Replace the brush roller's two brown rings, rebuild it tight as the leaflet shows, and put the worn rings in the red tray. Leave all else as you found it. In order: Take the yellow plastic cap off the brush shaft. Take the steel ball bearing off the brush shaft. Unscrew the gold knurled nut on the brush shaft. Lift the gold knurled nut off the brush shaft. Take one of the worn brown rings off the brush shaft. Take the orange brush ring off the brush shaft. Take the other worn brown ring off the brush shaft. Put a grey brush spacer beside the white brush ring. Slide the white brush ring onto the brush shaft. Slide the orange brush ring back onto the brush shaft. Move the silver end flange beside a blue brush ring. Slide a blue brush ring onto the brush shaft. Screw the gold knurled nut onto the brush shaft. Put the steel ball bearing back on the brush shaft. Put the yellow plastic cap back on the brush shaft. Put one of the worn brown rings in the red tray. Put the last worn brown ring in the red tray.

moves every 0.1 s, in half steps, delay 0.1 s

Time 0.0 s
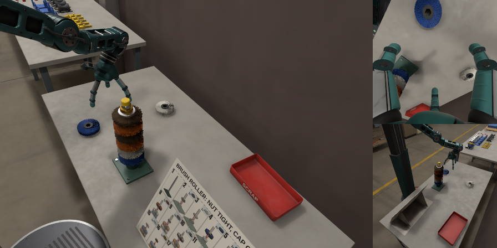C541 R431651462500600500564500577148t500416653i573542653m427542653e416569421

hold
B496500500
B486500500
B473500500
B460500500
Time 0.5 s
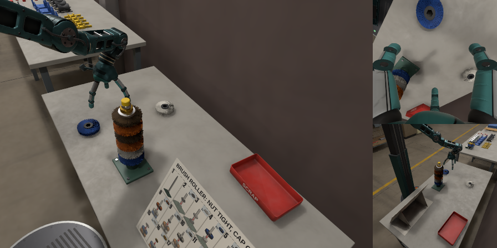C541 R429652459500600499564501577148t500416653i573542653m427542653e412569417

B450500501
B441500501
B437500501
B435500500
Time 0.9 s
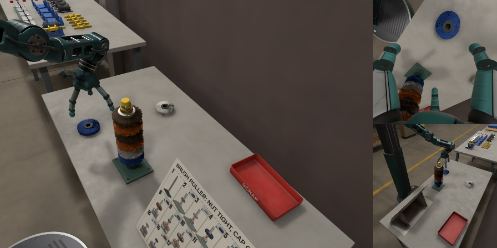C541 R412651440500600500564500577148t500416653i573542653m427542653e397569399

B438500501
B443500501
B452500500
B462500500
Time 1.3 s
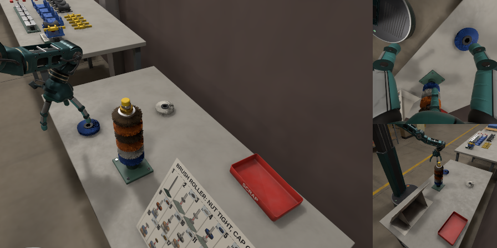C541 R397650422500600500564500577148t500416653i573542653m427542653e381569380

B475500500
B488500500
hold
hold
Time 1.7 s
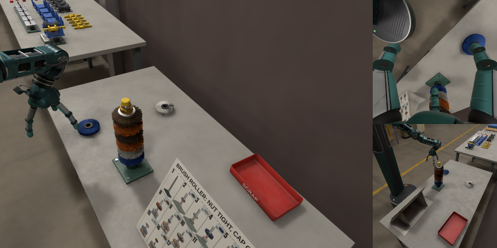C541 R392650417500600500564500577148t500416653i573542653m427542653e377569375

hold
hold
hold
hold
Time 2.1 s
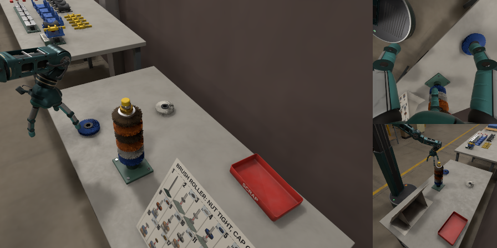C541 R393651417500600500564500577148t500416653i573542653m427542653e377569375

hold
hold
hold
hold
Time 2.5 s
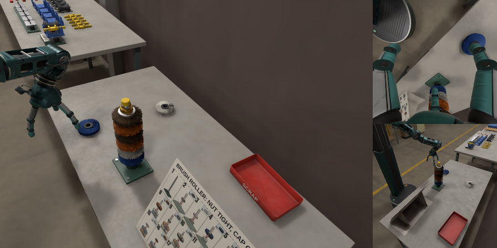C541 R393651417500600500564500577148t500416653i573542653m427542653e377569375

R513512484500492494500
R531526469498484488500
R546540451494476483500
R560546442492470479500
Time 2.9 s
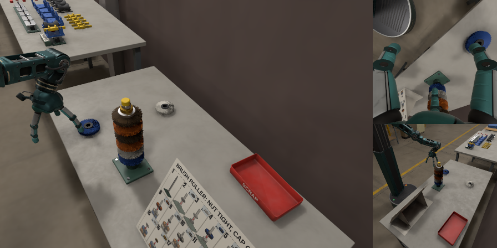C541 R399655411507600499556497583148t500416653i573542653m427542653e377573372

R564546432490468478500
R566538429488468479500
R565530423486468480500
R567520420484466480500
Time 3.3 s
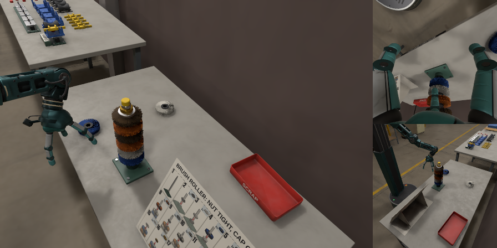C541 R413664396522597494534498594148t500416653i573542653m427542653e376582364

R568508420484466480500
R569494421482468481500
R566474425480470482500
R563456428480468482500
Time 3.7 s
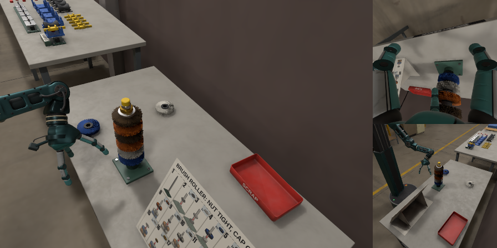C541 R428663380536593490511507599148t500416653i573542653m427542653e373591351

R559438434479468484500
R553424436477470485500
R546412439476474486500
R540408441476476486500
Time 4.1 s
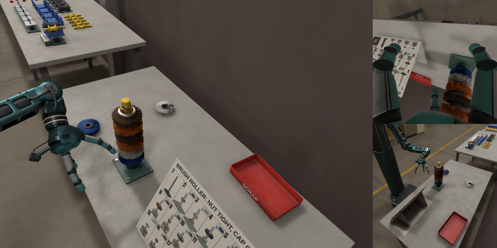C541 R439648366548587485491522597148t500416653i573542653m427542653e369597341

R537404444476476486500
R534404443476476487500
R531402444474476488500
R531400444474476486500
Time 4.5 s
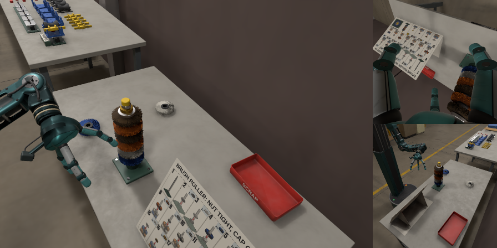C541 R446627354557579480477539589148t500416653i573542653m427542653e366601333

R531400446473476484500
R531402446476476486500
R531402446476476486500
R531402446476474486500
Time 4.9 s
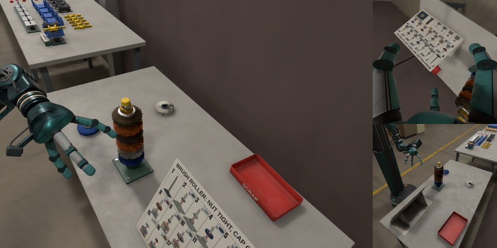C541 R453607343568570478467556575148t500416653i573542653m427542653e363602328

R531402446476474486500
R529404447476476487500
R524420455479480489500
R518440468484486491500
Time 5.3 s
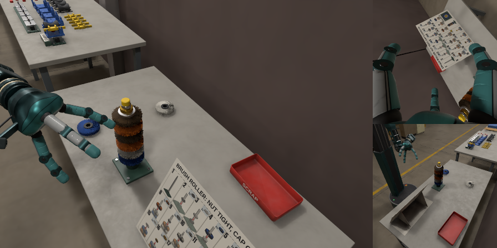C541 R459587332577560479460571559148t500416653i573542653m427542653e363603324

R511468483491492493500
R504488494
hold
hold
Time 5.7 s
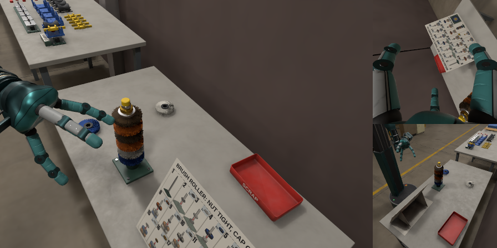C541 R461583329579557480460574554148t500416653i573542653m427542653e363603323

R500502500
R500510500e503508501
R500520500e503520501
R501530502e503532501
R501538502e503538501
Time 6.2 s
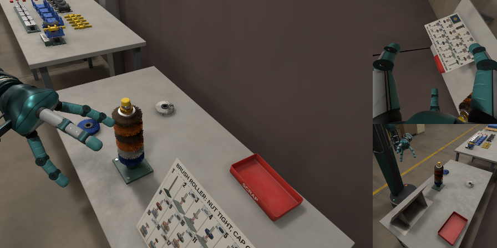C541 R461586329579557480460574554148t500416653i573542653m427542653e363607323

R500548500e497544499
R500556500e494546496
R500552500e497544497
R500544500e500542500
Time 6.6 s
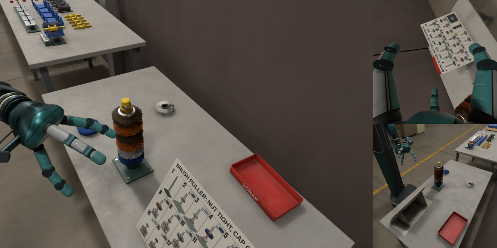C541 R461597330579557480460574554148t500416653i573542653m427542653e362616322

R500540500e501542502
R500542500e500542500
R500542500e501542502
R500542500e500542500
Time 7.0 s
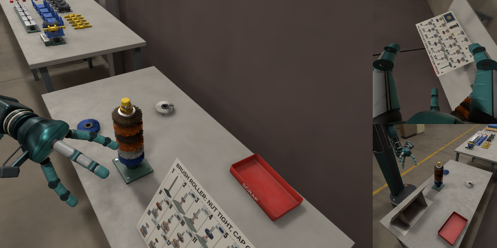C541 R461605330580557480461574554148t500416653i573542653m427542653e362625322

R500540500e503542501
R500542500e500542500
R500542500e501542502
R500544500e500544500
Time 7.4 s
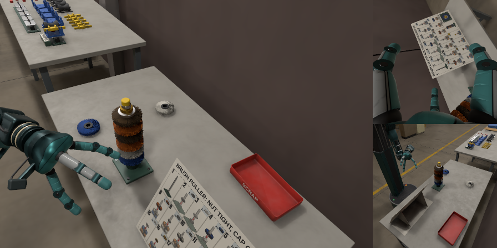C541 R461614330580557480461574554148t500416653i573542653m427542653e362634322

R500542500e501544502
R500542500e501544502
R498544501e500544500
R498544501e501544502
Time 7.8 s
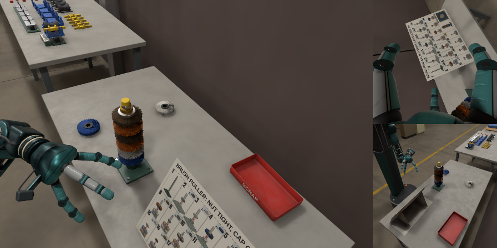C541 R461623329580557480461574554148t500416653i573542653m427542653e362643322

R500544500e500544500
R500544500e503542501
R500546500e500544500
R500542500e503544501
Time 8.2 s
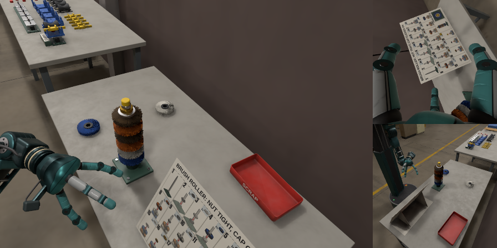C541 R461633330580557480461574554148t500416653i573542653m427542653e362653322

R500532500e508542504
R500522500e508532505
R500512500
hold
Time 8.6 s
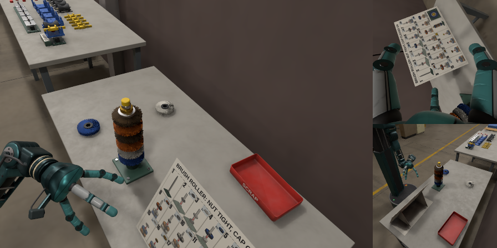C541 R461639330580557480460574554148t500416653i573542653m427542653e363659323

hold
hold
hold
R501486521501498508500t500503500i497498500m503498500
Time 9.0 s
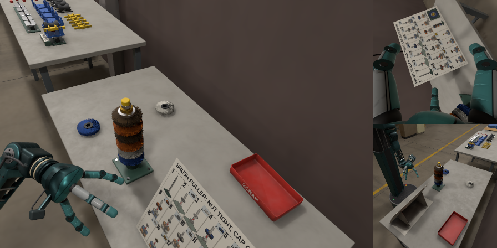C541 R461639330580557480461574554148t500416653i573542653m427542653e363659323

R503470544500494517500t500509500i492496500m508496500
R504454569501490525500t500512500i490494500m510494500
R505446583501488532500t500510500i491495500m509495500
R504440592502488533500t500507500i491495500m509495500
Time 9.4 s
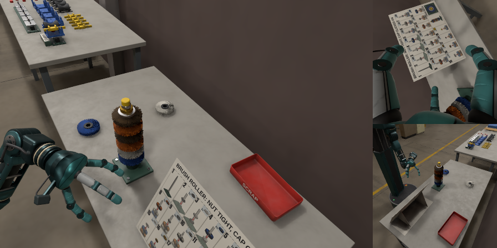C541 R461632340572567484449568552131t500426653i564537653m436537653e377653335

R505438594502488533500t500505500i491495500m509495500
R505436594502488533500t500505500i491495500m509495500
R504438592502488533500t500506500i491495500m509495500
R505438594502486535500t500507500i490494500m510494500
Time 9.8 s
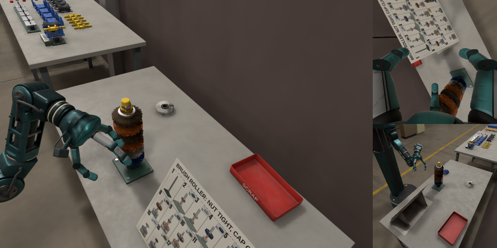C541 R462620360555583489430553548110t500434653i553531653m447531653e393635353

R507440593502486535500t500508500i490494500m510494500
R505442594504488533500t500508500i490494500m510494500
R503446595503488531500t500508500i490494500m510494500
R502452599503486531500t500508500i490494500m510494500
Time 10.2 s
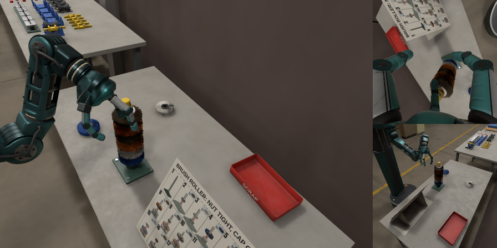C541 R462608380533594494415533541085t500443653i542524653m458524653e402612366

R501460602504486533500t500508500i489494500m511494500
R501484602504484533500t500511500i489494500m511494500
R503508595505484530500t500512500i495497500m505497500
R503530571505488524500t500512500i495497500m505497500
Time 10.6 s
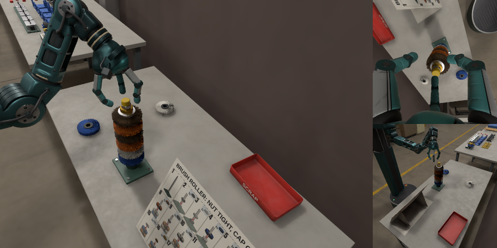C541 R461602401510599497406511531058t500455653i529517653m471517653e405589373

R499538545506494515500t500513500
R499528522505496507500t500504499i493496498m507496498
R501512508t500511496i484491493m516491493
R503504501502500499500t500502500i499499500m501499500
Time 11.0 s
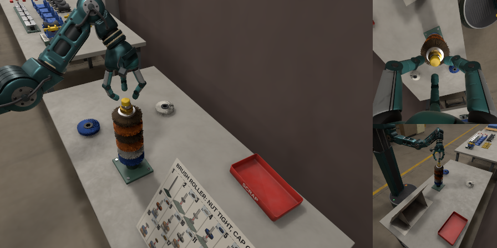C541 R461608409500600499404500527042t500467652i524514652m476514652e405585374

R502502499t500508498i495497498m505497498
Rt500499502i508505503m492505503
R500500500
R500502500
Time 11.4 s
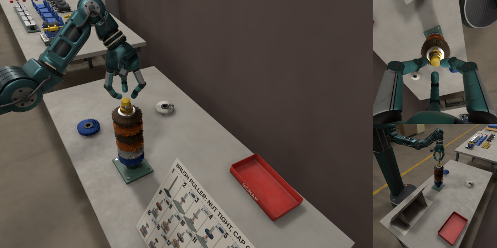C541 R461608409500600500404500527034t500473652i521512651m479512651e405586374

R498510501500496500500
R499518503500492500500
R499526504500490500500
R499526503500490500500
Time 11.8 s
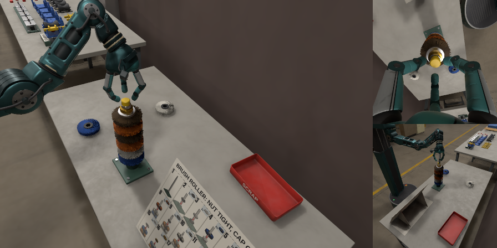C541 R461611409500600500403500524041t500471653i525514652m475514652e405589373

R498524501
R498518501
R500510500
hold
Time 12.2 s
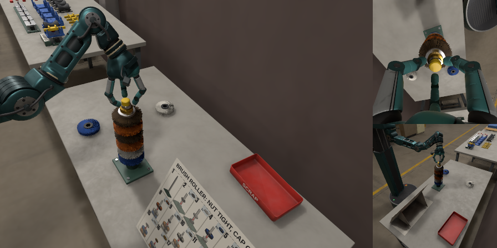C541 R461615410500600500402500520041t500471653i525514652m475514652e405592373

R500500500
hold
Rt500503500i498499501m502499501
Rt500509500i494496501m507496501
Rt500513500i490494500m510494500
Rt500502499i497498499m503498499
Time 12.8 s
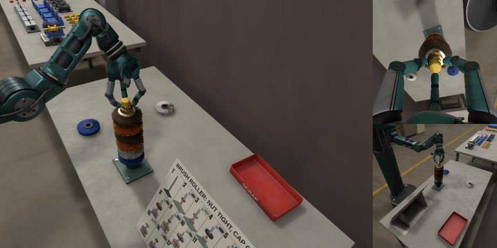C541 R461615410500600500402500520032t500477653i522513653m478512653e405593373

Rt500508497i489494495m511494495
Rt500513494i483490491m517490491
Rt500516493i480488489m521488489
hold
Ri480489489m520488489
R500496500t500516492i478487487m522487487
R500484500
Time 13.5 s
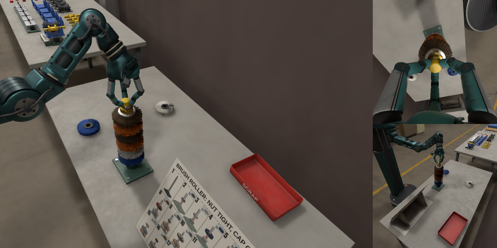C541 R461615410500600500402500521022t500482652i517510652m483510652e404592373

R498470501
R485456506
R467462514500498500500
R440488528500496500500
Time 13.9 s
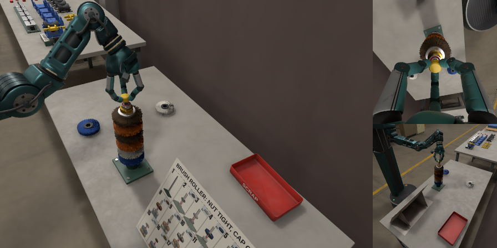C541 R459609411500600500402500520022t500482652i517510652m483510652e404588375

R420520538500494500500
R416550537498494501500
R423568533498494501500
R433582527501494502500
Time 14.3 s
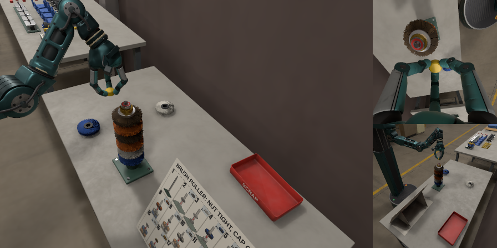C541 R443614418501600500401501516022t500482652i517510652m483510652e394600379

R440590522501494502500
R444592521
R444592521498496501500
R444594521500494500500
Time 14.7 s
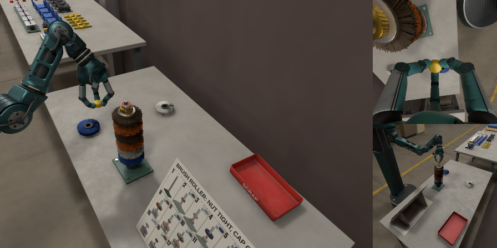C541 R430633423500600500401500513022t500482652i517510652m483510652e384615378

R446594520500494500500
R446592520500494500500
R444594521500494500500
R442592521501494502500
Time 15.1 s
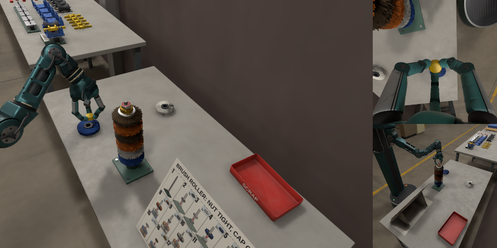C541 R419653427500600500400500509022t500482652i517510652m483510652e375627375

R440590522501494502500
R438590523500494500500
R438590523500492500500
R442590521502492499500
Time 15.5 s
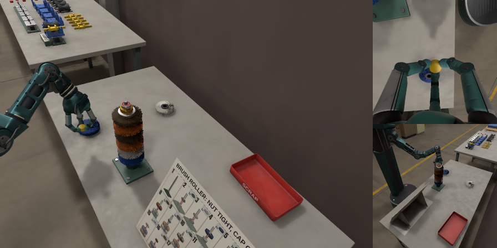C541 R406672432500600499400500504022t500482652i517510652m483510652e367633373

R446590520502494499500
R459588515500496500500
R472580510
R487560505
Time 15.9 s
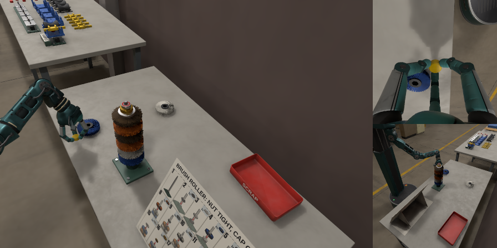C541 R396691435500600499400500500022t500482652i517510652m483510652e362635372

R496536501
R502514499
hold
hold
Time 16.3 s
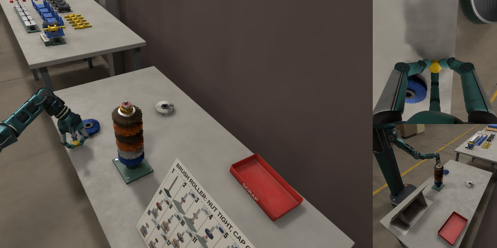C541 R395697436500600500400500500022t500482652i517510652m483510652e361636372

R500502500500498500500t500509496i488494494m512494494
Rt500501500i499500500m501500500
Rt500499500i501500500m499500500
R500498500t500498500i501501500m499501500
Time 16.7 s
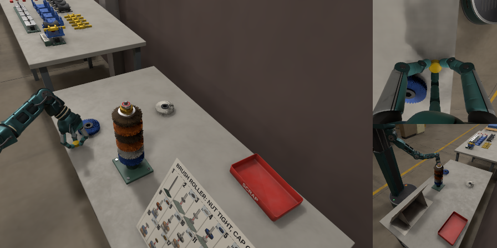C541 R395697436500600500400500499025t500481652i518511652m481511653e361636372

R500482500t500498500i501501500m499501500
R504460499t500498500i502501500m498501500
R515432494t500491500i507504500m493504500
R528412490t500491500i507504500m493504500
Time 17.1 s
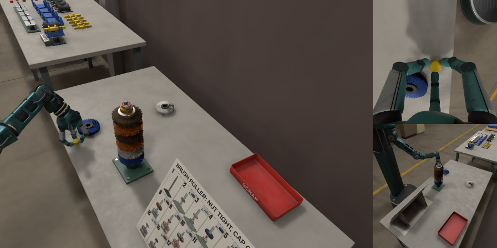C541 R396690435500600500400500499032t500477652i521512652m479512653e362636371

R544400486
R553400483t500497500i503502500
R561402480
R562404477
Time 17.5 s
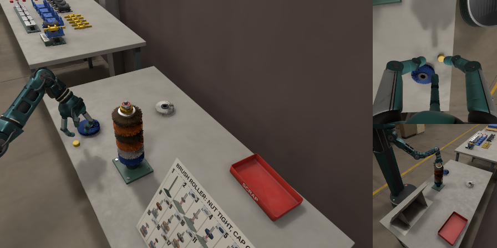C541 R407669432500600500400500499045t500469652i527515652m473515653e368633373

R562402477t500499500
R560402478
R561402480
R561404480
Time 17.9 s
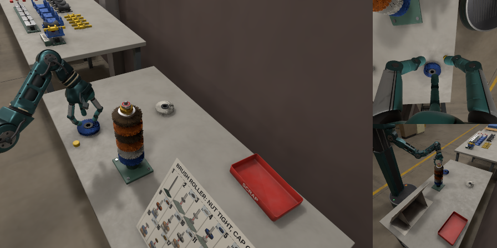C541 R419648427500600500400500499046t500469652i527516652m473515653e377624376

R561404480
R560402478
R562402477
R564404477
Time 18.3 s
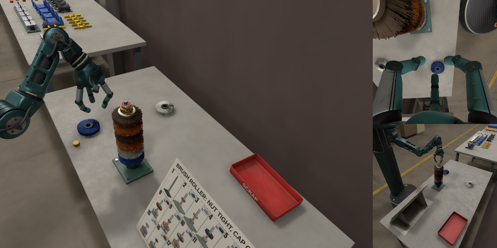C541 R432628423500600500400500499046t500469652i527516652m473515653e387611379

R568408475
R571414472
R579430467
R584450463
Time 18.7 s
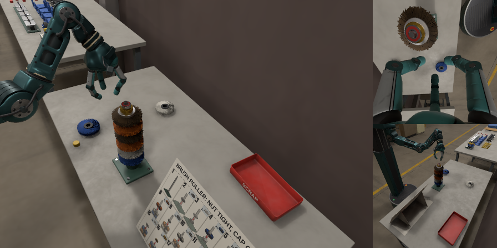C541 R447610417500600500400500499046t500469652i527516652m473515653e398595377

R577488461
R562520467
R537544480
R514550493
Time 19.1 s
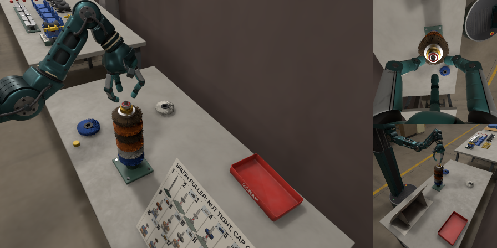C541 R461612410499600500400499499046t500468652i527516652m473515653e405593372

R502544499
R498532501
R498516501
R500506500
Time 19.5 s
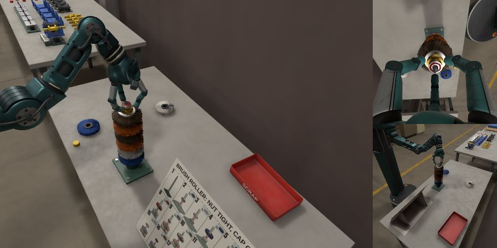C541 R461619410500600500400500499046t500468652i527516652m473515653e405598371

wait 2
Rt500502500i498499500m503498500
Rt500508500i493496500m508496500
Rt500511500i490494500m511494500
Rt500511500i490494500m506496500
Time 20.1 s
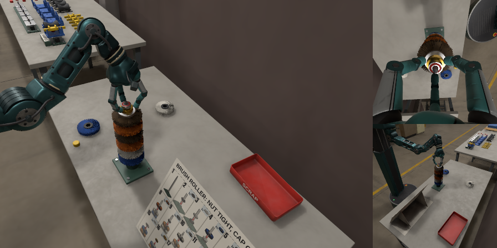C541 R461619410500600500400500499037t500473652i523514653m478513653e405598371

Rt500504500i495497500m505497499
Ri498499499
Rt500504498i493496496m509495496
Rt500509496i488493493m514492493
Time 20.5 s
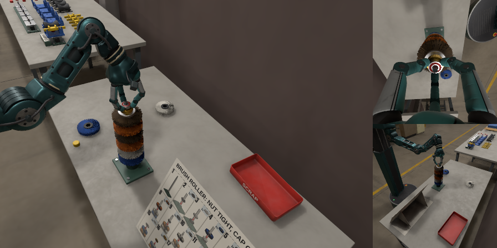C541 R461619410500600500400500499028t500478653i520511653m480511653e405598371

Rt500507496i489494494m512493494
Rt500506497i488493494
Ri489494495
hold
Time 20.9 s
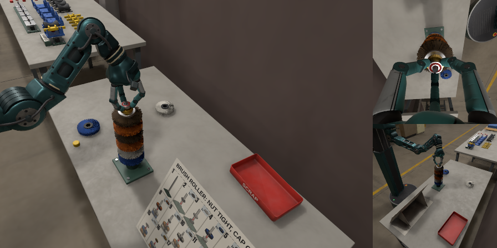C541 R461619410500600500400500499027t500480652i520511653m481511653e405598371

hold
R500486500
R500470500
R500456500
R496456499
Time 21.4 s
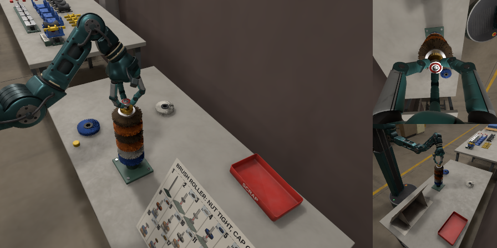C541 R461614410500600500400500499026t500480652i519511652m482511652e405595372

R479460506
R457468516
R432496525
R415528529
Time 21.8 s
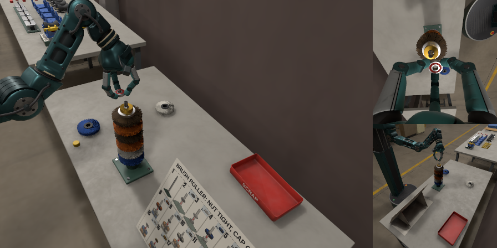C541 R453608413500600500400500499026t500480652i519511652m482511652e402594375

R412558526
R418574521t500508496i488493494m512493494
R429584515t500509496i487492493m513492493
R435590509t500506498i490494496m510494496
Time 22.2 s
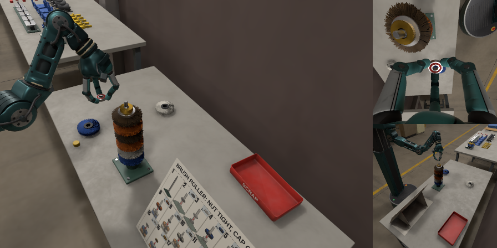C541 R435623417501600500400501499025t500480651i519511652m482511652e390610377

R441596502
R450600497i491494496
R458602490i490493495
R464604483
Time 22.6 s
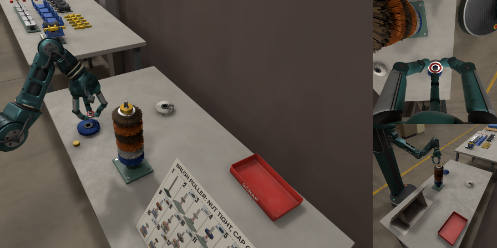C541 R424644417500600500400500499026t500480652i519511653m482511653e381627372

R471606479
R474606475t500507497i491493495
R479606472i491493495m510493495
R485608469i491493495m510493495
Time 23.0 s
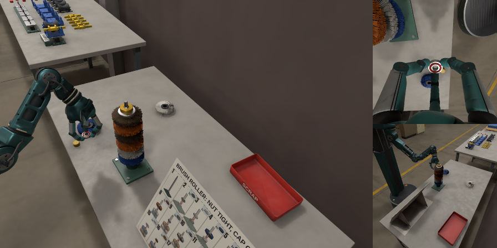C541 R419666412500600500400500499026t500480652i519511652m482511653e373641361

R489606470i491493496m510493495
R492606471i491493496m510493495
R494602477i490493495m510493495
R496590484i490492495m510493495
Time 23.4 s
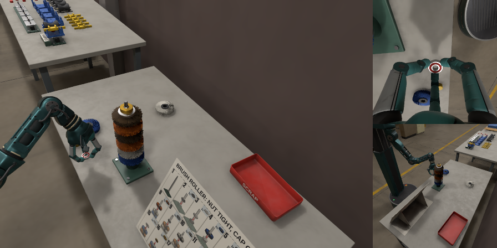C541 R417688406500600500400500499026t500480652i519511652m482511653e368649351

R498564494t500508496i489492494m512492494
R499538498t500509496i487491494m513491494
R500516500t500510496i487490493m514491493
Rt500506498i491493496m509493496
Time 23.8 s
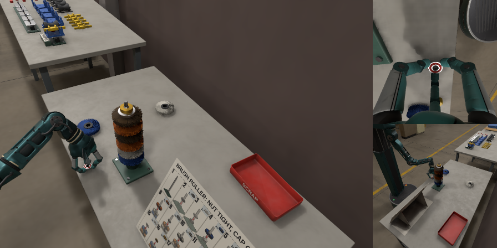C541 R417697405500600500400500499025t500480651i519511652m482510652e367651349

Rt500507497i490492495m509493495
Ri491492496m509493496
Rt500506498i493494497m507495497
R500502500500498500500t500502499i497498499m503498499
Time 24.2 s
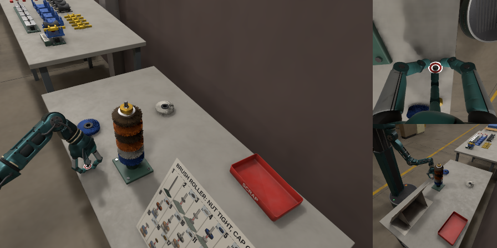C541 R417697405500600500400500499025t500480652i519511652m482510653e367651348

Rt500499500i501500500m499500500
Rt500499500i501501500m499501500
R500500500t500498500i502501500m498501500
R500486500t500498500i502501500m498501500
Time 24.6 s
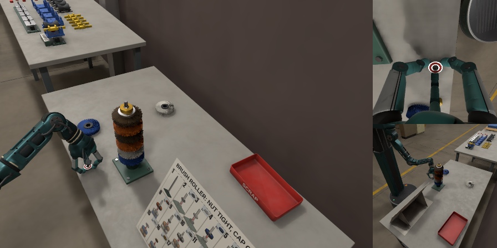C541 R417697405500600500400500498029t500478652i521512653m480511653e367651348

R501468502500502500500t500494500i505503500m494504500
R502448510t500489500i509505500m490506500
R505438519500502500500t500490500
R509418535500504500500t500493500
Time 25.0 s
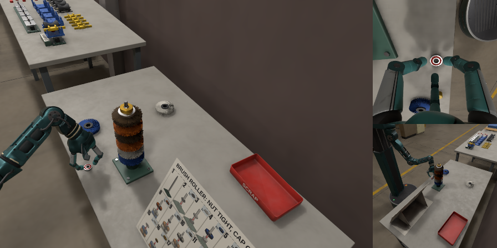C541 R417688407500600500400500499048t500468652i528516653m472516653e368649351

R511402543500506500500
R514392544500506500500
R517392541498508501500
R519390540498508501500
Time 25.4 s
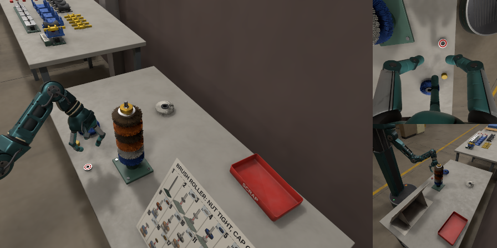C541 R420667416500600500400500504053t500465652i530517653m470517653e374638364

R520390537500508500500
R524390532500508500500
R530390525500508500500
R537390519500508500500
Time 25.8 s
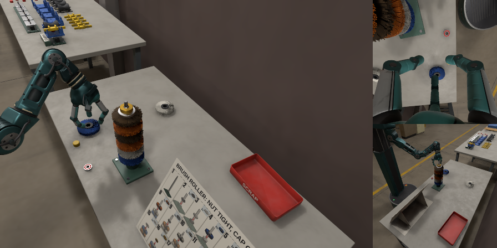C541 R425644423500600500401500510053t500465652i530517653m470517653e381622376

R542390510500510500500
R548394502500512500500
R555398493500512500500
R565406480500512500500
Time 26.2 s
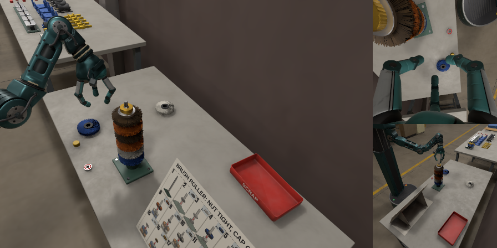C541 R435621423500600500402500518053t500465652i530517653m470517653e389603381

R574416471500514500500
R583436459502516499500
R588456451502518499500
R580492451500516500500
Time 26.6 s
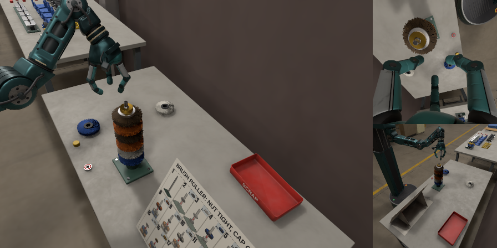C541 R452607415500600500404500529053t500465652i530517653m470517653e400586378

R564526460500514500500
R539556477
R514570493
R500560500499500498500
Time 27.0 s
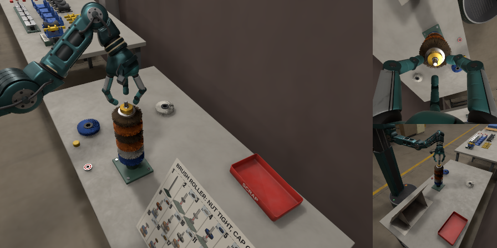C541 R461617410499600500406499535053t500465652i530517653m470517653e405590374

R498538501
R498518501
hold
hold
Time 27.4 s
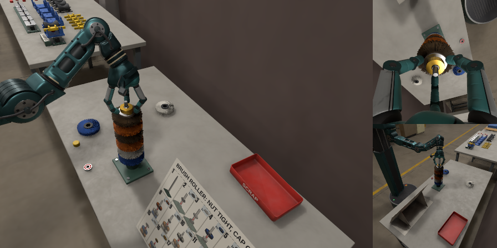C541 R461622410500600500406500535053t500465652i530517653m470517653e404594373

hold
Rt500505501i495497500m505497500
Rt500510501i490494500m510494500
Rt500512500m510494500
Rt500507498i491495497m509495497
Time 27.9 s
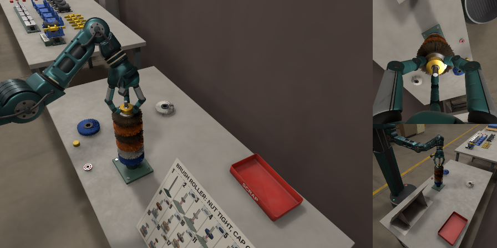C541 R461622410500600500406500535039t500473653i524514653m476514653e404594373

Rt500513494i481489490m519489490
Rt500520489i472484482m528484482
R500498500500476500500t500520490i472484483m528484483
R500498500500434500500t500522489i470483481m530483481
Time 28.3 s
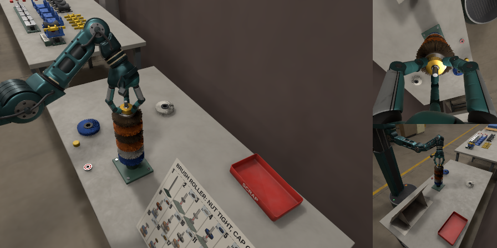C541 R461622410500600500404500529035t500475651i523513652m477513652e404596373

R500498500502402499500
R500498500502390499500t500522489i470483481
R500496500502412499500
R502496499500454500500
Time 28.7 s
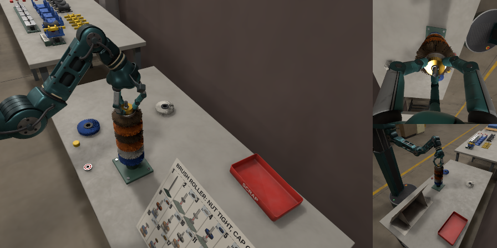C541 R461622410500600500407500462035t500475651i523513652m478513652e406604367

hold
hold
R511498507t500517492i476487487m524487487
R524498513t500506498i491495497m509495497
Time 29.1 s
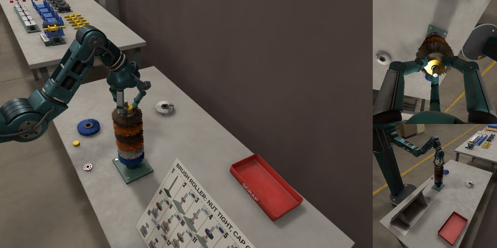C541 R461622410499600499410499457035t500476651i523513652m477513652e406604367

R534498507t500499500i499500500m500500501
R539498496t500497501i500500499m500500499
R521504477t500494502i499500499m501499499
R494504460t500495501i501501500m504498498
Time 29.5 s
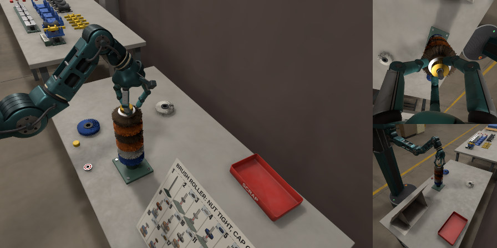C541 R465622410500600501410500457044t500474652i524514652m467519654e408601366

R472502453t500493500i505503500m504498498
R466502459t500494500i505503500m507496497
R471502485t500495500m508495497
R471504515m504498499
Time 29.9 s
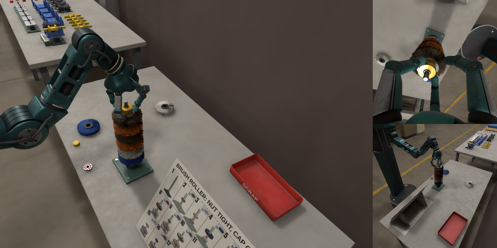C541 R459622403500600501410501457050t500467652i529517652m471517652e406609364

R472504540498500501500m500500501
R472502551m498501501
R478502551t500505500
R495502540t500507499
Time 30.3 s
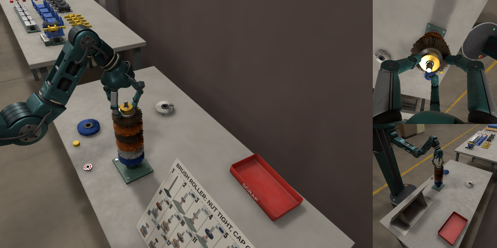C541 R456622412500600500409500457054t500462653i529517652m471517652e403607369

R522500524t500506499
R545500507t500501500
R556500496
R555502493i492495499
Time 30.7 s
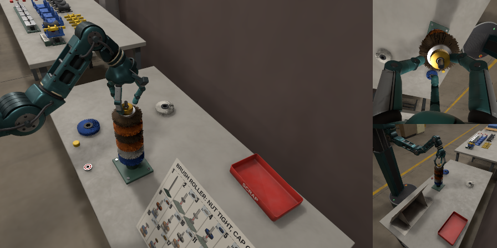C541 R462622414500600499409500457057t500467652i537521653m470517652e406600369

R537502484t500499500i490494498
R513502472i492495499
R492498460i498499500
R476498453i501501500
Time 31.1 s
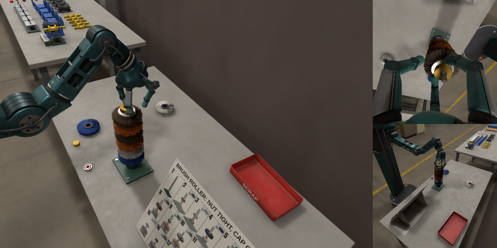C541 R466622410500600501410500457054t500466652i527516652m466520653e408601366

R471500455m505497499
R471502466i502501500m509495498
R471500491m509495498
R468502516m506497499
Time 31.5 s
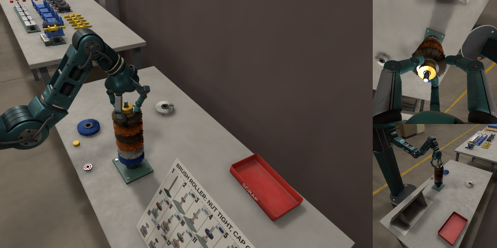C541 R460622404500600501410501457051t500466652i529517652m471517652e406609364

R469500537m501500500
R473502548m498501501
R484502549t500507499
R497502539t500509498
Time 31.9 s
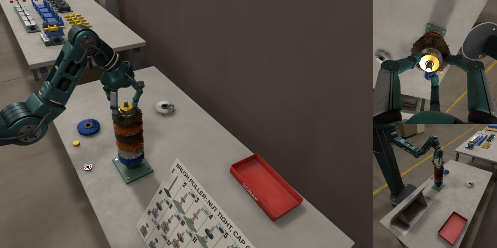C541 R456622412500600500409500458054t500462653i530517652m471517653e403606368

R520498525t500507499
R541498508t500501500
R554500497t500498501
R555502493i492495499
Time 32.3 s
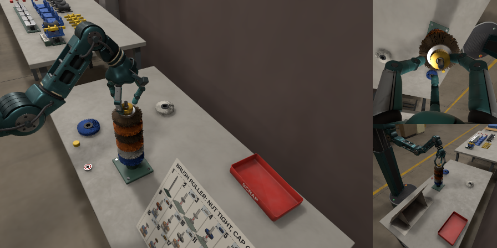C541 R461622414500600499409499458057t500467652i537521653m471517653e406600369

R537502484i490494498
R516500473i492495499
R492498460i499499500
R476498453
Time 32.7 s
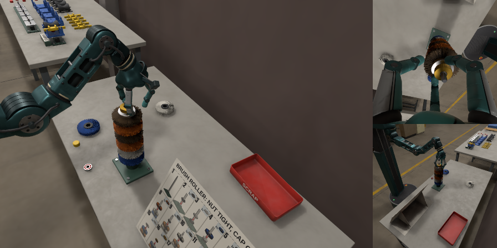C541 R466622410500600501410500457054t500466653i527516652m466520654e408601366

R471500455i502501500m505497498
R471500466m509495498
R469500490m509495498
R468502516
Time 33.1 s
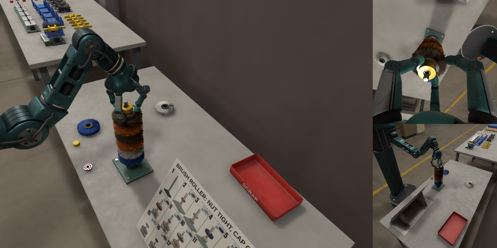C541 R459622404500600501410501457051t500466653i529517652m471517652e406609364

R471500538m501500500
R474500550m498501500
R484502549t500507498
R495502540t500509498
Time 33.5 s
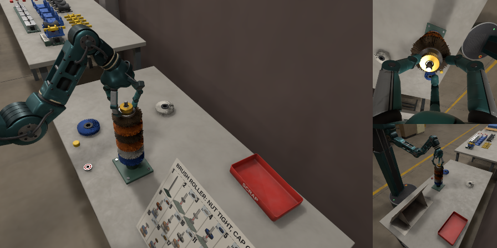C541 R456622412500600500409500458054t500462653i529517652m471517652e403606369

R520500525t500507498
R541498508t500501500
R556498496t500498501
R557502492i492495499
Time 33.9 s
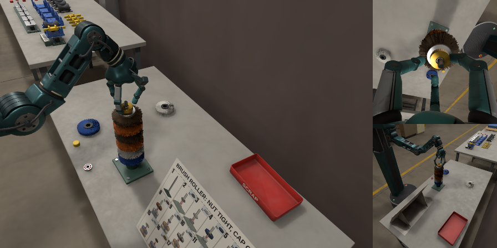C541 R461621414500600499409499458057t500467652i537521654m470517652e406600369

R539502484i490494498
R514500474i492496499
R492498460i499499500
R476498453i501501500
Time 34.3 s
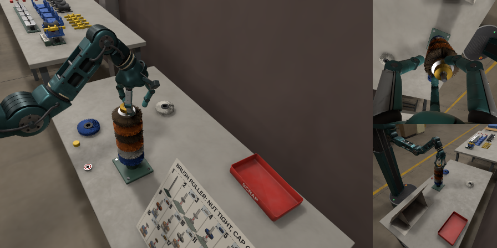C541 R466622410500600501410500457054t500466653i527516652m466520653e408601366

R470500453m505497499
R471500466m509495499
R471500491m509495499
R468502518
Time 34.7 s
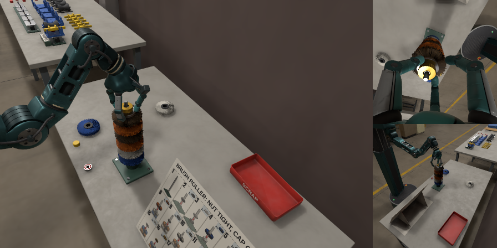C541 R460621404500600501410501457051t500466653i529517652m471517652e406608364

R470502539m501500500
R473502548t500502499m499501500
R483502547t500507498m498501500
R497502539t500508498
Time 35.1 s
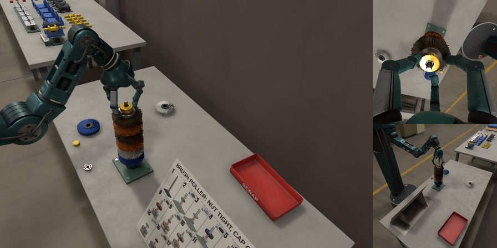C541 R456622412500600500409500458053t500462653i529517652m471517652e403606369

R520498525t500507498
R541498508t500501500
R554498497t500499501
R555500493t500498501i492495499
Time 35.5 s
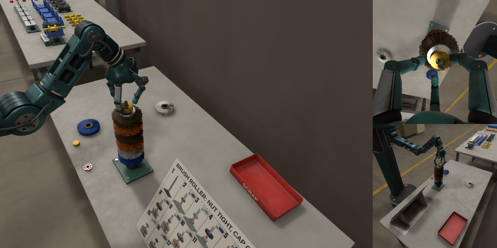C541 R461621414500600499409499458057t500467652i537521654m470517652e406600369

R539502484i490494498
R516502473
R493498462i499499500
R476498453i501501501
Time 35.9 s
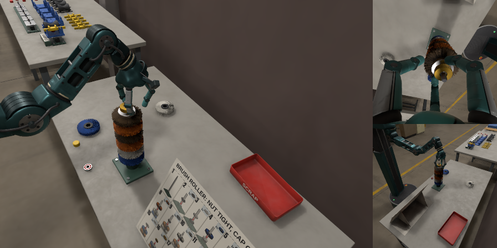C541 R466621410500600501410500457054t500466653i528516652m466520653e408601366

R470500453m505497499
R472500464m509495499
R482500481m509495498
R492502495m506497499
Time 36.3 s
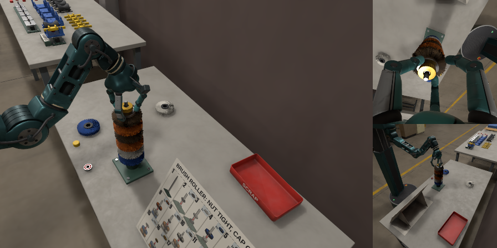C541 R460621403500600501410501457051t500466653i529517653m471517653e407608364

Rm501500500
hold
R498498501m498501501
R488498509m498501500
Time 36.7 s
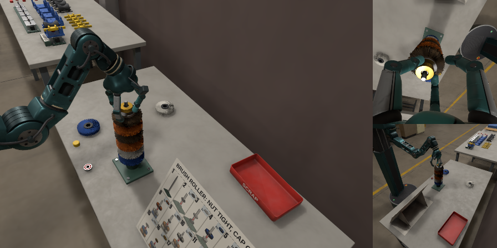C541 R460621403500600500410500457050t500466653i529517653m471516653e407608364

R477498523
R473500537
R474500550
R482502549t500507499
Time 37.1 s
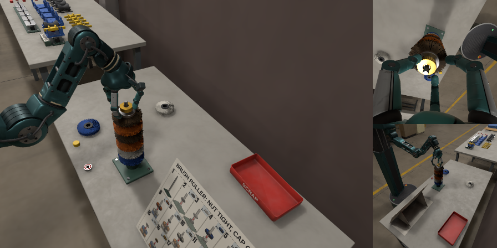C541 R457621409500600500409500458056t500459654i529517653m470517652e404607368

R495502540t500509498
R523498521
R543498508t500501500
R556500496t500498501
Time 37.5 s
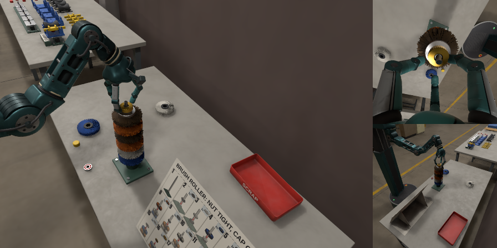C541 R459621414500600499409499458056t500468652i537521654m470517652e405601370

R553502493i492495498
R537502484t500499500i490494497
R514500474i492496498
R492498460i499499500
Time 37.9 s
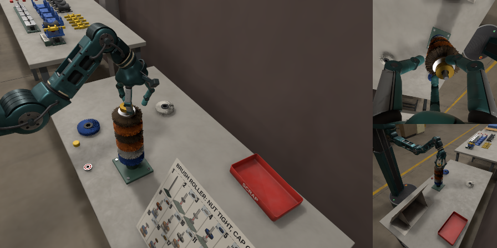C541 R467621412500600500410500457051t500466653i528516652m469518653e408599367

R476498453i502501501
R471500455m506497499
R471500466m509495498
R471500491m509495498
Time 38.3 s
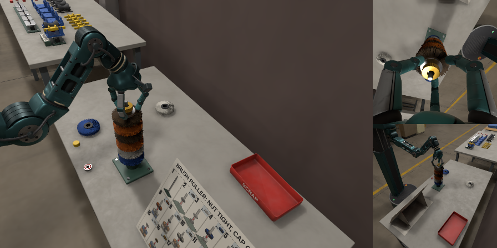C541 R461621404501600501410501457053t500466652i529517653m468519653e407607364

R468502516m506497499
R469502537m501500500
R474502550m498501501
R482502549t500507499
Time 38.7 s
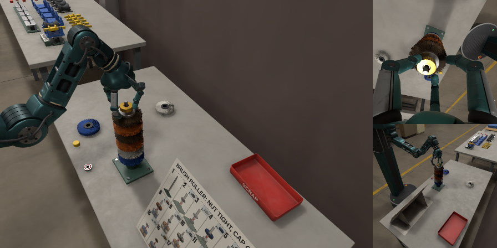C541 R457621409501600500409501458055t500459653i530517653m472516652e404607367

R495502540t500508499
R522498524t500507499
R543498508t500501500
R556498496t500499500i497498499
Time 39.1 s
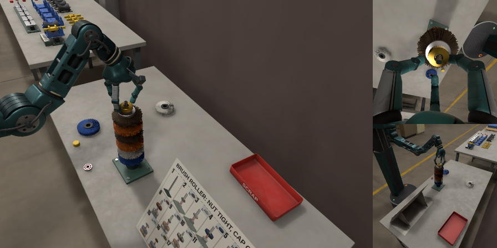C541 R459621415500600499409499458056t500468652i537521654m471517653e405601370

R555502493t500498500i492495498
R537502484i490494498
R514500474
R492498460i499499500
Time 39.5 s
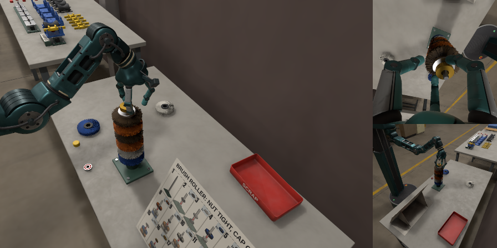C541 R467621412500600500410500457051t500466652i528516652m470517653e408598367

R476498453i501501500
R471500455
R471502466m509495498
R471502489m509495498
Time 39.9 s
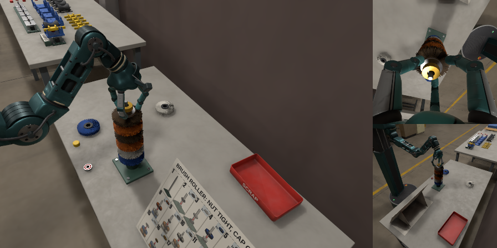C541 R461621404501600501410501457053t500466652i529517652m468519653e407607364

R468500516
R470500539m501500500
R474500550m499501500
R484500549t500507499
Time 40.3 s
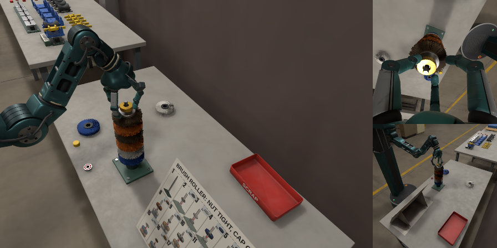C541 R457621409501600500409501458055t500459653i529517652m472516652e404607368

R495500540t500508498
R520498525t500507498
R541500508t500501500
R556500496t500499501
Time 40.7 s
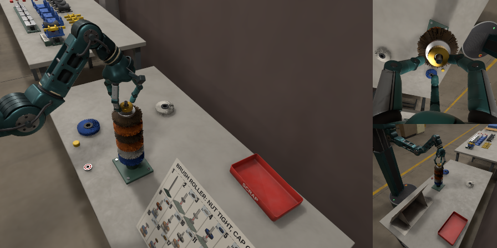C541 R458620415500600499409499458055t500468652i537521653m471517652e405601370

R557502492t500498501i492495499
R537502484i490494498m499500500
R514500474
R492498460i499499500
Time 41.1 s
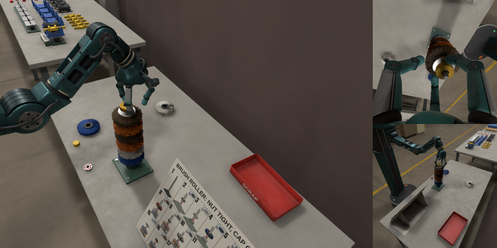C541 R467621412500600500410500457051t500466653i528516652m470517652e408598367

R476498453
R471500455i502501501m505497499
R471502466m509495499
R471500491m509495499
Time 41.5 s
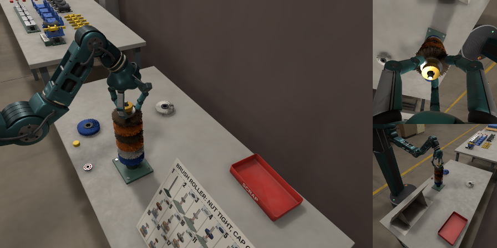C541 R461621404501600501410501457053t500466653i529517653m468519653e407607364

R468500518
R469500537m501500500
R473500548m498501500
R484502549t500507499
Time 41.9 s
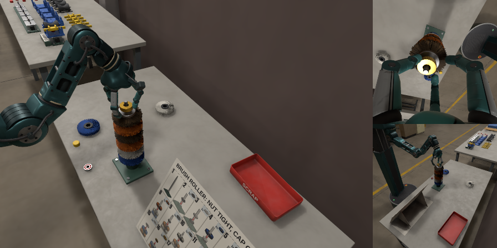C541 R457620409501600500409501458055t500459654i529517653m472516652e404607368

R495502540t500509498
R520498525t500507498
R541498508t500501500
R556500496t500498500i497498499
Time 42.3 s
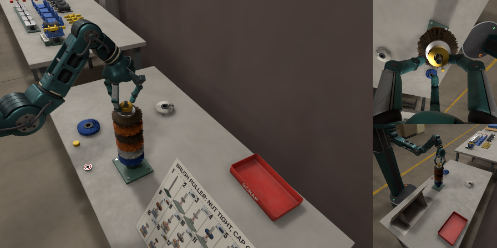C541 R458620415500600499409499458056t500468652i537521654m470517653e405601370

R555502493i492495498
R537502484i490494497
R514500474i492496498
R492498460i499499500
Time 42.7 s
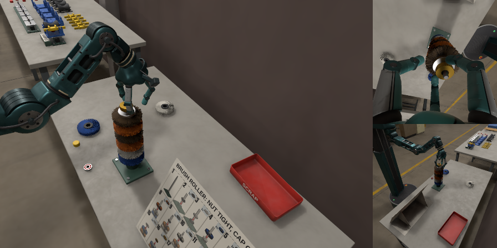C541 R467621412500600500410500457051t500466652i528516652m469518653e409598367

R476498453i501501501
R472500457m506497499
R472502470m509495498
R472502493i501501500m509495498
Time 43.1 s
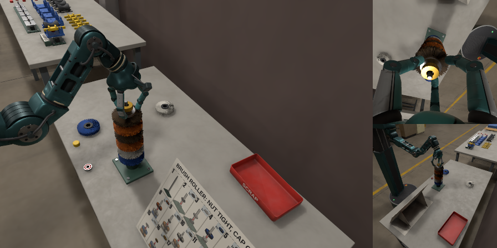C541 R461620404500600501410501457053t500466652i529517652m468518653e407607364

R470500517
R471498536m500500501
R473500548m498501501
R483500547t500508499
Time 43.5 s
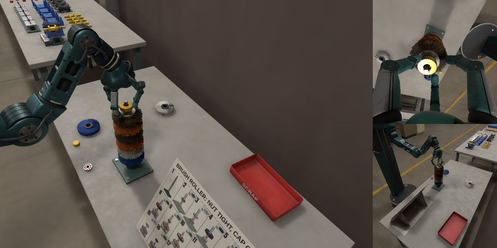C541 R456620410500600500409501457055t500460653i530517652m472516653e404606368

R500500536t500509499
R525498521
R541500508t500501500
R552500498t500498501
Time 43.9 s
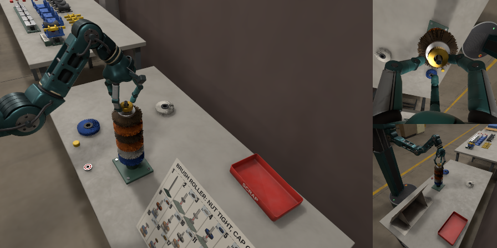C541 R459620414500600499409500457055t500468652i536521654m471517653e405600370

R549502495i492495499
R533502486t500498500i491495498
R512500474i493496499
R489500470i499499500
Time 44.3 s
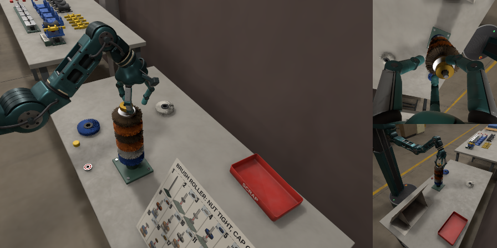C541 R466621412500600500410500457051t500466653i528516652m470517653e408598367

R472500476i501501501
R471500489i502501500
R478500504m504497499
R488500509m503498499
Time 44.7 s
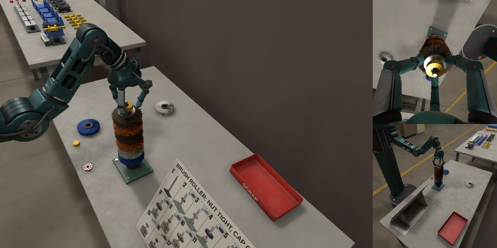C541 R461620409500600500410500457052t500465652i529517652m470517653e406603367

Rm501500499
hold
hold
R512500509m499500500
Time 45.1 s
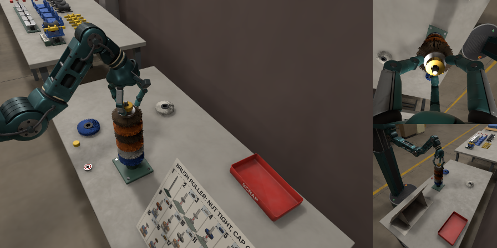C541 R461620410500600500410500457051t500465652i529517652m471517652e406603367

R523500515
R529500504
R526500488
R509500471
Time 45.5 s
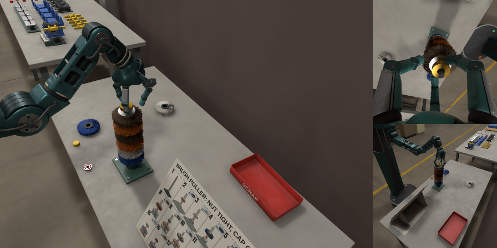C541 R465620411500600500410500457054t500465652i530517652m468518652e408599367

R487500458m502499500
R472502457m506496499
R469502467m510494499
R469502492m509495499
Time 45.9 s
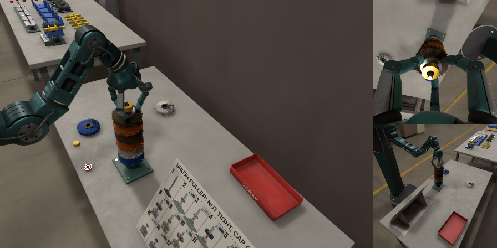C541 R461620404500600500410501457053t500465652i530517652m468518653e407607364

R470502517
R471500538m499500500
R475500548
R485500546t500507499
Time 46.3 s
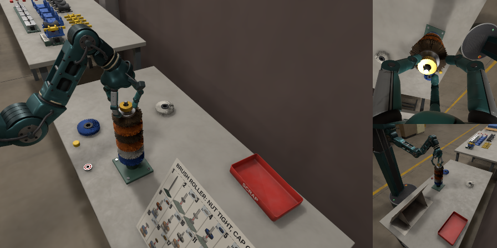C541 R457620410500600500409501458055t500459653i530517652m471516652e404606368

R500500534t500509499
R523498521t500506499
R541500508t500501500
R551500500t500498500
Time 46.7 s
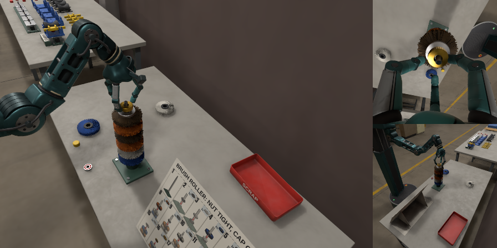C541 R459620414500600499409499457055t500468652i536521653m471517652e405600370

R549502495i492495499
R533502486i491495499
R514500474i493496499
R494500460i499499500
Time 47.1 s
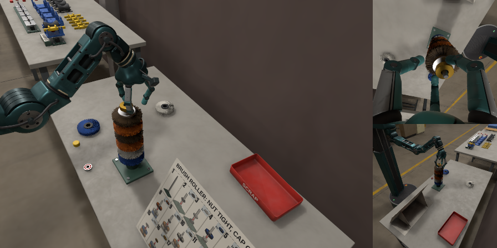C541 R466620412500600500410500457051t500466652i528516652m470517653e409598367

R478500453
R472502457i502501500
R471502468m509495498
R472500493m509495498
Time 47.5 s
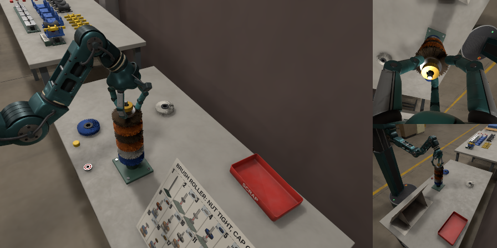C541 R461620404500600501410501457053t500466652i529517652m468518653e407607364

R472500517m505497499
R482500532m500500501
R496500536m498501501
R509502524t500505499
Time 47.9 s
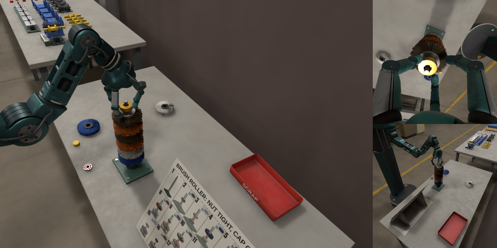C541 R458620408500600500409500457053t500463653i530517652m472516653e405606367

R519500510t500505499
R515500501t500502500
hold
Rt500499500
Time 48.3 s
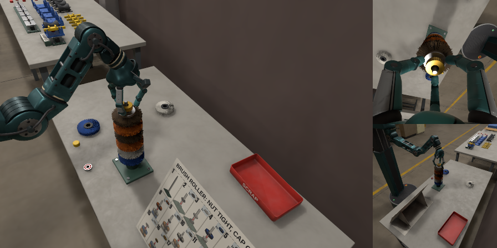C541 R461620410500600500410500457051t500467652i530517652m471517653e406603367

Rt500499500
hold
hold
R502500499t500505500i495497500m505497500
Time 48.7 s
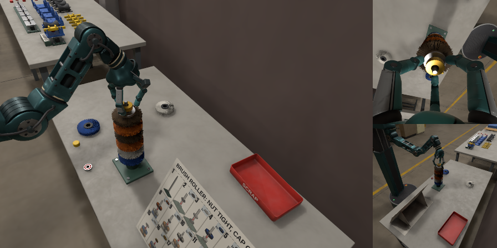C541 R460620410500600500410500457051t500466652i530517652m471517653e406603367

R502500499500498500500t500511500i491495500m510494500
Rt500503499i496498499m504497498
R500498500500500500500t500507497i490494496m510494495
Rt500510495i485491493m516491492
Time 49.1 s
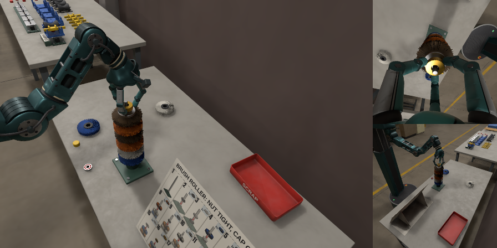C541 R461620410500600500410500457038t500473651i524514652m476514652e406603367

Rt500513495i483490492m518490492
Rt500513495i482490491m519489491
hold
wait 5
R502484499
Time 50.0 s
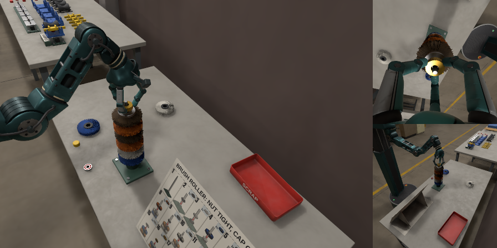C541 R461620410500600500410500457035t500475651i522513651m477513651e406603367

R502468499
R500456500
R497456499
R490452502
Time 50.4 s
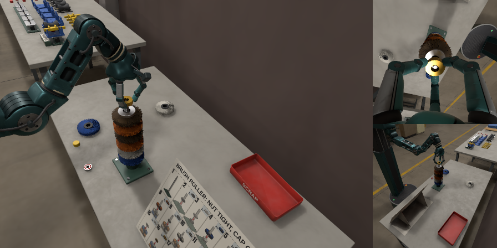C541 R461613410500600500410500457035t500475651i522513651m477513651e408598368

R477456506
R450480514
R424508519
R409536519500502500500
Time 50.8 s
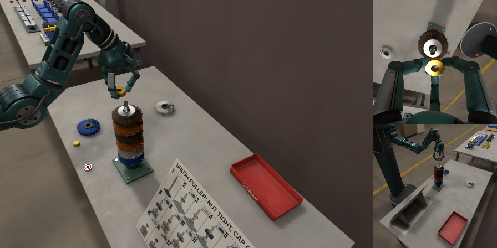C541 R451609412500600500410500457035t500475651i522513651m477513651e404599372

R410554516
R415570506
R424578496
R437586480
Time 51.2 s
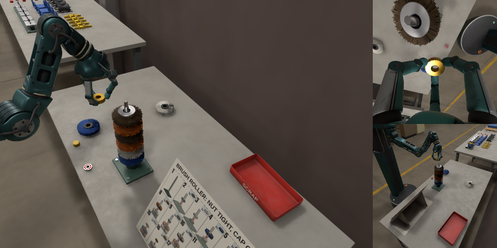C541 R433622414501600501409501458035t500475651i522513651m477513651e392616373

R450590469
R466594459
R479596454
R492598450
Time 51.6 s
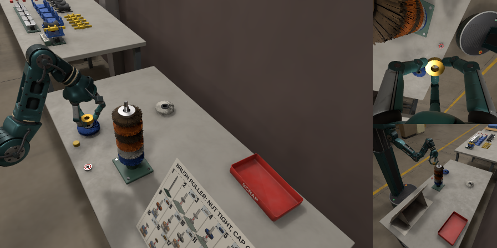C541 R426642406501600501409501458035t500474651i522513651m477513651e384634363

R500596449
R507596449
R510596452
R513598455
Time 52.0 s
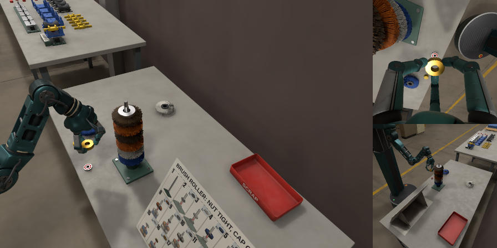C541 R427662396500600500409500458035t500474651i522513651m477513651e378647349

R516600458
R517600460500502500500
R518600462
R513594472500502500500
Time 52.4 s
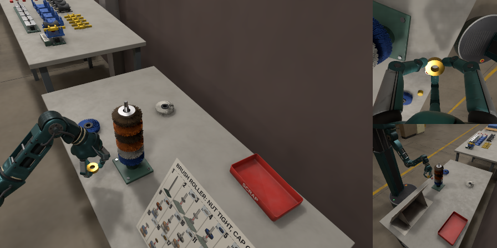C541 R430683387500600500409500458035t500474651i522513651m477513651e372654338

R508582482
R504558492
R501534497i482491492m519490491
R500516500
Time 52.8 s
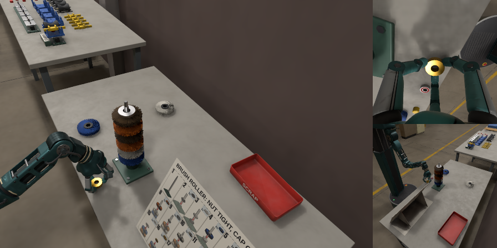C541 R431697385499600500409499459035t500474651i522513651m477513651e369656334

hold
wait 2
Rt500506498i491495496m510495496
Rt500501500i499500500m501500500
Rt500499500i501500500m499500500
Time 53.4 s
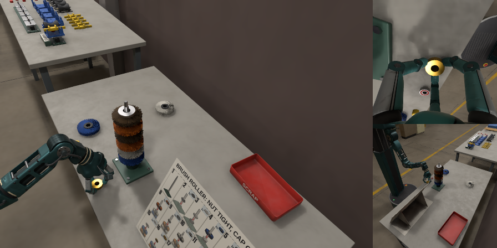C541 R431697385500600500409500459036t500474651i523513651m477513651e369656333

R500496500t500499500i501501500m499501500
R500482500t500498500i501501500m499501500
R502466499t500498500i502501500m498501500
R507456495500502500500t500490500i508505500m492505500
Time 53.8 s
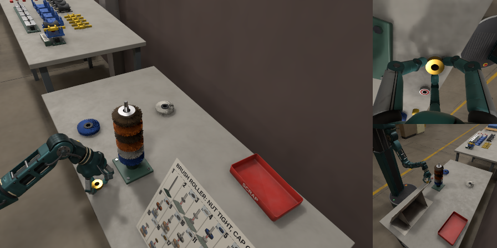C541 R431695385500600500409500459040t500472651i525514652m475514652e369655334

R511450490500504500500t500485501i513508501m487507501
R522430484500506500500t500481501i517510501m484509501
R531410480500510500500t500481500i517510500m483510500
R537400480498510501500t500481500i517510500m483510500
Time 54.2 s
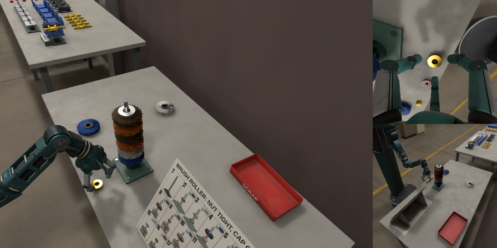C541 R435682382500600501408501462074t500454653i539522653m461522653e375653337

R539396484498510501500t500483500i516509500m484509500
R538394488498510501500
R537394495500510500500
R535396502500508500500
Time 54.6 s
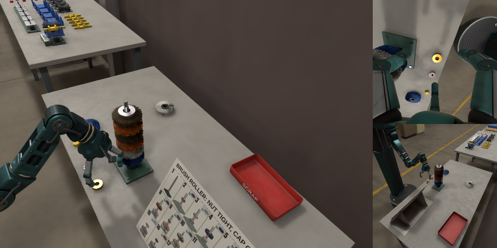C541 R443660379500600500405500469113t500435653i556532653m444532653e387644344

R536394510500506500500
R535396519498506501500
R535396526
R531398533500504500500
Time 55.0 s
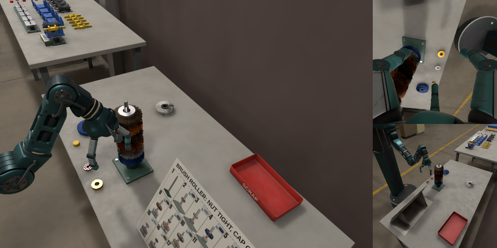C541 R450638382500600500404500474115t500434652i557533653m443533653e400629353

R530400540500504500500
R529406551500506500500
R530410559500506500500
R529428573502508499500
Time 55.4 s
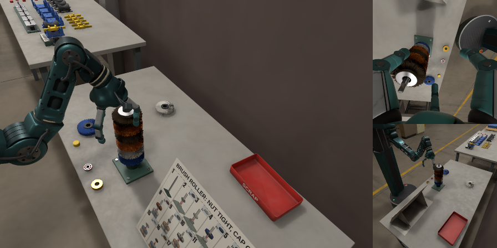C541 R456618391500600500403499477115t500434652i557533653m443533653e408609362

R523450581502510499500
R513488576499512498500
R506518564501512497500
R504546539501508497500
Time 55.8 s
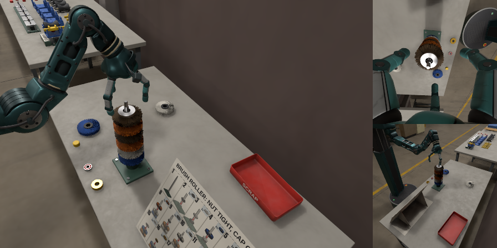C541 R461610406499600499401499484115t500434652i557533653m443533653e407595370

R501558515
R501572502
R500576500
R500560500
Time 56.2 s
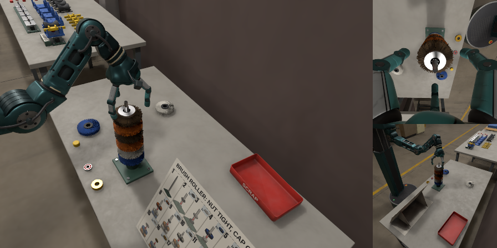C541 R461623410500600500401500487115t500434652i557533653m443533653e404604369

R500536500
R500516500
hold
hold
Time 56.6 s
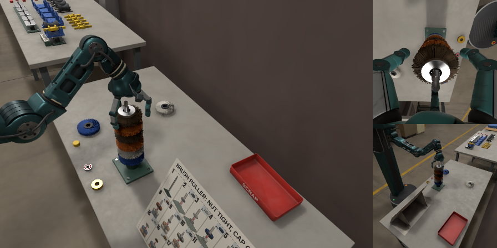C541 R461630410500600500401500487115t500434652i557533653m443533653e403607368

hold
Rt500507500i496498500m504498500
Rt500513500i491495500m509495500
Rt500512500i490494500m509495500
Ri490494500m509495500
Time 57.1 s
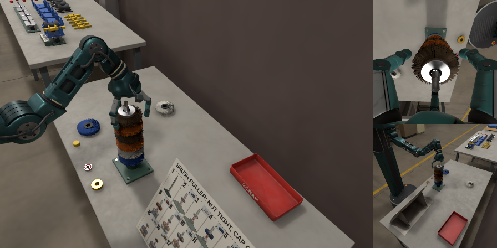C541 R461630410500600500401500487100t500443653i552530653m449530653e403607368

Rt500495500i496498500m499500500
Rt500498500i493496499m507496499
Rt500506500i485491498m516491498
Rt500514499i478487496m524486496
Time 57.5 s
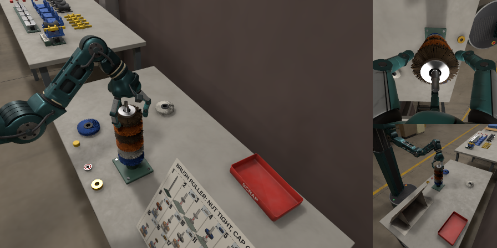C541 R461630410500600500401500487094t500444653i547527652m451528652e403607368

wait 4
Rm522488497
hold
hold
R502480499
R502460499
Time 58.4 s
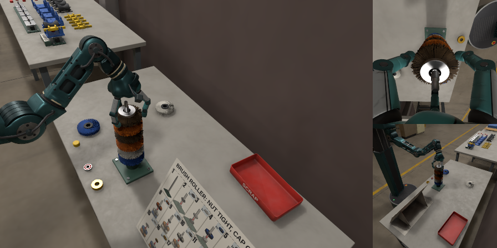C541 R461629410500600500401500487092t500445653i547527652m452528652e403607368

R502440499
R502430499500502500500
R502426499
R496430501
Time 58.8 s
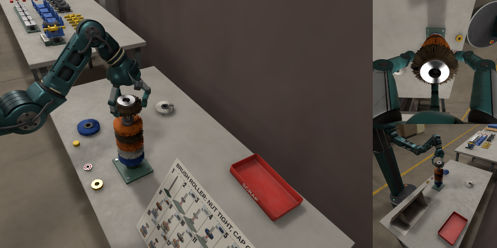C541 R461616410500600500401500487092t500445653i547527652m452528652e406597370

R484444508
R466464517
R439484531
R418500543i478488497m522489497
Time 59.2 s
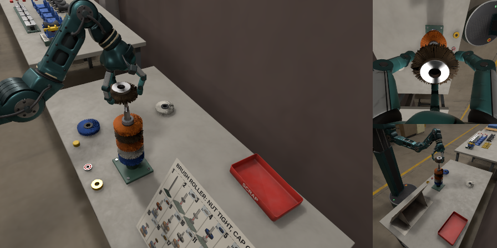C541 R454607413500600500401500487092t500445653i547527652m452527652e403593374

R410530546i478488497m522489497
R419558540i478489497m522489497
R433582533i478489497m522489497
R446594528i478489497m522489497
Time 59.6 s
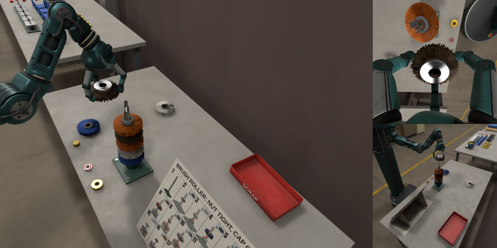C541 R437618422501600500401501487092t500445653i547527652m452528652e392605379

R457602522i478489497m522489497
R463606520501502502500i478489497m522489497
R466606517i478489497m522489497
R469606515i478489497m522489497
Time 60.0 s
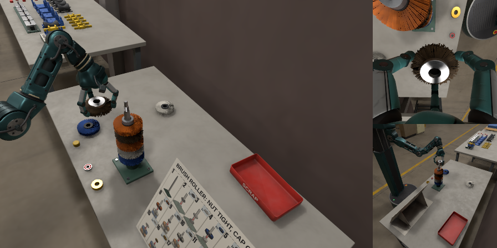C541 R429640426500600500401500488092t500445652i546527652m452528652e384618376

R471608515i478489497m522489497
R475608513i478489497m522489497
R475610513i478489497m522489497
R479610512i478489497m523489497
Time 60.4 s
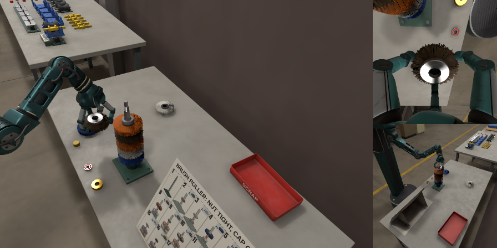C541 R424663429499600500401499488092t500445652i546527652m452528652e378628372

R483610513i478489497m523489497
R491608510i478489497m523489497
R496604506i478489497m522490497
R501592502i478489497m522490497
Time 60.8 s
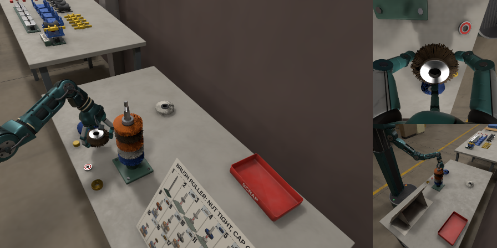C541 R421686431499600500401499488092t500445652i546527652m452527652e375632370

R500564500i478489497m523490497
R502536499i478489497m523490497
R500516500i478489497m523490497
Ri478489496m523490497
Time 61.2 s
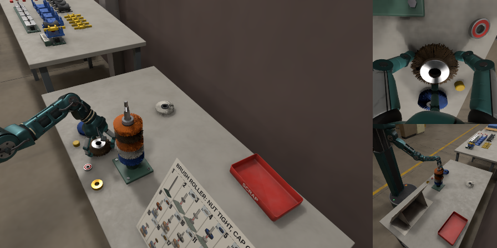C541 R421696431500600500401500488092t500445652i546527652m452527652e375632370

Ri478489496m523490497
Ri478489497m523490497
Ri478489497m523490497
Ri478489497m523490497
Rt500506500i489495499m512495499
Rt500501500i499500500m500500501
Rt500499500i501500500m499500500
Rt500498500i501501500m499501500
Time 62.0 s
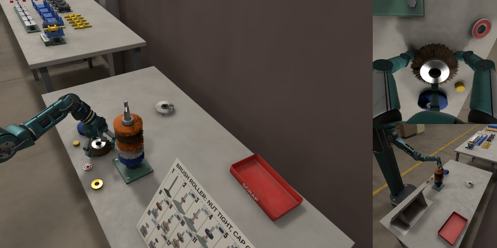C541 R421696431500600500401500488095t500444653i547527652m451528653e375632370

R500490500t500498500i501501500m499501500
R500472500t500497500i502501500m498501500
R500446500t500492500i508504500m493504500
R500420500t500492500i509505500m493504500
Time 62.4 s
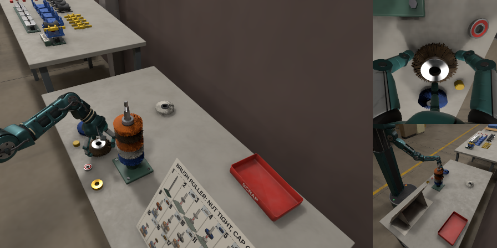C541 R421692431500600500401500488100t500441653i549528652m449529653e375633370

R504400499i507504500
R508390497
R515388494
R521386494
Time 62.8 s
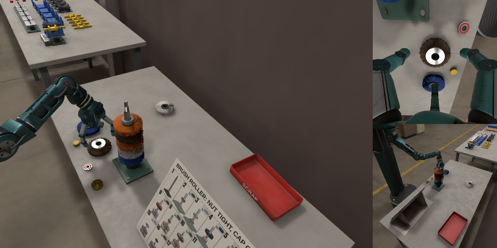C541 R422671431500600501401500488115t500434653i557533653m443533653e377629372

R527388492
R533388490
R540392487
R545394483
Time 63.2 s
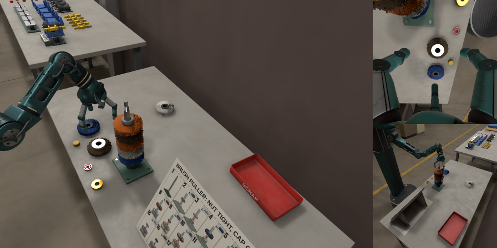C541 R428648429500600501401500488115t500434653i557533653m443533653e383619376

R548398480
R552402474
R557406469
R561410463
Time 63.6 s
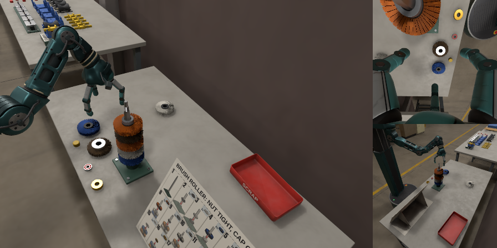C541 R439627425500600500401500488115t500434653i557533653m443533653e393606378

R566418459
R573428450
R571456450
R564492455
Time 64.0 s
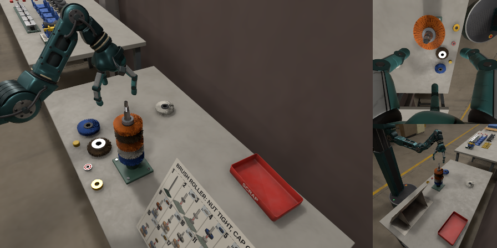C541 R453610415499600500401499488115t500434653i557533653m443533653e403594374

R544526469
R520546486499502498500
R506564498
R499580503
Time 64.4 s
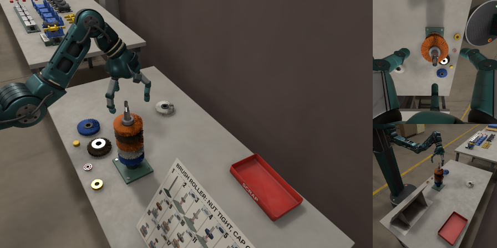C541 R461616410500600500401500489115t500434653i557533653m443533653e405599370

R498588501
R500590500
R500576500
R500550500
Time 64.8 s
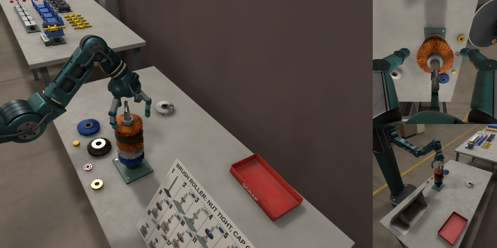C541 R461635410500600500401500489115t500434653i557533653m443533653e402610367

R498526501
hold
hold
hold
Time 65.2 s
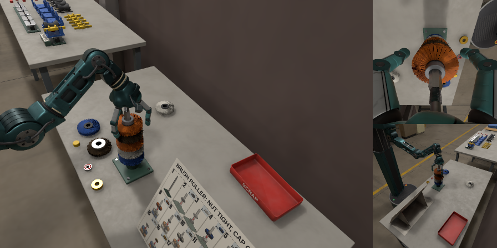C541 R461639410500600500401500489115t500434653i557533653m443533653e401612367

Rt500508500i496497500m504498500
R502500499500498500500t500513500i491495500m509495500
Rt500512500i490494500m510494500
R500500500500500500500i490494500m510494500
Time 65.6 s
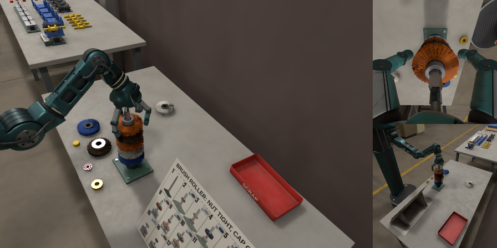C541 R461639410500600500401500488097t500445653i550529653m450529653e402612367

Rt500495500i500500499m499500500
Rt500498500i493496500m507496500
Rt500506500i484491499m516491499
Rt500514499i477487497m524486496
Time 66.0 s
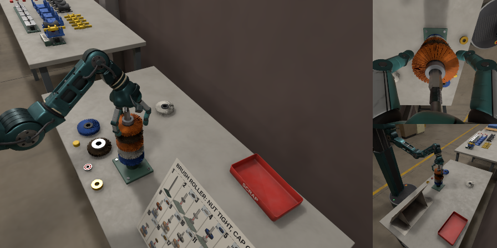C541 R461640410500600500401500489095t500444653i548528652m452528653e401612367

Rm522487496
hold
Ri478487496
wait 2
R502480499
R502460499
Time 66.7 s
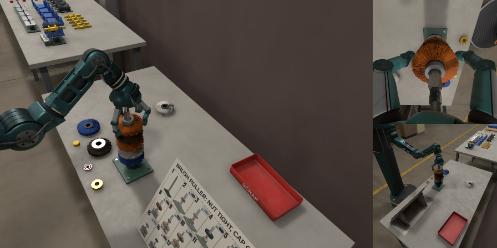C541 R461638410500600500401500489092t500445653i547527652m453527653e402612367

R502438499
R502428499
R502422499
R502422499
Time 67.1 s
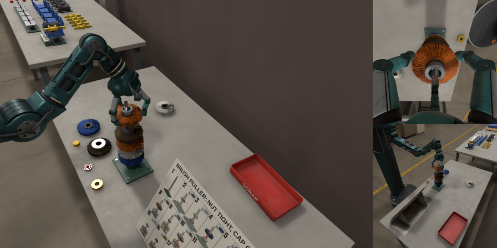C541 R461625410500600500401500488092t500446653i547527652m453527653e404604369

R502422499
R501426497
R500440489
R500458477
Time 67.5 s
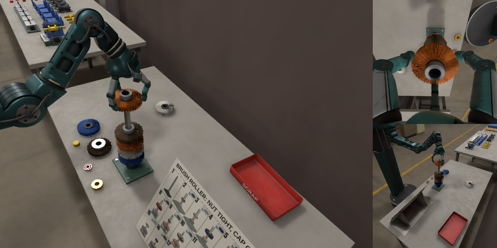C541 R461610409500600500401500489092t500445653i547527652m453527653e406593371

R505474445500502500500
R507490414
R503524403
R495556410
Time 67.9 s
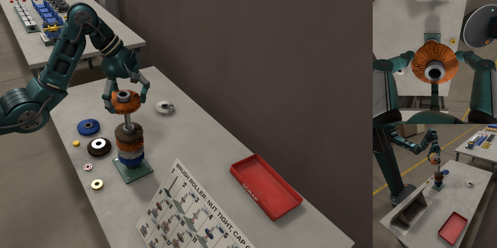C541 R462608394501600501401501490092t500445653i547527652m453527653e410600364

R488586428
R484600446
R483606459
R482608464
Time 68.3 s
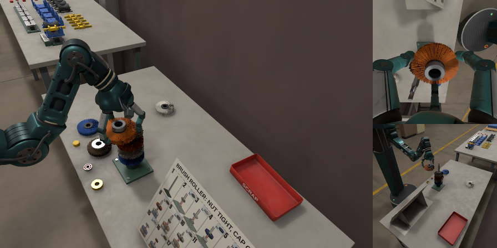C541 R459628382501600500401501490092t500445653i547527652m453527653e406620355

R483610466
R486610467
R486610469
R488610468
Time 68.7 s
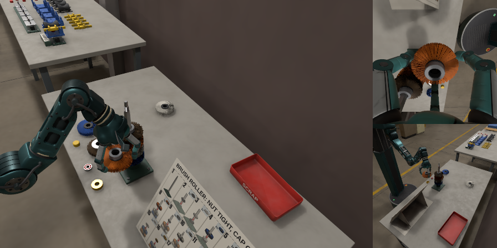C541 R456651375500600500401500490092t500445653i547527652m453527653e397637345

R491608465
R494610462
R495610463
R498608465i478488497m522489497
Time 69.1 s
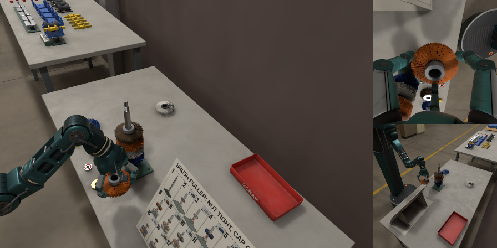C541 R455674367500600500401500489092t500445653i547527652m453527653e387648336

R500602472500500500500i478488497m522489497
R500592483i478488497m522489497
R499568492i478488497m522489497
R499540496i478488497m522489497
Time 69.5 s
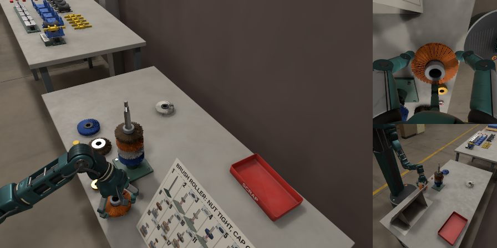C541 R455694363499600500401499489092t500445653i547527652m453527653e381652331

R500516500i478488497m522489497
Ri478488497m522489497
Ri478488497m522489497
R500500500i478488497m522489497
Ri478488497m522489497
Ri478488497m522489497
Ri478488497m522489497
R500502500i478488497m522489497
Ri478488497m522489497
Ri478488497m522489497
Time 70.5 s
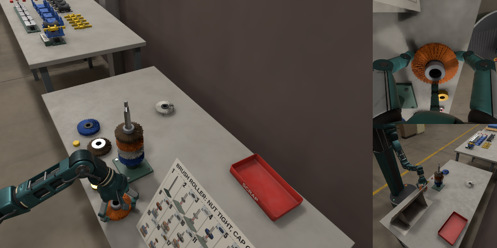C541 R455696363500600500401500489095t500444653i548528653m452528653e380652331

Ri478488497m522489497
Ri478488497m522489497
Rt500506500i489494499m511495499
Rt500501500i500500501m500500501
Rt500499500i501500500m499500500
Rt500498500i501501500m499501500
R498492501t500498500i501501500m499501500
R500472500t500497500i502501500m498501500
R501442504t500492500i507504500m493504500
R502416506502500499500t500488500i511507500m489506500
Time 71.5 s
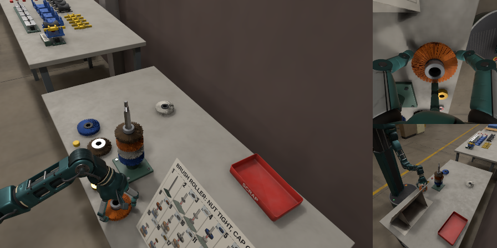C541 R455692363500600500401500489100t500441653i550529653m450529653e381652331

R504398516504500499500t500489500i511506500m490506500
R506392528506498498500
R507390538506498498500
R508390540508498497500
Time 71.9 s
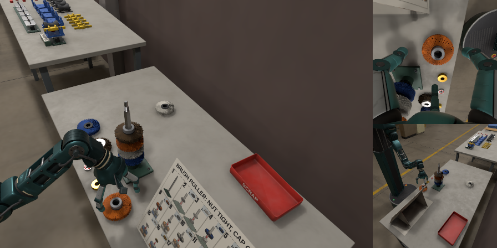C541 R455671367502600503401502489125t500429653i561535653m439535653e389646337

R508388540508498497500
R509390535508498497500
R509388531508498497500
R508386529508498499500
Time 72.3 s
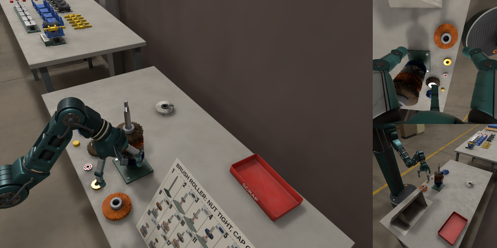C541 R457648375504600509401505488125t500429653i562536653m439535653e398636344

R507386531508498497500
R506388534508498497500
R502396546508498497500
R501410561511498496500
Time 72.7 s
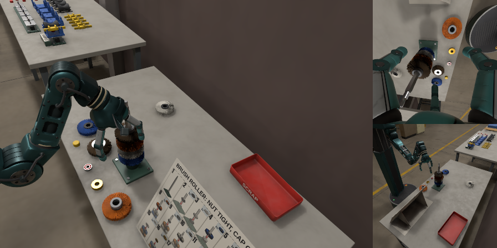C541 R459624382506599514401508487125t500429653i562536653m439535653e407621353

R496442576513500495500
R493480586513500495500
R493514573509500497500
R496534542
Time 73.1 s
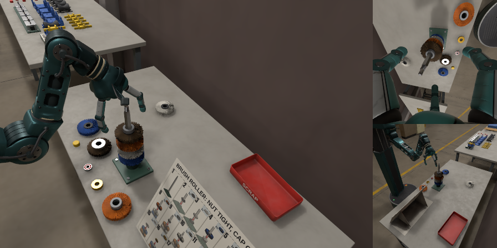C541 R458614398509597523402512487125t500429653i562536653m439535653e405615360

R499556515
R501576502502500499500
R499592498
R499596498
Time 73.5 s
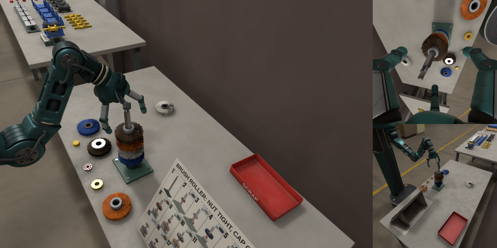C541 R458627402509597524402513487125t500429653i562536653m439535653e400625357

R500594500
R500592500
R500578500
R500552500
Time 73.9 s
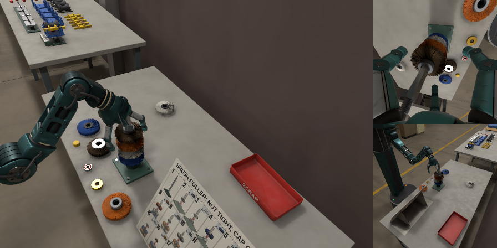C541 R458647402509597524402512487125t500429653i562536653m439535653e394635352

R500526500
R500510500
hold
hold
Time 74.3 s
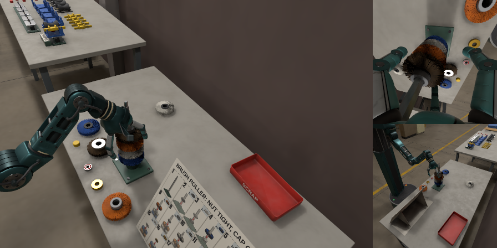C541 R458652402509597524402513487125t500429653i562536653m439535653e393636351

Rt500510500i493496500m507496500
Rt500511500i484491502m516491502
Rt500510500i484491502m516491502
Rt500509499i484491500m516491500
Rt500510499i484491499m516491500
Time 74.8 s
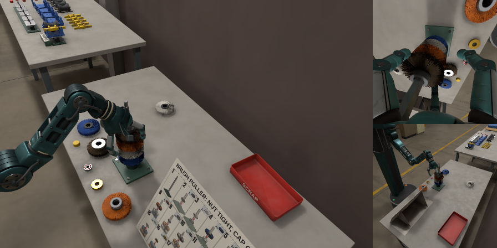C541 R457652402509597524402513487105t500436653i548527654m445532654e393636351

Ri486492498
hold
hold
Rt500510501
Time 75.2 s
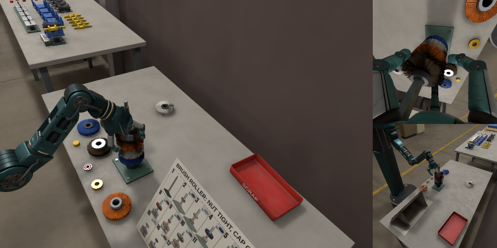C541 R457652402509597524402513487092t500436652i532519652m446531654e393636351

hold
hold
R500484500
R500464500
R500446500
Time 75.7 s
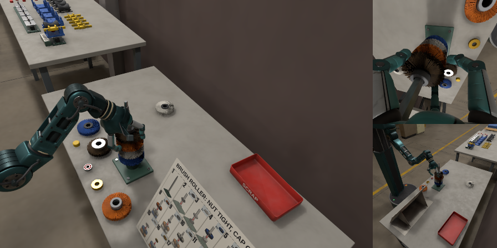C541 R457650402509597524402513487092t500437652i532518652m445531654e394635352

R500438500
R500434500
R500432500
R500434500
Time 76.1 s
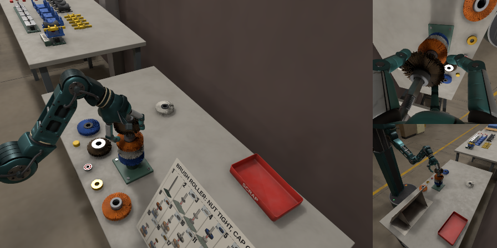C541 R457637402510597524402513487092t500437652i532518652m446531654e398628356

R500434500
R500434500
R500434500
R499436498
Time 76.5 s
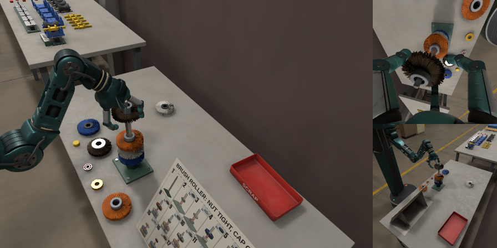C541 R457624402510597524402513487092t500437652i532518652m446531654e403620359

R500436500
R493438505
R483444513
R456464531
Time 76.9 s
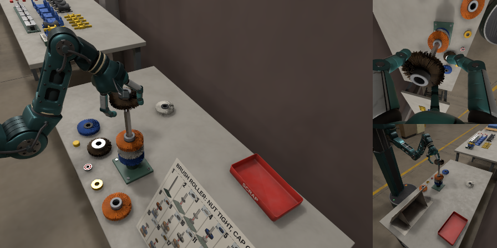C541 R457611403509597524402513487092t500437652i532518652m446531654e406611363

R429488550
R411516554
R408536546
R411556530
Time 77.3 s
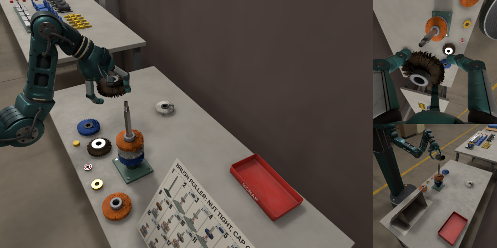C541 R442610412510597524402513487092t500437652i532518652m446531654e395615371

R415566518
R418576509
R421580506
R422582501
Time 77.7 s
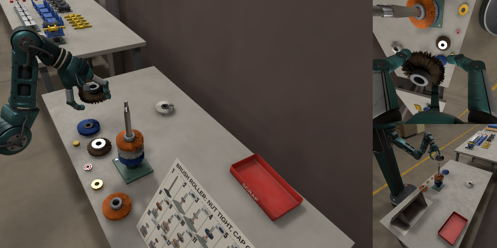C541 R424624416510597524402513487092t500437652i532518652m446531654e381629370

R425582498
R426580495
R424580496
R421580495
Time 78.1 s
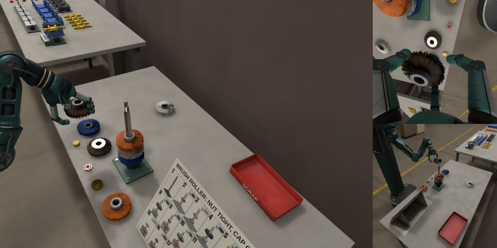C541 R408642415510597524402513487092t500437652i532518652m446531654e367643362

R421580495
R420578497
R419576500
R415572501
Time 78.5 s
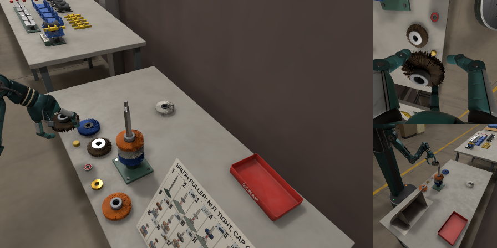C541 R391658415510597524402513487092t500437652i532518652m446531654e355652351

R413570502
R413568502
R415566501
R430554502
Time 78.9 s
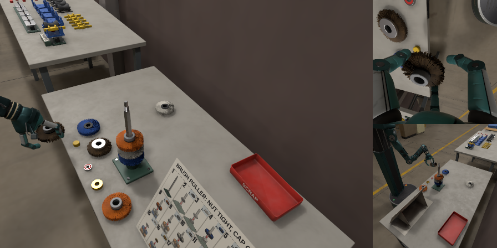C541 R373673415510597524402513487092t500437652i532518652m446531654e347656343

R448538502
R473520501
R492506501
R500500500
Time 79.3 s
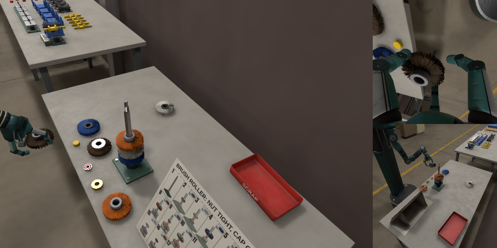C541 R364680415510597524402513487092t500437652i532518652m446531654e345657340

hold
hold
B505500500
B514500501
B524500502
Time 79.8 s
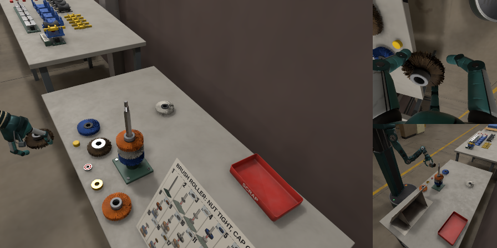C541 R365680416510597524402513487092t500437652i532518652m446531654e346657342

B534500503
B543500503
B551500504
R501500502 B557500504
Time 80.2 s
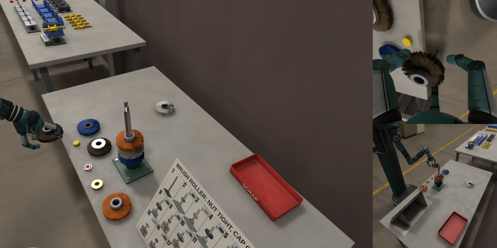C541 R374680428509597524402513486092t500437652i532518652m446531654e357657355

B563500505
B568500505
B570500506
B572501506
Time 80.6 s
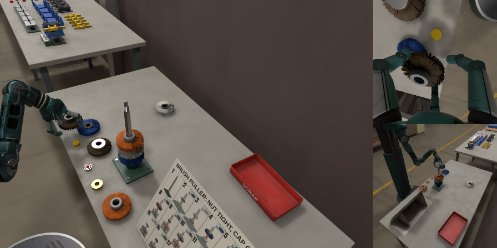C541 R389680449509597524402513485092t500437652i532518652m446531654e373657377

B571501506
B570500504
B566500503
B561500504
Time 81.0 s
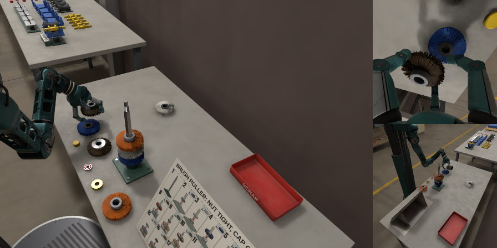C541 R406680473509597524402513484092t500437652i532518652m446531654e391657400

B555500505
B549500504
B540500504
B531500503
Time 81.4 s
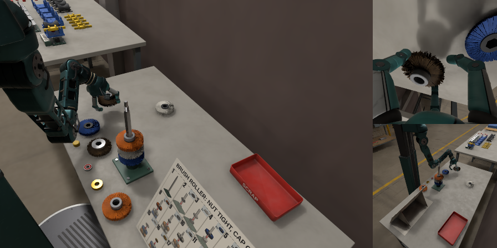C541 R418680491508597524402513482092t500437652i532518652m446531654e403657417

B521500501
B511500500
hold
hold
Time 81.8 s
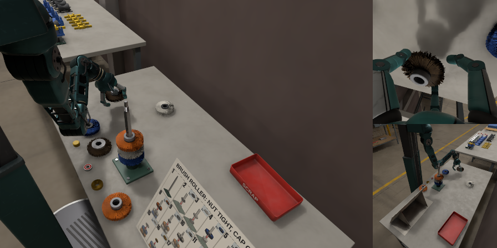C541 R422681498508597524402513482092t500437652i532518652m446531654e406657422

hold
hold
hold
R477512508500502500500
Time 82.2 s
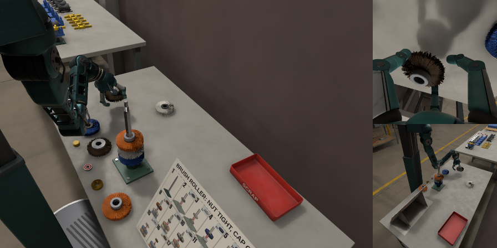C541 R422680497508597524402513482092t500437652i532518652m446531654e406657422

R454526515500506500500
R439544520500508500500
R439554520500506500500
R460550513498504501500
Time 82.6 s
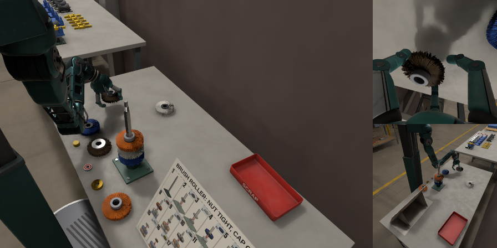C541 R412687500509597524402513486092t500437652i532518652m446531654e402656424

R485536506495502504500
R498526501488500507500
R503520501480500509500
R501512502479500508500
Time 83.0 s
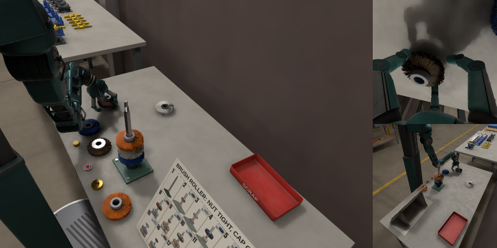C541 R409695501507598517401509486092t500437652i532518652m446531654e402654427

R501506504481500507500
hold
hold
hold
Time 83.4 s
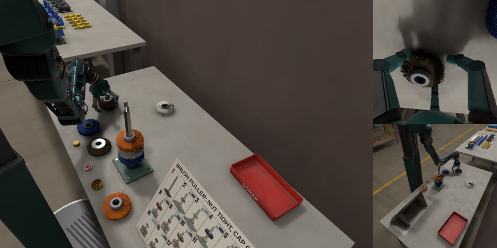C541 R409696502503600507401504486092t500437652i532518652m446531654e402652432

hold
R500502500498500501500t500507500m511493500
R500502500498498501500t500502500m504498500
Rt500499500i501500500m499500500
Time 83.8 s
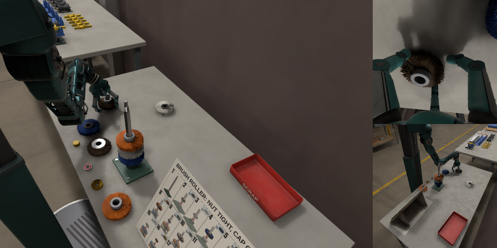C541 R409696502502600506401503486092t500436652i532518652m446531654e402652432

R500500500500500500500t500499500i501501500m499501500
Rt500499500i502501500m498501500
R500496500t500498500i503502500
R500482500t500495500i507504500m495503500
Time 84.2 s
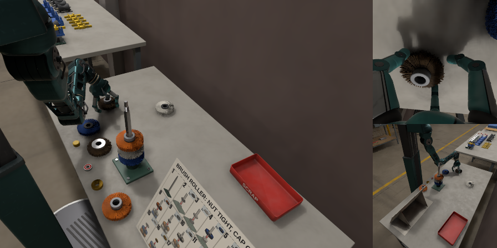C541 R409696502502600506401503485096t500434652i533519652m443533654e402652432

R500464500t500492500i516509500m489506500
R500444500t500492500i522513500m487507499
R501436504t500497501i522513500m492505499
R510448522494500502500t500502500m498501499
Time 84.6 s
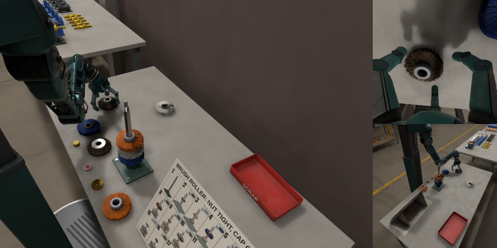C541 R409688502502600507401503485124t500426652i551529653m432539653e402651434

R517468541491498503500t500503500m501499499
R517496541491496503500t500502500m503498500
R513514529492496503500m503498500
R507516514m503498500
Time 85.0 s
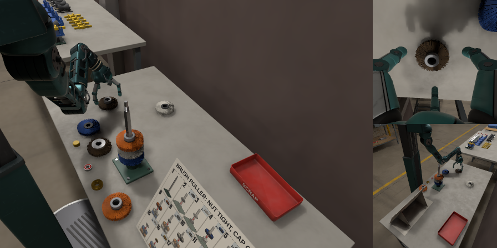C541 R412683508500600501401500484130t500428652i561535653m433539653e403645443

Rm504498500
Rm503498500
R500500500
hold
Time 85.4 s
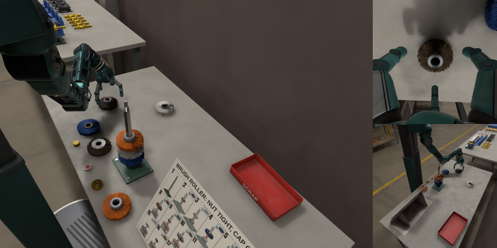C541 R412684510500600500401500483126t500428652i561535653m438536653e403645444

hold
R499514498t500502500i498499500m502499500
R499528498t500508500i493496500m507496500
R499532498t500511500i490494500m510494500
R498526501t500510500i490494500m510494500
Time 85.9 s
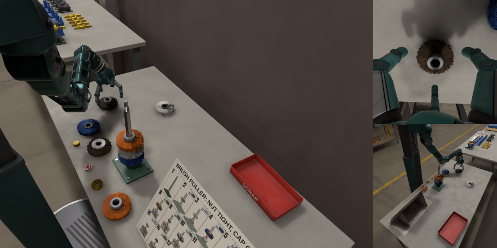C541 R412688509500600500401500483117t500433653i557533653m442534653e403646443

R498516501t500506500i490494500m510494500
Rt500504500i490494500m510494500
Rt500505500i490494500m510494500
Rt500507500i490494500m510494500
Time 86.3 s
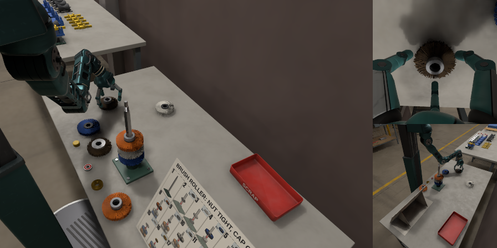C541 R412691509500600500401500483092t500442653i545526653m454526653e403646442

Rt500508500i490494500m510494500
Rt500508500i490494500m511494500
Rt500511500i489494500m511494500
Rt500512500i489494500m511494500
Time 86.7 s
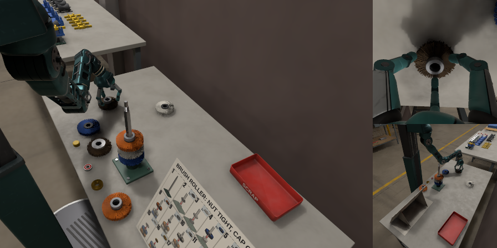C541 R412691509500600500401500483067t500452653i533519653m466520653e403646442

Rt500512500i489494500m511494500
Rt500512500i493496500m510494500
Rt500512500i495497500m505497500
Rt500512500i496498500m504498500
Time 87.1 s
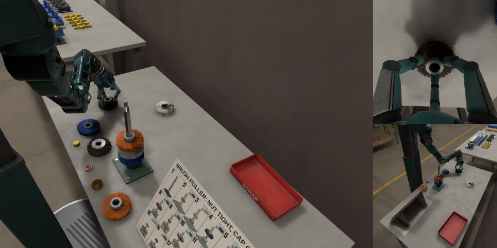C541 R412691509500600500401500483039t500467653i522513653m478513653e403646442

Rt500501499i496498498m504498498
Rt500503497i490494495m510494495
Rt500507496i485492492m516491492
hold
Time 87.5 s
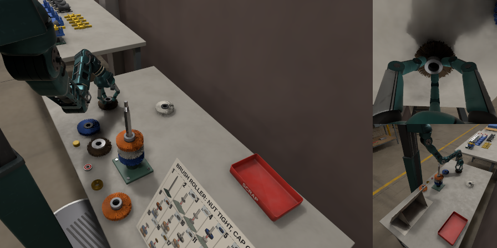C541 R412691509500600500401500483034t500470652i520512652m480512652e403646442

Rt500508497i487493494
Ri487493494
hold
hold
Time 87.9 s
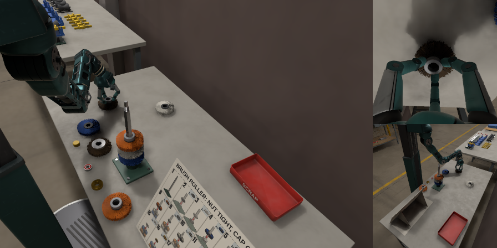C541 R412691509500600500401500483034t500471651i520512652m480511652e403646442

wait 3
R502486499
R504472499
R523456498
R546446498
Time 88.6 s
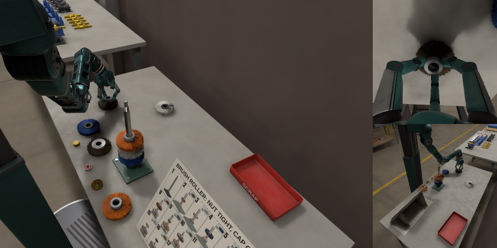C541 R413687509500600500401500483034t500471651i520512652m480511652e404646443

R572446499
R590454497
R600460495
R603464496
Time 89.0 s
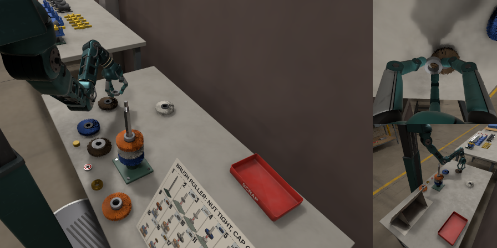C541 R428677509500600500401500483034t500471651i520512652m480511652e411644445

R603466496
R603468496
R605474496
R607478497
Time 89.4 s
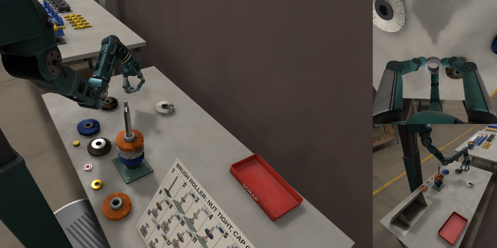C541 R450670508500600500401500483034t500471651i520512652m480511652e422641448

R609486494
R607494495
R605506496
R599516496
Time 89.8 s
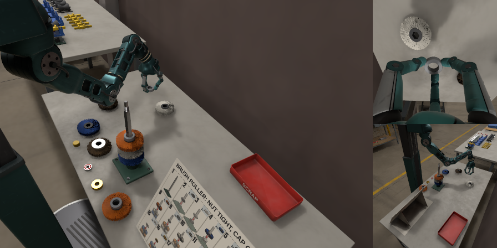C541 R473668507499600500401499483034t500471651i520512652m480511652e434636449

R573526497
R544532499
R519524499
R504510501
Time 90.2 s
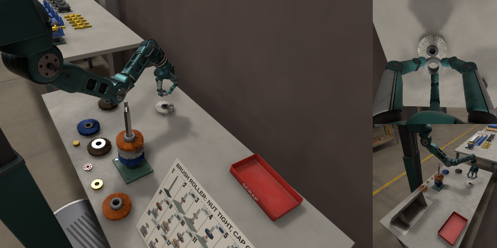C541 R486673507499600500401499483034t500471651i520512652m480511652e439634448

hold
Ri487494494
Ri487494494
Ri486494494
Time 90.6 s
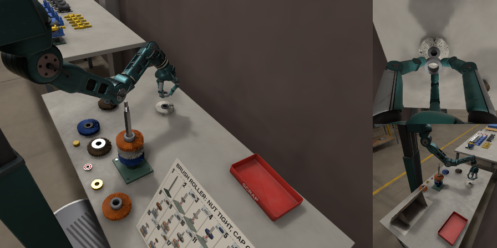C541 R487674507500600500401500483034t500471651i520512652m480511652e439635448

Ri486494494
Ri486494494
Ri486494494
R498500501i486494494
Ri486494494
Ri486494494
Ri486494494
Ri486494494
R500512500500502500500i486494494
R498534501500506500500i486494494
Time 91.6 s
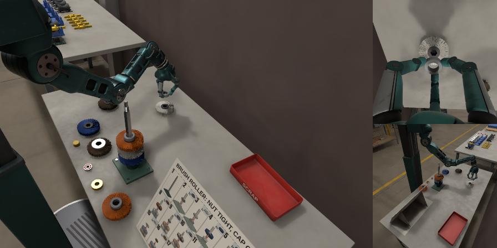C541 R486674507500600500401500483034t500471651i520512652m480511652e439635448

R496558501500510500500i486494494
R497574503500512500500i486494494
R497568503500510500500i486494494
R498548501500506500500i486494494
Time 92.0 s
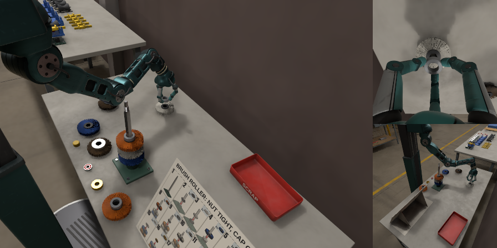C541 R486686507499600500400499490034t500471651i520512652m480511652e438636448

R500524500i486494494
Ri486494494
Ri486494494
Ri486494494
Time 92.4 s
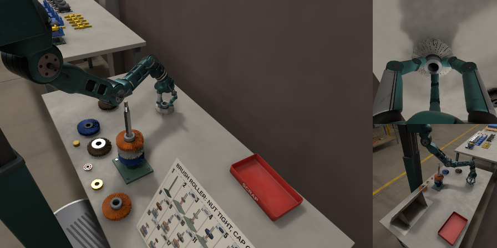C541 R486691507500600500400500492034t500471651i520512652m480511652e438636448

Ri486494494
Ri486494494
Ri486494494
Ri486494494
Ri486494494
Ri486494494
R499502498i486494494
R501502497i486494494
R503500497i486495494
Ri486495494
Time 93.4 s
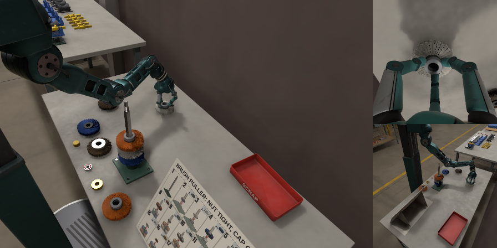C541 R486691507500600500400500492034t500471651i520512652m480511652e438636447

Ri486495494
Ri486495494
Ri486495494
Rt500504499i492497497m508495497
Rt500501500i499500500m501500500
Rt500499500i501500500m499500500
Rt500498500i501501500m499501500
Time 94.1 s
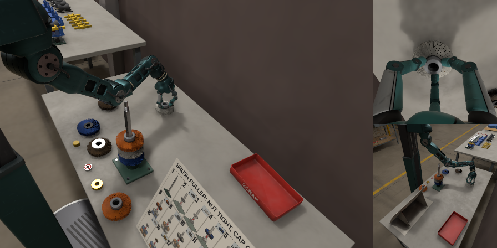C541 R486691507500600500400500492036t500470652i521512652m479512653e438636447

Rt500498500i501501500m499501500
R500498500t500497500i502501500m498501500
R500496500t500492500i510506500m490506500
Rt500486501i514508500m485508500
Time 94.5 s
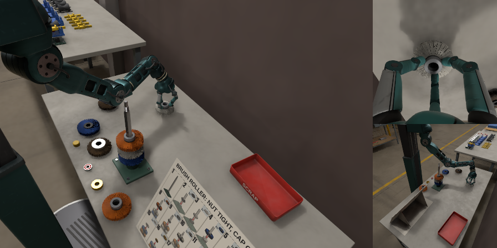C541 R486691507500600500400500492041t500467652i523513652m477513653e438636447

Rt500483501i517510500m482510500
Rt500482500i517510500m483510499
Rt500482500i517510500m483510500
Rt500482500i517510500m483510500
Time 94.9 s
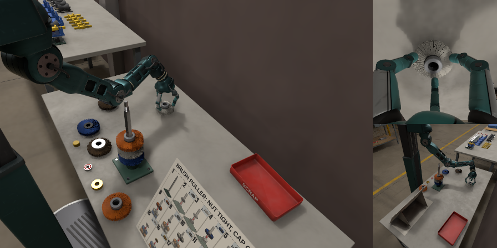C541 R486691507500600500400500492084t500446653i542524653m458525653e438636447

R497500492t500483500i516510500m484509500
R492500477m489507500
R488502466t500495499m494504499
R487504464t500501500
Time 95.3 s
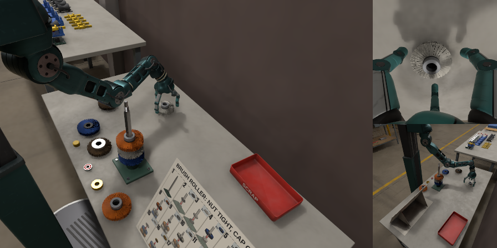C541 R485691504500600500400500492124t500427653i560535653m440535653e436640444

R490514474
R495526487t500501500
R499528496
R500518500
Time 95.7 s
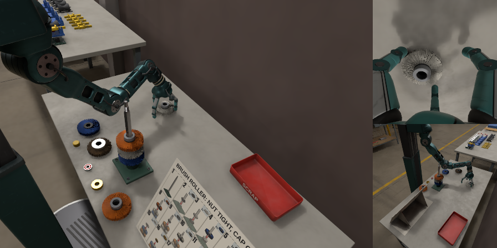C541 R483694499500600500400500492125t500429653i561535653m438536652e435643440

hold
hold
hold
Rt500511500i487492501m514492501
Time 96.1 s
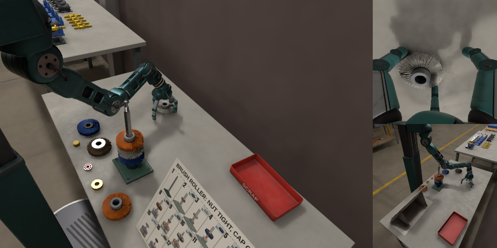C541 R483696499500600500400500492125t500429652i561535653m438536652e435643440

Ri484491502m516491502
Rt500511500i484491501m516491501
Rt500512500i484491499m516491500
Rt500515500i485492498m516491500
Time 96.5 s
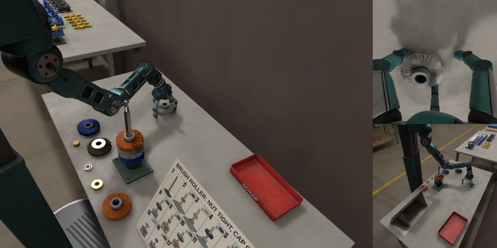C541 R483696499500600500400500492101t500435652i543525654m447531653e435643440

Rt500519500
Rt500523500
Rt500526499
Rt500527498
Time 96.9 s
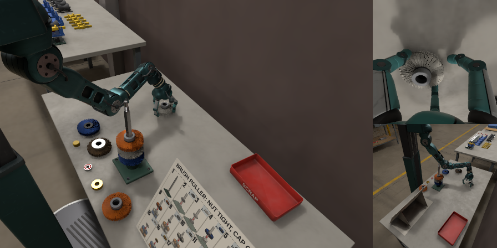C541 R483696499500600500400500492092t500440653i533519652m443533653e435643440

hold
hold
hold
Rt500496499m508495500
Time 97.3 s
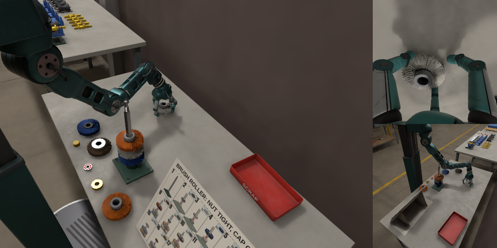C541 R483696499500600500400500492092t500445653i533519652m440535652e435643440

Rt500494499m516491502
Rt500492499
Rt500498499
Rt500506500m511494500
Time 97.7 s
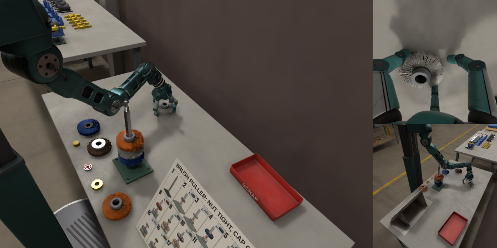C541 R483696499500600500400500492093t500433651i533519652m447530654e435643440

Rt500516501m511494500
Rt500522502m512493500
hold
Rt500508501
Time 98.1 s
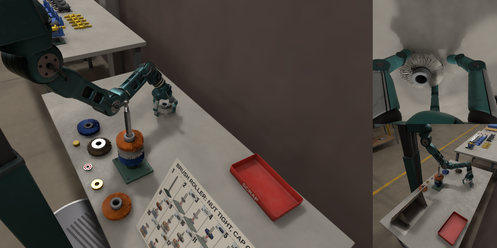C541 R483696499500600500400500492092t500440653i533519652m444532653e435643440

Rt500508500
Rt500510499
Rt500514498
R500500500t500518498
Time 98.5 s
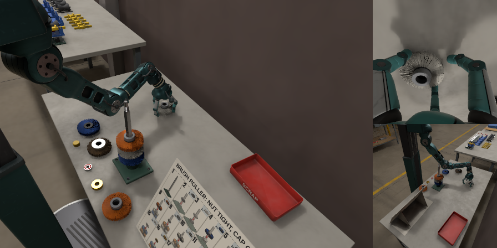C541 R483696499500600500400500492092t500439652i533519652m444532653e435643440

R496488501500498500500t500520498
R489472506500496500500
R475448518500490500500
R459428528502482499500
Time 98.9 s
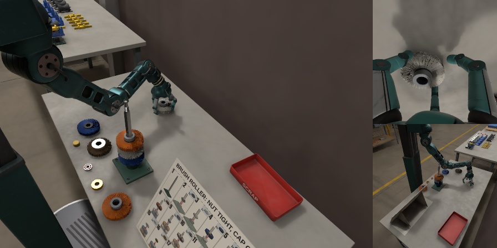C541 R481690501500600500401500488092t500442651i533519652m442534653e434643441

R448414534502476499500
R443410536500476500500
R443408536498476501500
R443410536498476501500
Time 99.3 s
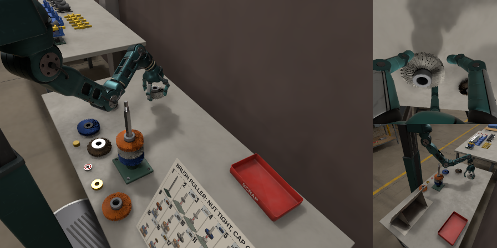C541 R469672508500600500404500472092t500443651i533519652m441534653e430640446

R443410536500474500500
R441412537501474502500
R439412537501476502500
R440412539500476500500
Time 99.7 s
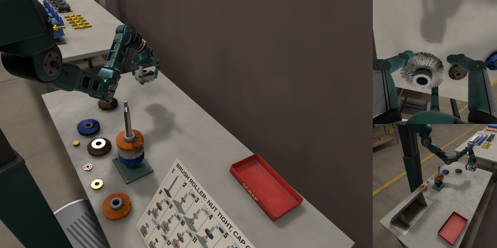C541 R457653516500600500411500454092t500443651i533519652m441534653e426633455

R440412539500476500500
R439412537498474501500
R439414537499476503500
R438414540501476502500
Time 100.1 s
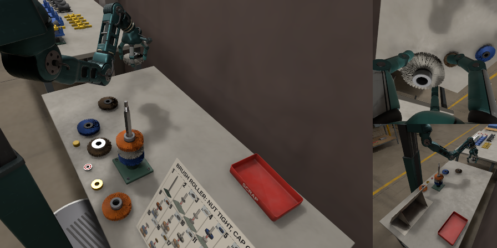C541 R444635524500600499421500439092t500443651i533519652m441534653e422621465

R438412540500476500500
R439412537500474500500
R441412537503476501500
R443414536503476501500
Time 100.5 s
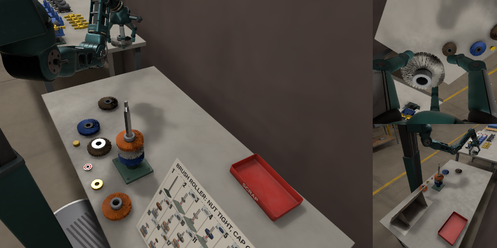C541 R431617532500600500433500426092t500443651i533519652m441534653e416606473

R452428531501480502500
R465446521500486500500
R481470511502492499500
hold
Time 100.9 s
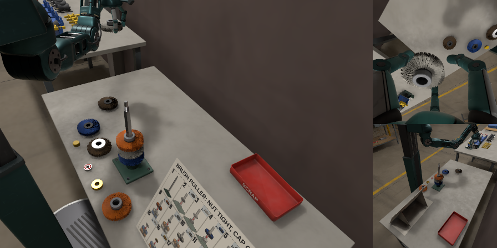C541 R423605537500600500441500419092t500443651i533519652m441534653e412595477

hold
hold
hold
hold
B497500496
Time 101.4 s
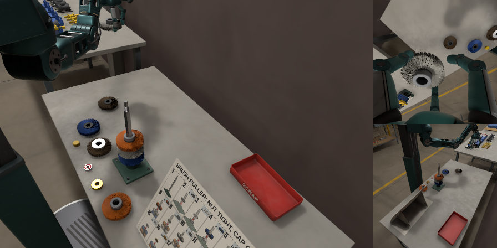C541 R423605537500600500442500419092t500443651i533519652m441534653e412595477

B491500487
B484500476
R501496496 B477501466
B471501456
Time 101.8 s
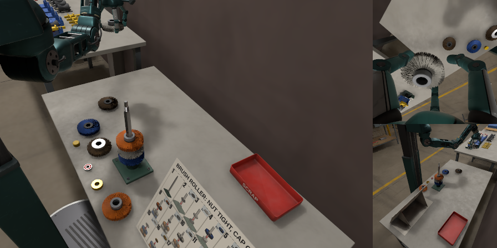C541 R428606532500600500438500421092t500443651i533519652m441534653e414595471

R501496496 B465502448
B460502441
R501498497 B456503435
B452503429
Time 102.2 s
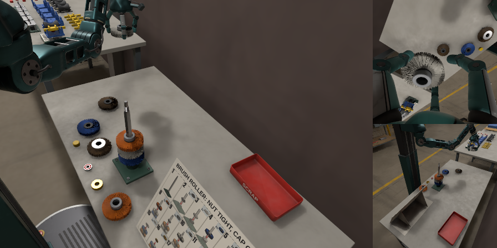C541 R442605514500600500427500432092t500443651i533519652m441534653e419595455

B448504423
B446504421
B444504418
B443504418
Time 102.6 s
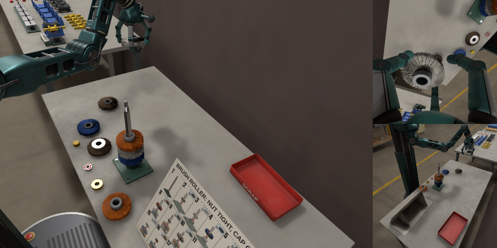C541 R457605484500600500413500450092t500443651i533519652m441534653e421595432

R500500500 B443505416
B444505417
R500500500 B446504421
B448504425
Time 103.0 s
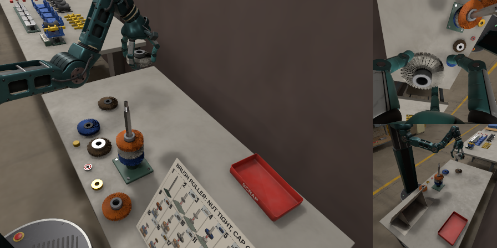C541 R465605449500600500404500473092t500443651i533519652m441534653e417595407

B452504429
B455503435
B460503443
B465502450
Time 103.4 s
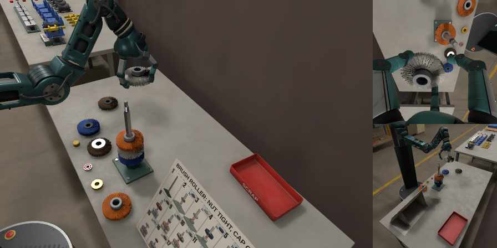C541 R464605419500600500400500493092t500443651i533519652m441534653e409595389

R501500502 B471502457
B477501468
R501502504 B483501476
B490501486
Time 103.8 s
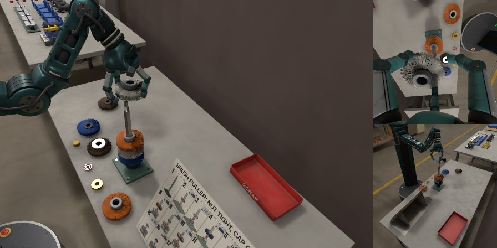C541 R460605403500600500400500505092t500443651i533519652m441534653e404595380

R501502504
hold
hold
hold
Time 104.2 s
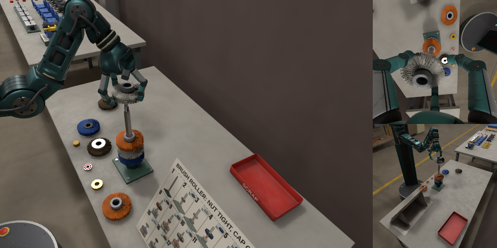C541 R460605401500600500400500506092t500443651i533519652m441534653e403596379

hold
hold
hold
hold
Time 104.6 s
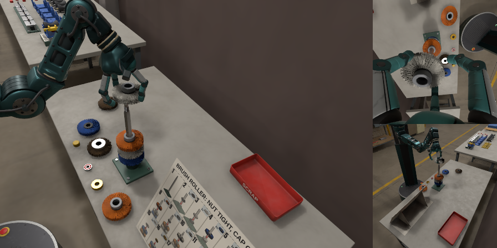C541 R460605401500600500400500507092t500443651i533519652m441534653e403595379

R496504501500494500500
R489506504500490500500
R486510507500486500500
R488512507500484500500
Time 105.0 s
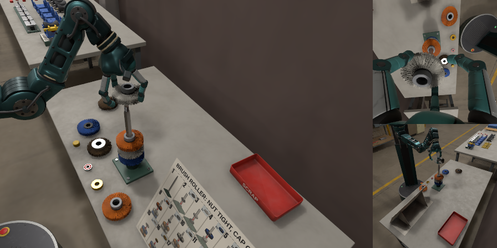C541 R459606401500600500400500502092t500443651i533519652m441534653e402598379

R492514503500486500500
R496516501
R500510500
hold
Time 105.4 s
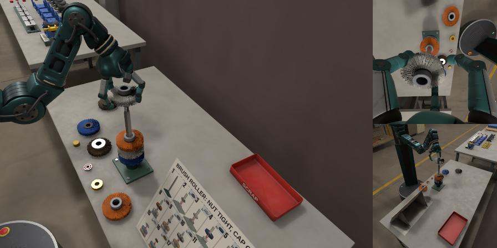C541 R457609402500600500400500494092t500443651i533519652m441534653e402601379

hold
hold
R500516500
R502534499
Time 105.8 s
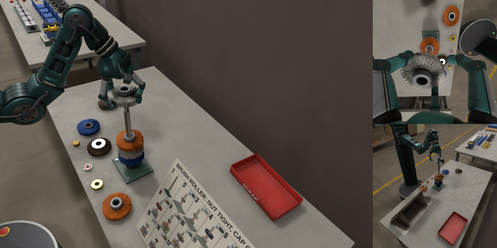C541 R458610402500600500400500494092t500443651i533519652m441534653e401601379

R502546499500498500500
R502544499
R500544500
R498544501
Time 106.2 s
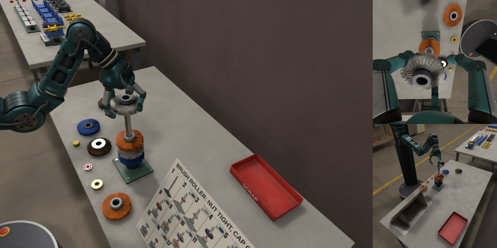C541 R458620402500600500400500493092t500443651i533519652m441534653e399608377

R500542500
R500538500
R500524500
hold
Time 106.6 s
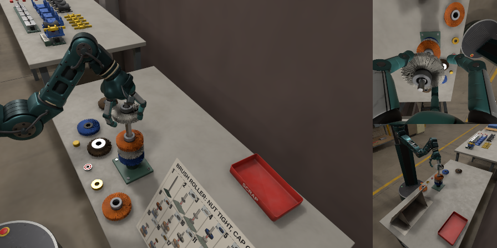C541 R458628402500600500400500493092t500443651i533519652m441534653e397614376

hold
hold
R500512500508500497500
R500526500516500492500
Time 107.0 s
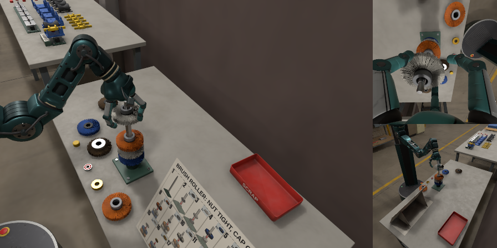C541 R458628402501600502400501493092t500443651i533519652m441534653e397615375

R499544498524500489500
R499550498527500488500
R499548498526500488500
R499542498520500491500
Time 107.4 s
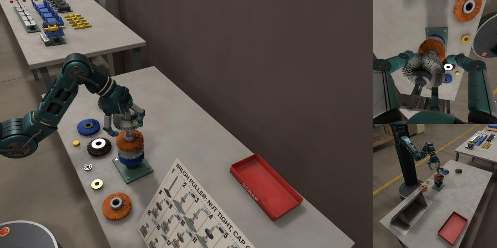C541 R458637402509598519401511494092t500443651i533519652m441534653e392628368

R500544500
R501550502
R501550504
R501544502
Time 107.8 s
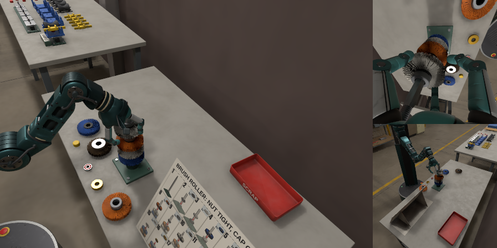C541 R458647402511597523401513495091t500443651i533519652m441534653e387634365

R501534502
R501522502
R501512502
hold
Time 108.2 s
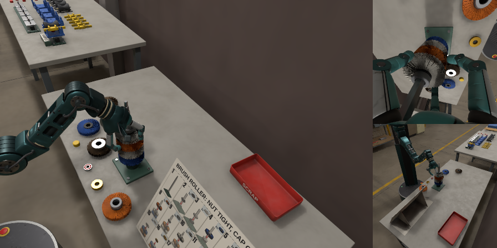C541 R458652402511597523401513495091t500443651i533519652m441534653e385636364

hold
Rt500499501m514492501
Rm505497501
Rt500501500i501500500m499500500
Rt500501499i501501500m498501500
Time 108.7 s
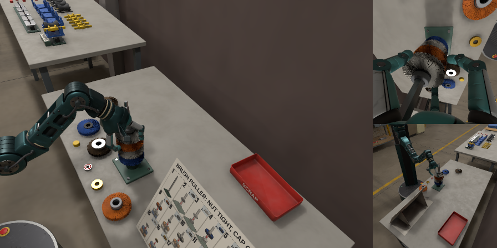C541 R458652402511597523401513495093t500441652i533519652m441534653e385637364

Rt500500499i502501500m498501500
R500498500t500498500i503502500m498501500
R500480500t500495500i507504500m495503500
R500458500t500490501i516509500m490506500
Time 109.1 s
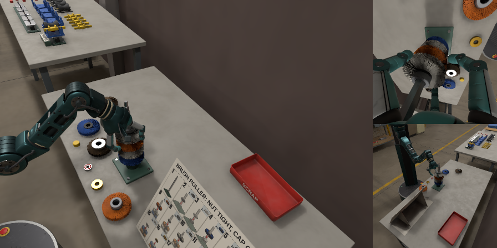C541 R458651402511597523401513495100t500439651i536521652m438536653e386636364

R500432500t500489501i523513500m490506500
R500414500i521512500
R500404500
R499404498500500500500m501499499
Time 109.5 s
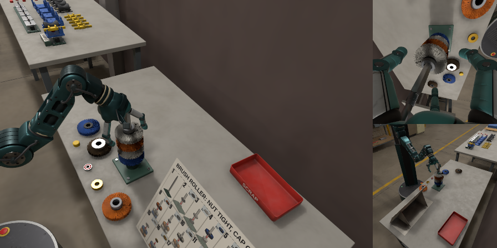C541 R458634402512597523401513495133t500428652i559534653m427542653e392628367

R500404500m503499500
R499408498i501501500m503498500
R501426496t500501500m503498500
R499448485498502501500m504498500
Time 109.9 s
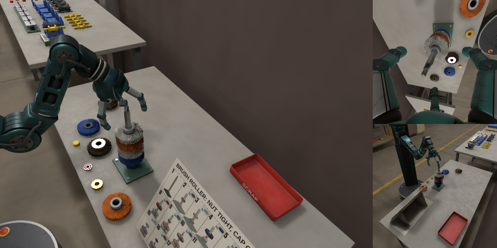C541 R458616402512597523401513495132t500428652i561535653m431540653e399616370

R496470455494502502500m504498500
R495488423489504506500m503498500
R495524410488506507500m503498500
R496558419488506507500m503498499
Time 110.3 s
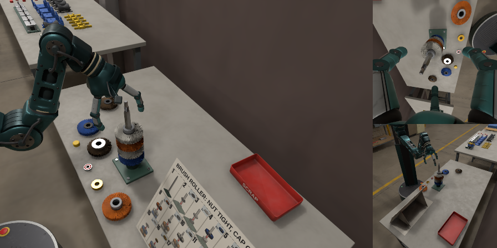C541 R457614389510598517401510497128t500429652i562536653m436537653e402615365

R496588436489504506500
R497602456491504505500m501499500
R496612467493504505500
R497614469493504505500
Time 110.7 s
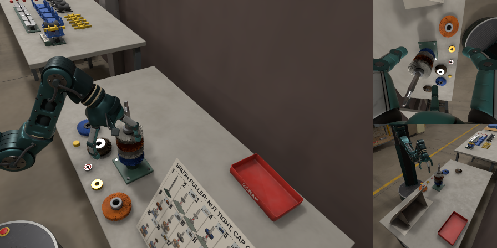C541 R456634378506599511400506500126t500429652i562536653m438536652e395629358

R499614468493504505500
R499614468492504503500
R498612467492504503500
R498610465491504503500
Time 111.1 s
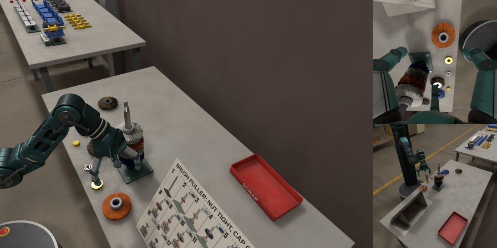C541 R456658371503600505400503502126t500429652i562536653m438536653e385640353

R497610463493504505500
R496608465493504505500
R497588475
R500566487497502499500
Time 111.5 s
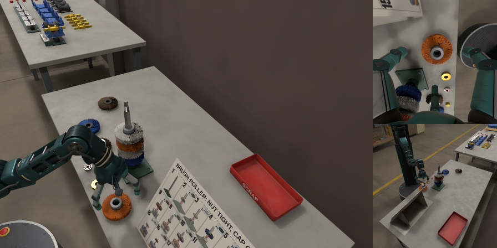C541 R455680364500600501400500505126t500429652i562536653m438536653e378646349

R501536496
R499514498
hold
hold
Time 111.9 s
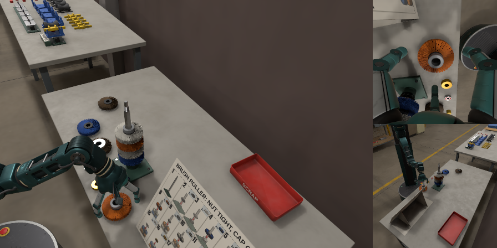C541 R455685363500600500400500505126t500429652i562536653m438536653e376648348

hold
R497514499
R497530499
R497544499
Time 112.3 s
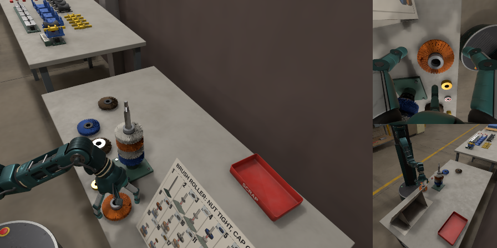C541 R455688363500600500400500505126t500429652i562536653m438536653e375648348

R499544498
R499536498500500500500
R500524500
R500512500
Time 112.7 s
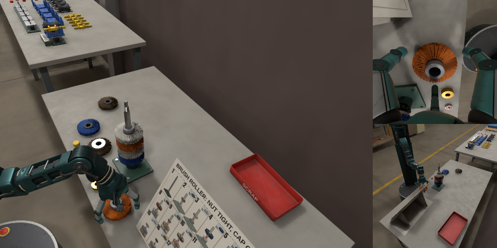C541 R455695363500600500400500505126t500429652i562536653m438536653e374649348

hold
R500500500
hold
Rt500502500i498499500m502499500
Rt500508500i494496500m507496500
Rt500511500i490494500m510494500
Rt500510500i490494500m510494500
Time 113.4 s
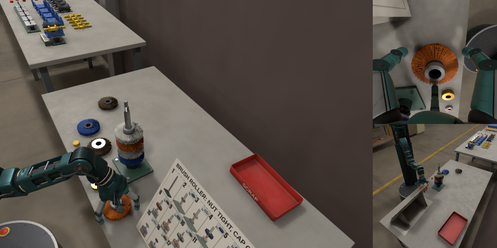C541 R455696363500600500400500505117t500434652i558533653m442533653e374649348

Rt500506500i490494500m510494500
Rt500504500i491495500m509495500
Rt500504500i496498500m504498500
Rt500506500i501500500m498501500
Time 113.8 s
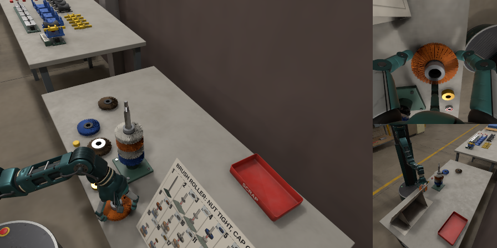C541 R455696363500600500400500505095t500442652i547527653m452527653e374649348

Rt500499500i495497499m505497499
Rt500505500i486492498m515491498
Rt500511499i476487496m523487496
Rt500515499i476487496m522487496
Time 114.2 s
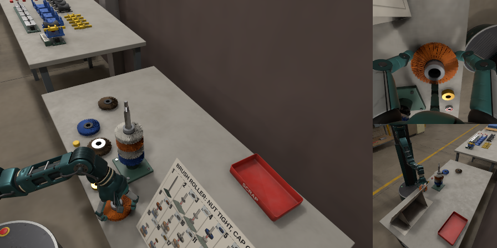C541 R455696363500600500400500505092t500444652i546527652m454527652e374649348

hold
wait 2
R500484500
R499464503
R502436510
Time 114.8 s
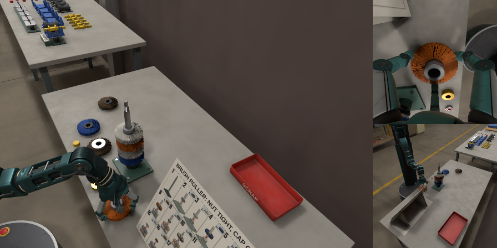C541 R455694363500600500400500505091t500444652i546526652m454526652e374649348

R502414518
R505396524
R505392526
R506390528
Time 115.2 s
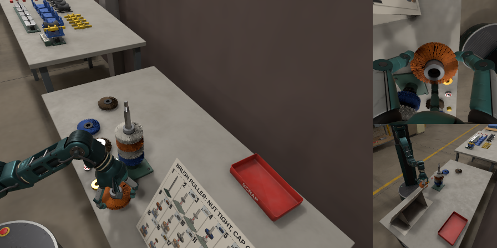C541 R455675367501600500400501505091t500444652i546526652m454526652e380644351

R507388530
R505388530
R505390530
R505390532
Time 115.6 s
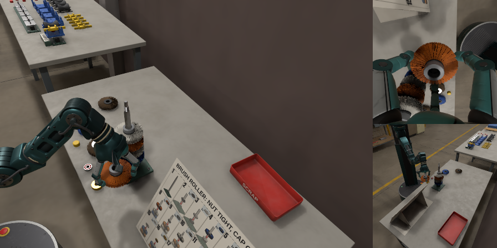C541 R456652373501600500400501505091t500444652i546526652m454526652e390634358

R506392534i478486496
R507392538i478486496
R509392541i478486496
R508396546i478486496
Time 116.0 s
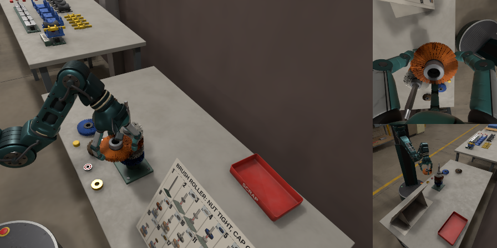C541 R458629380501600500400501506091t500444652i546526652m454526652e400619365

R506398551i478486496
R508406561i479486496
R510418573i479485496
R509448588i479485496
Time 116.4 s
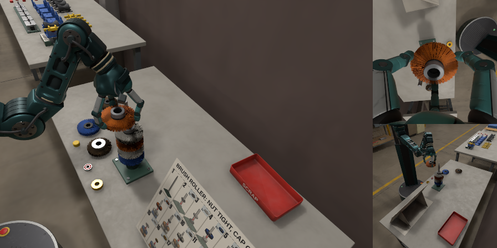C541 R459609392500600500400500505091t500444652i546526652m454526652e404600375

R507482595500498500500i479485496
R504516575i479485496
R501532544i479485496
R502528516i479485496
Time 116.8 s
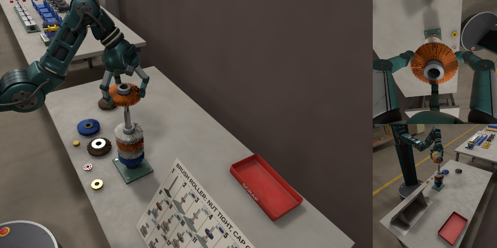C541 R460607409499600499400499505091t500444652i546526652m454526652e401593383

Ri479485496
Ri479485496
Ri479485496
R500502500i479485496
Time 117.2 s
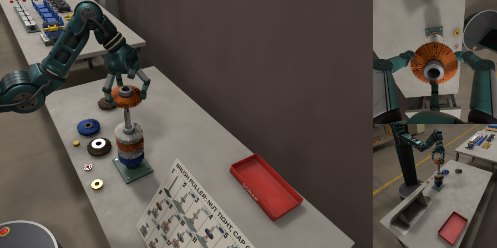C541 R461609410500600500400500505091t500444652i546526652m454526652e401594383

R498516501i479485496
R496532499i479485496
R497542499i479484496
R499544498i479484496
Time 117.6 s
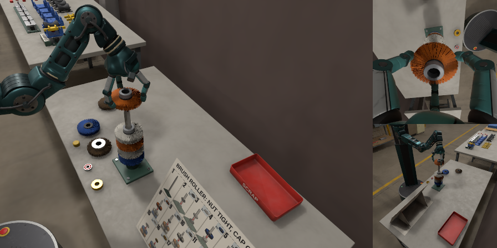C541 R460614410500600500400500505091t500444652i546526652m454526652e400599382

R500544500i479484496
R500546500i479484496
R498544501i480484496
R499538498i479484496m522488497
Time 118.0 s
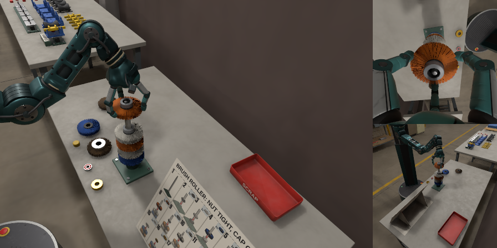C541 R460624410500600500400500505091t500444652i546526652m454526652e398606381

R500522500i480484496
Ri480484496
Ri480484496
Ri480484496
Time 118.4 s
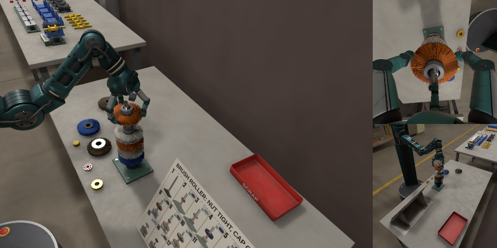C541 R460628410500600500400500505091t500444652i546526652m454526652e397608381

R502502499i480484496
R502520499i480484496
R500538500i480483496m522488496
R502550499i480483496m522488496
R502548499i480483496m522488496
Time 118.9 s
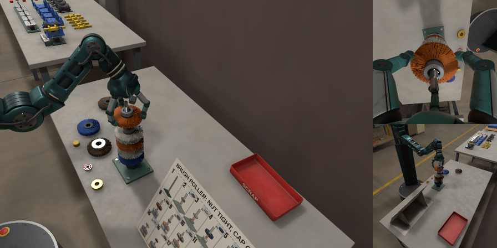C541 R460633410500600500400500505091t500444652i546526652m454526652e396612380

R499538498i480483496m522488496
R499524498i480483496m522488496
Ri480483496m521488496
Ri480483496
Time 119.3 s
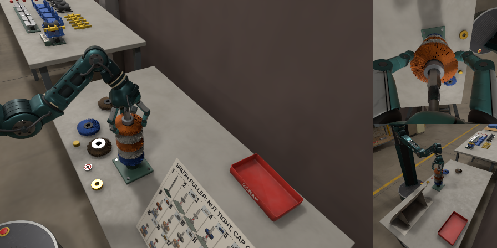C541 R460640410500600500400500505091t500444652i546526652m454526652e395615379

Ri480483496
Ri480483496
R500504500t500510500i485487498m516491498
Rt500503500i495496500m506497500
Rt500499500i501500500m499500500
Rt500499500m499501500
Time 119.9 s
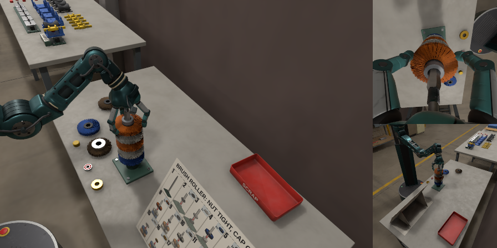C541 R460640410500600500400500505093t500443652i547527652m453527652e395615379

R502500499t500498500i501501500m499501500
R500486500t500498500i502501500m498501500
R500466500t500495500i506504500m495503500
R500440500t500491500i510506500m490506500
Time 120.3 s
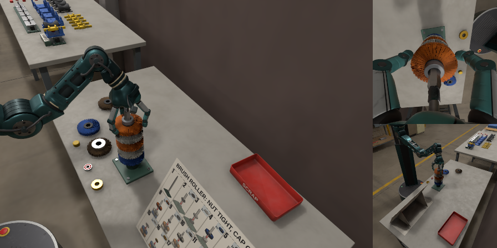C541 R460637410500600500400500505099t500440652i549528652m450529652e395613379

R500422500t500493500m492505500
R500414500i505503500
R500416500
R500426500
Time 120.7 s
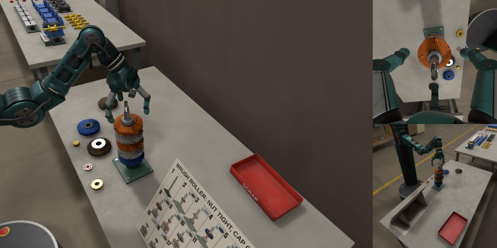C541 R460620410500600500400500505116t500433652i557533653m443533653e399603382

R500444500
R500470500
hold
R500498500
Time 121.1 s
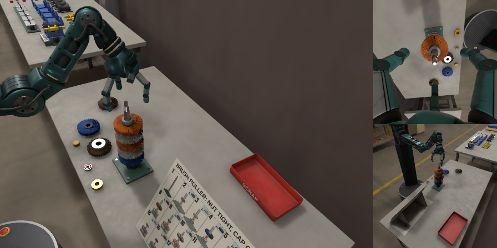C541 R460612410500600500400500505116t500433652i558533653m443533653e400597383

hold
R496502501t500507500i498499500m502499500
R485514512500498500500t500512500i493496500m507496500
R470526528500494500500t500514500i490494500m510494500
R451540548500490500500t500508500i490494500m510494500
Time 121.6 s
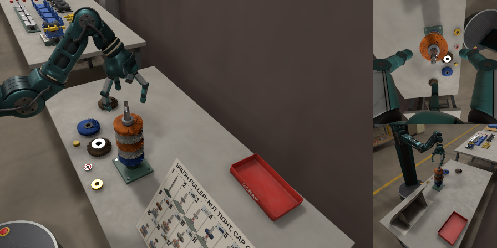C541 R457615412500600500400500503100t500444653i552530653m448530652e398600384

R439554561500488500500i490494500m510494500
R434562565500490500500t500501500i490494500m510494500
R435564560500492500500t500503500i496497500m504498500
R437570549500492500500t500507500i496497500m504497500
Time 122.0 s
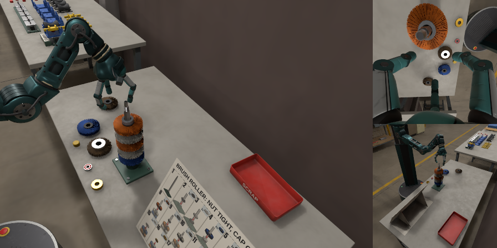C541 R444627425500600500400500496081t500448653i541524653m459524653e389611390

R440580539500494500500t500505500i497498500m503498500
R444588527500496500500t500505500
R447592517501496502500t500502500i497498500m503498500
R450596510t500508499i491495498m509495498
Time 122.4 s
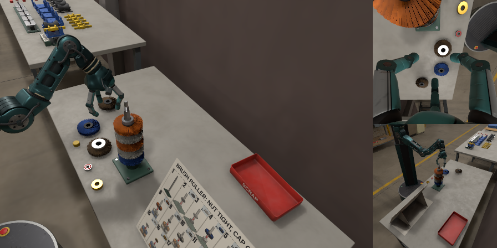C541 R432645431500600500400500492072t500455653i538522653m462522653e378625389

R455600506t500502500i498499500m502499500
R462600501i502501500m498501500
R468602499
R476606498
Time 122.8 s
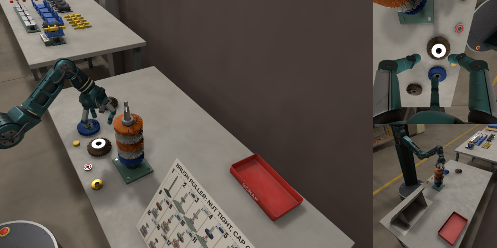C541 R424666432500600500400500491068t500457652i537521652m463521652e369637384

R482602498
R490584497
R496558499
R498532501
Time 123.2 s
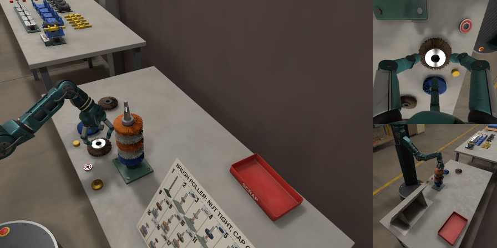C541 R421684432499600500400499491070t500457653i538522652m463522652e365642380

R500514500
hold
hold
hold
R497514499
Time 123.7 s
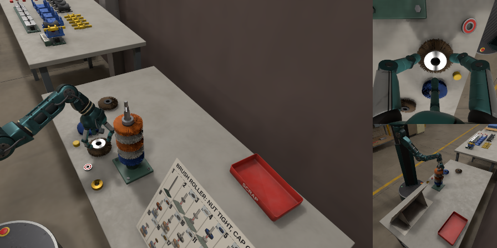C541 R421686432500600500400500491070t500457653i538522652m462522652e364642379

R497528499500498500500
R498532501
R500526500
R500516500
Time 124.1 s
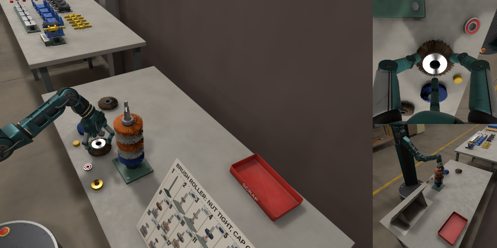C541 R421691432500600500400500490070t500457653i538522652m462522652e364643379

hold
hold
Rt500506500i496497500m504497500
Rt500511500i491495500m509495500
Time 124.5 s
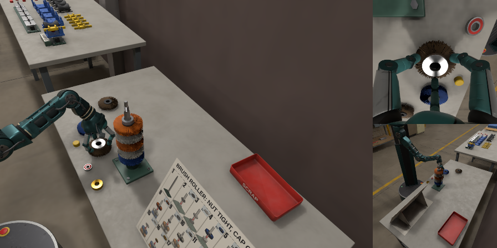C541 R421691432500600500400500490069t500458653i538522652m463522652e364643379

Rt500512500i490494500m510494500
Rt500505500i491495500m508495500
Ri499500500m501500500
Rt500506498i494496498m506496498
Rt500511496i487493495m513493495
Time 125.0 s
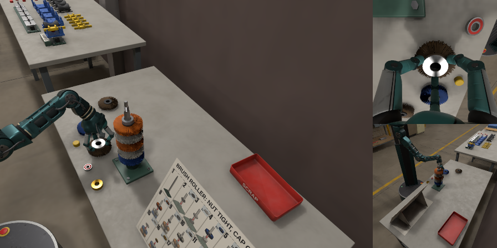C541 R421691432500600500400500490054t500466653i532518652m469518652e364643379

Rt500515495i483490494m517490494
hold
Rt500513496
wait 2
R500490500
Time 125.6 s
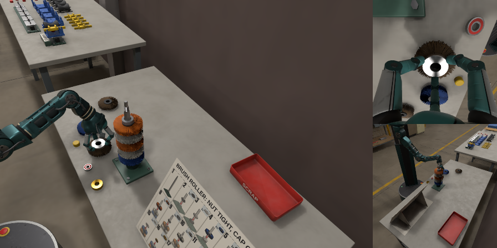C541 R421692432500600500400500490052t500467652i531518652m470517652e363643379

R498474501
R493450511
R484434525
R470422545
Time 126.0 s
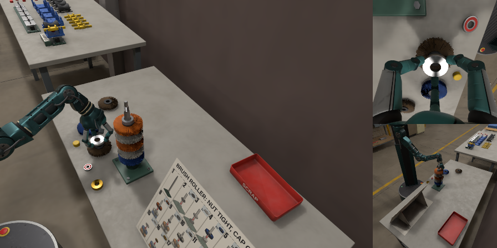C541 R420683434500600500400500490052t500467652i531518652m470517652e364642381

R460420559
R453426568
R448434574
R446454579
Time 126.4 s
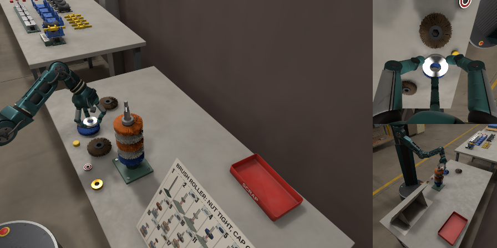C541 R410668448500600500400500490052t500467652i531518652m470517652e362634392

R446474579
R458502560
R475520537
R489520517
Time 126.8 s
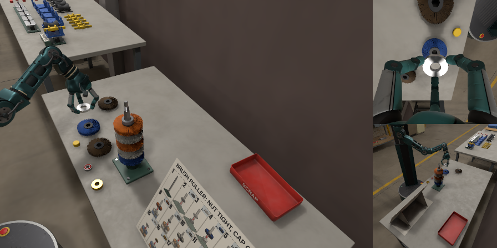C541 R401667461500600500400500490052t500467652i530518652m470517652e359626401

R496508506
R498502501
R498502501
hold
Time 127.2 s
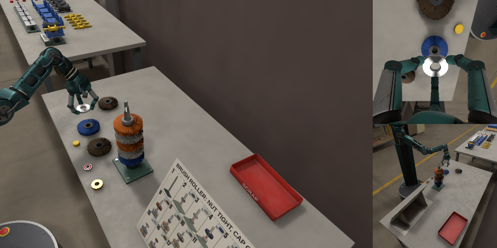C541 R401668461500600500400500491052t500467652i530518652m470517652e358626401

hold
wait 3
R499500498
hold
hold
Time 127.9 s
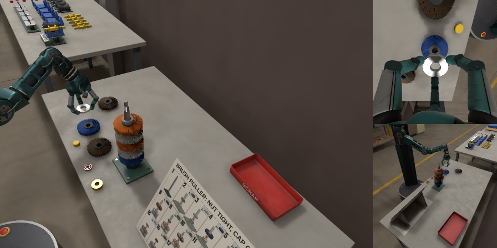C541 R401668461500600500400500490052t500467652i530518652m470517652e358627401

hold
R500520500
R500542500
R500566500
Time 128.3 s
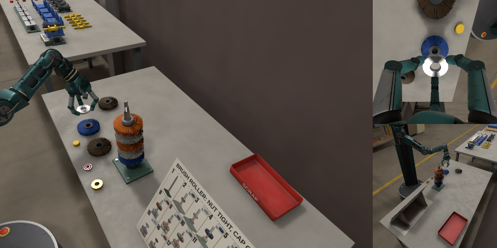C541 R401672461500600500400500490052t500467652i530518652m470517652e358627400

R502574499
R500578500
R500570500
R500550500
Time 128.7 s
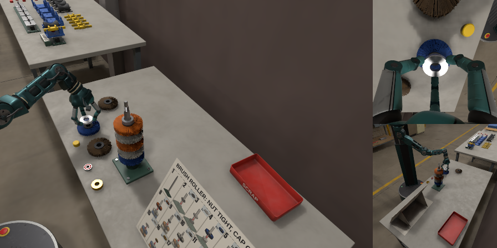C541 R401688462499600500400499490052t500467652i530518652m470517652e358629399

R500528500
R500510500
R500502500
hold
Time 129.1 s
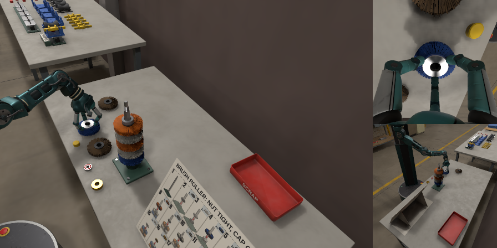C541 R401691462500600500400500490052t500467652i530518652m470517652e358629399

hold
R500500500500498500500t500510497i488493496m512493496
Rt500503499i496498499m504498499
Rt500499500i501500500m499500500
Rt500499500
Rt500498500i501501500m499501500
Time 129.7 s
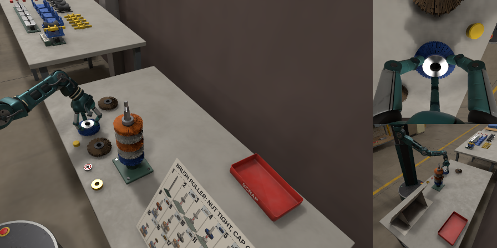C541 R401691462500600500401500490055t500465652i532518652m469518652e358629399

R500498500t500498500i502501500m498501500
Rt500493500i505503500m495503500
Rt500488500i510506500m490506500
Rt500484500i513508500m487508500
Rt500483500i516509500m485509500
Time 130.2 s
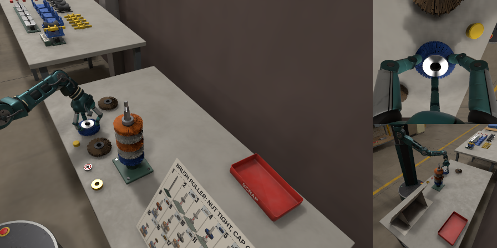C541 R401691462500600500401500490072t500456652i539522652m462522652e358629399

Rt500483500i516509500m484509500
Rt500486500i512507500m487507500
R500510500
R499518498
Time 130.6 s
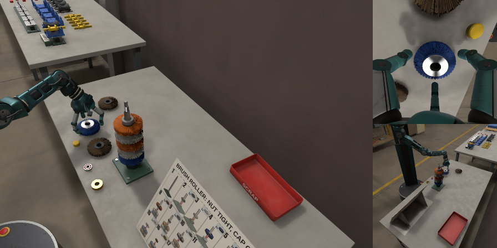C541 R401691462500600500401500490112t500436653i556532652m445532653e358629399

R499522498t500499500
R499520498
R498512501
R498506501
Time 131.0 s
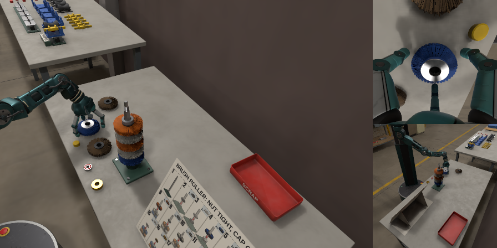C541 R401696461500600500401500490116t500434653i557533652m443533652e358628399

R500502500
hold
hold
Rt500506500i495497500m505497500
Rt500512500i490494500m510494500
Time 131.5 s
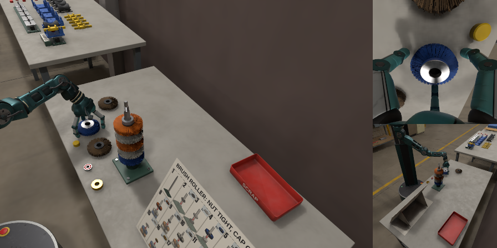C541 R401696461500600500401500490116t500434653i557533652m443533652e358628399

Rt500512500i489494500m511494500
Ri490494500m509495500
Rt500500501i495497500m501500500
Rt500495500m504498500
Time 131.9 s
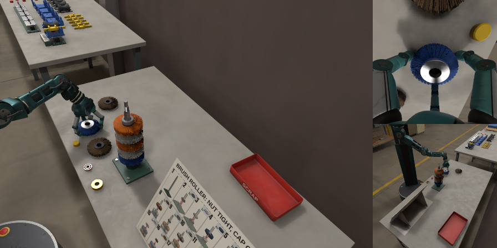C541 R401696461500600500401500490094t500444653i547527652m452528652e358628399

Rt500503500i489493499m513493499
Rt500511499i480488497m522488497
Rt500514499i478487496m522487496
R500500500
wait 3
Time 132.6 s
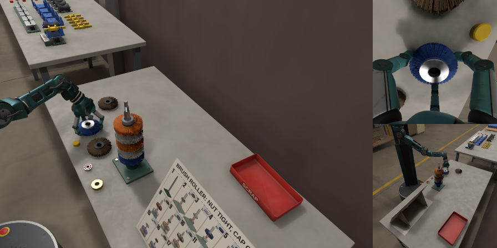C541 R401696461500600500401500490090t500444653i544526652m454526652e358628399

R502482499500502500500
R505460496
R520434484500508500500
R535416472500514500500
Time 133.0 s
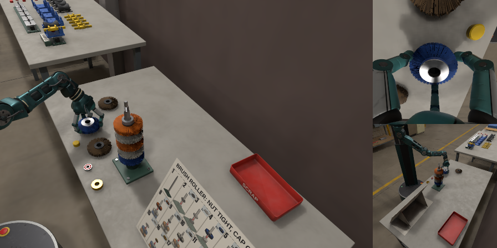C541 R402689460500600500400500492090t500444653i544526652m454526652e358630398

R546406464500518500500
R553404457500520500500
R554406457498520501500
R555404459498520501500
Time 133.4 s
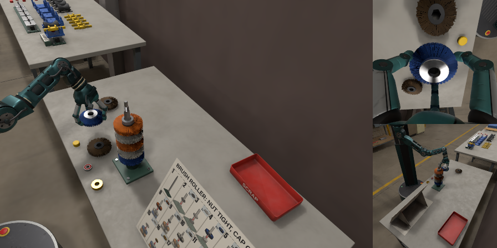C541 R413669452500600501400500506090t500444653i544526652m454526652e364628397

R553404459498520501500
R553404459499520498500
R553404459500518500500
R554404461500518500500
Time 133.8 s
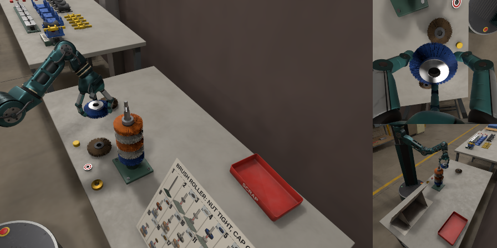C541 R424650444500600501402500520090t500444653i544526652m454526652e373620397

R552402462498518501500
R549404461498518501500
R551404460500516500500
R553406457500516500500
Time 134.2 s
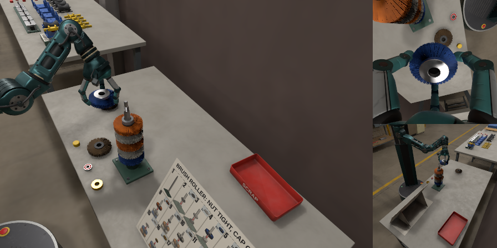C541 R435630435500600500405500532090t500444653i544526652m454526652e382607398

R556406454499518498500
R557410451499520498500
R561420446500520500500
R566432437500520500500
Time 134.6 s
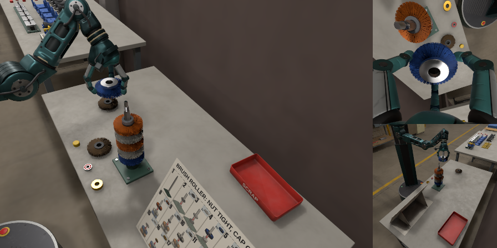C541 R447611425500600500411500545090t500444653i544526652m454526652e392591396

R567464428500520500500
R564494425500518500500
R546514445500514500500
R527520469499508498500
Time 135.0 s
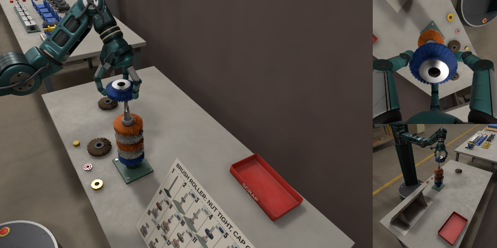C541 R460608411500600500417499556090t500444653i544526652m454526652e400585388

R509516488
hold
hold
hold
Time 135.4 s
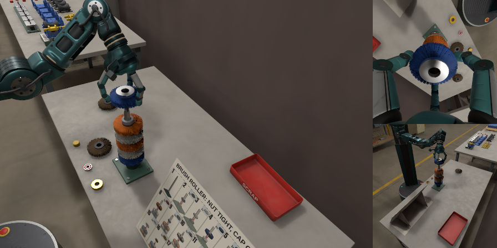C541 R461610410500600500418500557090t500444653i544526652m454526652e400586387

R496516501
R494532502
R494542502
R498542501
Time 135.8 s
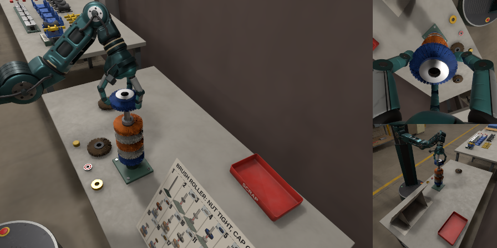C541 R460615410500600500418501557090t500444653i544526652m454526652e399592387

R500542500
R500542500
R500544500
R500542500
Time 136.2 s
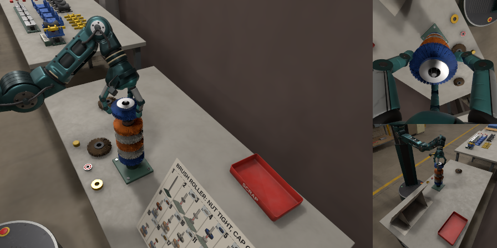C541 R460625410500600500418500557090t500444653i544526652m454526652e398598386

R499536498
R499528498
R500514500
hold
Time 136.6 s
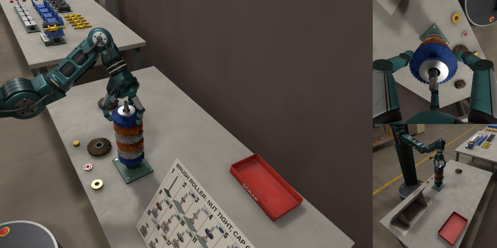C541 R460630410501600500418500557090t500444653i544526652m454526652e397602385

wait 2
R502504499t500510500i484491498m516490498
Rt500503500i495497500m506497500
Rt500499500i501500500m499500500
R500500500t500499500
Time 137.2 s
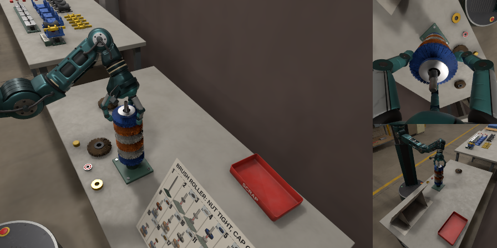C541 R460630410501600500418500557092t500443653i545526652m454527652e397602385

R500488500t500498500i501501500m499501500
R500468500t500498500i502501500m498501500
R500442500t500494500i506504500m494503500
R499424498t500491500i512507500m490506500
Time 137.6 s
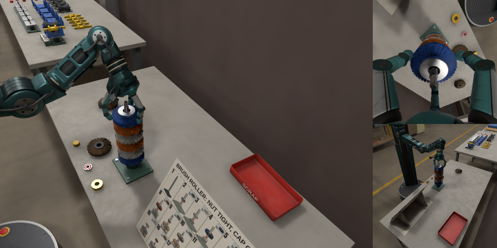C541 R460626410500600500418500557097t500441653i547527652m452528652e398598386

R499430498t500494500i510506500m492505500
R500444500i506503500
R500470500
hold
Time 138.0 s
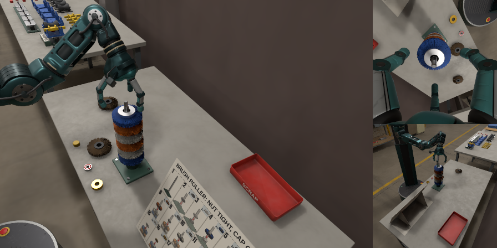C541 R460613410501600500418500557116t500434653i557533653m443533652e399589387

hold
R500498500
R503498497t500504500i498499500m503499500
R518500479t500509500i493496500m507496500
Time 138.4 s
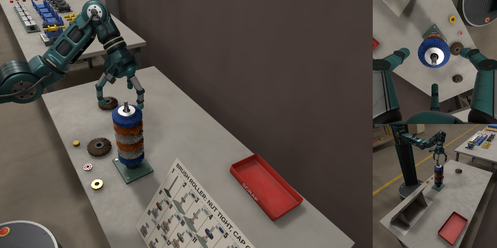C541 R460612410500600500418500557115t500434653i557533653m443533652e400589387

R535502457t500512500i490494500m511494500
R549506429i490494500m511494500
R552512409t500505500i490494500m511494500
R538522394t500503500i490494500m511494500
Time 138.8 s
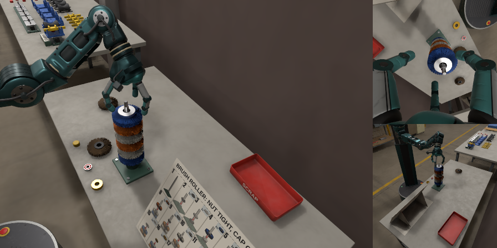C541 R469614397500600500418500557089t500446653i546527653m455526652e405590379

R516530394t500504500i490494500m510494500
R491544401t500506500i490494500m510494500
R472558412500498500500t500510500i491495500m504498500
R456576431501496502500t500512500i495497500m504497500
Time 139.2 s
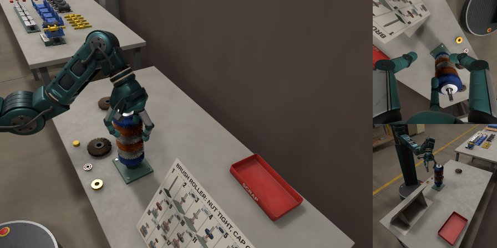C541 R469623376501600500418500557067t500453653i534520653m466519652e406606367

R447586453499494503500t500512500i496498500m503498500
R442594476498492501500t500504499i493496499m508495499
R441596496498490501500t500502500i499499500m502499500
R440598511500490500500t500502500
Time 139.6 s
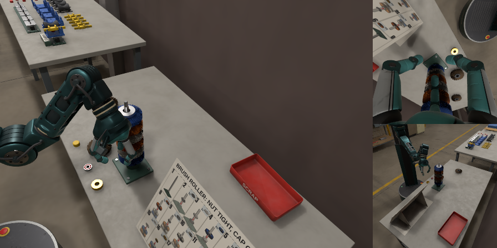C541 R457642370500600500414500552052t500462652i528516652m472516652e395628361

R442598521500490500500
R444598527501490502500
R445598531501490502500
R447596534500490500500
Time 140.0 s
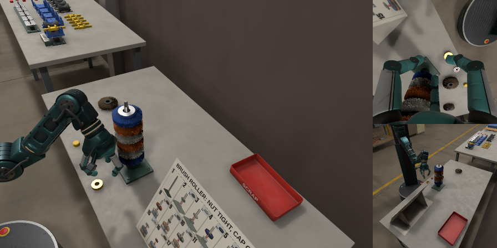C541 R445662375500600500411500545053t500465653i530518653m470517652e380642360

R447596536500490500500
R450596538500490500500
R451594535500490500500
R465576526500492500500
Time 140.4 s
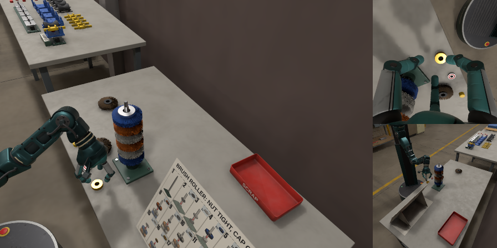C541 R434682382500600500408500539053t500465653i530518653m470517652e366651358

R478556516
R491532510
R497514503
R500504500
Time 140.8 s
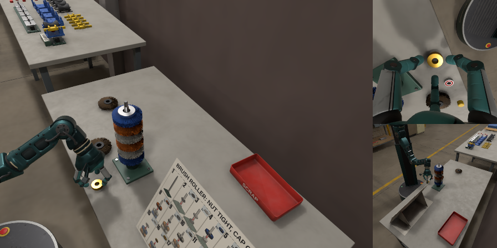C541 R431690385500600500407500537053t500465653i530518653m470517652e362653357

hold
hold
R499516498500498500500
R501532497
R501534497
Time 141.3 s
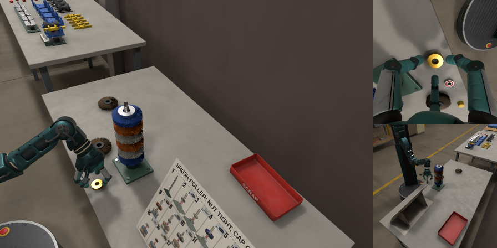C541 R431693385500600500407500536053t500465653i530518653m470517652e361654357

R500524500
R500514500
hold
hold
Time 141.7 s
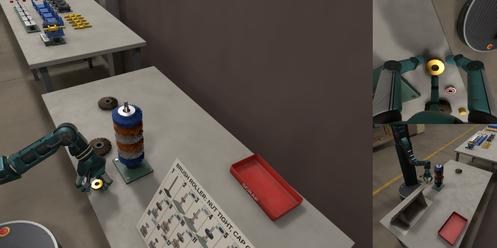C541 R431697385500600500407500536053t500465653i530518653m470517652e361654356

hold
Rt500506500i495497500m505497500
Rt500512500i490494500m510494500
Rt500507500i495497500m505497500
Rt500505498i493496498m507496498
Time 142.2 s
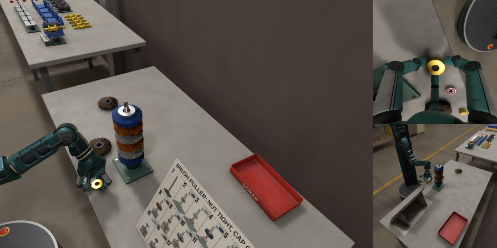C541 R431697385500600500407500536039t500473653i525514653m475514653e361654356

Rt500508496i488493494m512493494
Rt500513494i482490491m518490491
hold
hold
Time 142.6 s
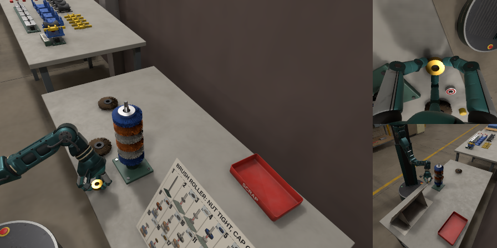C541 R431697385500600500407500536036t500474651i523513652m477513652e361654356

R500480500t500513495i481489491m519489491
R502456499
R510426492500498500500
R518406480500494500500
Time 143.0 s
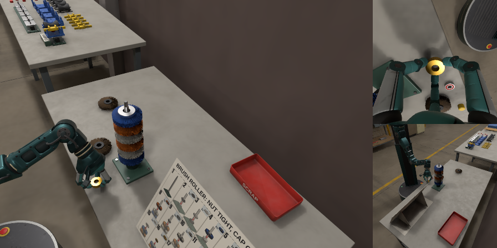C541 R432689384500600500407500536036t500474651i523513652m477513652e363653357

R527394475500492500500
R533394473501490502500
R539394477501490502500
R542392480500490500500
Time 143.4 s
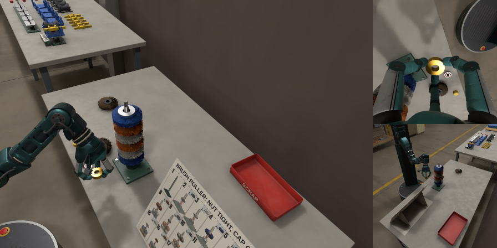C541 R439667379500600501404500530036t500474651i523513652m477513652e374647359

R543394489498492501500
R543392495498492501500
R543392506500492500500
R543394512500494500500
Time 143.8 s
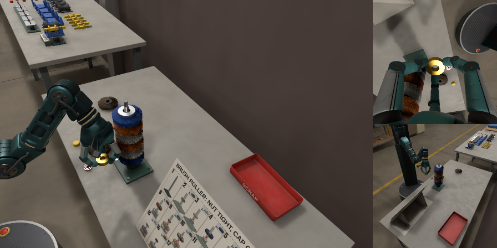C541 R448645378500600500403500524036t500474651i523513652m477513652e388634363

R544396520500496500500
R542396527500496500500
R537398537
R534402547499496498500
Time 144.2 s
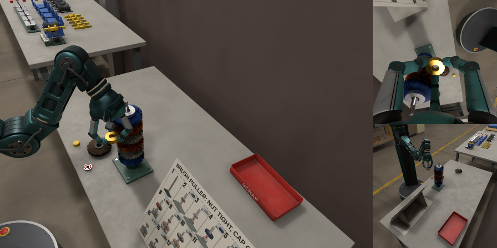C541 R456623383499600500402500521036t500474651i523513652m477513652e400615369

R530412564
R523424579
R511452594502500499500
R502478597
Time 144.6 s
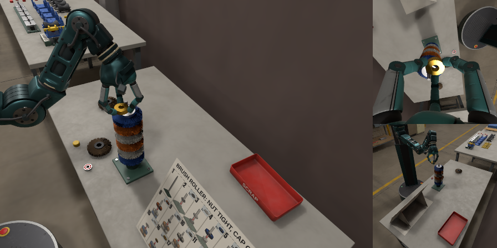C541 R461608399500600500402500519036t500474651i523513652m477513652e403596379

R496510576
R496528542501502497500
R499524515
R501508502
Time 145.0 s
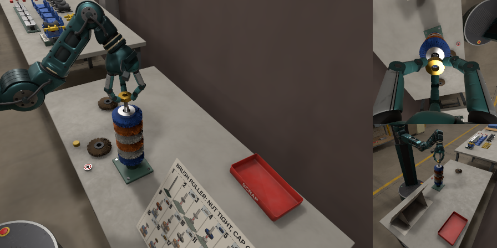C541 R461611410500600500402500520036t500474651i523513652m477513652e400594384

R499500498
hold
hold
hold
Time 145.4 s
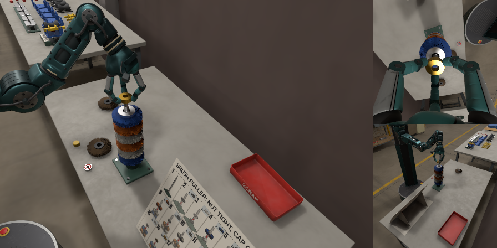C541 R461612410501600500402500520036t500474651i523513652m477513652e400595384

R499510498
R499522498
R500530500
R500530500
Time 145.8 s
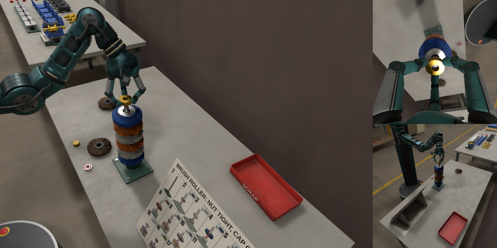C541 R461616410500600500402500520036t500474651i523513652m477513652e400598384

R500528500
R500524500501508502500
R500514500501544502500
R500504500500578500500
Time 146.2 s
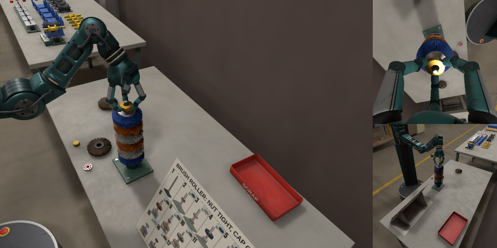C541 R461620410500600501405499532036t500474651i523513652m477513652e399599384

R500500500497562499500
hold
R500500500500504500500
hold
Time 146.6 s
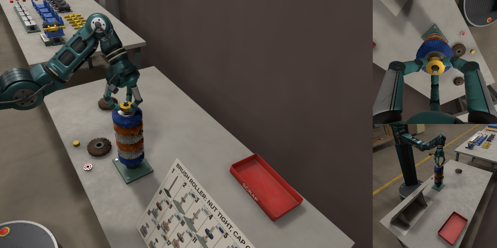C541 R461620410500600500418500557036t500474651i523513652m477513652e399594386

hold
R511500490500498500500t500510496i486492493m514491493
R522500484500494500500t500503499i495497498m505497498
R532500488500494500500t500499500i500500501m499500500
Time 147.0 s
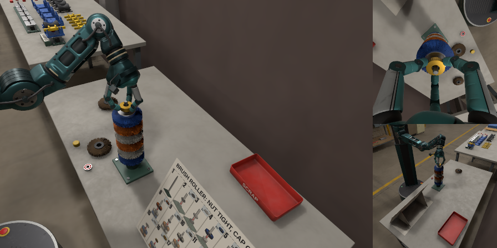C541 R461620409500600500417500555037t500476651i524514652m476514652e400594385

R536500500500494500500t500496501i500500499
R520500520500494500500t500495501i498499499m499501500
R497502539499494498500t500496500i495497498m498501500
R477502547501494497500t500495500i494497498m496502500
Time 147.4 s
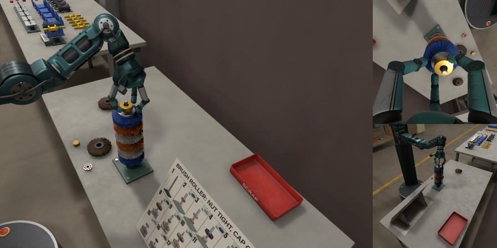C541 R465620411499600499414499552049t500472652i536521654m475515652e400588386

R468502541501494497500t500495500i491495497m496502500
R466502519500494500500t500496501i490494497
R468500488500494500500t500497501i495497499
R471500462500494500500i500500501
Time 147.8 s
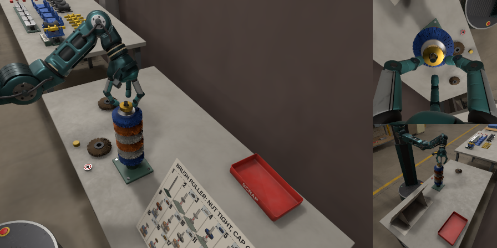C541 R459620416501600500412501548051t500463653i527516651m471517652e397595388

R472502446499494503500i502501501
R480502450t500508499
R499500462501496502500t500508498i502501500
R524502478501494502500t500504499
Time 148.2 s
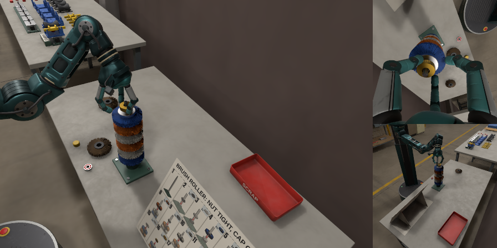C541 R455620406500600500410500544050t500466652i529517652m471517652e397603384

R543502490500494500500t500500499
R555500499500494500500t500499500m501499500
R555502503500496500500m505497500
R537502514500496500500m507496499
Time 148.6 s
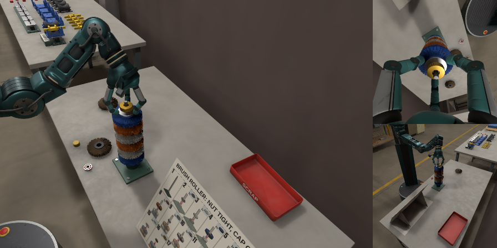C541 R464621407499600500408499540055t500466652i530517652m466520653e401596382

R515500529499494498500m507496499
R490498542499494498500m502499500
R474498546499494498500
R463500545502494499500m499501500
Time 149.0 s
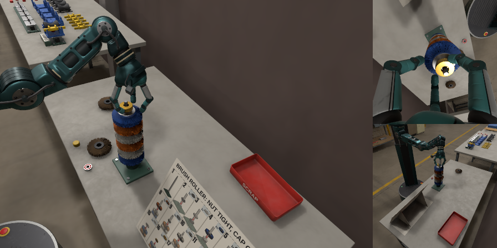C541 R464620412499600499407500536056t500466652i537521653m471516653e400593385

R461502533502494499500i491495499
R466502506500494500500i490494499
R471500479500494500500i495497499
R478500457500494500500i499500500
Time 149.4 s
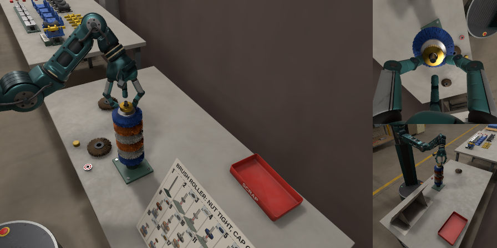C541 R457621415501600500405501531052t500463653i528516652m471517652e397600387

R483502442499496503500t500503500i502501500
R491500446499496503500t500508499
R503498463501496502500t500509499
R527500481500494500500
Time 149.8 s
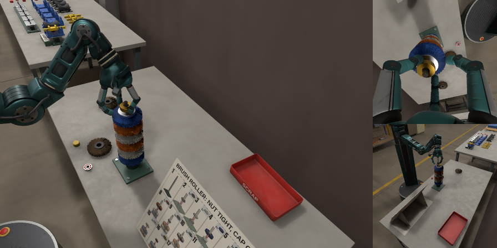C541 R456620405500600500404500528051t500466653i529517652m471517652e398606382

R544502499498494501500t500501500
R554502508500496500500t500498500
R552502513500496500500
R534502522500496500500m508495499
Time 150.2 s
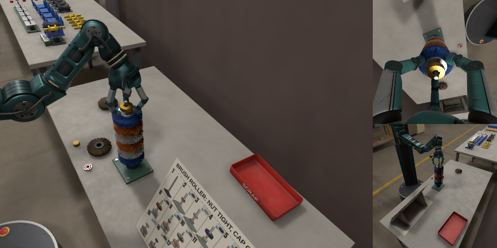C541 R465621407499600500403499523055t500466652i530517652m466520653e401598381

R509498531499494498500m507496499
R484498538501494497500m502499500
R468498540501494497500m499500500
R458500537502494499500
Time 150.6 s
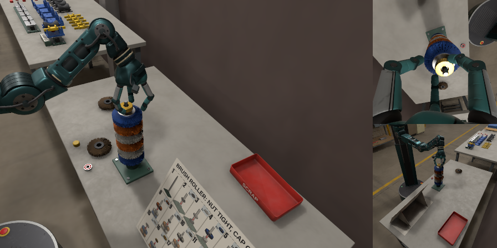C541 R464621412500600500402500519056t500465652i537521654m472516652e400596384

R457502528500494500500i492495499
R465502502500494500500i491495498
R474502475500494500500i495497499
R485500452501494502500i499500500
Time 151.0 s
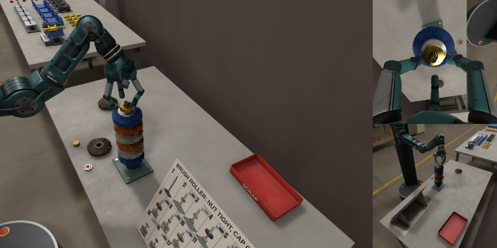C541 R456621415501600500401501514053t500463653i528516652m471517653e396603385

R492500439499496503500i501501500
R501502444499496503500t500509499
R512500464501496502500t500510498i501501500
R530498489500494500500t500505499
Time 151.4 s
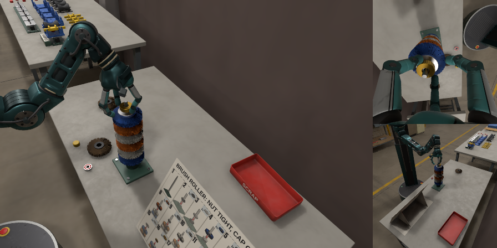C541 R457621404500600501401500510051t500466652i529517652m471517653e398607380

R545500507498494501500t500500499
R549502518500496500500t500498500
R546502521500496500500m506496499
R529500526499496498500m508495498
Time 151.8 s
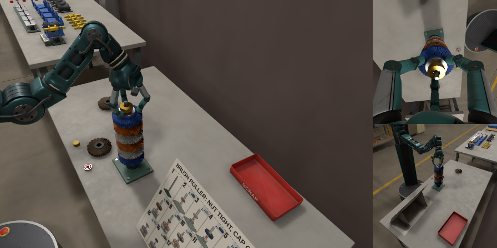C541 R465621408499600500400499506055t500466652i529517652m466519653e401600380

R505498530501494497500m507496498
R476498534501494497500m502499499
R461500533502494499500m499500500
R452500531500494500500m498501501
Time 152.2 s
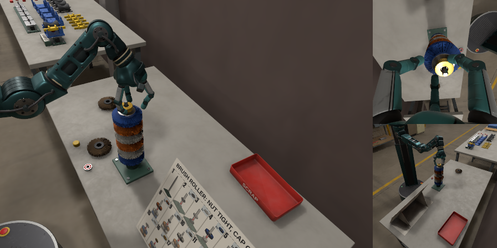C541 R463621413500600500400500502056t500466652i536521653m472516652e400599383

R456502520500494500500i492495499
R465502498500494500500i491495499
R478502470501494502500i495497499
R492500450501494502500i499500500
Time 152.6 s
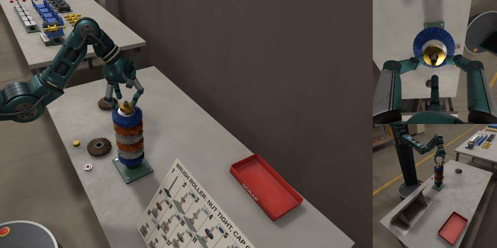C541 R456621414501600501400501496052t500463653i528516652m470517652e397606383

R503500439499496503500t500503500i502501500
R510502447499496503500t500508499
R517500466500496500500t500510499
R531500493500494500500t500505499
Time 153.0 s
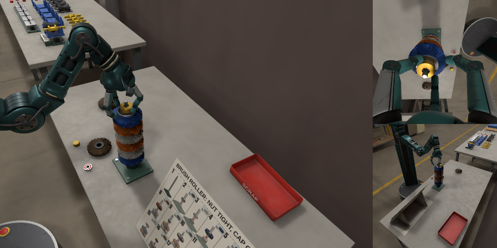C541 R458621404500600500400500493052t500466652i530517652m470517653e399608378

R542500515498494501500t500501500
R546500528500496500500t500498500
R541502532499496498500m507496498
R524502532499496498500m509495498
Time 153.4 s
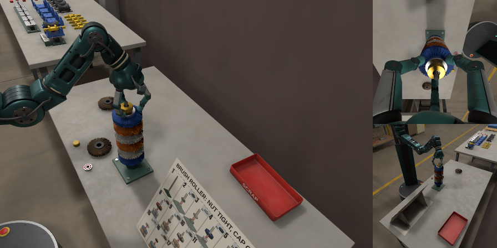C541 R466621409499600500401499488055t500466652i530517652m466520653e402601379

R498500530501494497500m508496498
R471498530502494499500m502499500
R454498525502494499500m499501500
R448500521500494500500m498501501
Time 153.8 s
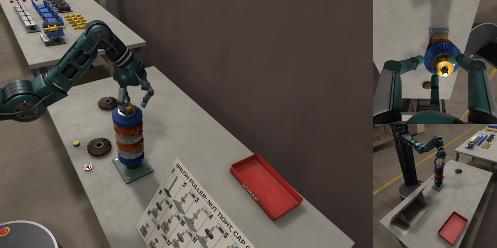C541 R463621413500600500401500484056t500466652i536521654m472516652e400601382

R453502511500494500500i492495498
R467502491500494500500i491495498
R484502468501494502500i495497499
R501500451501494502500i500500501
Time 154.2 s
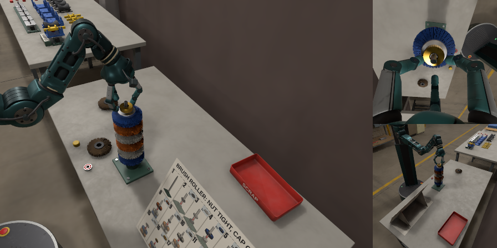C541 R455621413501600501402501479052t500463653i528516652m470517653e397608381

R512500440499496503500
R519502448499496503500t500508499
R522500466499496503500t500510499
R514498486t500506499
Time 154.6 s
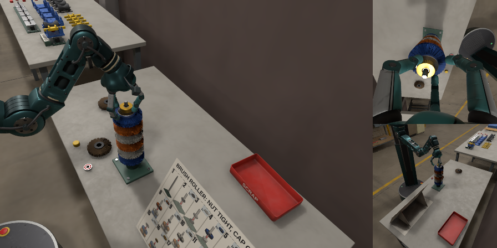C541 R459621404500600500403500475051t500466653i529517653m470517653e400609376

R508500497t500501500
Rt500498500
R501500502
R503500503
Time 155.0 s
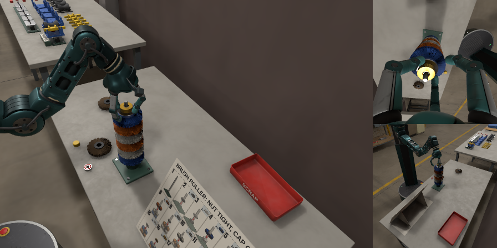C541 R460621403499600500403499475052t500466652i529517653m470518653e401608375

R519500510
R534500522m501499499
R540500532
R535502538m509495498
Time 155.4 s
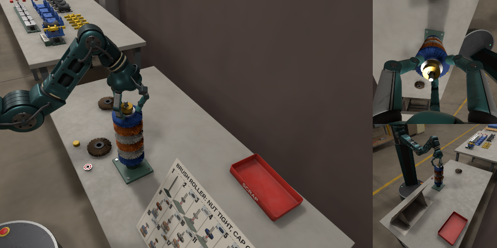C541 R464621408499600500403499475057t500466652i529517653m463521654e402603377

R519502534m510494498
R496500529m508495498
R468498524501500497500m501499500
R453500522m498501501
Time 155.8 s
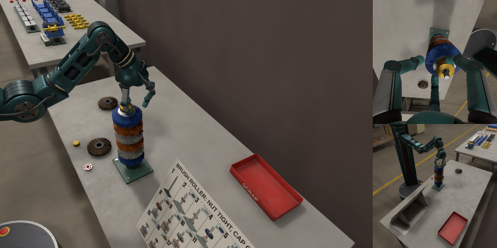C541 R465621413500600500403500475053t500466652i533519654m473516651e401600380

R447500517i496498498
R452502509i493496498
R468502488i491495497
R486502467i495497499
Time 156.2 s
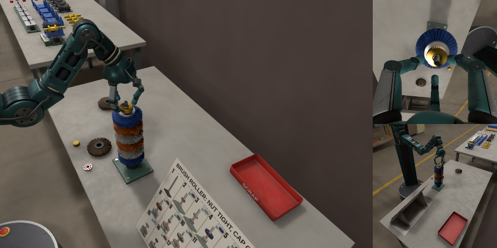C541 R455621414501600500403501475052t500466652i530517652m471517653e397607382

R504500452i499500500
R515500441i501501501
R519502448t500508499i502501501
R524502468t500510498
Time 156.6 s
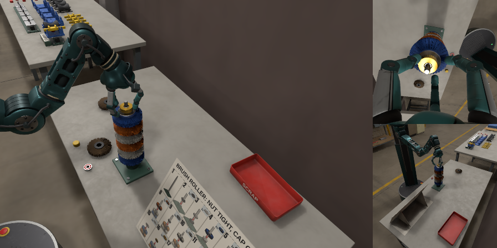C541 R458622405500600500403500475053t500463653i529517652m471517653e399610377

R531498497
R537500519t500500499
R540500534t500498501
R538502539t500498501m508496498
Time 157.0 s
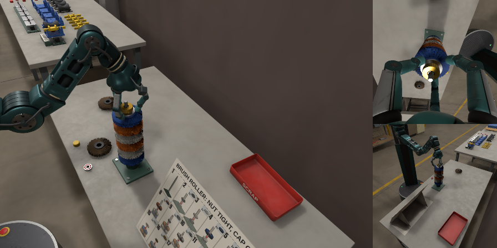C541 R464621408499600500403499475057t500467652i529517653m463521654e402603377

R519502534m510494498
R494500530m508495498
R469496526m502499500
R454498521m499501501
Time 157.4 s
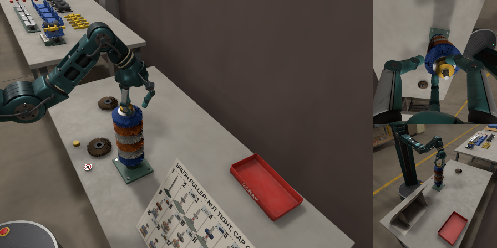C541 R465622413500600500403500475053t500466653i534520654m473516652e401601380

R449500517i495497499
R452502509i492495498m498501500
R468502488i491495498
R486500467
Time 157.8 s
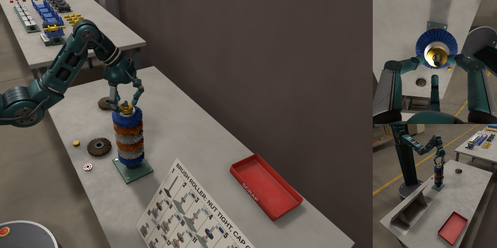C541 R455622414501600500403501475051t500466653i529517652m471517652e397608382

R504500452i499500500
R515500441i502501500
R519502448t500508498
R522500468t500509498
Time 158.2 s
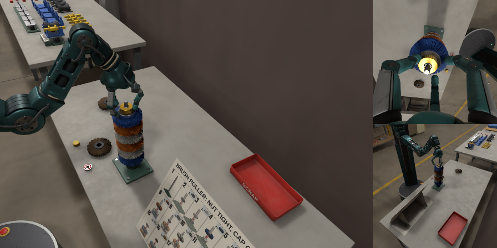C541 R458622405500600500403500475053t500463653i529517652m470517652e399610377

R531498497
R539500520t500501500
R540502534t500499500
R537504537m508495499
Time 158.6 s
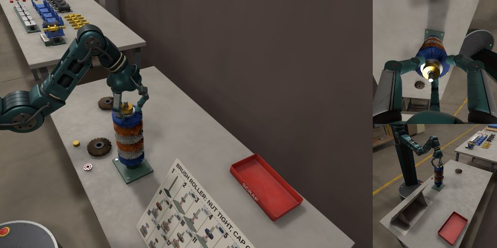C541 R464622408499600500403499475057t500467652i530517652m463521654e402603377

R519502534t500498500m510494498
R494498530m508495498
R469496526m502499499
R454500521m499501500
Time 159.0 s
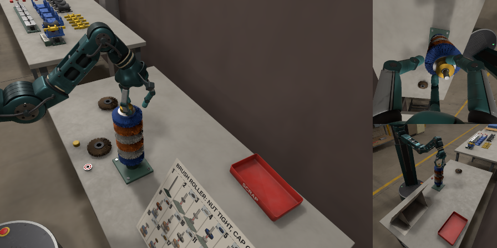C541 R465622413500600500403500475053t500465652i534520653m473516651e401601380

R449500517i495497499
R451502507i492495499m498501501
R468502488i491495499
R486502469
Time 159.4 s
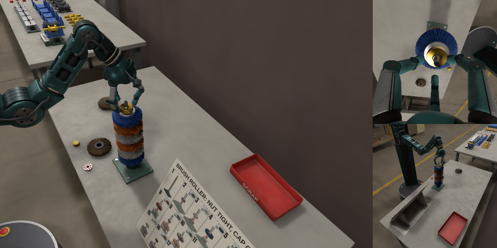C541 R455622414501600500403501475052t500465652i529517652m471517652e397608381

R504500452i499500500
R513500442t500503500i501501500
R519502448t500508499i502501500
R522500468t500510499
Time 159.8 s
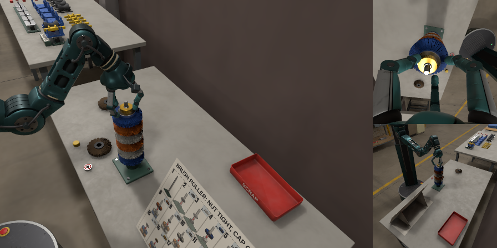C541 R458622405500600500403500475053t500463653i529517652m470517652e399610376

R532498499
R539500520t500501500
R540500534t500498500
R537504537m508495498
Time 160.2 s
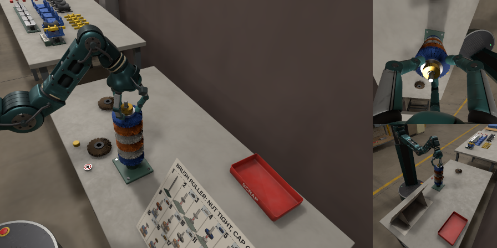C541 R464622408499600500403499475056t500467652i530517652m463521654e402604377

R519502534m510494498
R494500530m508495498
R469496526m502499500
R454498521m499501500
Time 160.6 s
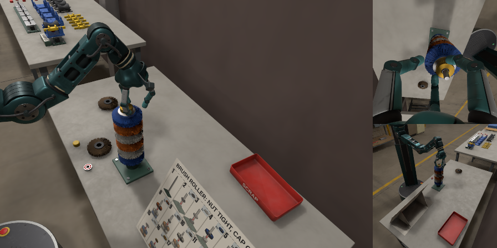C541 R465622413500600500403500475053t500466652i534520653m473516652e401601380

R449500517
R452500509i492495498
R468500488i491495498
R486502467
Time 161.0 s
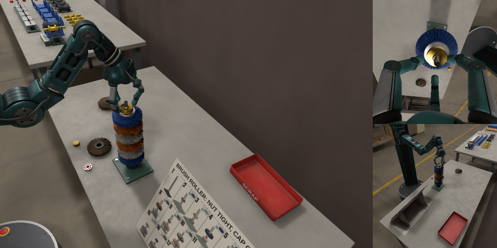C541 R456622414501600500403501475051t500466652i529517652m471517652e397608382

R502502452i499500500
R513502442i501501501
R522502445t500507499i502501501
R526500461t500510498
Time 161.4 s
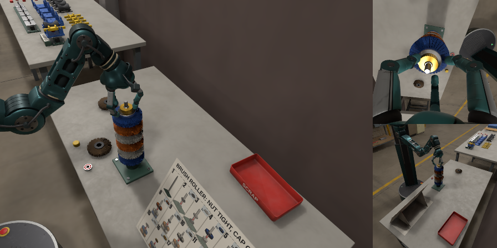C541 R458622406500600500403500475053t500462653i529517652m471517652e399610377

R532496495
R537500520t500501500
R542500538t500499501m503498500
R539502543m508496499
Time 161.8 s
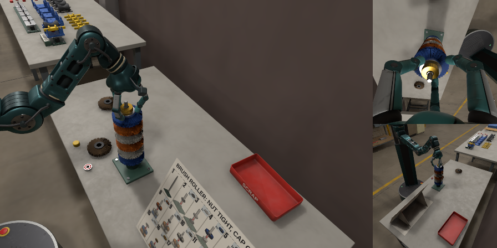C541 R463622407499600500403499474057t500467652i529517653m463521653e402604377

R522502537t500499500m510494499
R495500527m507496499
R468496522m501499500
R453498522m499501500
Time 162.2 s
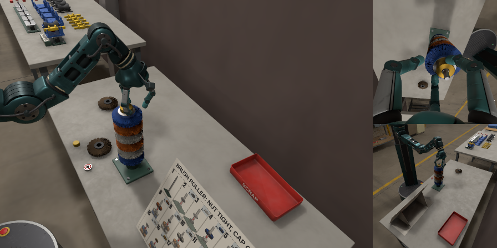C541 R465622413500600500403500475053t500466652i533519653m472516652e401601380

R447500517
R450502510i493496498
R469502490i491495498
R487500471i496498499
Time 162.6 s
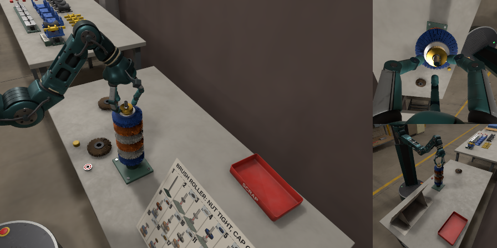C541 R455622414501600500403501475051t500466652i530517652m471517653e397608382

R510500462i499500500
R525500463
R528500477t500505499i501501500
R520498497t500505499
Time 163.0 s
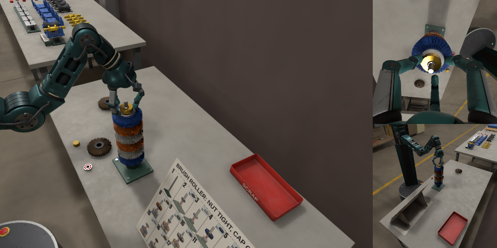C541 R459622409500600500403500475051t500465653i529517652m471517653e399608378

R512498509t500502500
Rt500499500
Rt500499500
R500500500
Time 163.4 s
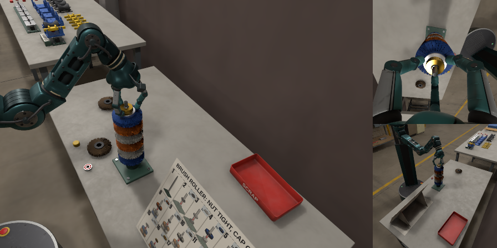C541 R461622410500600500403500475051t500466652i529517652m471517653e400606379

Rt500503500i498499500m503498500
Rt500508500i493496500m507496500
Rt500506500i495497500m504498500
Rt500507498i491495497m509495497
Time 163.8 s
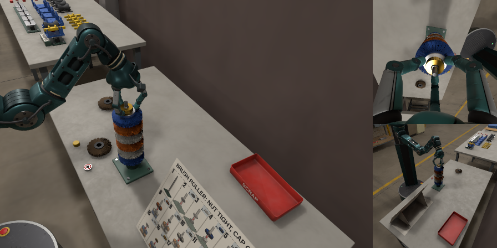C541 R460622410500600500403500475040t500472652i525514652m475514653e400606379

Rt500501500i499499500m502499500
hold
Rt500509497i488493495m513493495
Rt500520491i476486487m525486486
R502500499500508500500
R501498497500546500500t500516493i479488489m521488488
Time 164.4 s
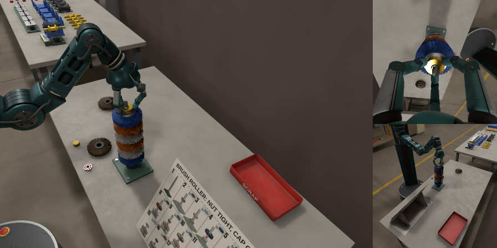C541 R460622410500600500403500476035t500475651i523513651m478513652e400606379

R501498497500580500500m521488489
R502498499499566498500t500518492i477486487m524486486
Rt500521490i474485485m527485484
Rt500523489i471483482m529483481
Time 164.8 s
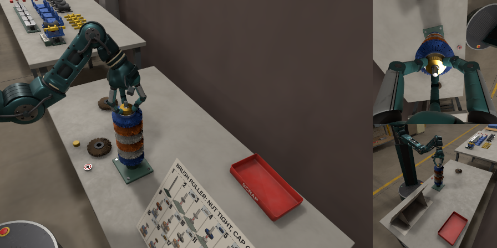C541 R461622410500600500401500515035t500475651i523513651m478513652e398603383

hold
R500498500500508500500
R499498498500534500500
R499498498500554500500
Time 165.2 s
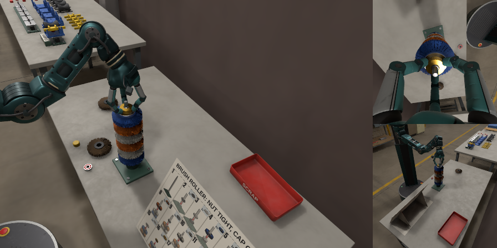C541 R461622410500600500402500518034t500475651i523513651m478513652e398602383

R502498499500544500500
R499498498
R496498501500508500500t500520490m531482480
hold
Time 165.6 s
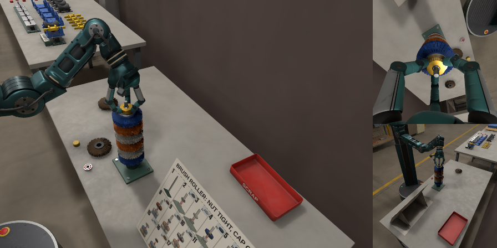C541 R461622409500600500408500540035t500477651i523513651m476514652e399599384

hold
R497498503500502500500t500515493i476487488m526486486
Rt500505498i491495497m509495497
Rt500499500i501500500m499500500
R497496503t500499500
R497480503t500499500i501501500m499501500
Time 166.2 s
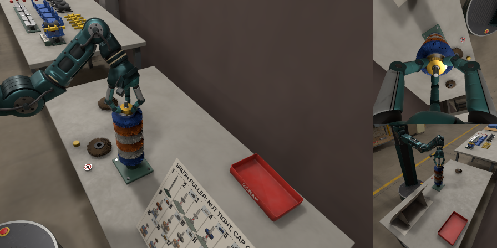C541 R461622410500600500409500541039t500474651i525515652m475514652e399599385

R497460503t500499500i501501500m498501500
R494436502t500494500i504503500m495503500
R491426505t500492500
R471444526500494500500t500493500
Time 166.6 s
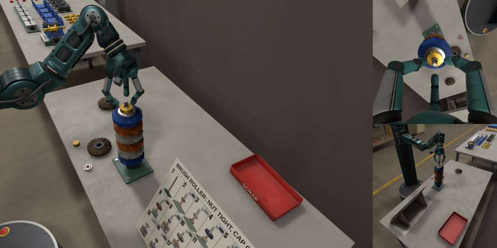C541 R460610411500600500409500541048t500469652i528516652m471516652e400590386

R446478550500488500500t500496500m498501500
R429514567500484500500t500498501i501501500
R422538571498484501500
R423558564499484503500
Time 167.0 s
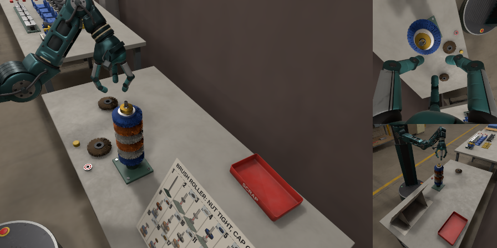C541 R447611423501600500405501532053t500465652i530517652m470517652e392595394

R428572554501486502500
R436588530501486502500
R446598509500486500500
R453606489500488500500
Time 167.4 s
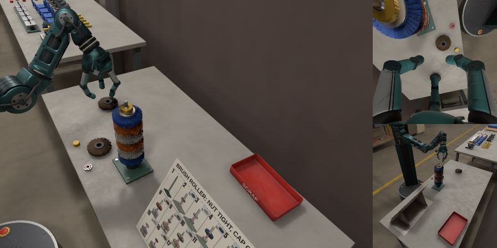C541 R433628430500600500402500522054t500465652i530518652m470518652e382612395

R459606477500488500500
R465606464501488502500
R470604458501488502500
R475606454500488500500
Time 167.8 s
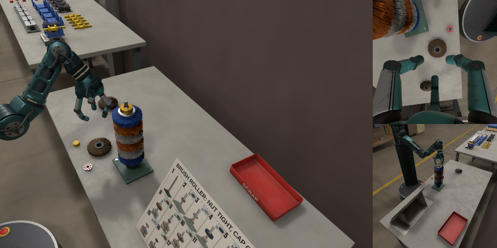C541 R425650424500600500401500513054t500465652i530518652m470518652e373632386

R474606452500488500500
R475604449500490500500
R475602449500490500500
R477602449500488500500
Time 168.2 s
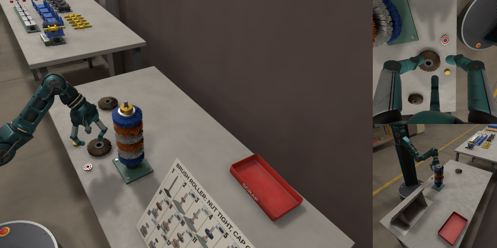C541 R420672413500600500400500505054t500465652i530518652m470518652e363647372

R480600452500490500500
R484582463500492500500
R491558476
R496532489500498500500
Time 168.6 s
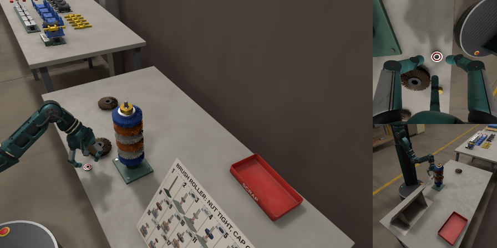C541 R417690406500600500400500499054t500465652i530518652m470518652e355654361

R499514496
hold
R500500500
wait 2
R499516503
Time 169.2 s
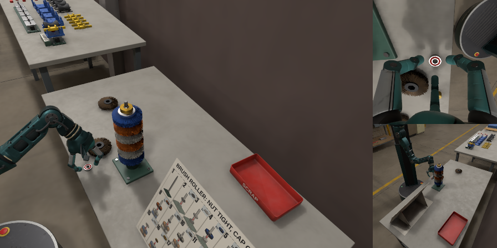C541 R417691405500600500400500499054t500465652i530518652m470518652e355655361

R499530503
R499534503
R498526501
R498514501
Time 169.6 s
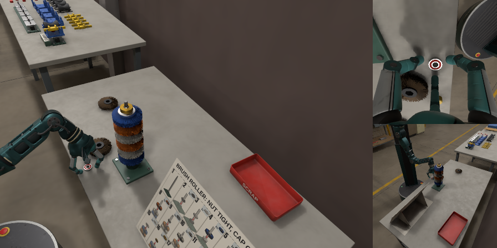C541 R416698406500600500400500499054t500465652i530518652m470518652e354655360

R500504500
hold
Ri500500501
Rt500503500i499499501m502499501
Rt500508500i494496500m507496500
R500504500500498500500t500512500i490494500m510494500
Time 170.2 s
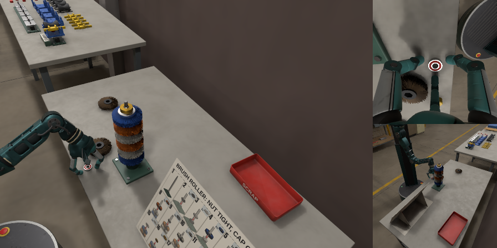C541 R416697406500600500400500499050t500468652i530517653m471517653e354655360

Rt500512500i489494500m511494500
R499504498500500500500t500510500i490494500m510494500
Rt500505500i496498500m504498500
Rt500499500i501500500m504497500
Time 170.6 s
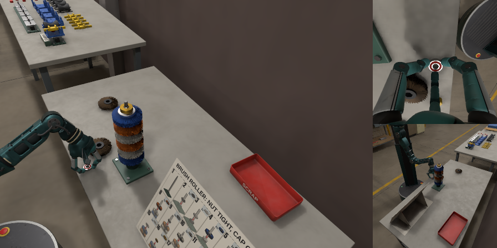C541 R416697405500600500400500499027t500479653i520512653m481511653e353655360

R500506500t500505497i494497497m505497497
Rt500509496i489494495m510494495
Rt500512495i485491493m513493493
hold
R500502500
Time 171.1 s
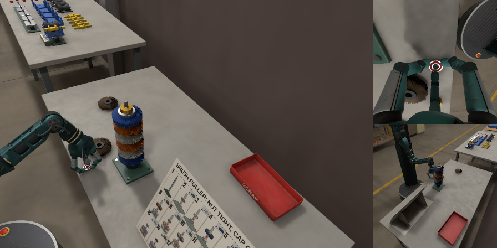C541 R416698406500600500400500499025t500480652i520512652m483510652e353655360

R500490500
R501472502
R503446514
R505428526
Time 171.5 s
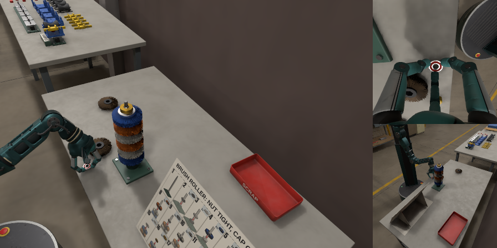C541 R416694406500600500400500499025t500481652i520511652m483510652e355655361

R511410534
R512400538
R516394539
R518394536
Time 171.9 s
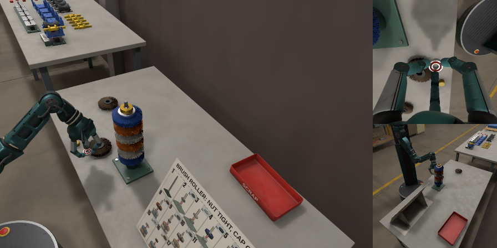C541 R418675413500600500400500499025t500481652i520511652m483510652e363648372

R522392530
R525392527
R532392522
R536392517
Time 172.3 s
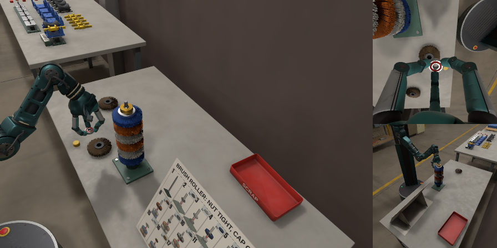C541 R423652420500600500400500499025t500481652i520511652m483510652e373635383

R541394508
R546396502500498500500
R554398495
R560402489500500500500i486491493m512494494
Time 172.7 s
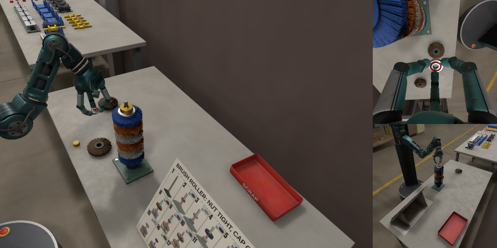C541 R432630421500600500400500498025t500481652i520511652m483510652e384618389

R565410480i486491493m512494494
R571416474i486490493m512494494
R579430467i486490493m512494494
R582450462i486490493m512494494
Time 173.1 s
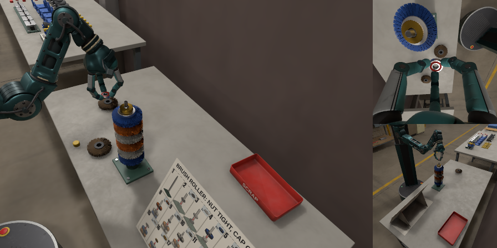C541 R446612417499600500400499498025t500481652i520511652m483510652e396601388

R572486463501502497500i486490493m512494494
R555516471i486490493m512494494
R531526485i487490493m512494494
R511518496i487490493m512494494
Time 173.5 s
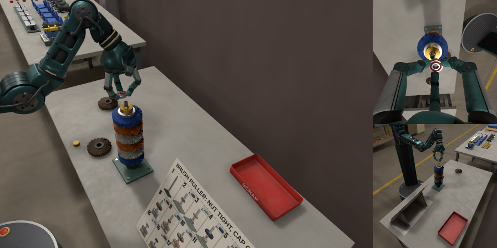C541 R460610410500600500400500499025t500481652i520511652m483510652e401596382

R502508499500502500500i487490493m512494494
Ri487490493m512494494
Ri487490493m512494494
Ri487490493m512494494
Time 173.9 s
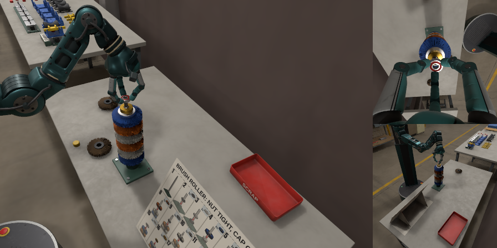C541 R461612410500600500400500500025t500481652i520511652m483510652e401597382

R500502500i487490493m512494494
R501508502i487490493m512494494
R501514504i487490493m512495494
R501516504i487490493m512495494
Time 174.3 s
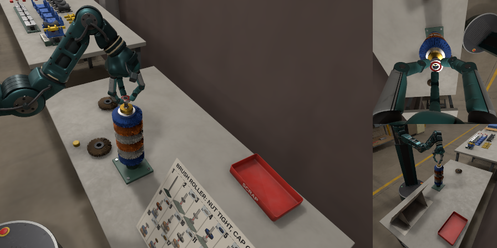C541 R461613410500600500400500500025t500481652i520511652m483510652e401598382

R501512502i487490493m512495494
R500508500i487490494m512495495
Ri487490494m512495495
Ri487490494m512495495
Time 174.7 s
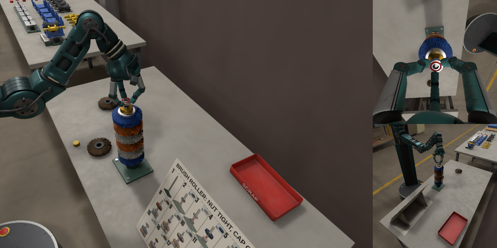C541 R461615410500600500400500500025t500481652i520512652m483510652e400599382

Ri486489493m512495495
Ri486489493m512495495
R500508500i486489493m512495495
R500518500i487489493m512495494
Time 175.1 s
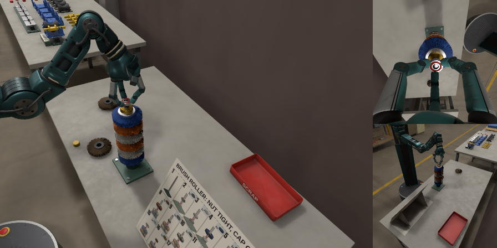C541 R461615410500600500400500500025t500481652i520511652m483510652e400599382

R502522499i487489493m512495494
R502516499i487489493m512495495
R500508500t501510495i487489493m511495495
Rt501510496i487489493m512495495
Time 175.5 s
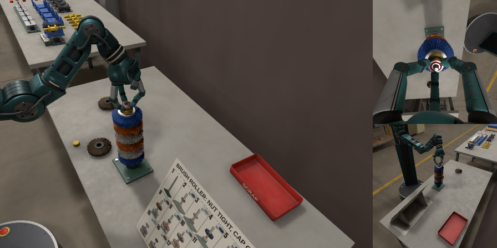C541 R461619410500600500400500500025t500481652i520511652m483510652e400601382

R502506499t501510496i487490494m512495495
Rt501510496i487490493m511495495
Rt501508497i490492495m509496496
R502506499500498500500t500503499i497497499m503499499
Rt500499500i501500500m499500500
Rt500499500
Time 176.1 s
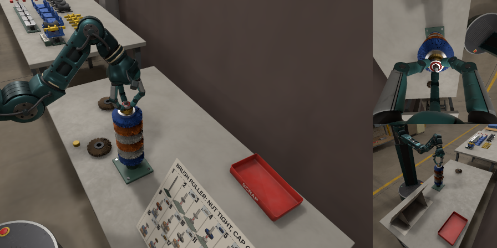C541 R461619410500600500400500499026t500480652i521512652m482510652e400602382

R500502500t500498500i501501500m499501500
R500484500t500497500i502501500m498501500
R500464500t500493500i505503500m494503500
R492446503t500491500i507504500m492504500
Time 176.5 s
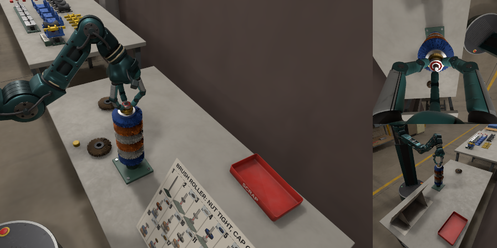C541 R461616411500600500400500499033t500476652i523513652m479512652e400599382

R480442509500498500500i505503500
R449462525500492500500i502501500
R423492539500486500500
R410528546498482501500
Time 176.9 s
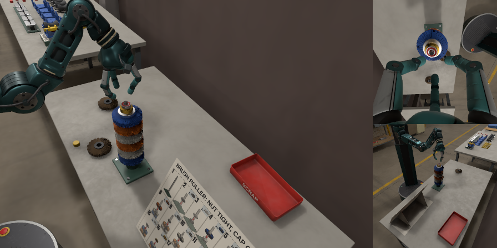C541 R452608415501600501400501494046t500469652i528516652m473515652e397599387

R411552543498482501500
R419572536499484503500
R429582528501484502500
R436592523501484502500
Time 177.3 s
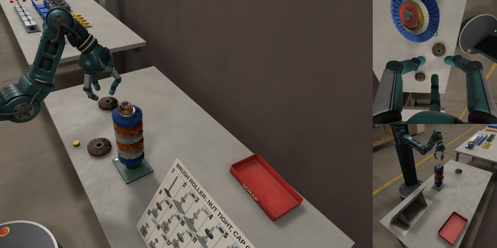C541 R435621423500600500402500482046t500469652i528516652m473516652e386614390

R440596522500484500500
R443596519500484500500
R445598518501484502500
R445598518501484502500
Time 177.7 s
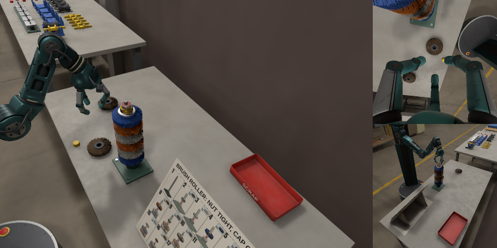C541 R422642427500600500405500470046t500469652i528516652m473516652e374631386

R444596516500484500500
R440596518500484500500
R437594519500484500500
R437594519500484500500
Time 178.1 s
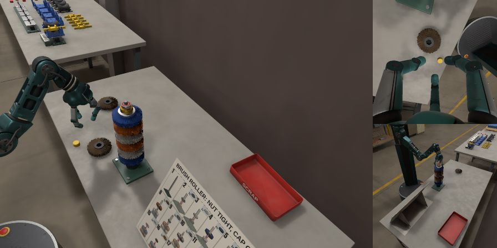C541 R410662431500600500409500459046t500469652i528516652m473516652e362643380

R437592519500484500500
R439592520500484500500
R445592518501486502500
R462578512501490502500
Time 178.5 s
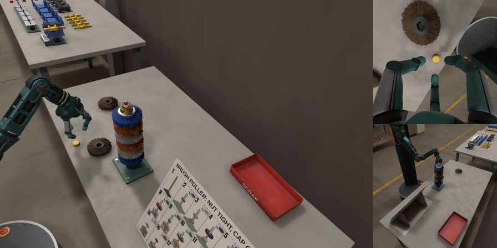C541 R397681435500600499414500449046t500469652i528516652m473516652e352650374

R479560506502494499500
R492534501
R498514501
R500502500
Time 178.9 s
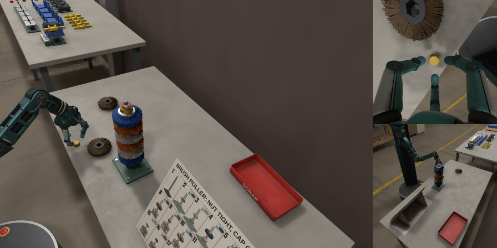C541 R394690436500600500415500447046t500469652i528516652m473516652e349652371

hold
hold
R501516502
R503532503
R501536502
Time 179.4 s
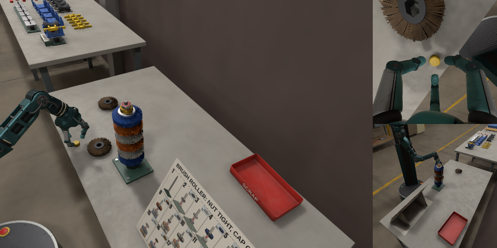C541 R395693436500600500415500447046t500469652i528516652m473516652e349653371

R500528500
hold
R499504498
hold
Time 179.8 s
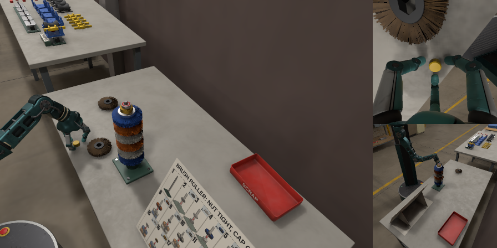C541 R395697436500600500415500447046t500469652i528516652m473516652e349653370

hold
Rt500502500i498499500m502499500
R500500500500498500500t500508500i493496500m507496500
Rt500511500i490494500m510494500
R500500500500500500500t500512500i490494500m510494500
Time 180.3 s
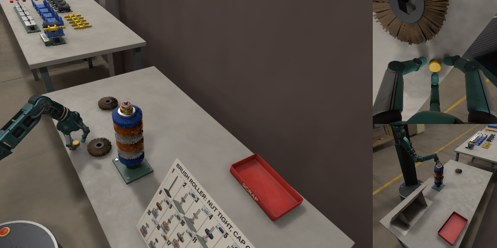C541 R395697436500600500416500446033t500476652i522513652m478512652e349653370

Rt500502500i498499500m502499500
Rt500505498i493496497m507496497
Rt500512494i484491491m515491491
Rt500518491i478487487m522487487
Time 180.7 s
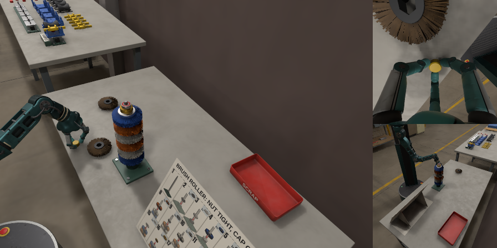C541 R395697436500600500416500446023t500481652i518510652m483510652e349653370

hold
Rt500516492m520489488
hold
hold
R502480499
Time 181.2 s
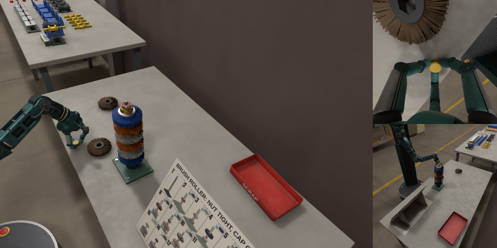C541 R395697436500600500416500446022t500482651i518510652m484509651e349653370

R508458497500502500500
R523432492500506500500
R539414484498510501500
R551402477500512500500
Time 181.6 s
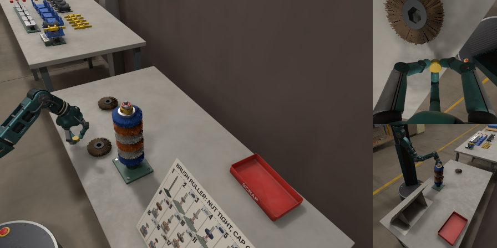C541 R399684434500600500414500450022t500482651i518510652m484509651e352651373

R557404475500512500500
R561404474498512501500
R561404474498512501500
R561404474500514500500
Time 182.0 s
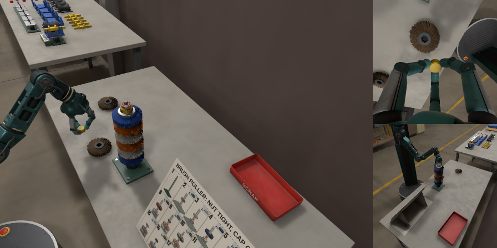C541 R411664429500600500409500458022t500482651i518510652m484509651e362644378

R561406474500514500500
R559404474498512501500
R559404474498510501500
R559404474500510500500
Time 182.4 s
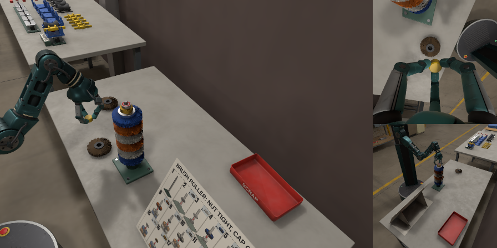C541 R424644423500600500406500466022t500482651i518510652m484509651e375633383

R561404474500510500500
R561404474500510500500
R562406473500512500500
R565408474499512498500
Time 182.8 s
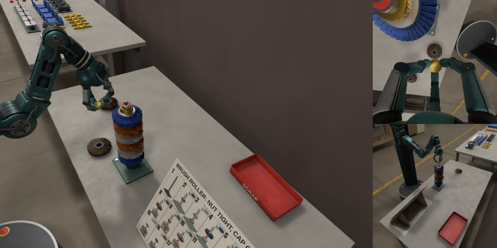C541 R436624418500600500404500473022t500482651i518510652m484509651e388617386

R567412473499510498500i479487487m519490489
R575424472500512500500
R583444472500512500500
R576480476499510498500
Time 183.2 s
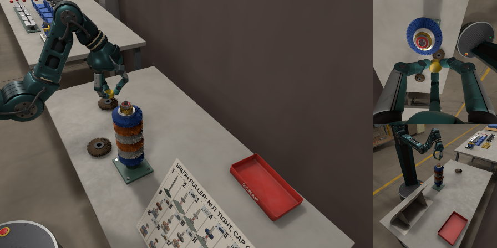C541 R452608412499600500402499482022t500482651i518510652m484509651e399599384

R560512484501508497500
R534524494
R512518498
R500510500
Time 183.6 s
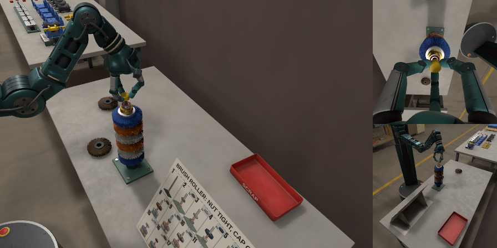C541 R461611410500600500401500485022t500482651i518510652m484509651e401597381

hold
R500500500
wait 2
Ri479487487m519490489
R500504500i479486487m519490489
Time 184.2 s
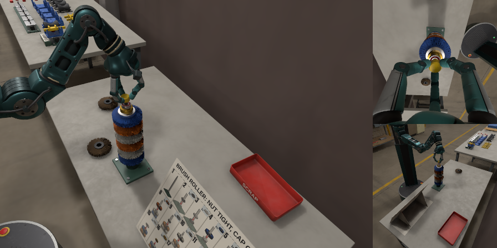C541 R460611410500600500401500485022t500482651i518510652m484509651e401598381

R501512502i479486487m519490489
R501516502i479486487m519490489
R498516501i479486487m519490489
R498510501i479486487m519490489
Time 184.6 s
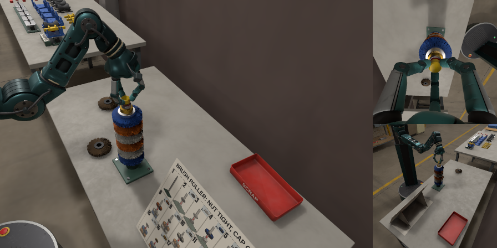C541 R460614410500600500401500485022t500482651i518510652m484509651e401600381

Ri479486487m519490489
Ri479486487m519490489
R500500500i479486487m519490489
Ri479486487m519490489
R500504500i479486487m519490489
R500510500i479486487m519490489
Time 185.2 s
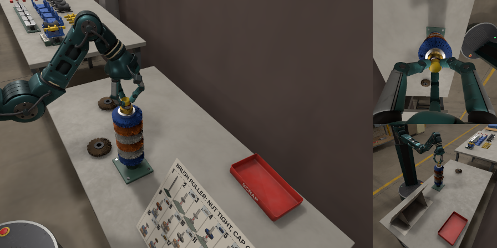C541 R460615410500600500401500485022t500482651i518510652m484509651e400601381

R500514500i479486487m519490489
R500516500i480486487m519490489
R500518500499500503500i480486487m519490489
Ri480486488m519490490
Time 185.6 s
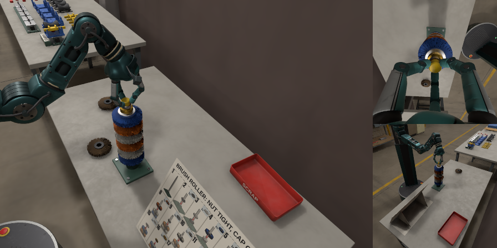C541 R460616410501600500401501485021t500481651i517510651m484509651e400601381

Ri480486488m519490490
Ri480486488m519490490
Ri480486488m519490490
R500510500i480486488m519490489
R500500500i480486488m519490489
R500494500i480486488m519490489
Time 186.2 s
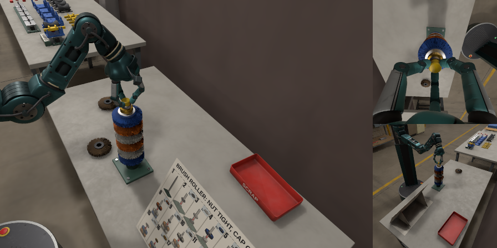C541 R460616410501600500401501485022t500481651i517510651m484509651e400601381

Ri481486488m519490489
Ri480486488m519490489
R498496501i480486488m519490489
Ri480486488m519490489
Rt500508496i490493495m510495495
Rt500499500i499500500m501500500
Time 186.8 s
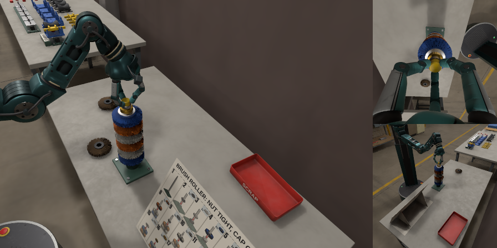C541 R460615410500600500401500485022t500481651i518510651m484509651e401600381

Ri501500500m499500500
Rt500499500i501501500m499501500
R500488500t500499499i501501499m498501499
R500472500t500498499i502501499m498501499
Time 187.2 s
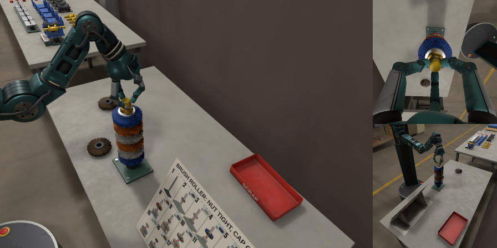C541 R460614410500600500401500485027t500479652i520512652m482510652e401600381

R494460502t500491500i508504500m492505500
R486456509500502500500t500485501i513507501m487507501
R468466522t500482501i516509501m484509501
R442488538500502500500t500482501i516510501m483510501
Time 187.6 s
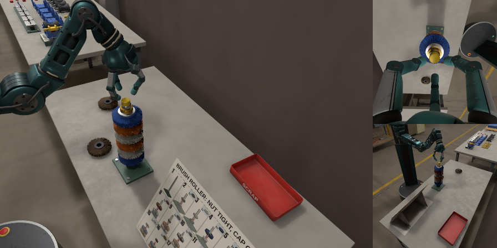C541 R457606412500600500401500486054t500464652i531518652m470517652e401595384

R422518550500504500500t500482500i517510500m483510500
R417544552t500482500i517510500m483510500
R422568548498504501500t500482500i516510500m483510500
R430582541499504503500t500486500m487507500
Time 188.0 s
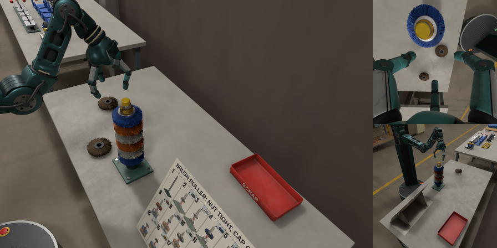C541 R441614423501600500401501488100t500441653i551530653m450529653e391606391

R438590535499504503500t500492500
R445596529
R451602524500502500500
R460606519
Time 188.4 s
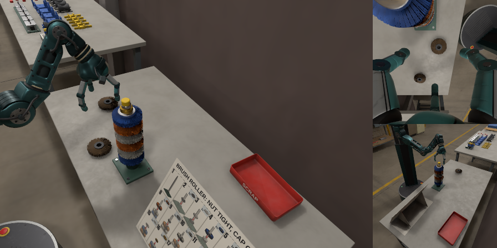C541 R429634429500600500400500491115t500434653i557533653m443533653e379621391

R469610514500502500500
R474614510
R479614506
R482612504
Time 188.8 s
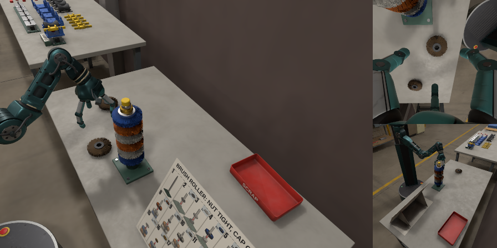C541 R423657432500600500400500491116t500434653i557533653m443533653e370634386

R487614500500502500500
R492616501
R494602500
R496580499502500499500
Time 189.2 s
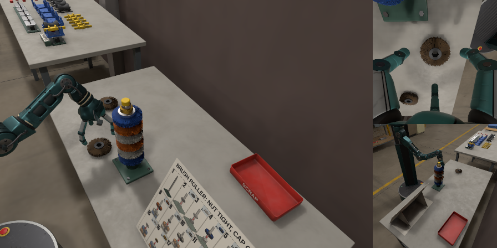C541 R421681432500600499400500492116t500434653i557533653m443533653e365641381

R498548501
R500524500
hold
hold
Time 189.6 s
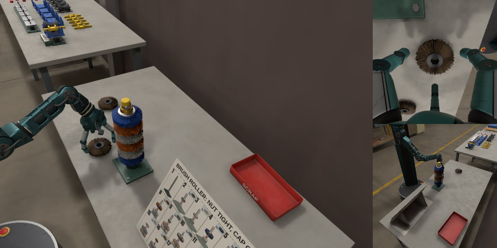C541 R421688432500600500400500492116t500434653i557533653m443533653e364643379

hold
R501520497
R501540497
R501546497
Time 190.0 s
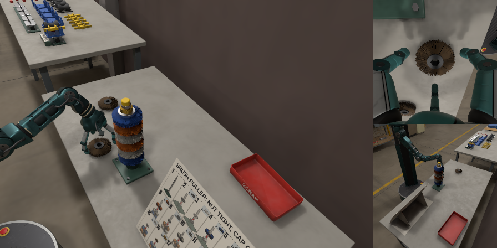C541 R421692432500600500400500492116t500434653i557533653m443533653e363643379

R500534500
R500518500
R500506500
hold
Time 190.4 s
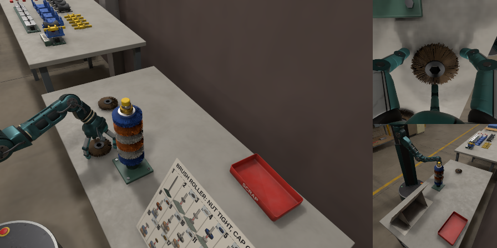C541 R421696432500600500400500492116t500434653i557533653m443533653e363644378

hold
Rt500508500i496498500m505497500
R500500500500498500500t500514500i491495500m509495500
Ri490494500m510494500
R500500500500500500500i490494500m510494500
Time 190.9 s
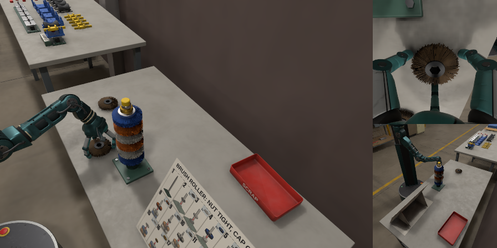C541 R421696432500600500400500491097t500445653i550529653m450529653e363644378

Rt500491500i500500499m501500500
Rt500497500i493496500m508496500
Rt500506500i484491499m516491499
Rt500519499i476486496m525486496
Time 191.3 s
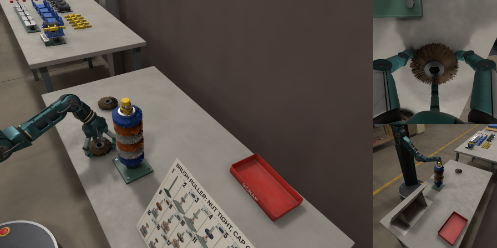C541 R421696432500600500400500492093t500442653i546527653m454526653e363644378

hold
hold
Rt500516498
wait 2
R500484500
R501466504
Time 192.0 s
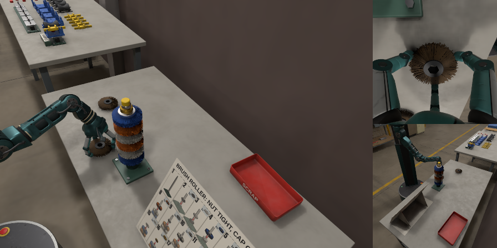C541 R421695432500600500400500492091t500443652i545526652m455526653e363644378

R504442518
R508428533
R512422549
R513424559
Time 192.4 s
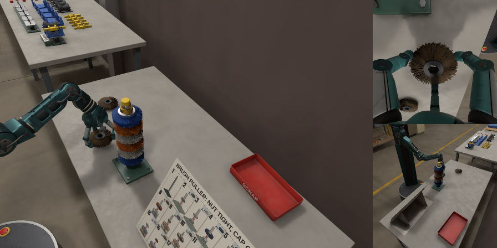C541 R423682438500600500400500492091t500443652i545526652m455526653e366638385

R516424567
R515430565
R513444553
R509460537
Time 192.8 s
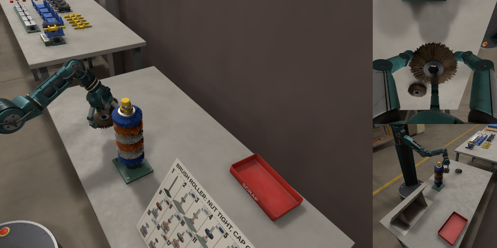C541 R426668451500600500400500492091t500443652i545526652m455526653e372623396

R506478521
hold
hold
hold
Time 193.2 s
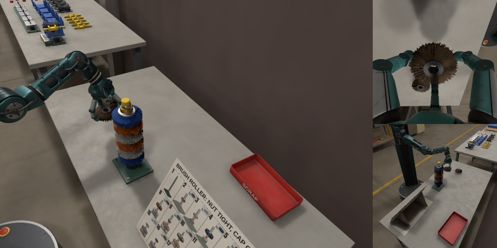C541 R427665453500600500400500492091t500443652i545526652m455526653e373619398

B502500502
B507500506
B515500511
B524500514
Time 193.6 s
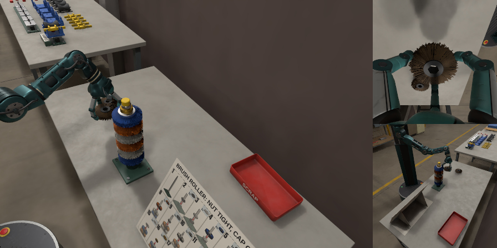C541 R425665457500600500401500489091t500443652i545526652m455526653e373619400

B533500516
B540500519
R502500499 B547500525
B554500531
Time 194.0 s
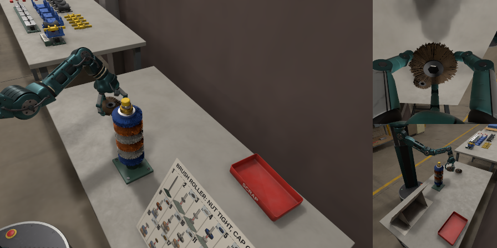C541 R432665465500600500402500480091t500443652i545526652m455526653e384619404

B559500536
R501502502 B564501542
B568501548
B570501551
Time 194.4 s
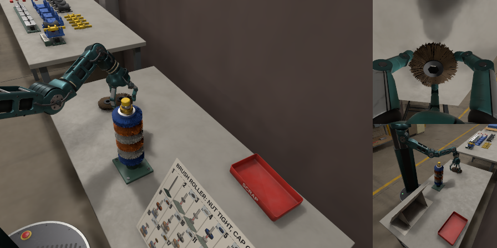C541 R441665480500600500405500468091t500443652i545526652m455526653e402619413

B572502553
R498498501 B573502556
B573502556
B571502555
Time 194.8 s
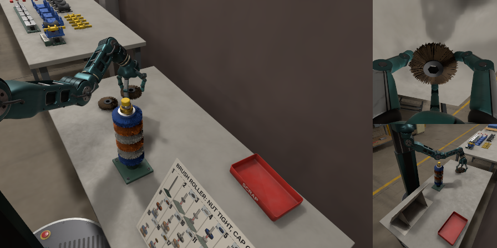C541 R448665498500600500411500454091t500443652i545526652m455526653e420619426

B570503555
B566502553
B562502548
B557502544
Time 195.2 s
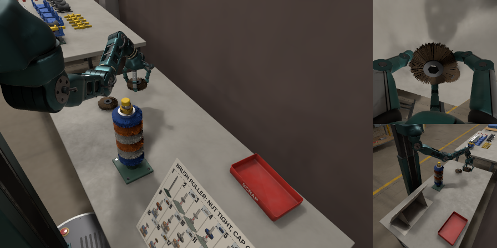C541 R451665516500600500419500441091t500443652i545526652m455526653e434619441

B551502540
B544501534
R499498498 B538501528
B529501523
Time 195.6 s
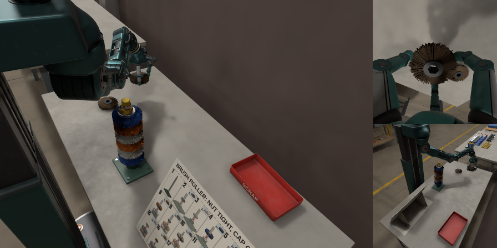C541 R452665529500600500426500433091t500443652i545526652m455526653e442619452

B521500517
R499498498 B512500509
hold
hold
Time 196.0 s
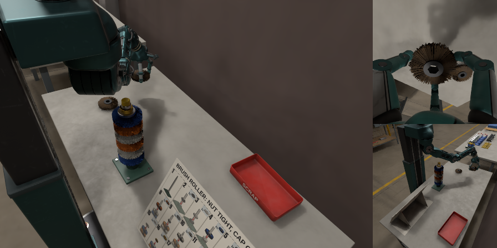C541 R452665533500600500428500431091t500443652i545526652m455526653e445619456

hold
hold
hold
R529498502500504500500
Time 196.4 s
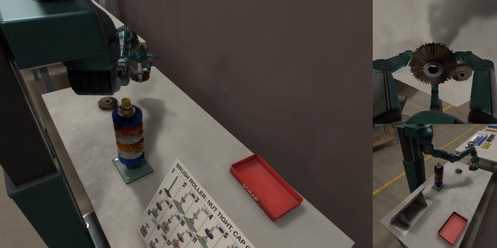C541 R452665532500600500428500431091t500443652i545526652m455526653e444619455

R556494503500510500500
R587488504500516500500
R604488505500518500500
R616488502500518500500
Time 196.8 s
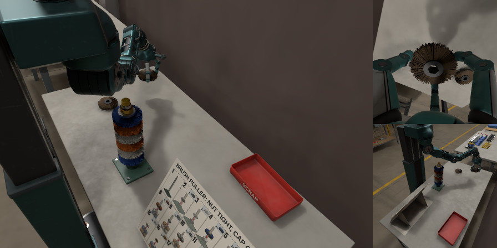C541 R468663533500600500421500438091t500443652i545526652m455526653e452616457

R616488496500520500500
R615488490502520499500
R613488484502520499500
R613490476500520500500
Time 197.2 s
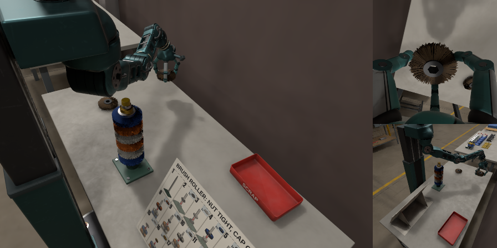C541 R492661531500600500413500450091t500443652i545526652m455526653e465612458

R610488470500520500500
R609490460499518498500
R607490454499518498500
R602492448500518500500
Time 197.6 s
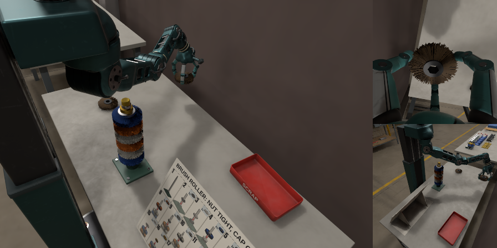C541 R515659524500600500407500462091t500443652i545526652m455526653e477611456

R601492444500520500500
R597494439499518498500
R595494433499518498500
R591496428500518500500
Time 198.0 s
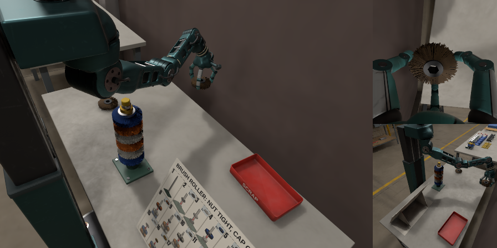C541 R535658511500600500403500475091t500443652i545526652m455526653e487613450

R588496427500518500500
R584500422500516500500
R583500418499516498500
R578502416499518498500
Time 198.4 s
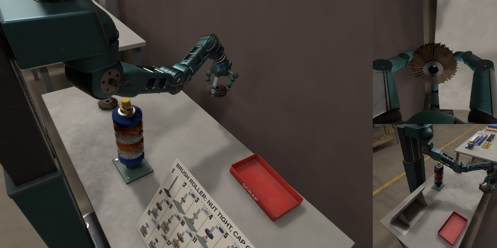C541 R554658495500600500401500487091t500443652i545526652m455526653e497616442

R575502415500518500500
R573506409500516500500
R571508408500516500500
R566510406498516501500
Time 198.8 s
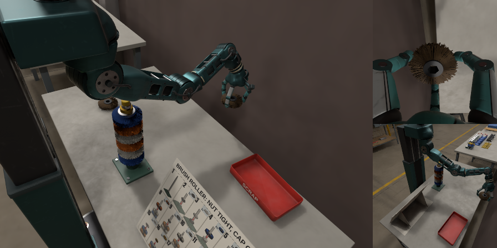C541 R569659477500600501400500500091t500443652i545526652m455526653e505619433

R560512403497516499500
R557514400499516498500
R555514399500516500500
R552516398500516500500
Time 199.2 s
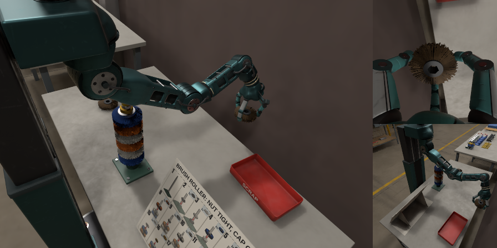C541 R581662456500600500401500511091t500443652i545526652m455526653e511622422

R548520397500514500500
R543522397499514498500
R541522396499514498500
R537524393500514500500
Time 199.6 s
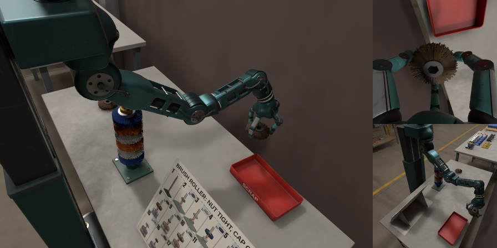C541 R591667434500600500402500522091t500443652i545526652m455526653e515624411

R535526391500514500500
R534526394499514498500
R531528393499514498500
R529528393500514500500
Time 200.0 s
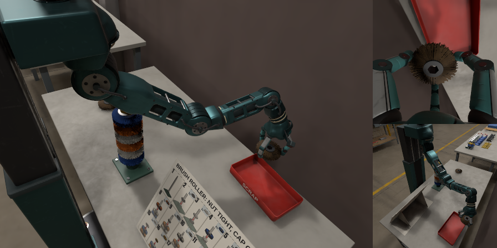C541 R598672412500600500405500532091t500443652i545526652m455526653e518626400

R527530392500514500500
R525530395500514500500
R522530403497512499500
R515524431497508499500
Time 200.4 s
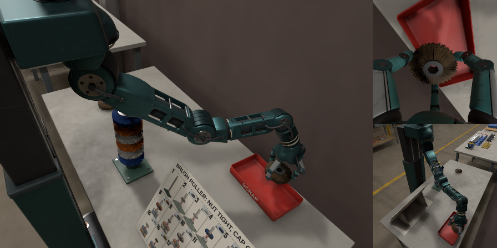C541 R603679390500600500409500541091t500443652i545526652m455526653e522624390

R508520459499506498500
R503510484
R502504493
hold
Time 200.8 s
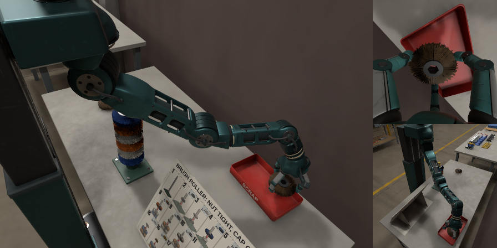C541 R604682384501600500410501543091t500443652i545526652m455526653e522623387

Rm521487495
hold
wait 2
Rm520487496
R495508498501500502500m520487496
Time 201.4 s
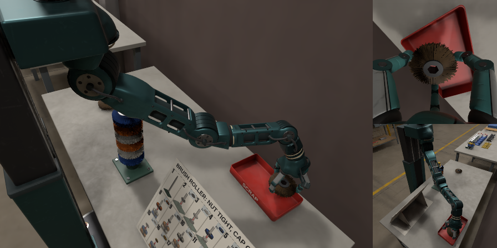C541 R605682384501600500410501543091t500443652i545526652m455526652e522623387

R486522492m520487496
R486540490m520487496
R492554495m520487496
R498552501m520487496
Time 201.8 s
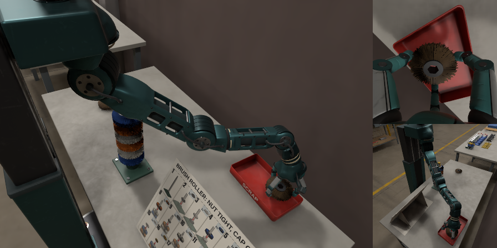C541 R602689383500600500410500543091t500443652i545526652m455526652e521625386

R501540502m520487496
R501524502m520486496
Rm520486496
Rm520486495
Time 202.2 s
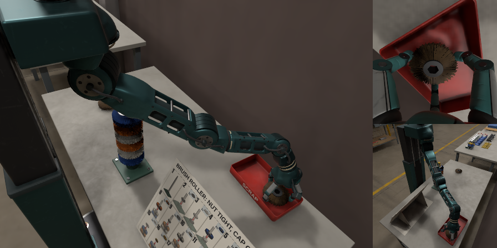C541 R602695383500600500410500543091t500443652i545526652m455526652e522623386

Rm520486495
Rm520486496
R500500500t500508500i489494499m510493499
R500500500500498500500t500501500i500500501m500500501
Rt500499500i501500500m499500500
R499500498500500500500t500498500i501501500m499501500
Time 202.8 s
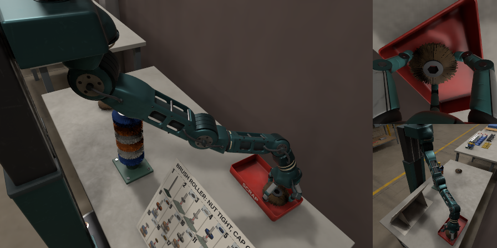C541 R602695383500600500409500542093t500442652i546527653m454527653e522623386

R499490498t500498500i501501500m499501500
R500472500t500498500i502501500m498501500
R501456502t500496500i506503500m494503500
R499448503t500498500
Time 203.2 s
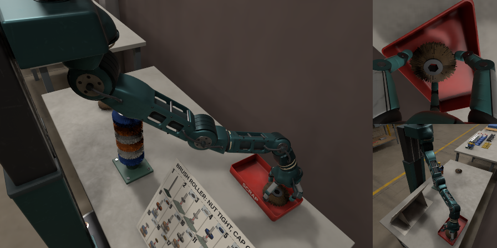C541 R602692383500600500410500543098t500439652i548528653m452528653e521625386

R494452517t500501500
R486464543
R477472572
R472470591
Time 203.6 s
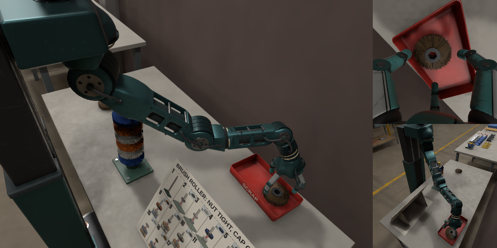C541 R601683389500600500410500543105t500439652i552530653m448530653e518628390

R465470602501502502500
R464470605
R461472604
R461472602
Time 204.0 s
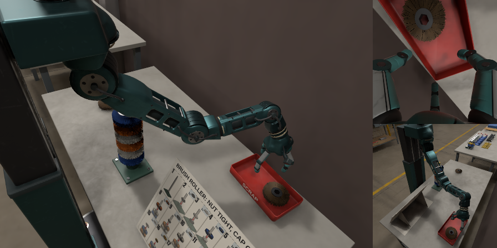C541 R593676410500600500410500544105t500439652i552530653m447530653e514630401

R459472602
R459472602
R456474601
R454476602
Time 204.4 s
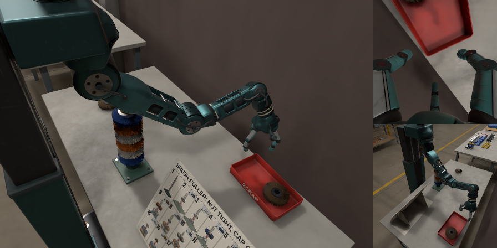C541 R585671431500600500410500543105t500439652i552530653m447530653e511629412

R452476601500498500500
R449476600
R447478598
R447480598501498502500
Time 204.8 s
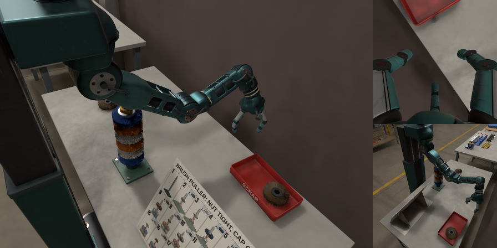C541 R574666452500600500410500543105t500439652i552530653m447530653e506626424

R443484595
R439484595500498500500
R434486592500498500500
R431488589500496500500
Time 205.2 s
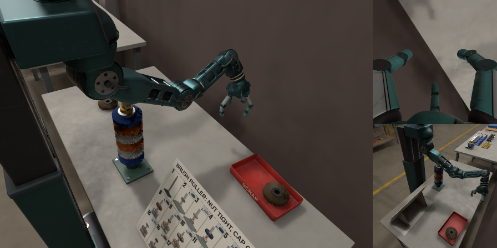C541 R562662472500600500409500542105t500439652i552530653m447530653e501621435

R428492588
R427494584501496502500
R421496580501494502500
R418498577500494500500
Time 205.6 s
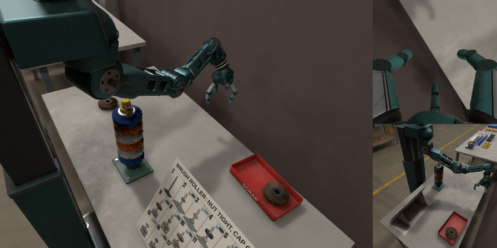C541 R547661491500600500408500539105t500439652i552530653m447530653e493615445

R414500572500494500500
R408502570500494500500
R406506564502492499500
R402508559503490501500
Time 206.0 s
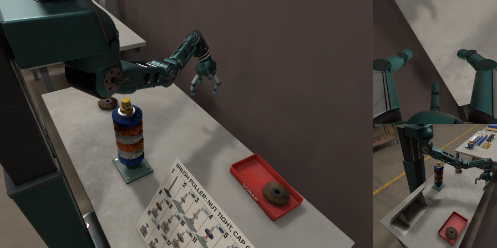C541 R528661506500600500406500535105t500439652i552530653m447530653e482611453

R402510551501490502500
R398512548500490500500
R396514540500488500500
R393516535500486500500
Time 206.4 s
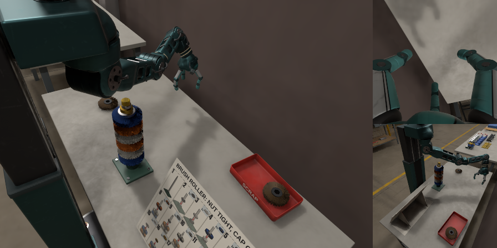C541 R507663516500600500404500528105t500439652i552530653m447530653e471610458

R393518527501484502500
R391520521501484502500
R390522513500482500500
R389524506500482500500
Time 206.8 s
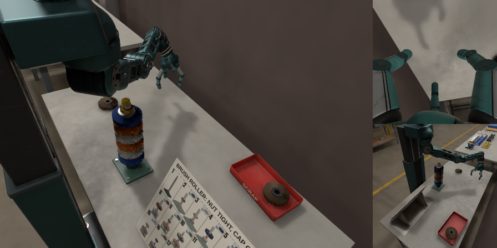C541 R484667522500600500401500517105t500439652i552530653m447530653e458613459

R389524500500480500500
R389524494501480502500
R391524489501478502500
R390526485500478500500
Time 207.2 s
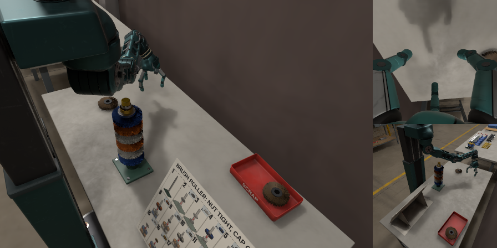C541 R461672521500600500400500502105t500439652i552530653m447530653e445620455

R391526482500478500500
R392526478500476500500
R395526475501476502500
R393528471499476503500
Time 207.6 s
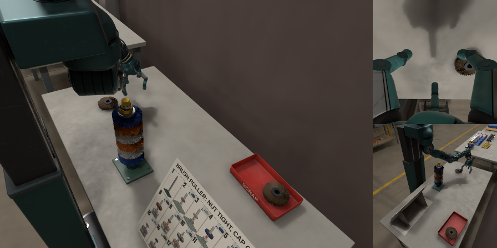C541 R438678517500600500401500485105t500439652i552530653m447530653e434626449

R397528468498476501500
R400528466500476500500
R419526472500480500500
R448522481501486502500
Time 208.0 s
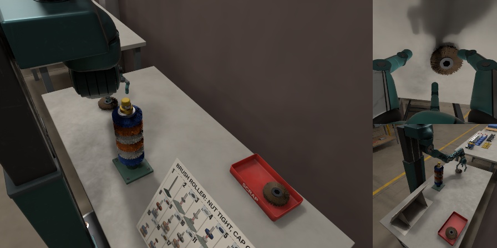C541 R417684511500600500405500468105t500439652i552530653m447530653e424629444

R475514490501492502500
R490508495
hold
hold
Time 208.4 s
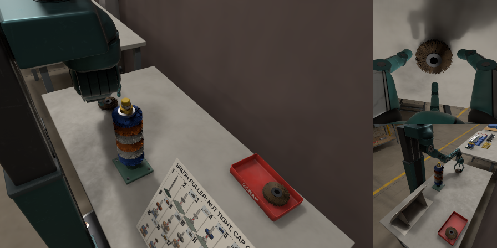C541 R411686509500600500407500464105t500439652i552530653m447530653e423630442

R500500500
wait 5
R503500501
hold
hold
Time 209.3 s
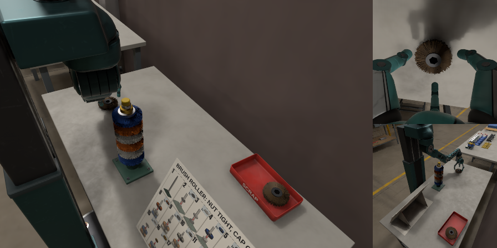C541 R412686509499600500407500464105t500439652i552530653m447530653e423630442

hold
R501522502t500495500i505503500m496503500
R504542505499502498500m495503500
R504548505
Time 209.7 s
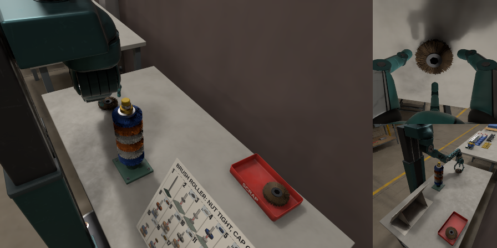C541 R412689509500600500407500464110t500437653i555532653m445531653e423629443

R501540504
R500524500t500499500
hold
hold
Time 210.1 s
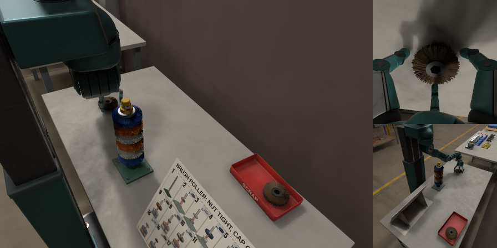C541 R412696510500600500406500465115t500434653i557533653m443533653e422627444

hold
Rt500504500i499499500m502499500
R500500500500498500500t500509500i494496500m506496500
Rt500512500i491495500m510494500
R500500500500500500500i490494500m510494500
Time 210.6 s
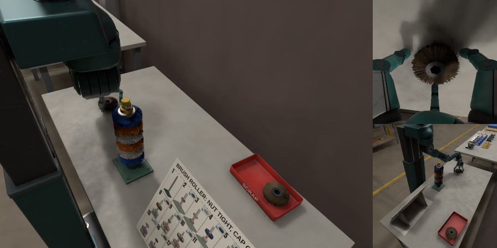C541 R412696510500600500407500464106t500440653i554531653m446531653e423628444

Rt500505500i491495500m508495500
Rt500503500i496498500m504498500
Rt500495500
Rt500502500i488493499m512493499
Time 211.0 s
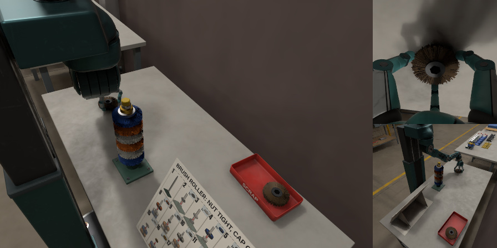C541 R412696510500600500407500464093t500446653i548528653m452527653e422628444

R500498500t500510500i479488497m521488497
R502488499t500514499i477487496m523487496
R507476502500502500500t500512499
R529470509500512500500
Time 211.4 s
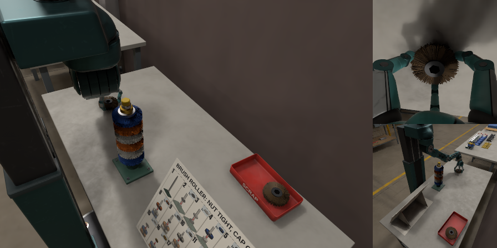C541 R412695510500600500407500464090t500445653i546527653m455526653e423628444

R557468515500520500500
R583464523500530500500
R598464524500534500500
R604462523500536500500
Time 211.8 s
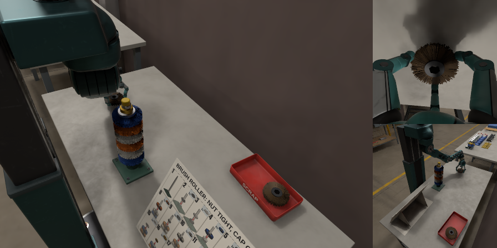C541 R425688513500600500402500480090t500446653i546527653m455526653e430627448

R607464518500536500500
R608464516500538500500
R609466513500536500500
R610468509500534500500
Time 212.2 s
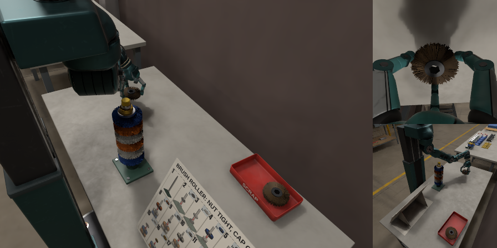C541 R448680517500600500400500507090t500446653i546527653m455526653e442622454

R610472504499534498500
R611474500499534498500
R609476494500532500500
R610480487500530500500
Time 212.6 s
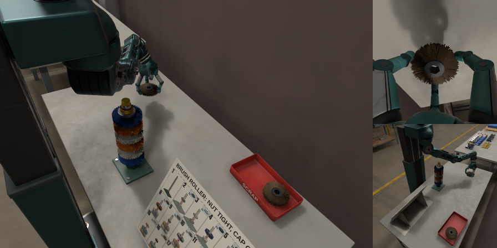C541 R471675518500600500405500531090t500446653i546527653m455526653e454616458

R611482483499530498500
R611486476499528498500
R609488471500526500500
R607492465500526500500
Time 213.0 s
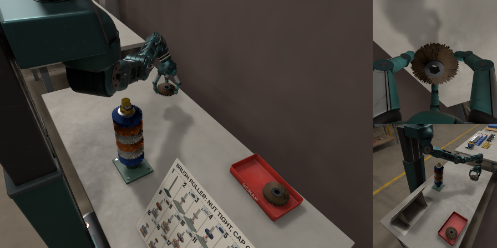C541 R494672514500600500413500550090t500446653i546527653m454526653e468612458

R604494458500524500500
R604496451499522498500
R600498446499522498500
R598502441500522500500
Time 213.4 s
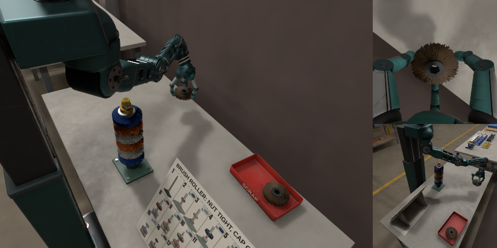C541 R516670505500600500423500564090t500446653i546526653m454526653e480612454

R593504434500522500500
R590504431500520500500
R586504426499520498500
R582506421499520498500
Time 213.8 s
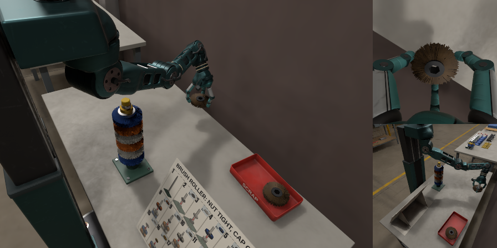C541 R535671491500600500434500575090t500446653i546526653m454526653e491615447

R577508419500518500500
R573508416500518500500
R569508411499520498500
R564508406499520498500
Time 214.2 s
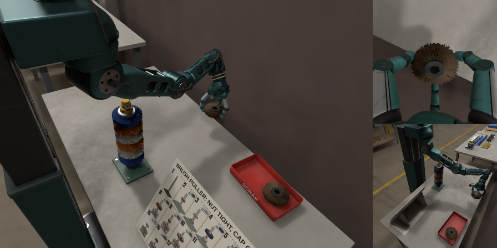C541 R552673474500600500445500584090t500446653i546526653m454526653e500619437

R560508403500520500500
R557508400500520500500
R553510400498518501500
R548510399497518499500
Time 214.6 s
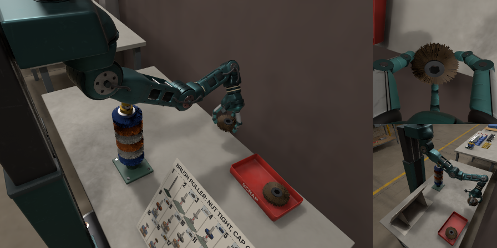C541 R564675453500600500458500591090t500445653i546526653m454526653e507624426

R546510398499520498500
R543510397500520500500i478489496m522488496
R542510395500520500500i478489496m522488496
R540512394500520500500i478489496m522488496
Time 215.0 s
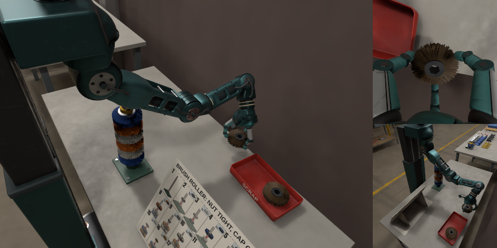C541 R574677432500600500471500596090t500445653i546526653m454526653e512626415

R538512394500518500500i478489496m522488496
R535510398500518500500i478489496m522488496
R531510404497518499500i478489496m522488496
R519512431497514499500i478489496m522488496
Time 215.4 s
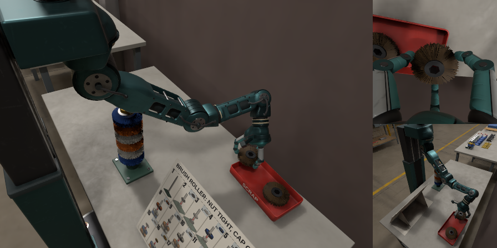C541 R582680410500600501485499599090t500445653i546526653m454526653e517625404

R511512460i478489496m522488496
R505506483500502500500i478489496m522488496
R502504493i478489496m522488496
Ri478489496m522488496
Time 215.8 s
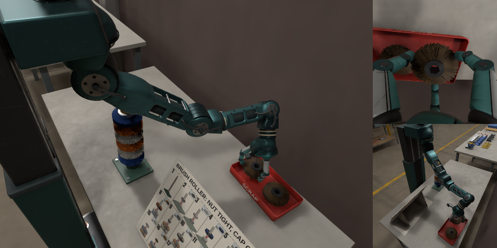C541 R584682402500600500489500599090t500445653i546526653m454526653e519625401

Ri478489496m522488496
R500498500i478489496m522488496
Ri478489496m522488496
R500502500i478489496m522488496
R499516503i478489496m522488496
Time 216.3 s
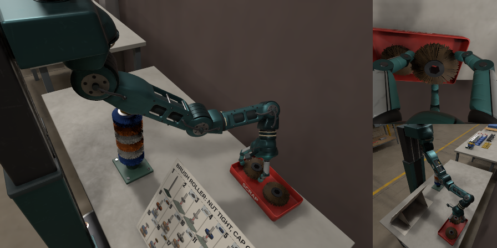C541 R584682402500600500489500599090t500445653i546526653m454526653e519625401

R499534503i478489496m522488496
R499548503i478490496m522488496
R501552502i478490496m522488496
R500544500i478490497m522488496
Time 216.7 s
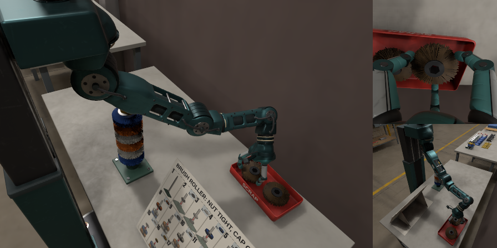C541 R584691402500600500489500599090t500445653i546526653m454526653e519623402

R500530500i478490497m522488496
R500514500i478490497m522489496
Ri478490496m522489496
Ri478490496m522489496
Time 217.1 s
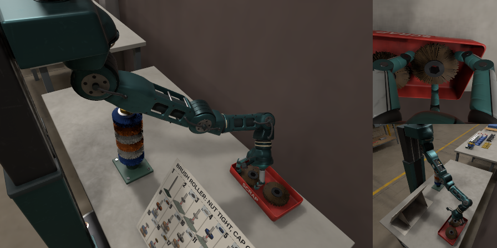C541 R584695402500600500489500599090t500445653i546526653m454526653e520622402

Ri478490496m522489496
Rt500509499i483492498m517491497
Rt500503500i494497500m506497500
Rt500499500i501500500m499500500
Rt500499500i501501500m499501500
R500498500t500498500i501501500m499501500
R500486500t500498500i502501500m498501500
R500468500t500495500i505503500m495503500
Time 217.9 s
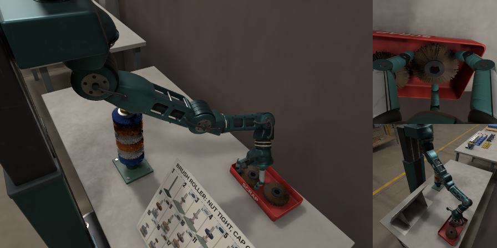C541 R584695402500600500489500599095t500443653i548528653m452528653e520623402

R500444500
R500424500t500498500
R500408500
R500404500
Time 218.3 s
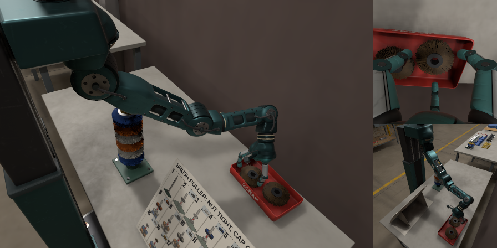C541 R584682402500600500489500599104t500439653i552530653m448530653e518625401

R500420500
R498442501
R497470499
R500490500
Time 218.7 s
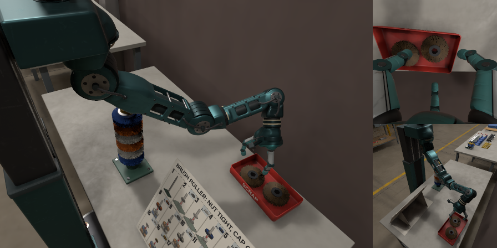C541 R584667402500600500489500599105t500439653i552530653m448530653e520623402

hold
hold
R500500500
hold
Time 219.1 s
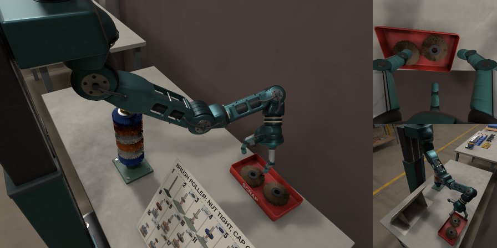C541 R584666402500600500489500599105t500439653i552530653m448530653e520623402

hold
hold
hold
hold
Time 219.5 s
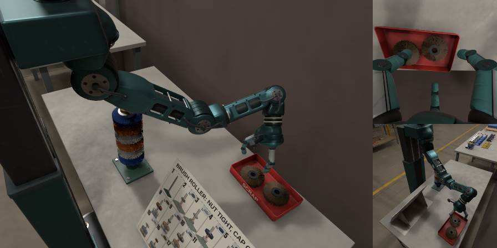C541 R584666402500600500489500599105t500439653i552530653m448530653e520623402

hold
hold
hold
hold
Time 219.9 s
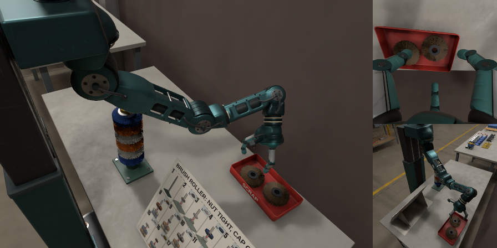C541 R584666402500600500489500599105t500439653i552530653m448530653e520623402

done
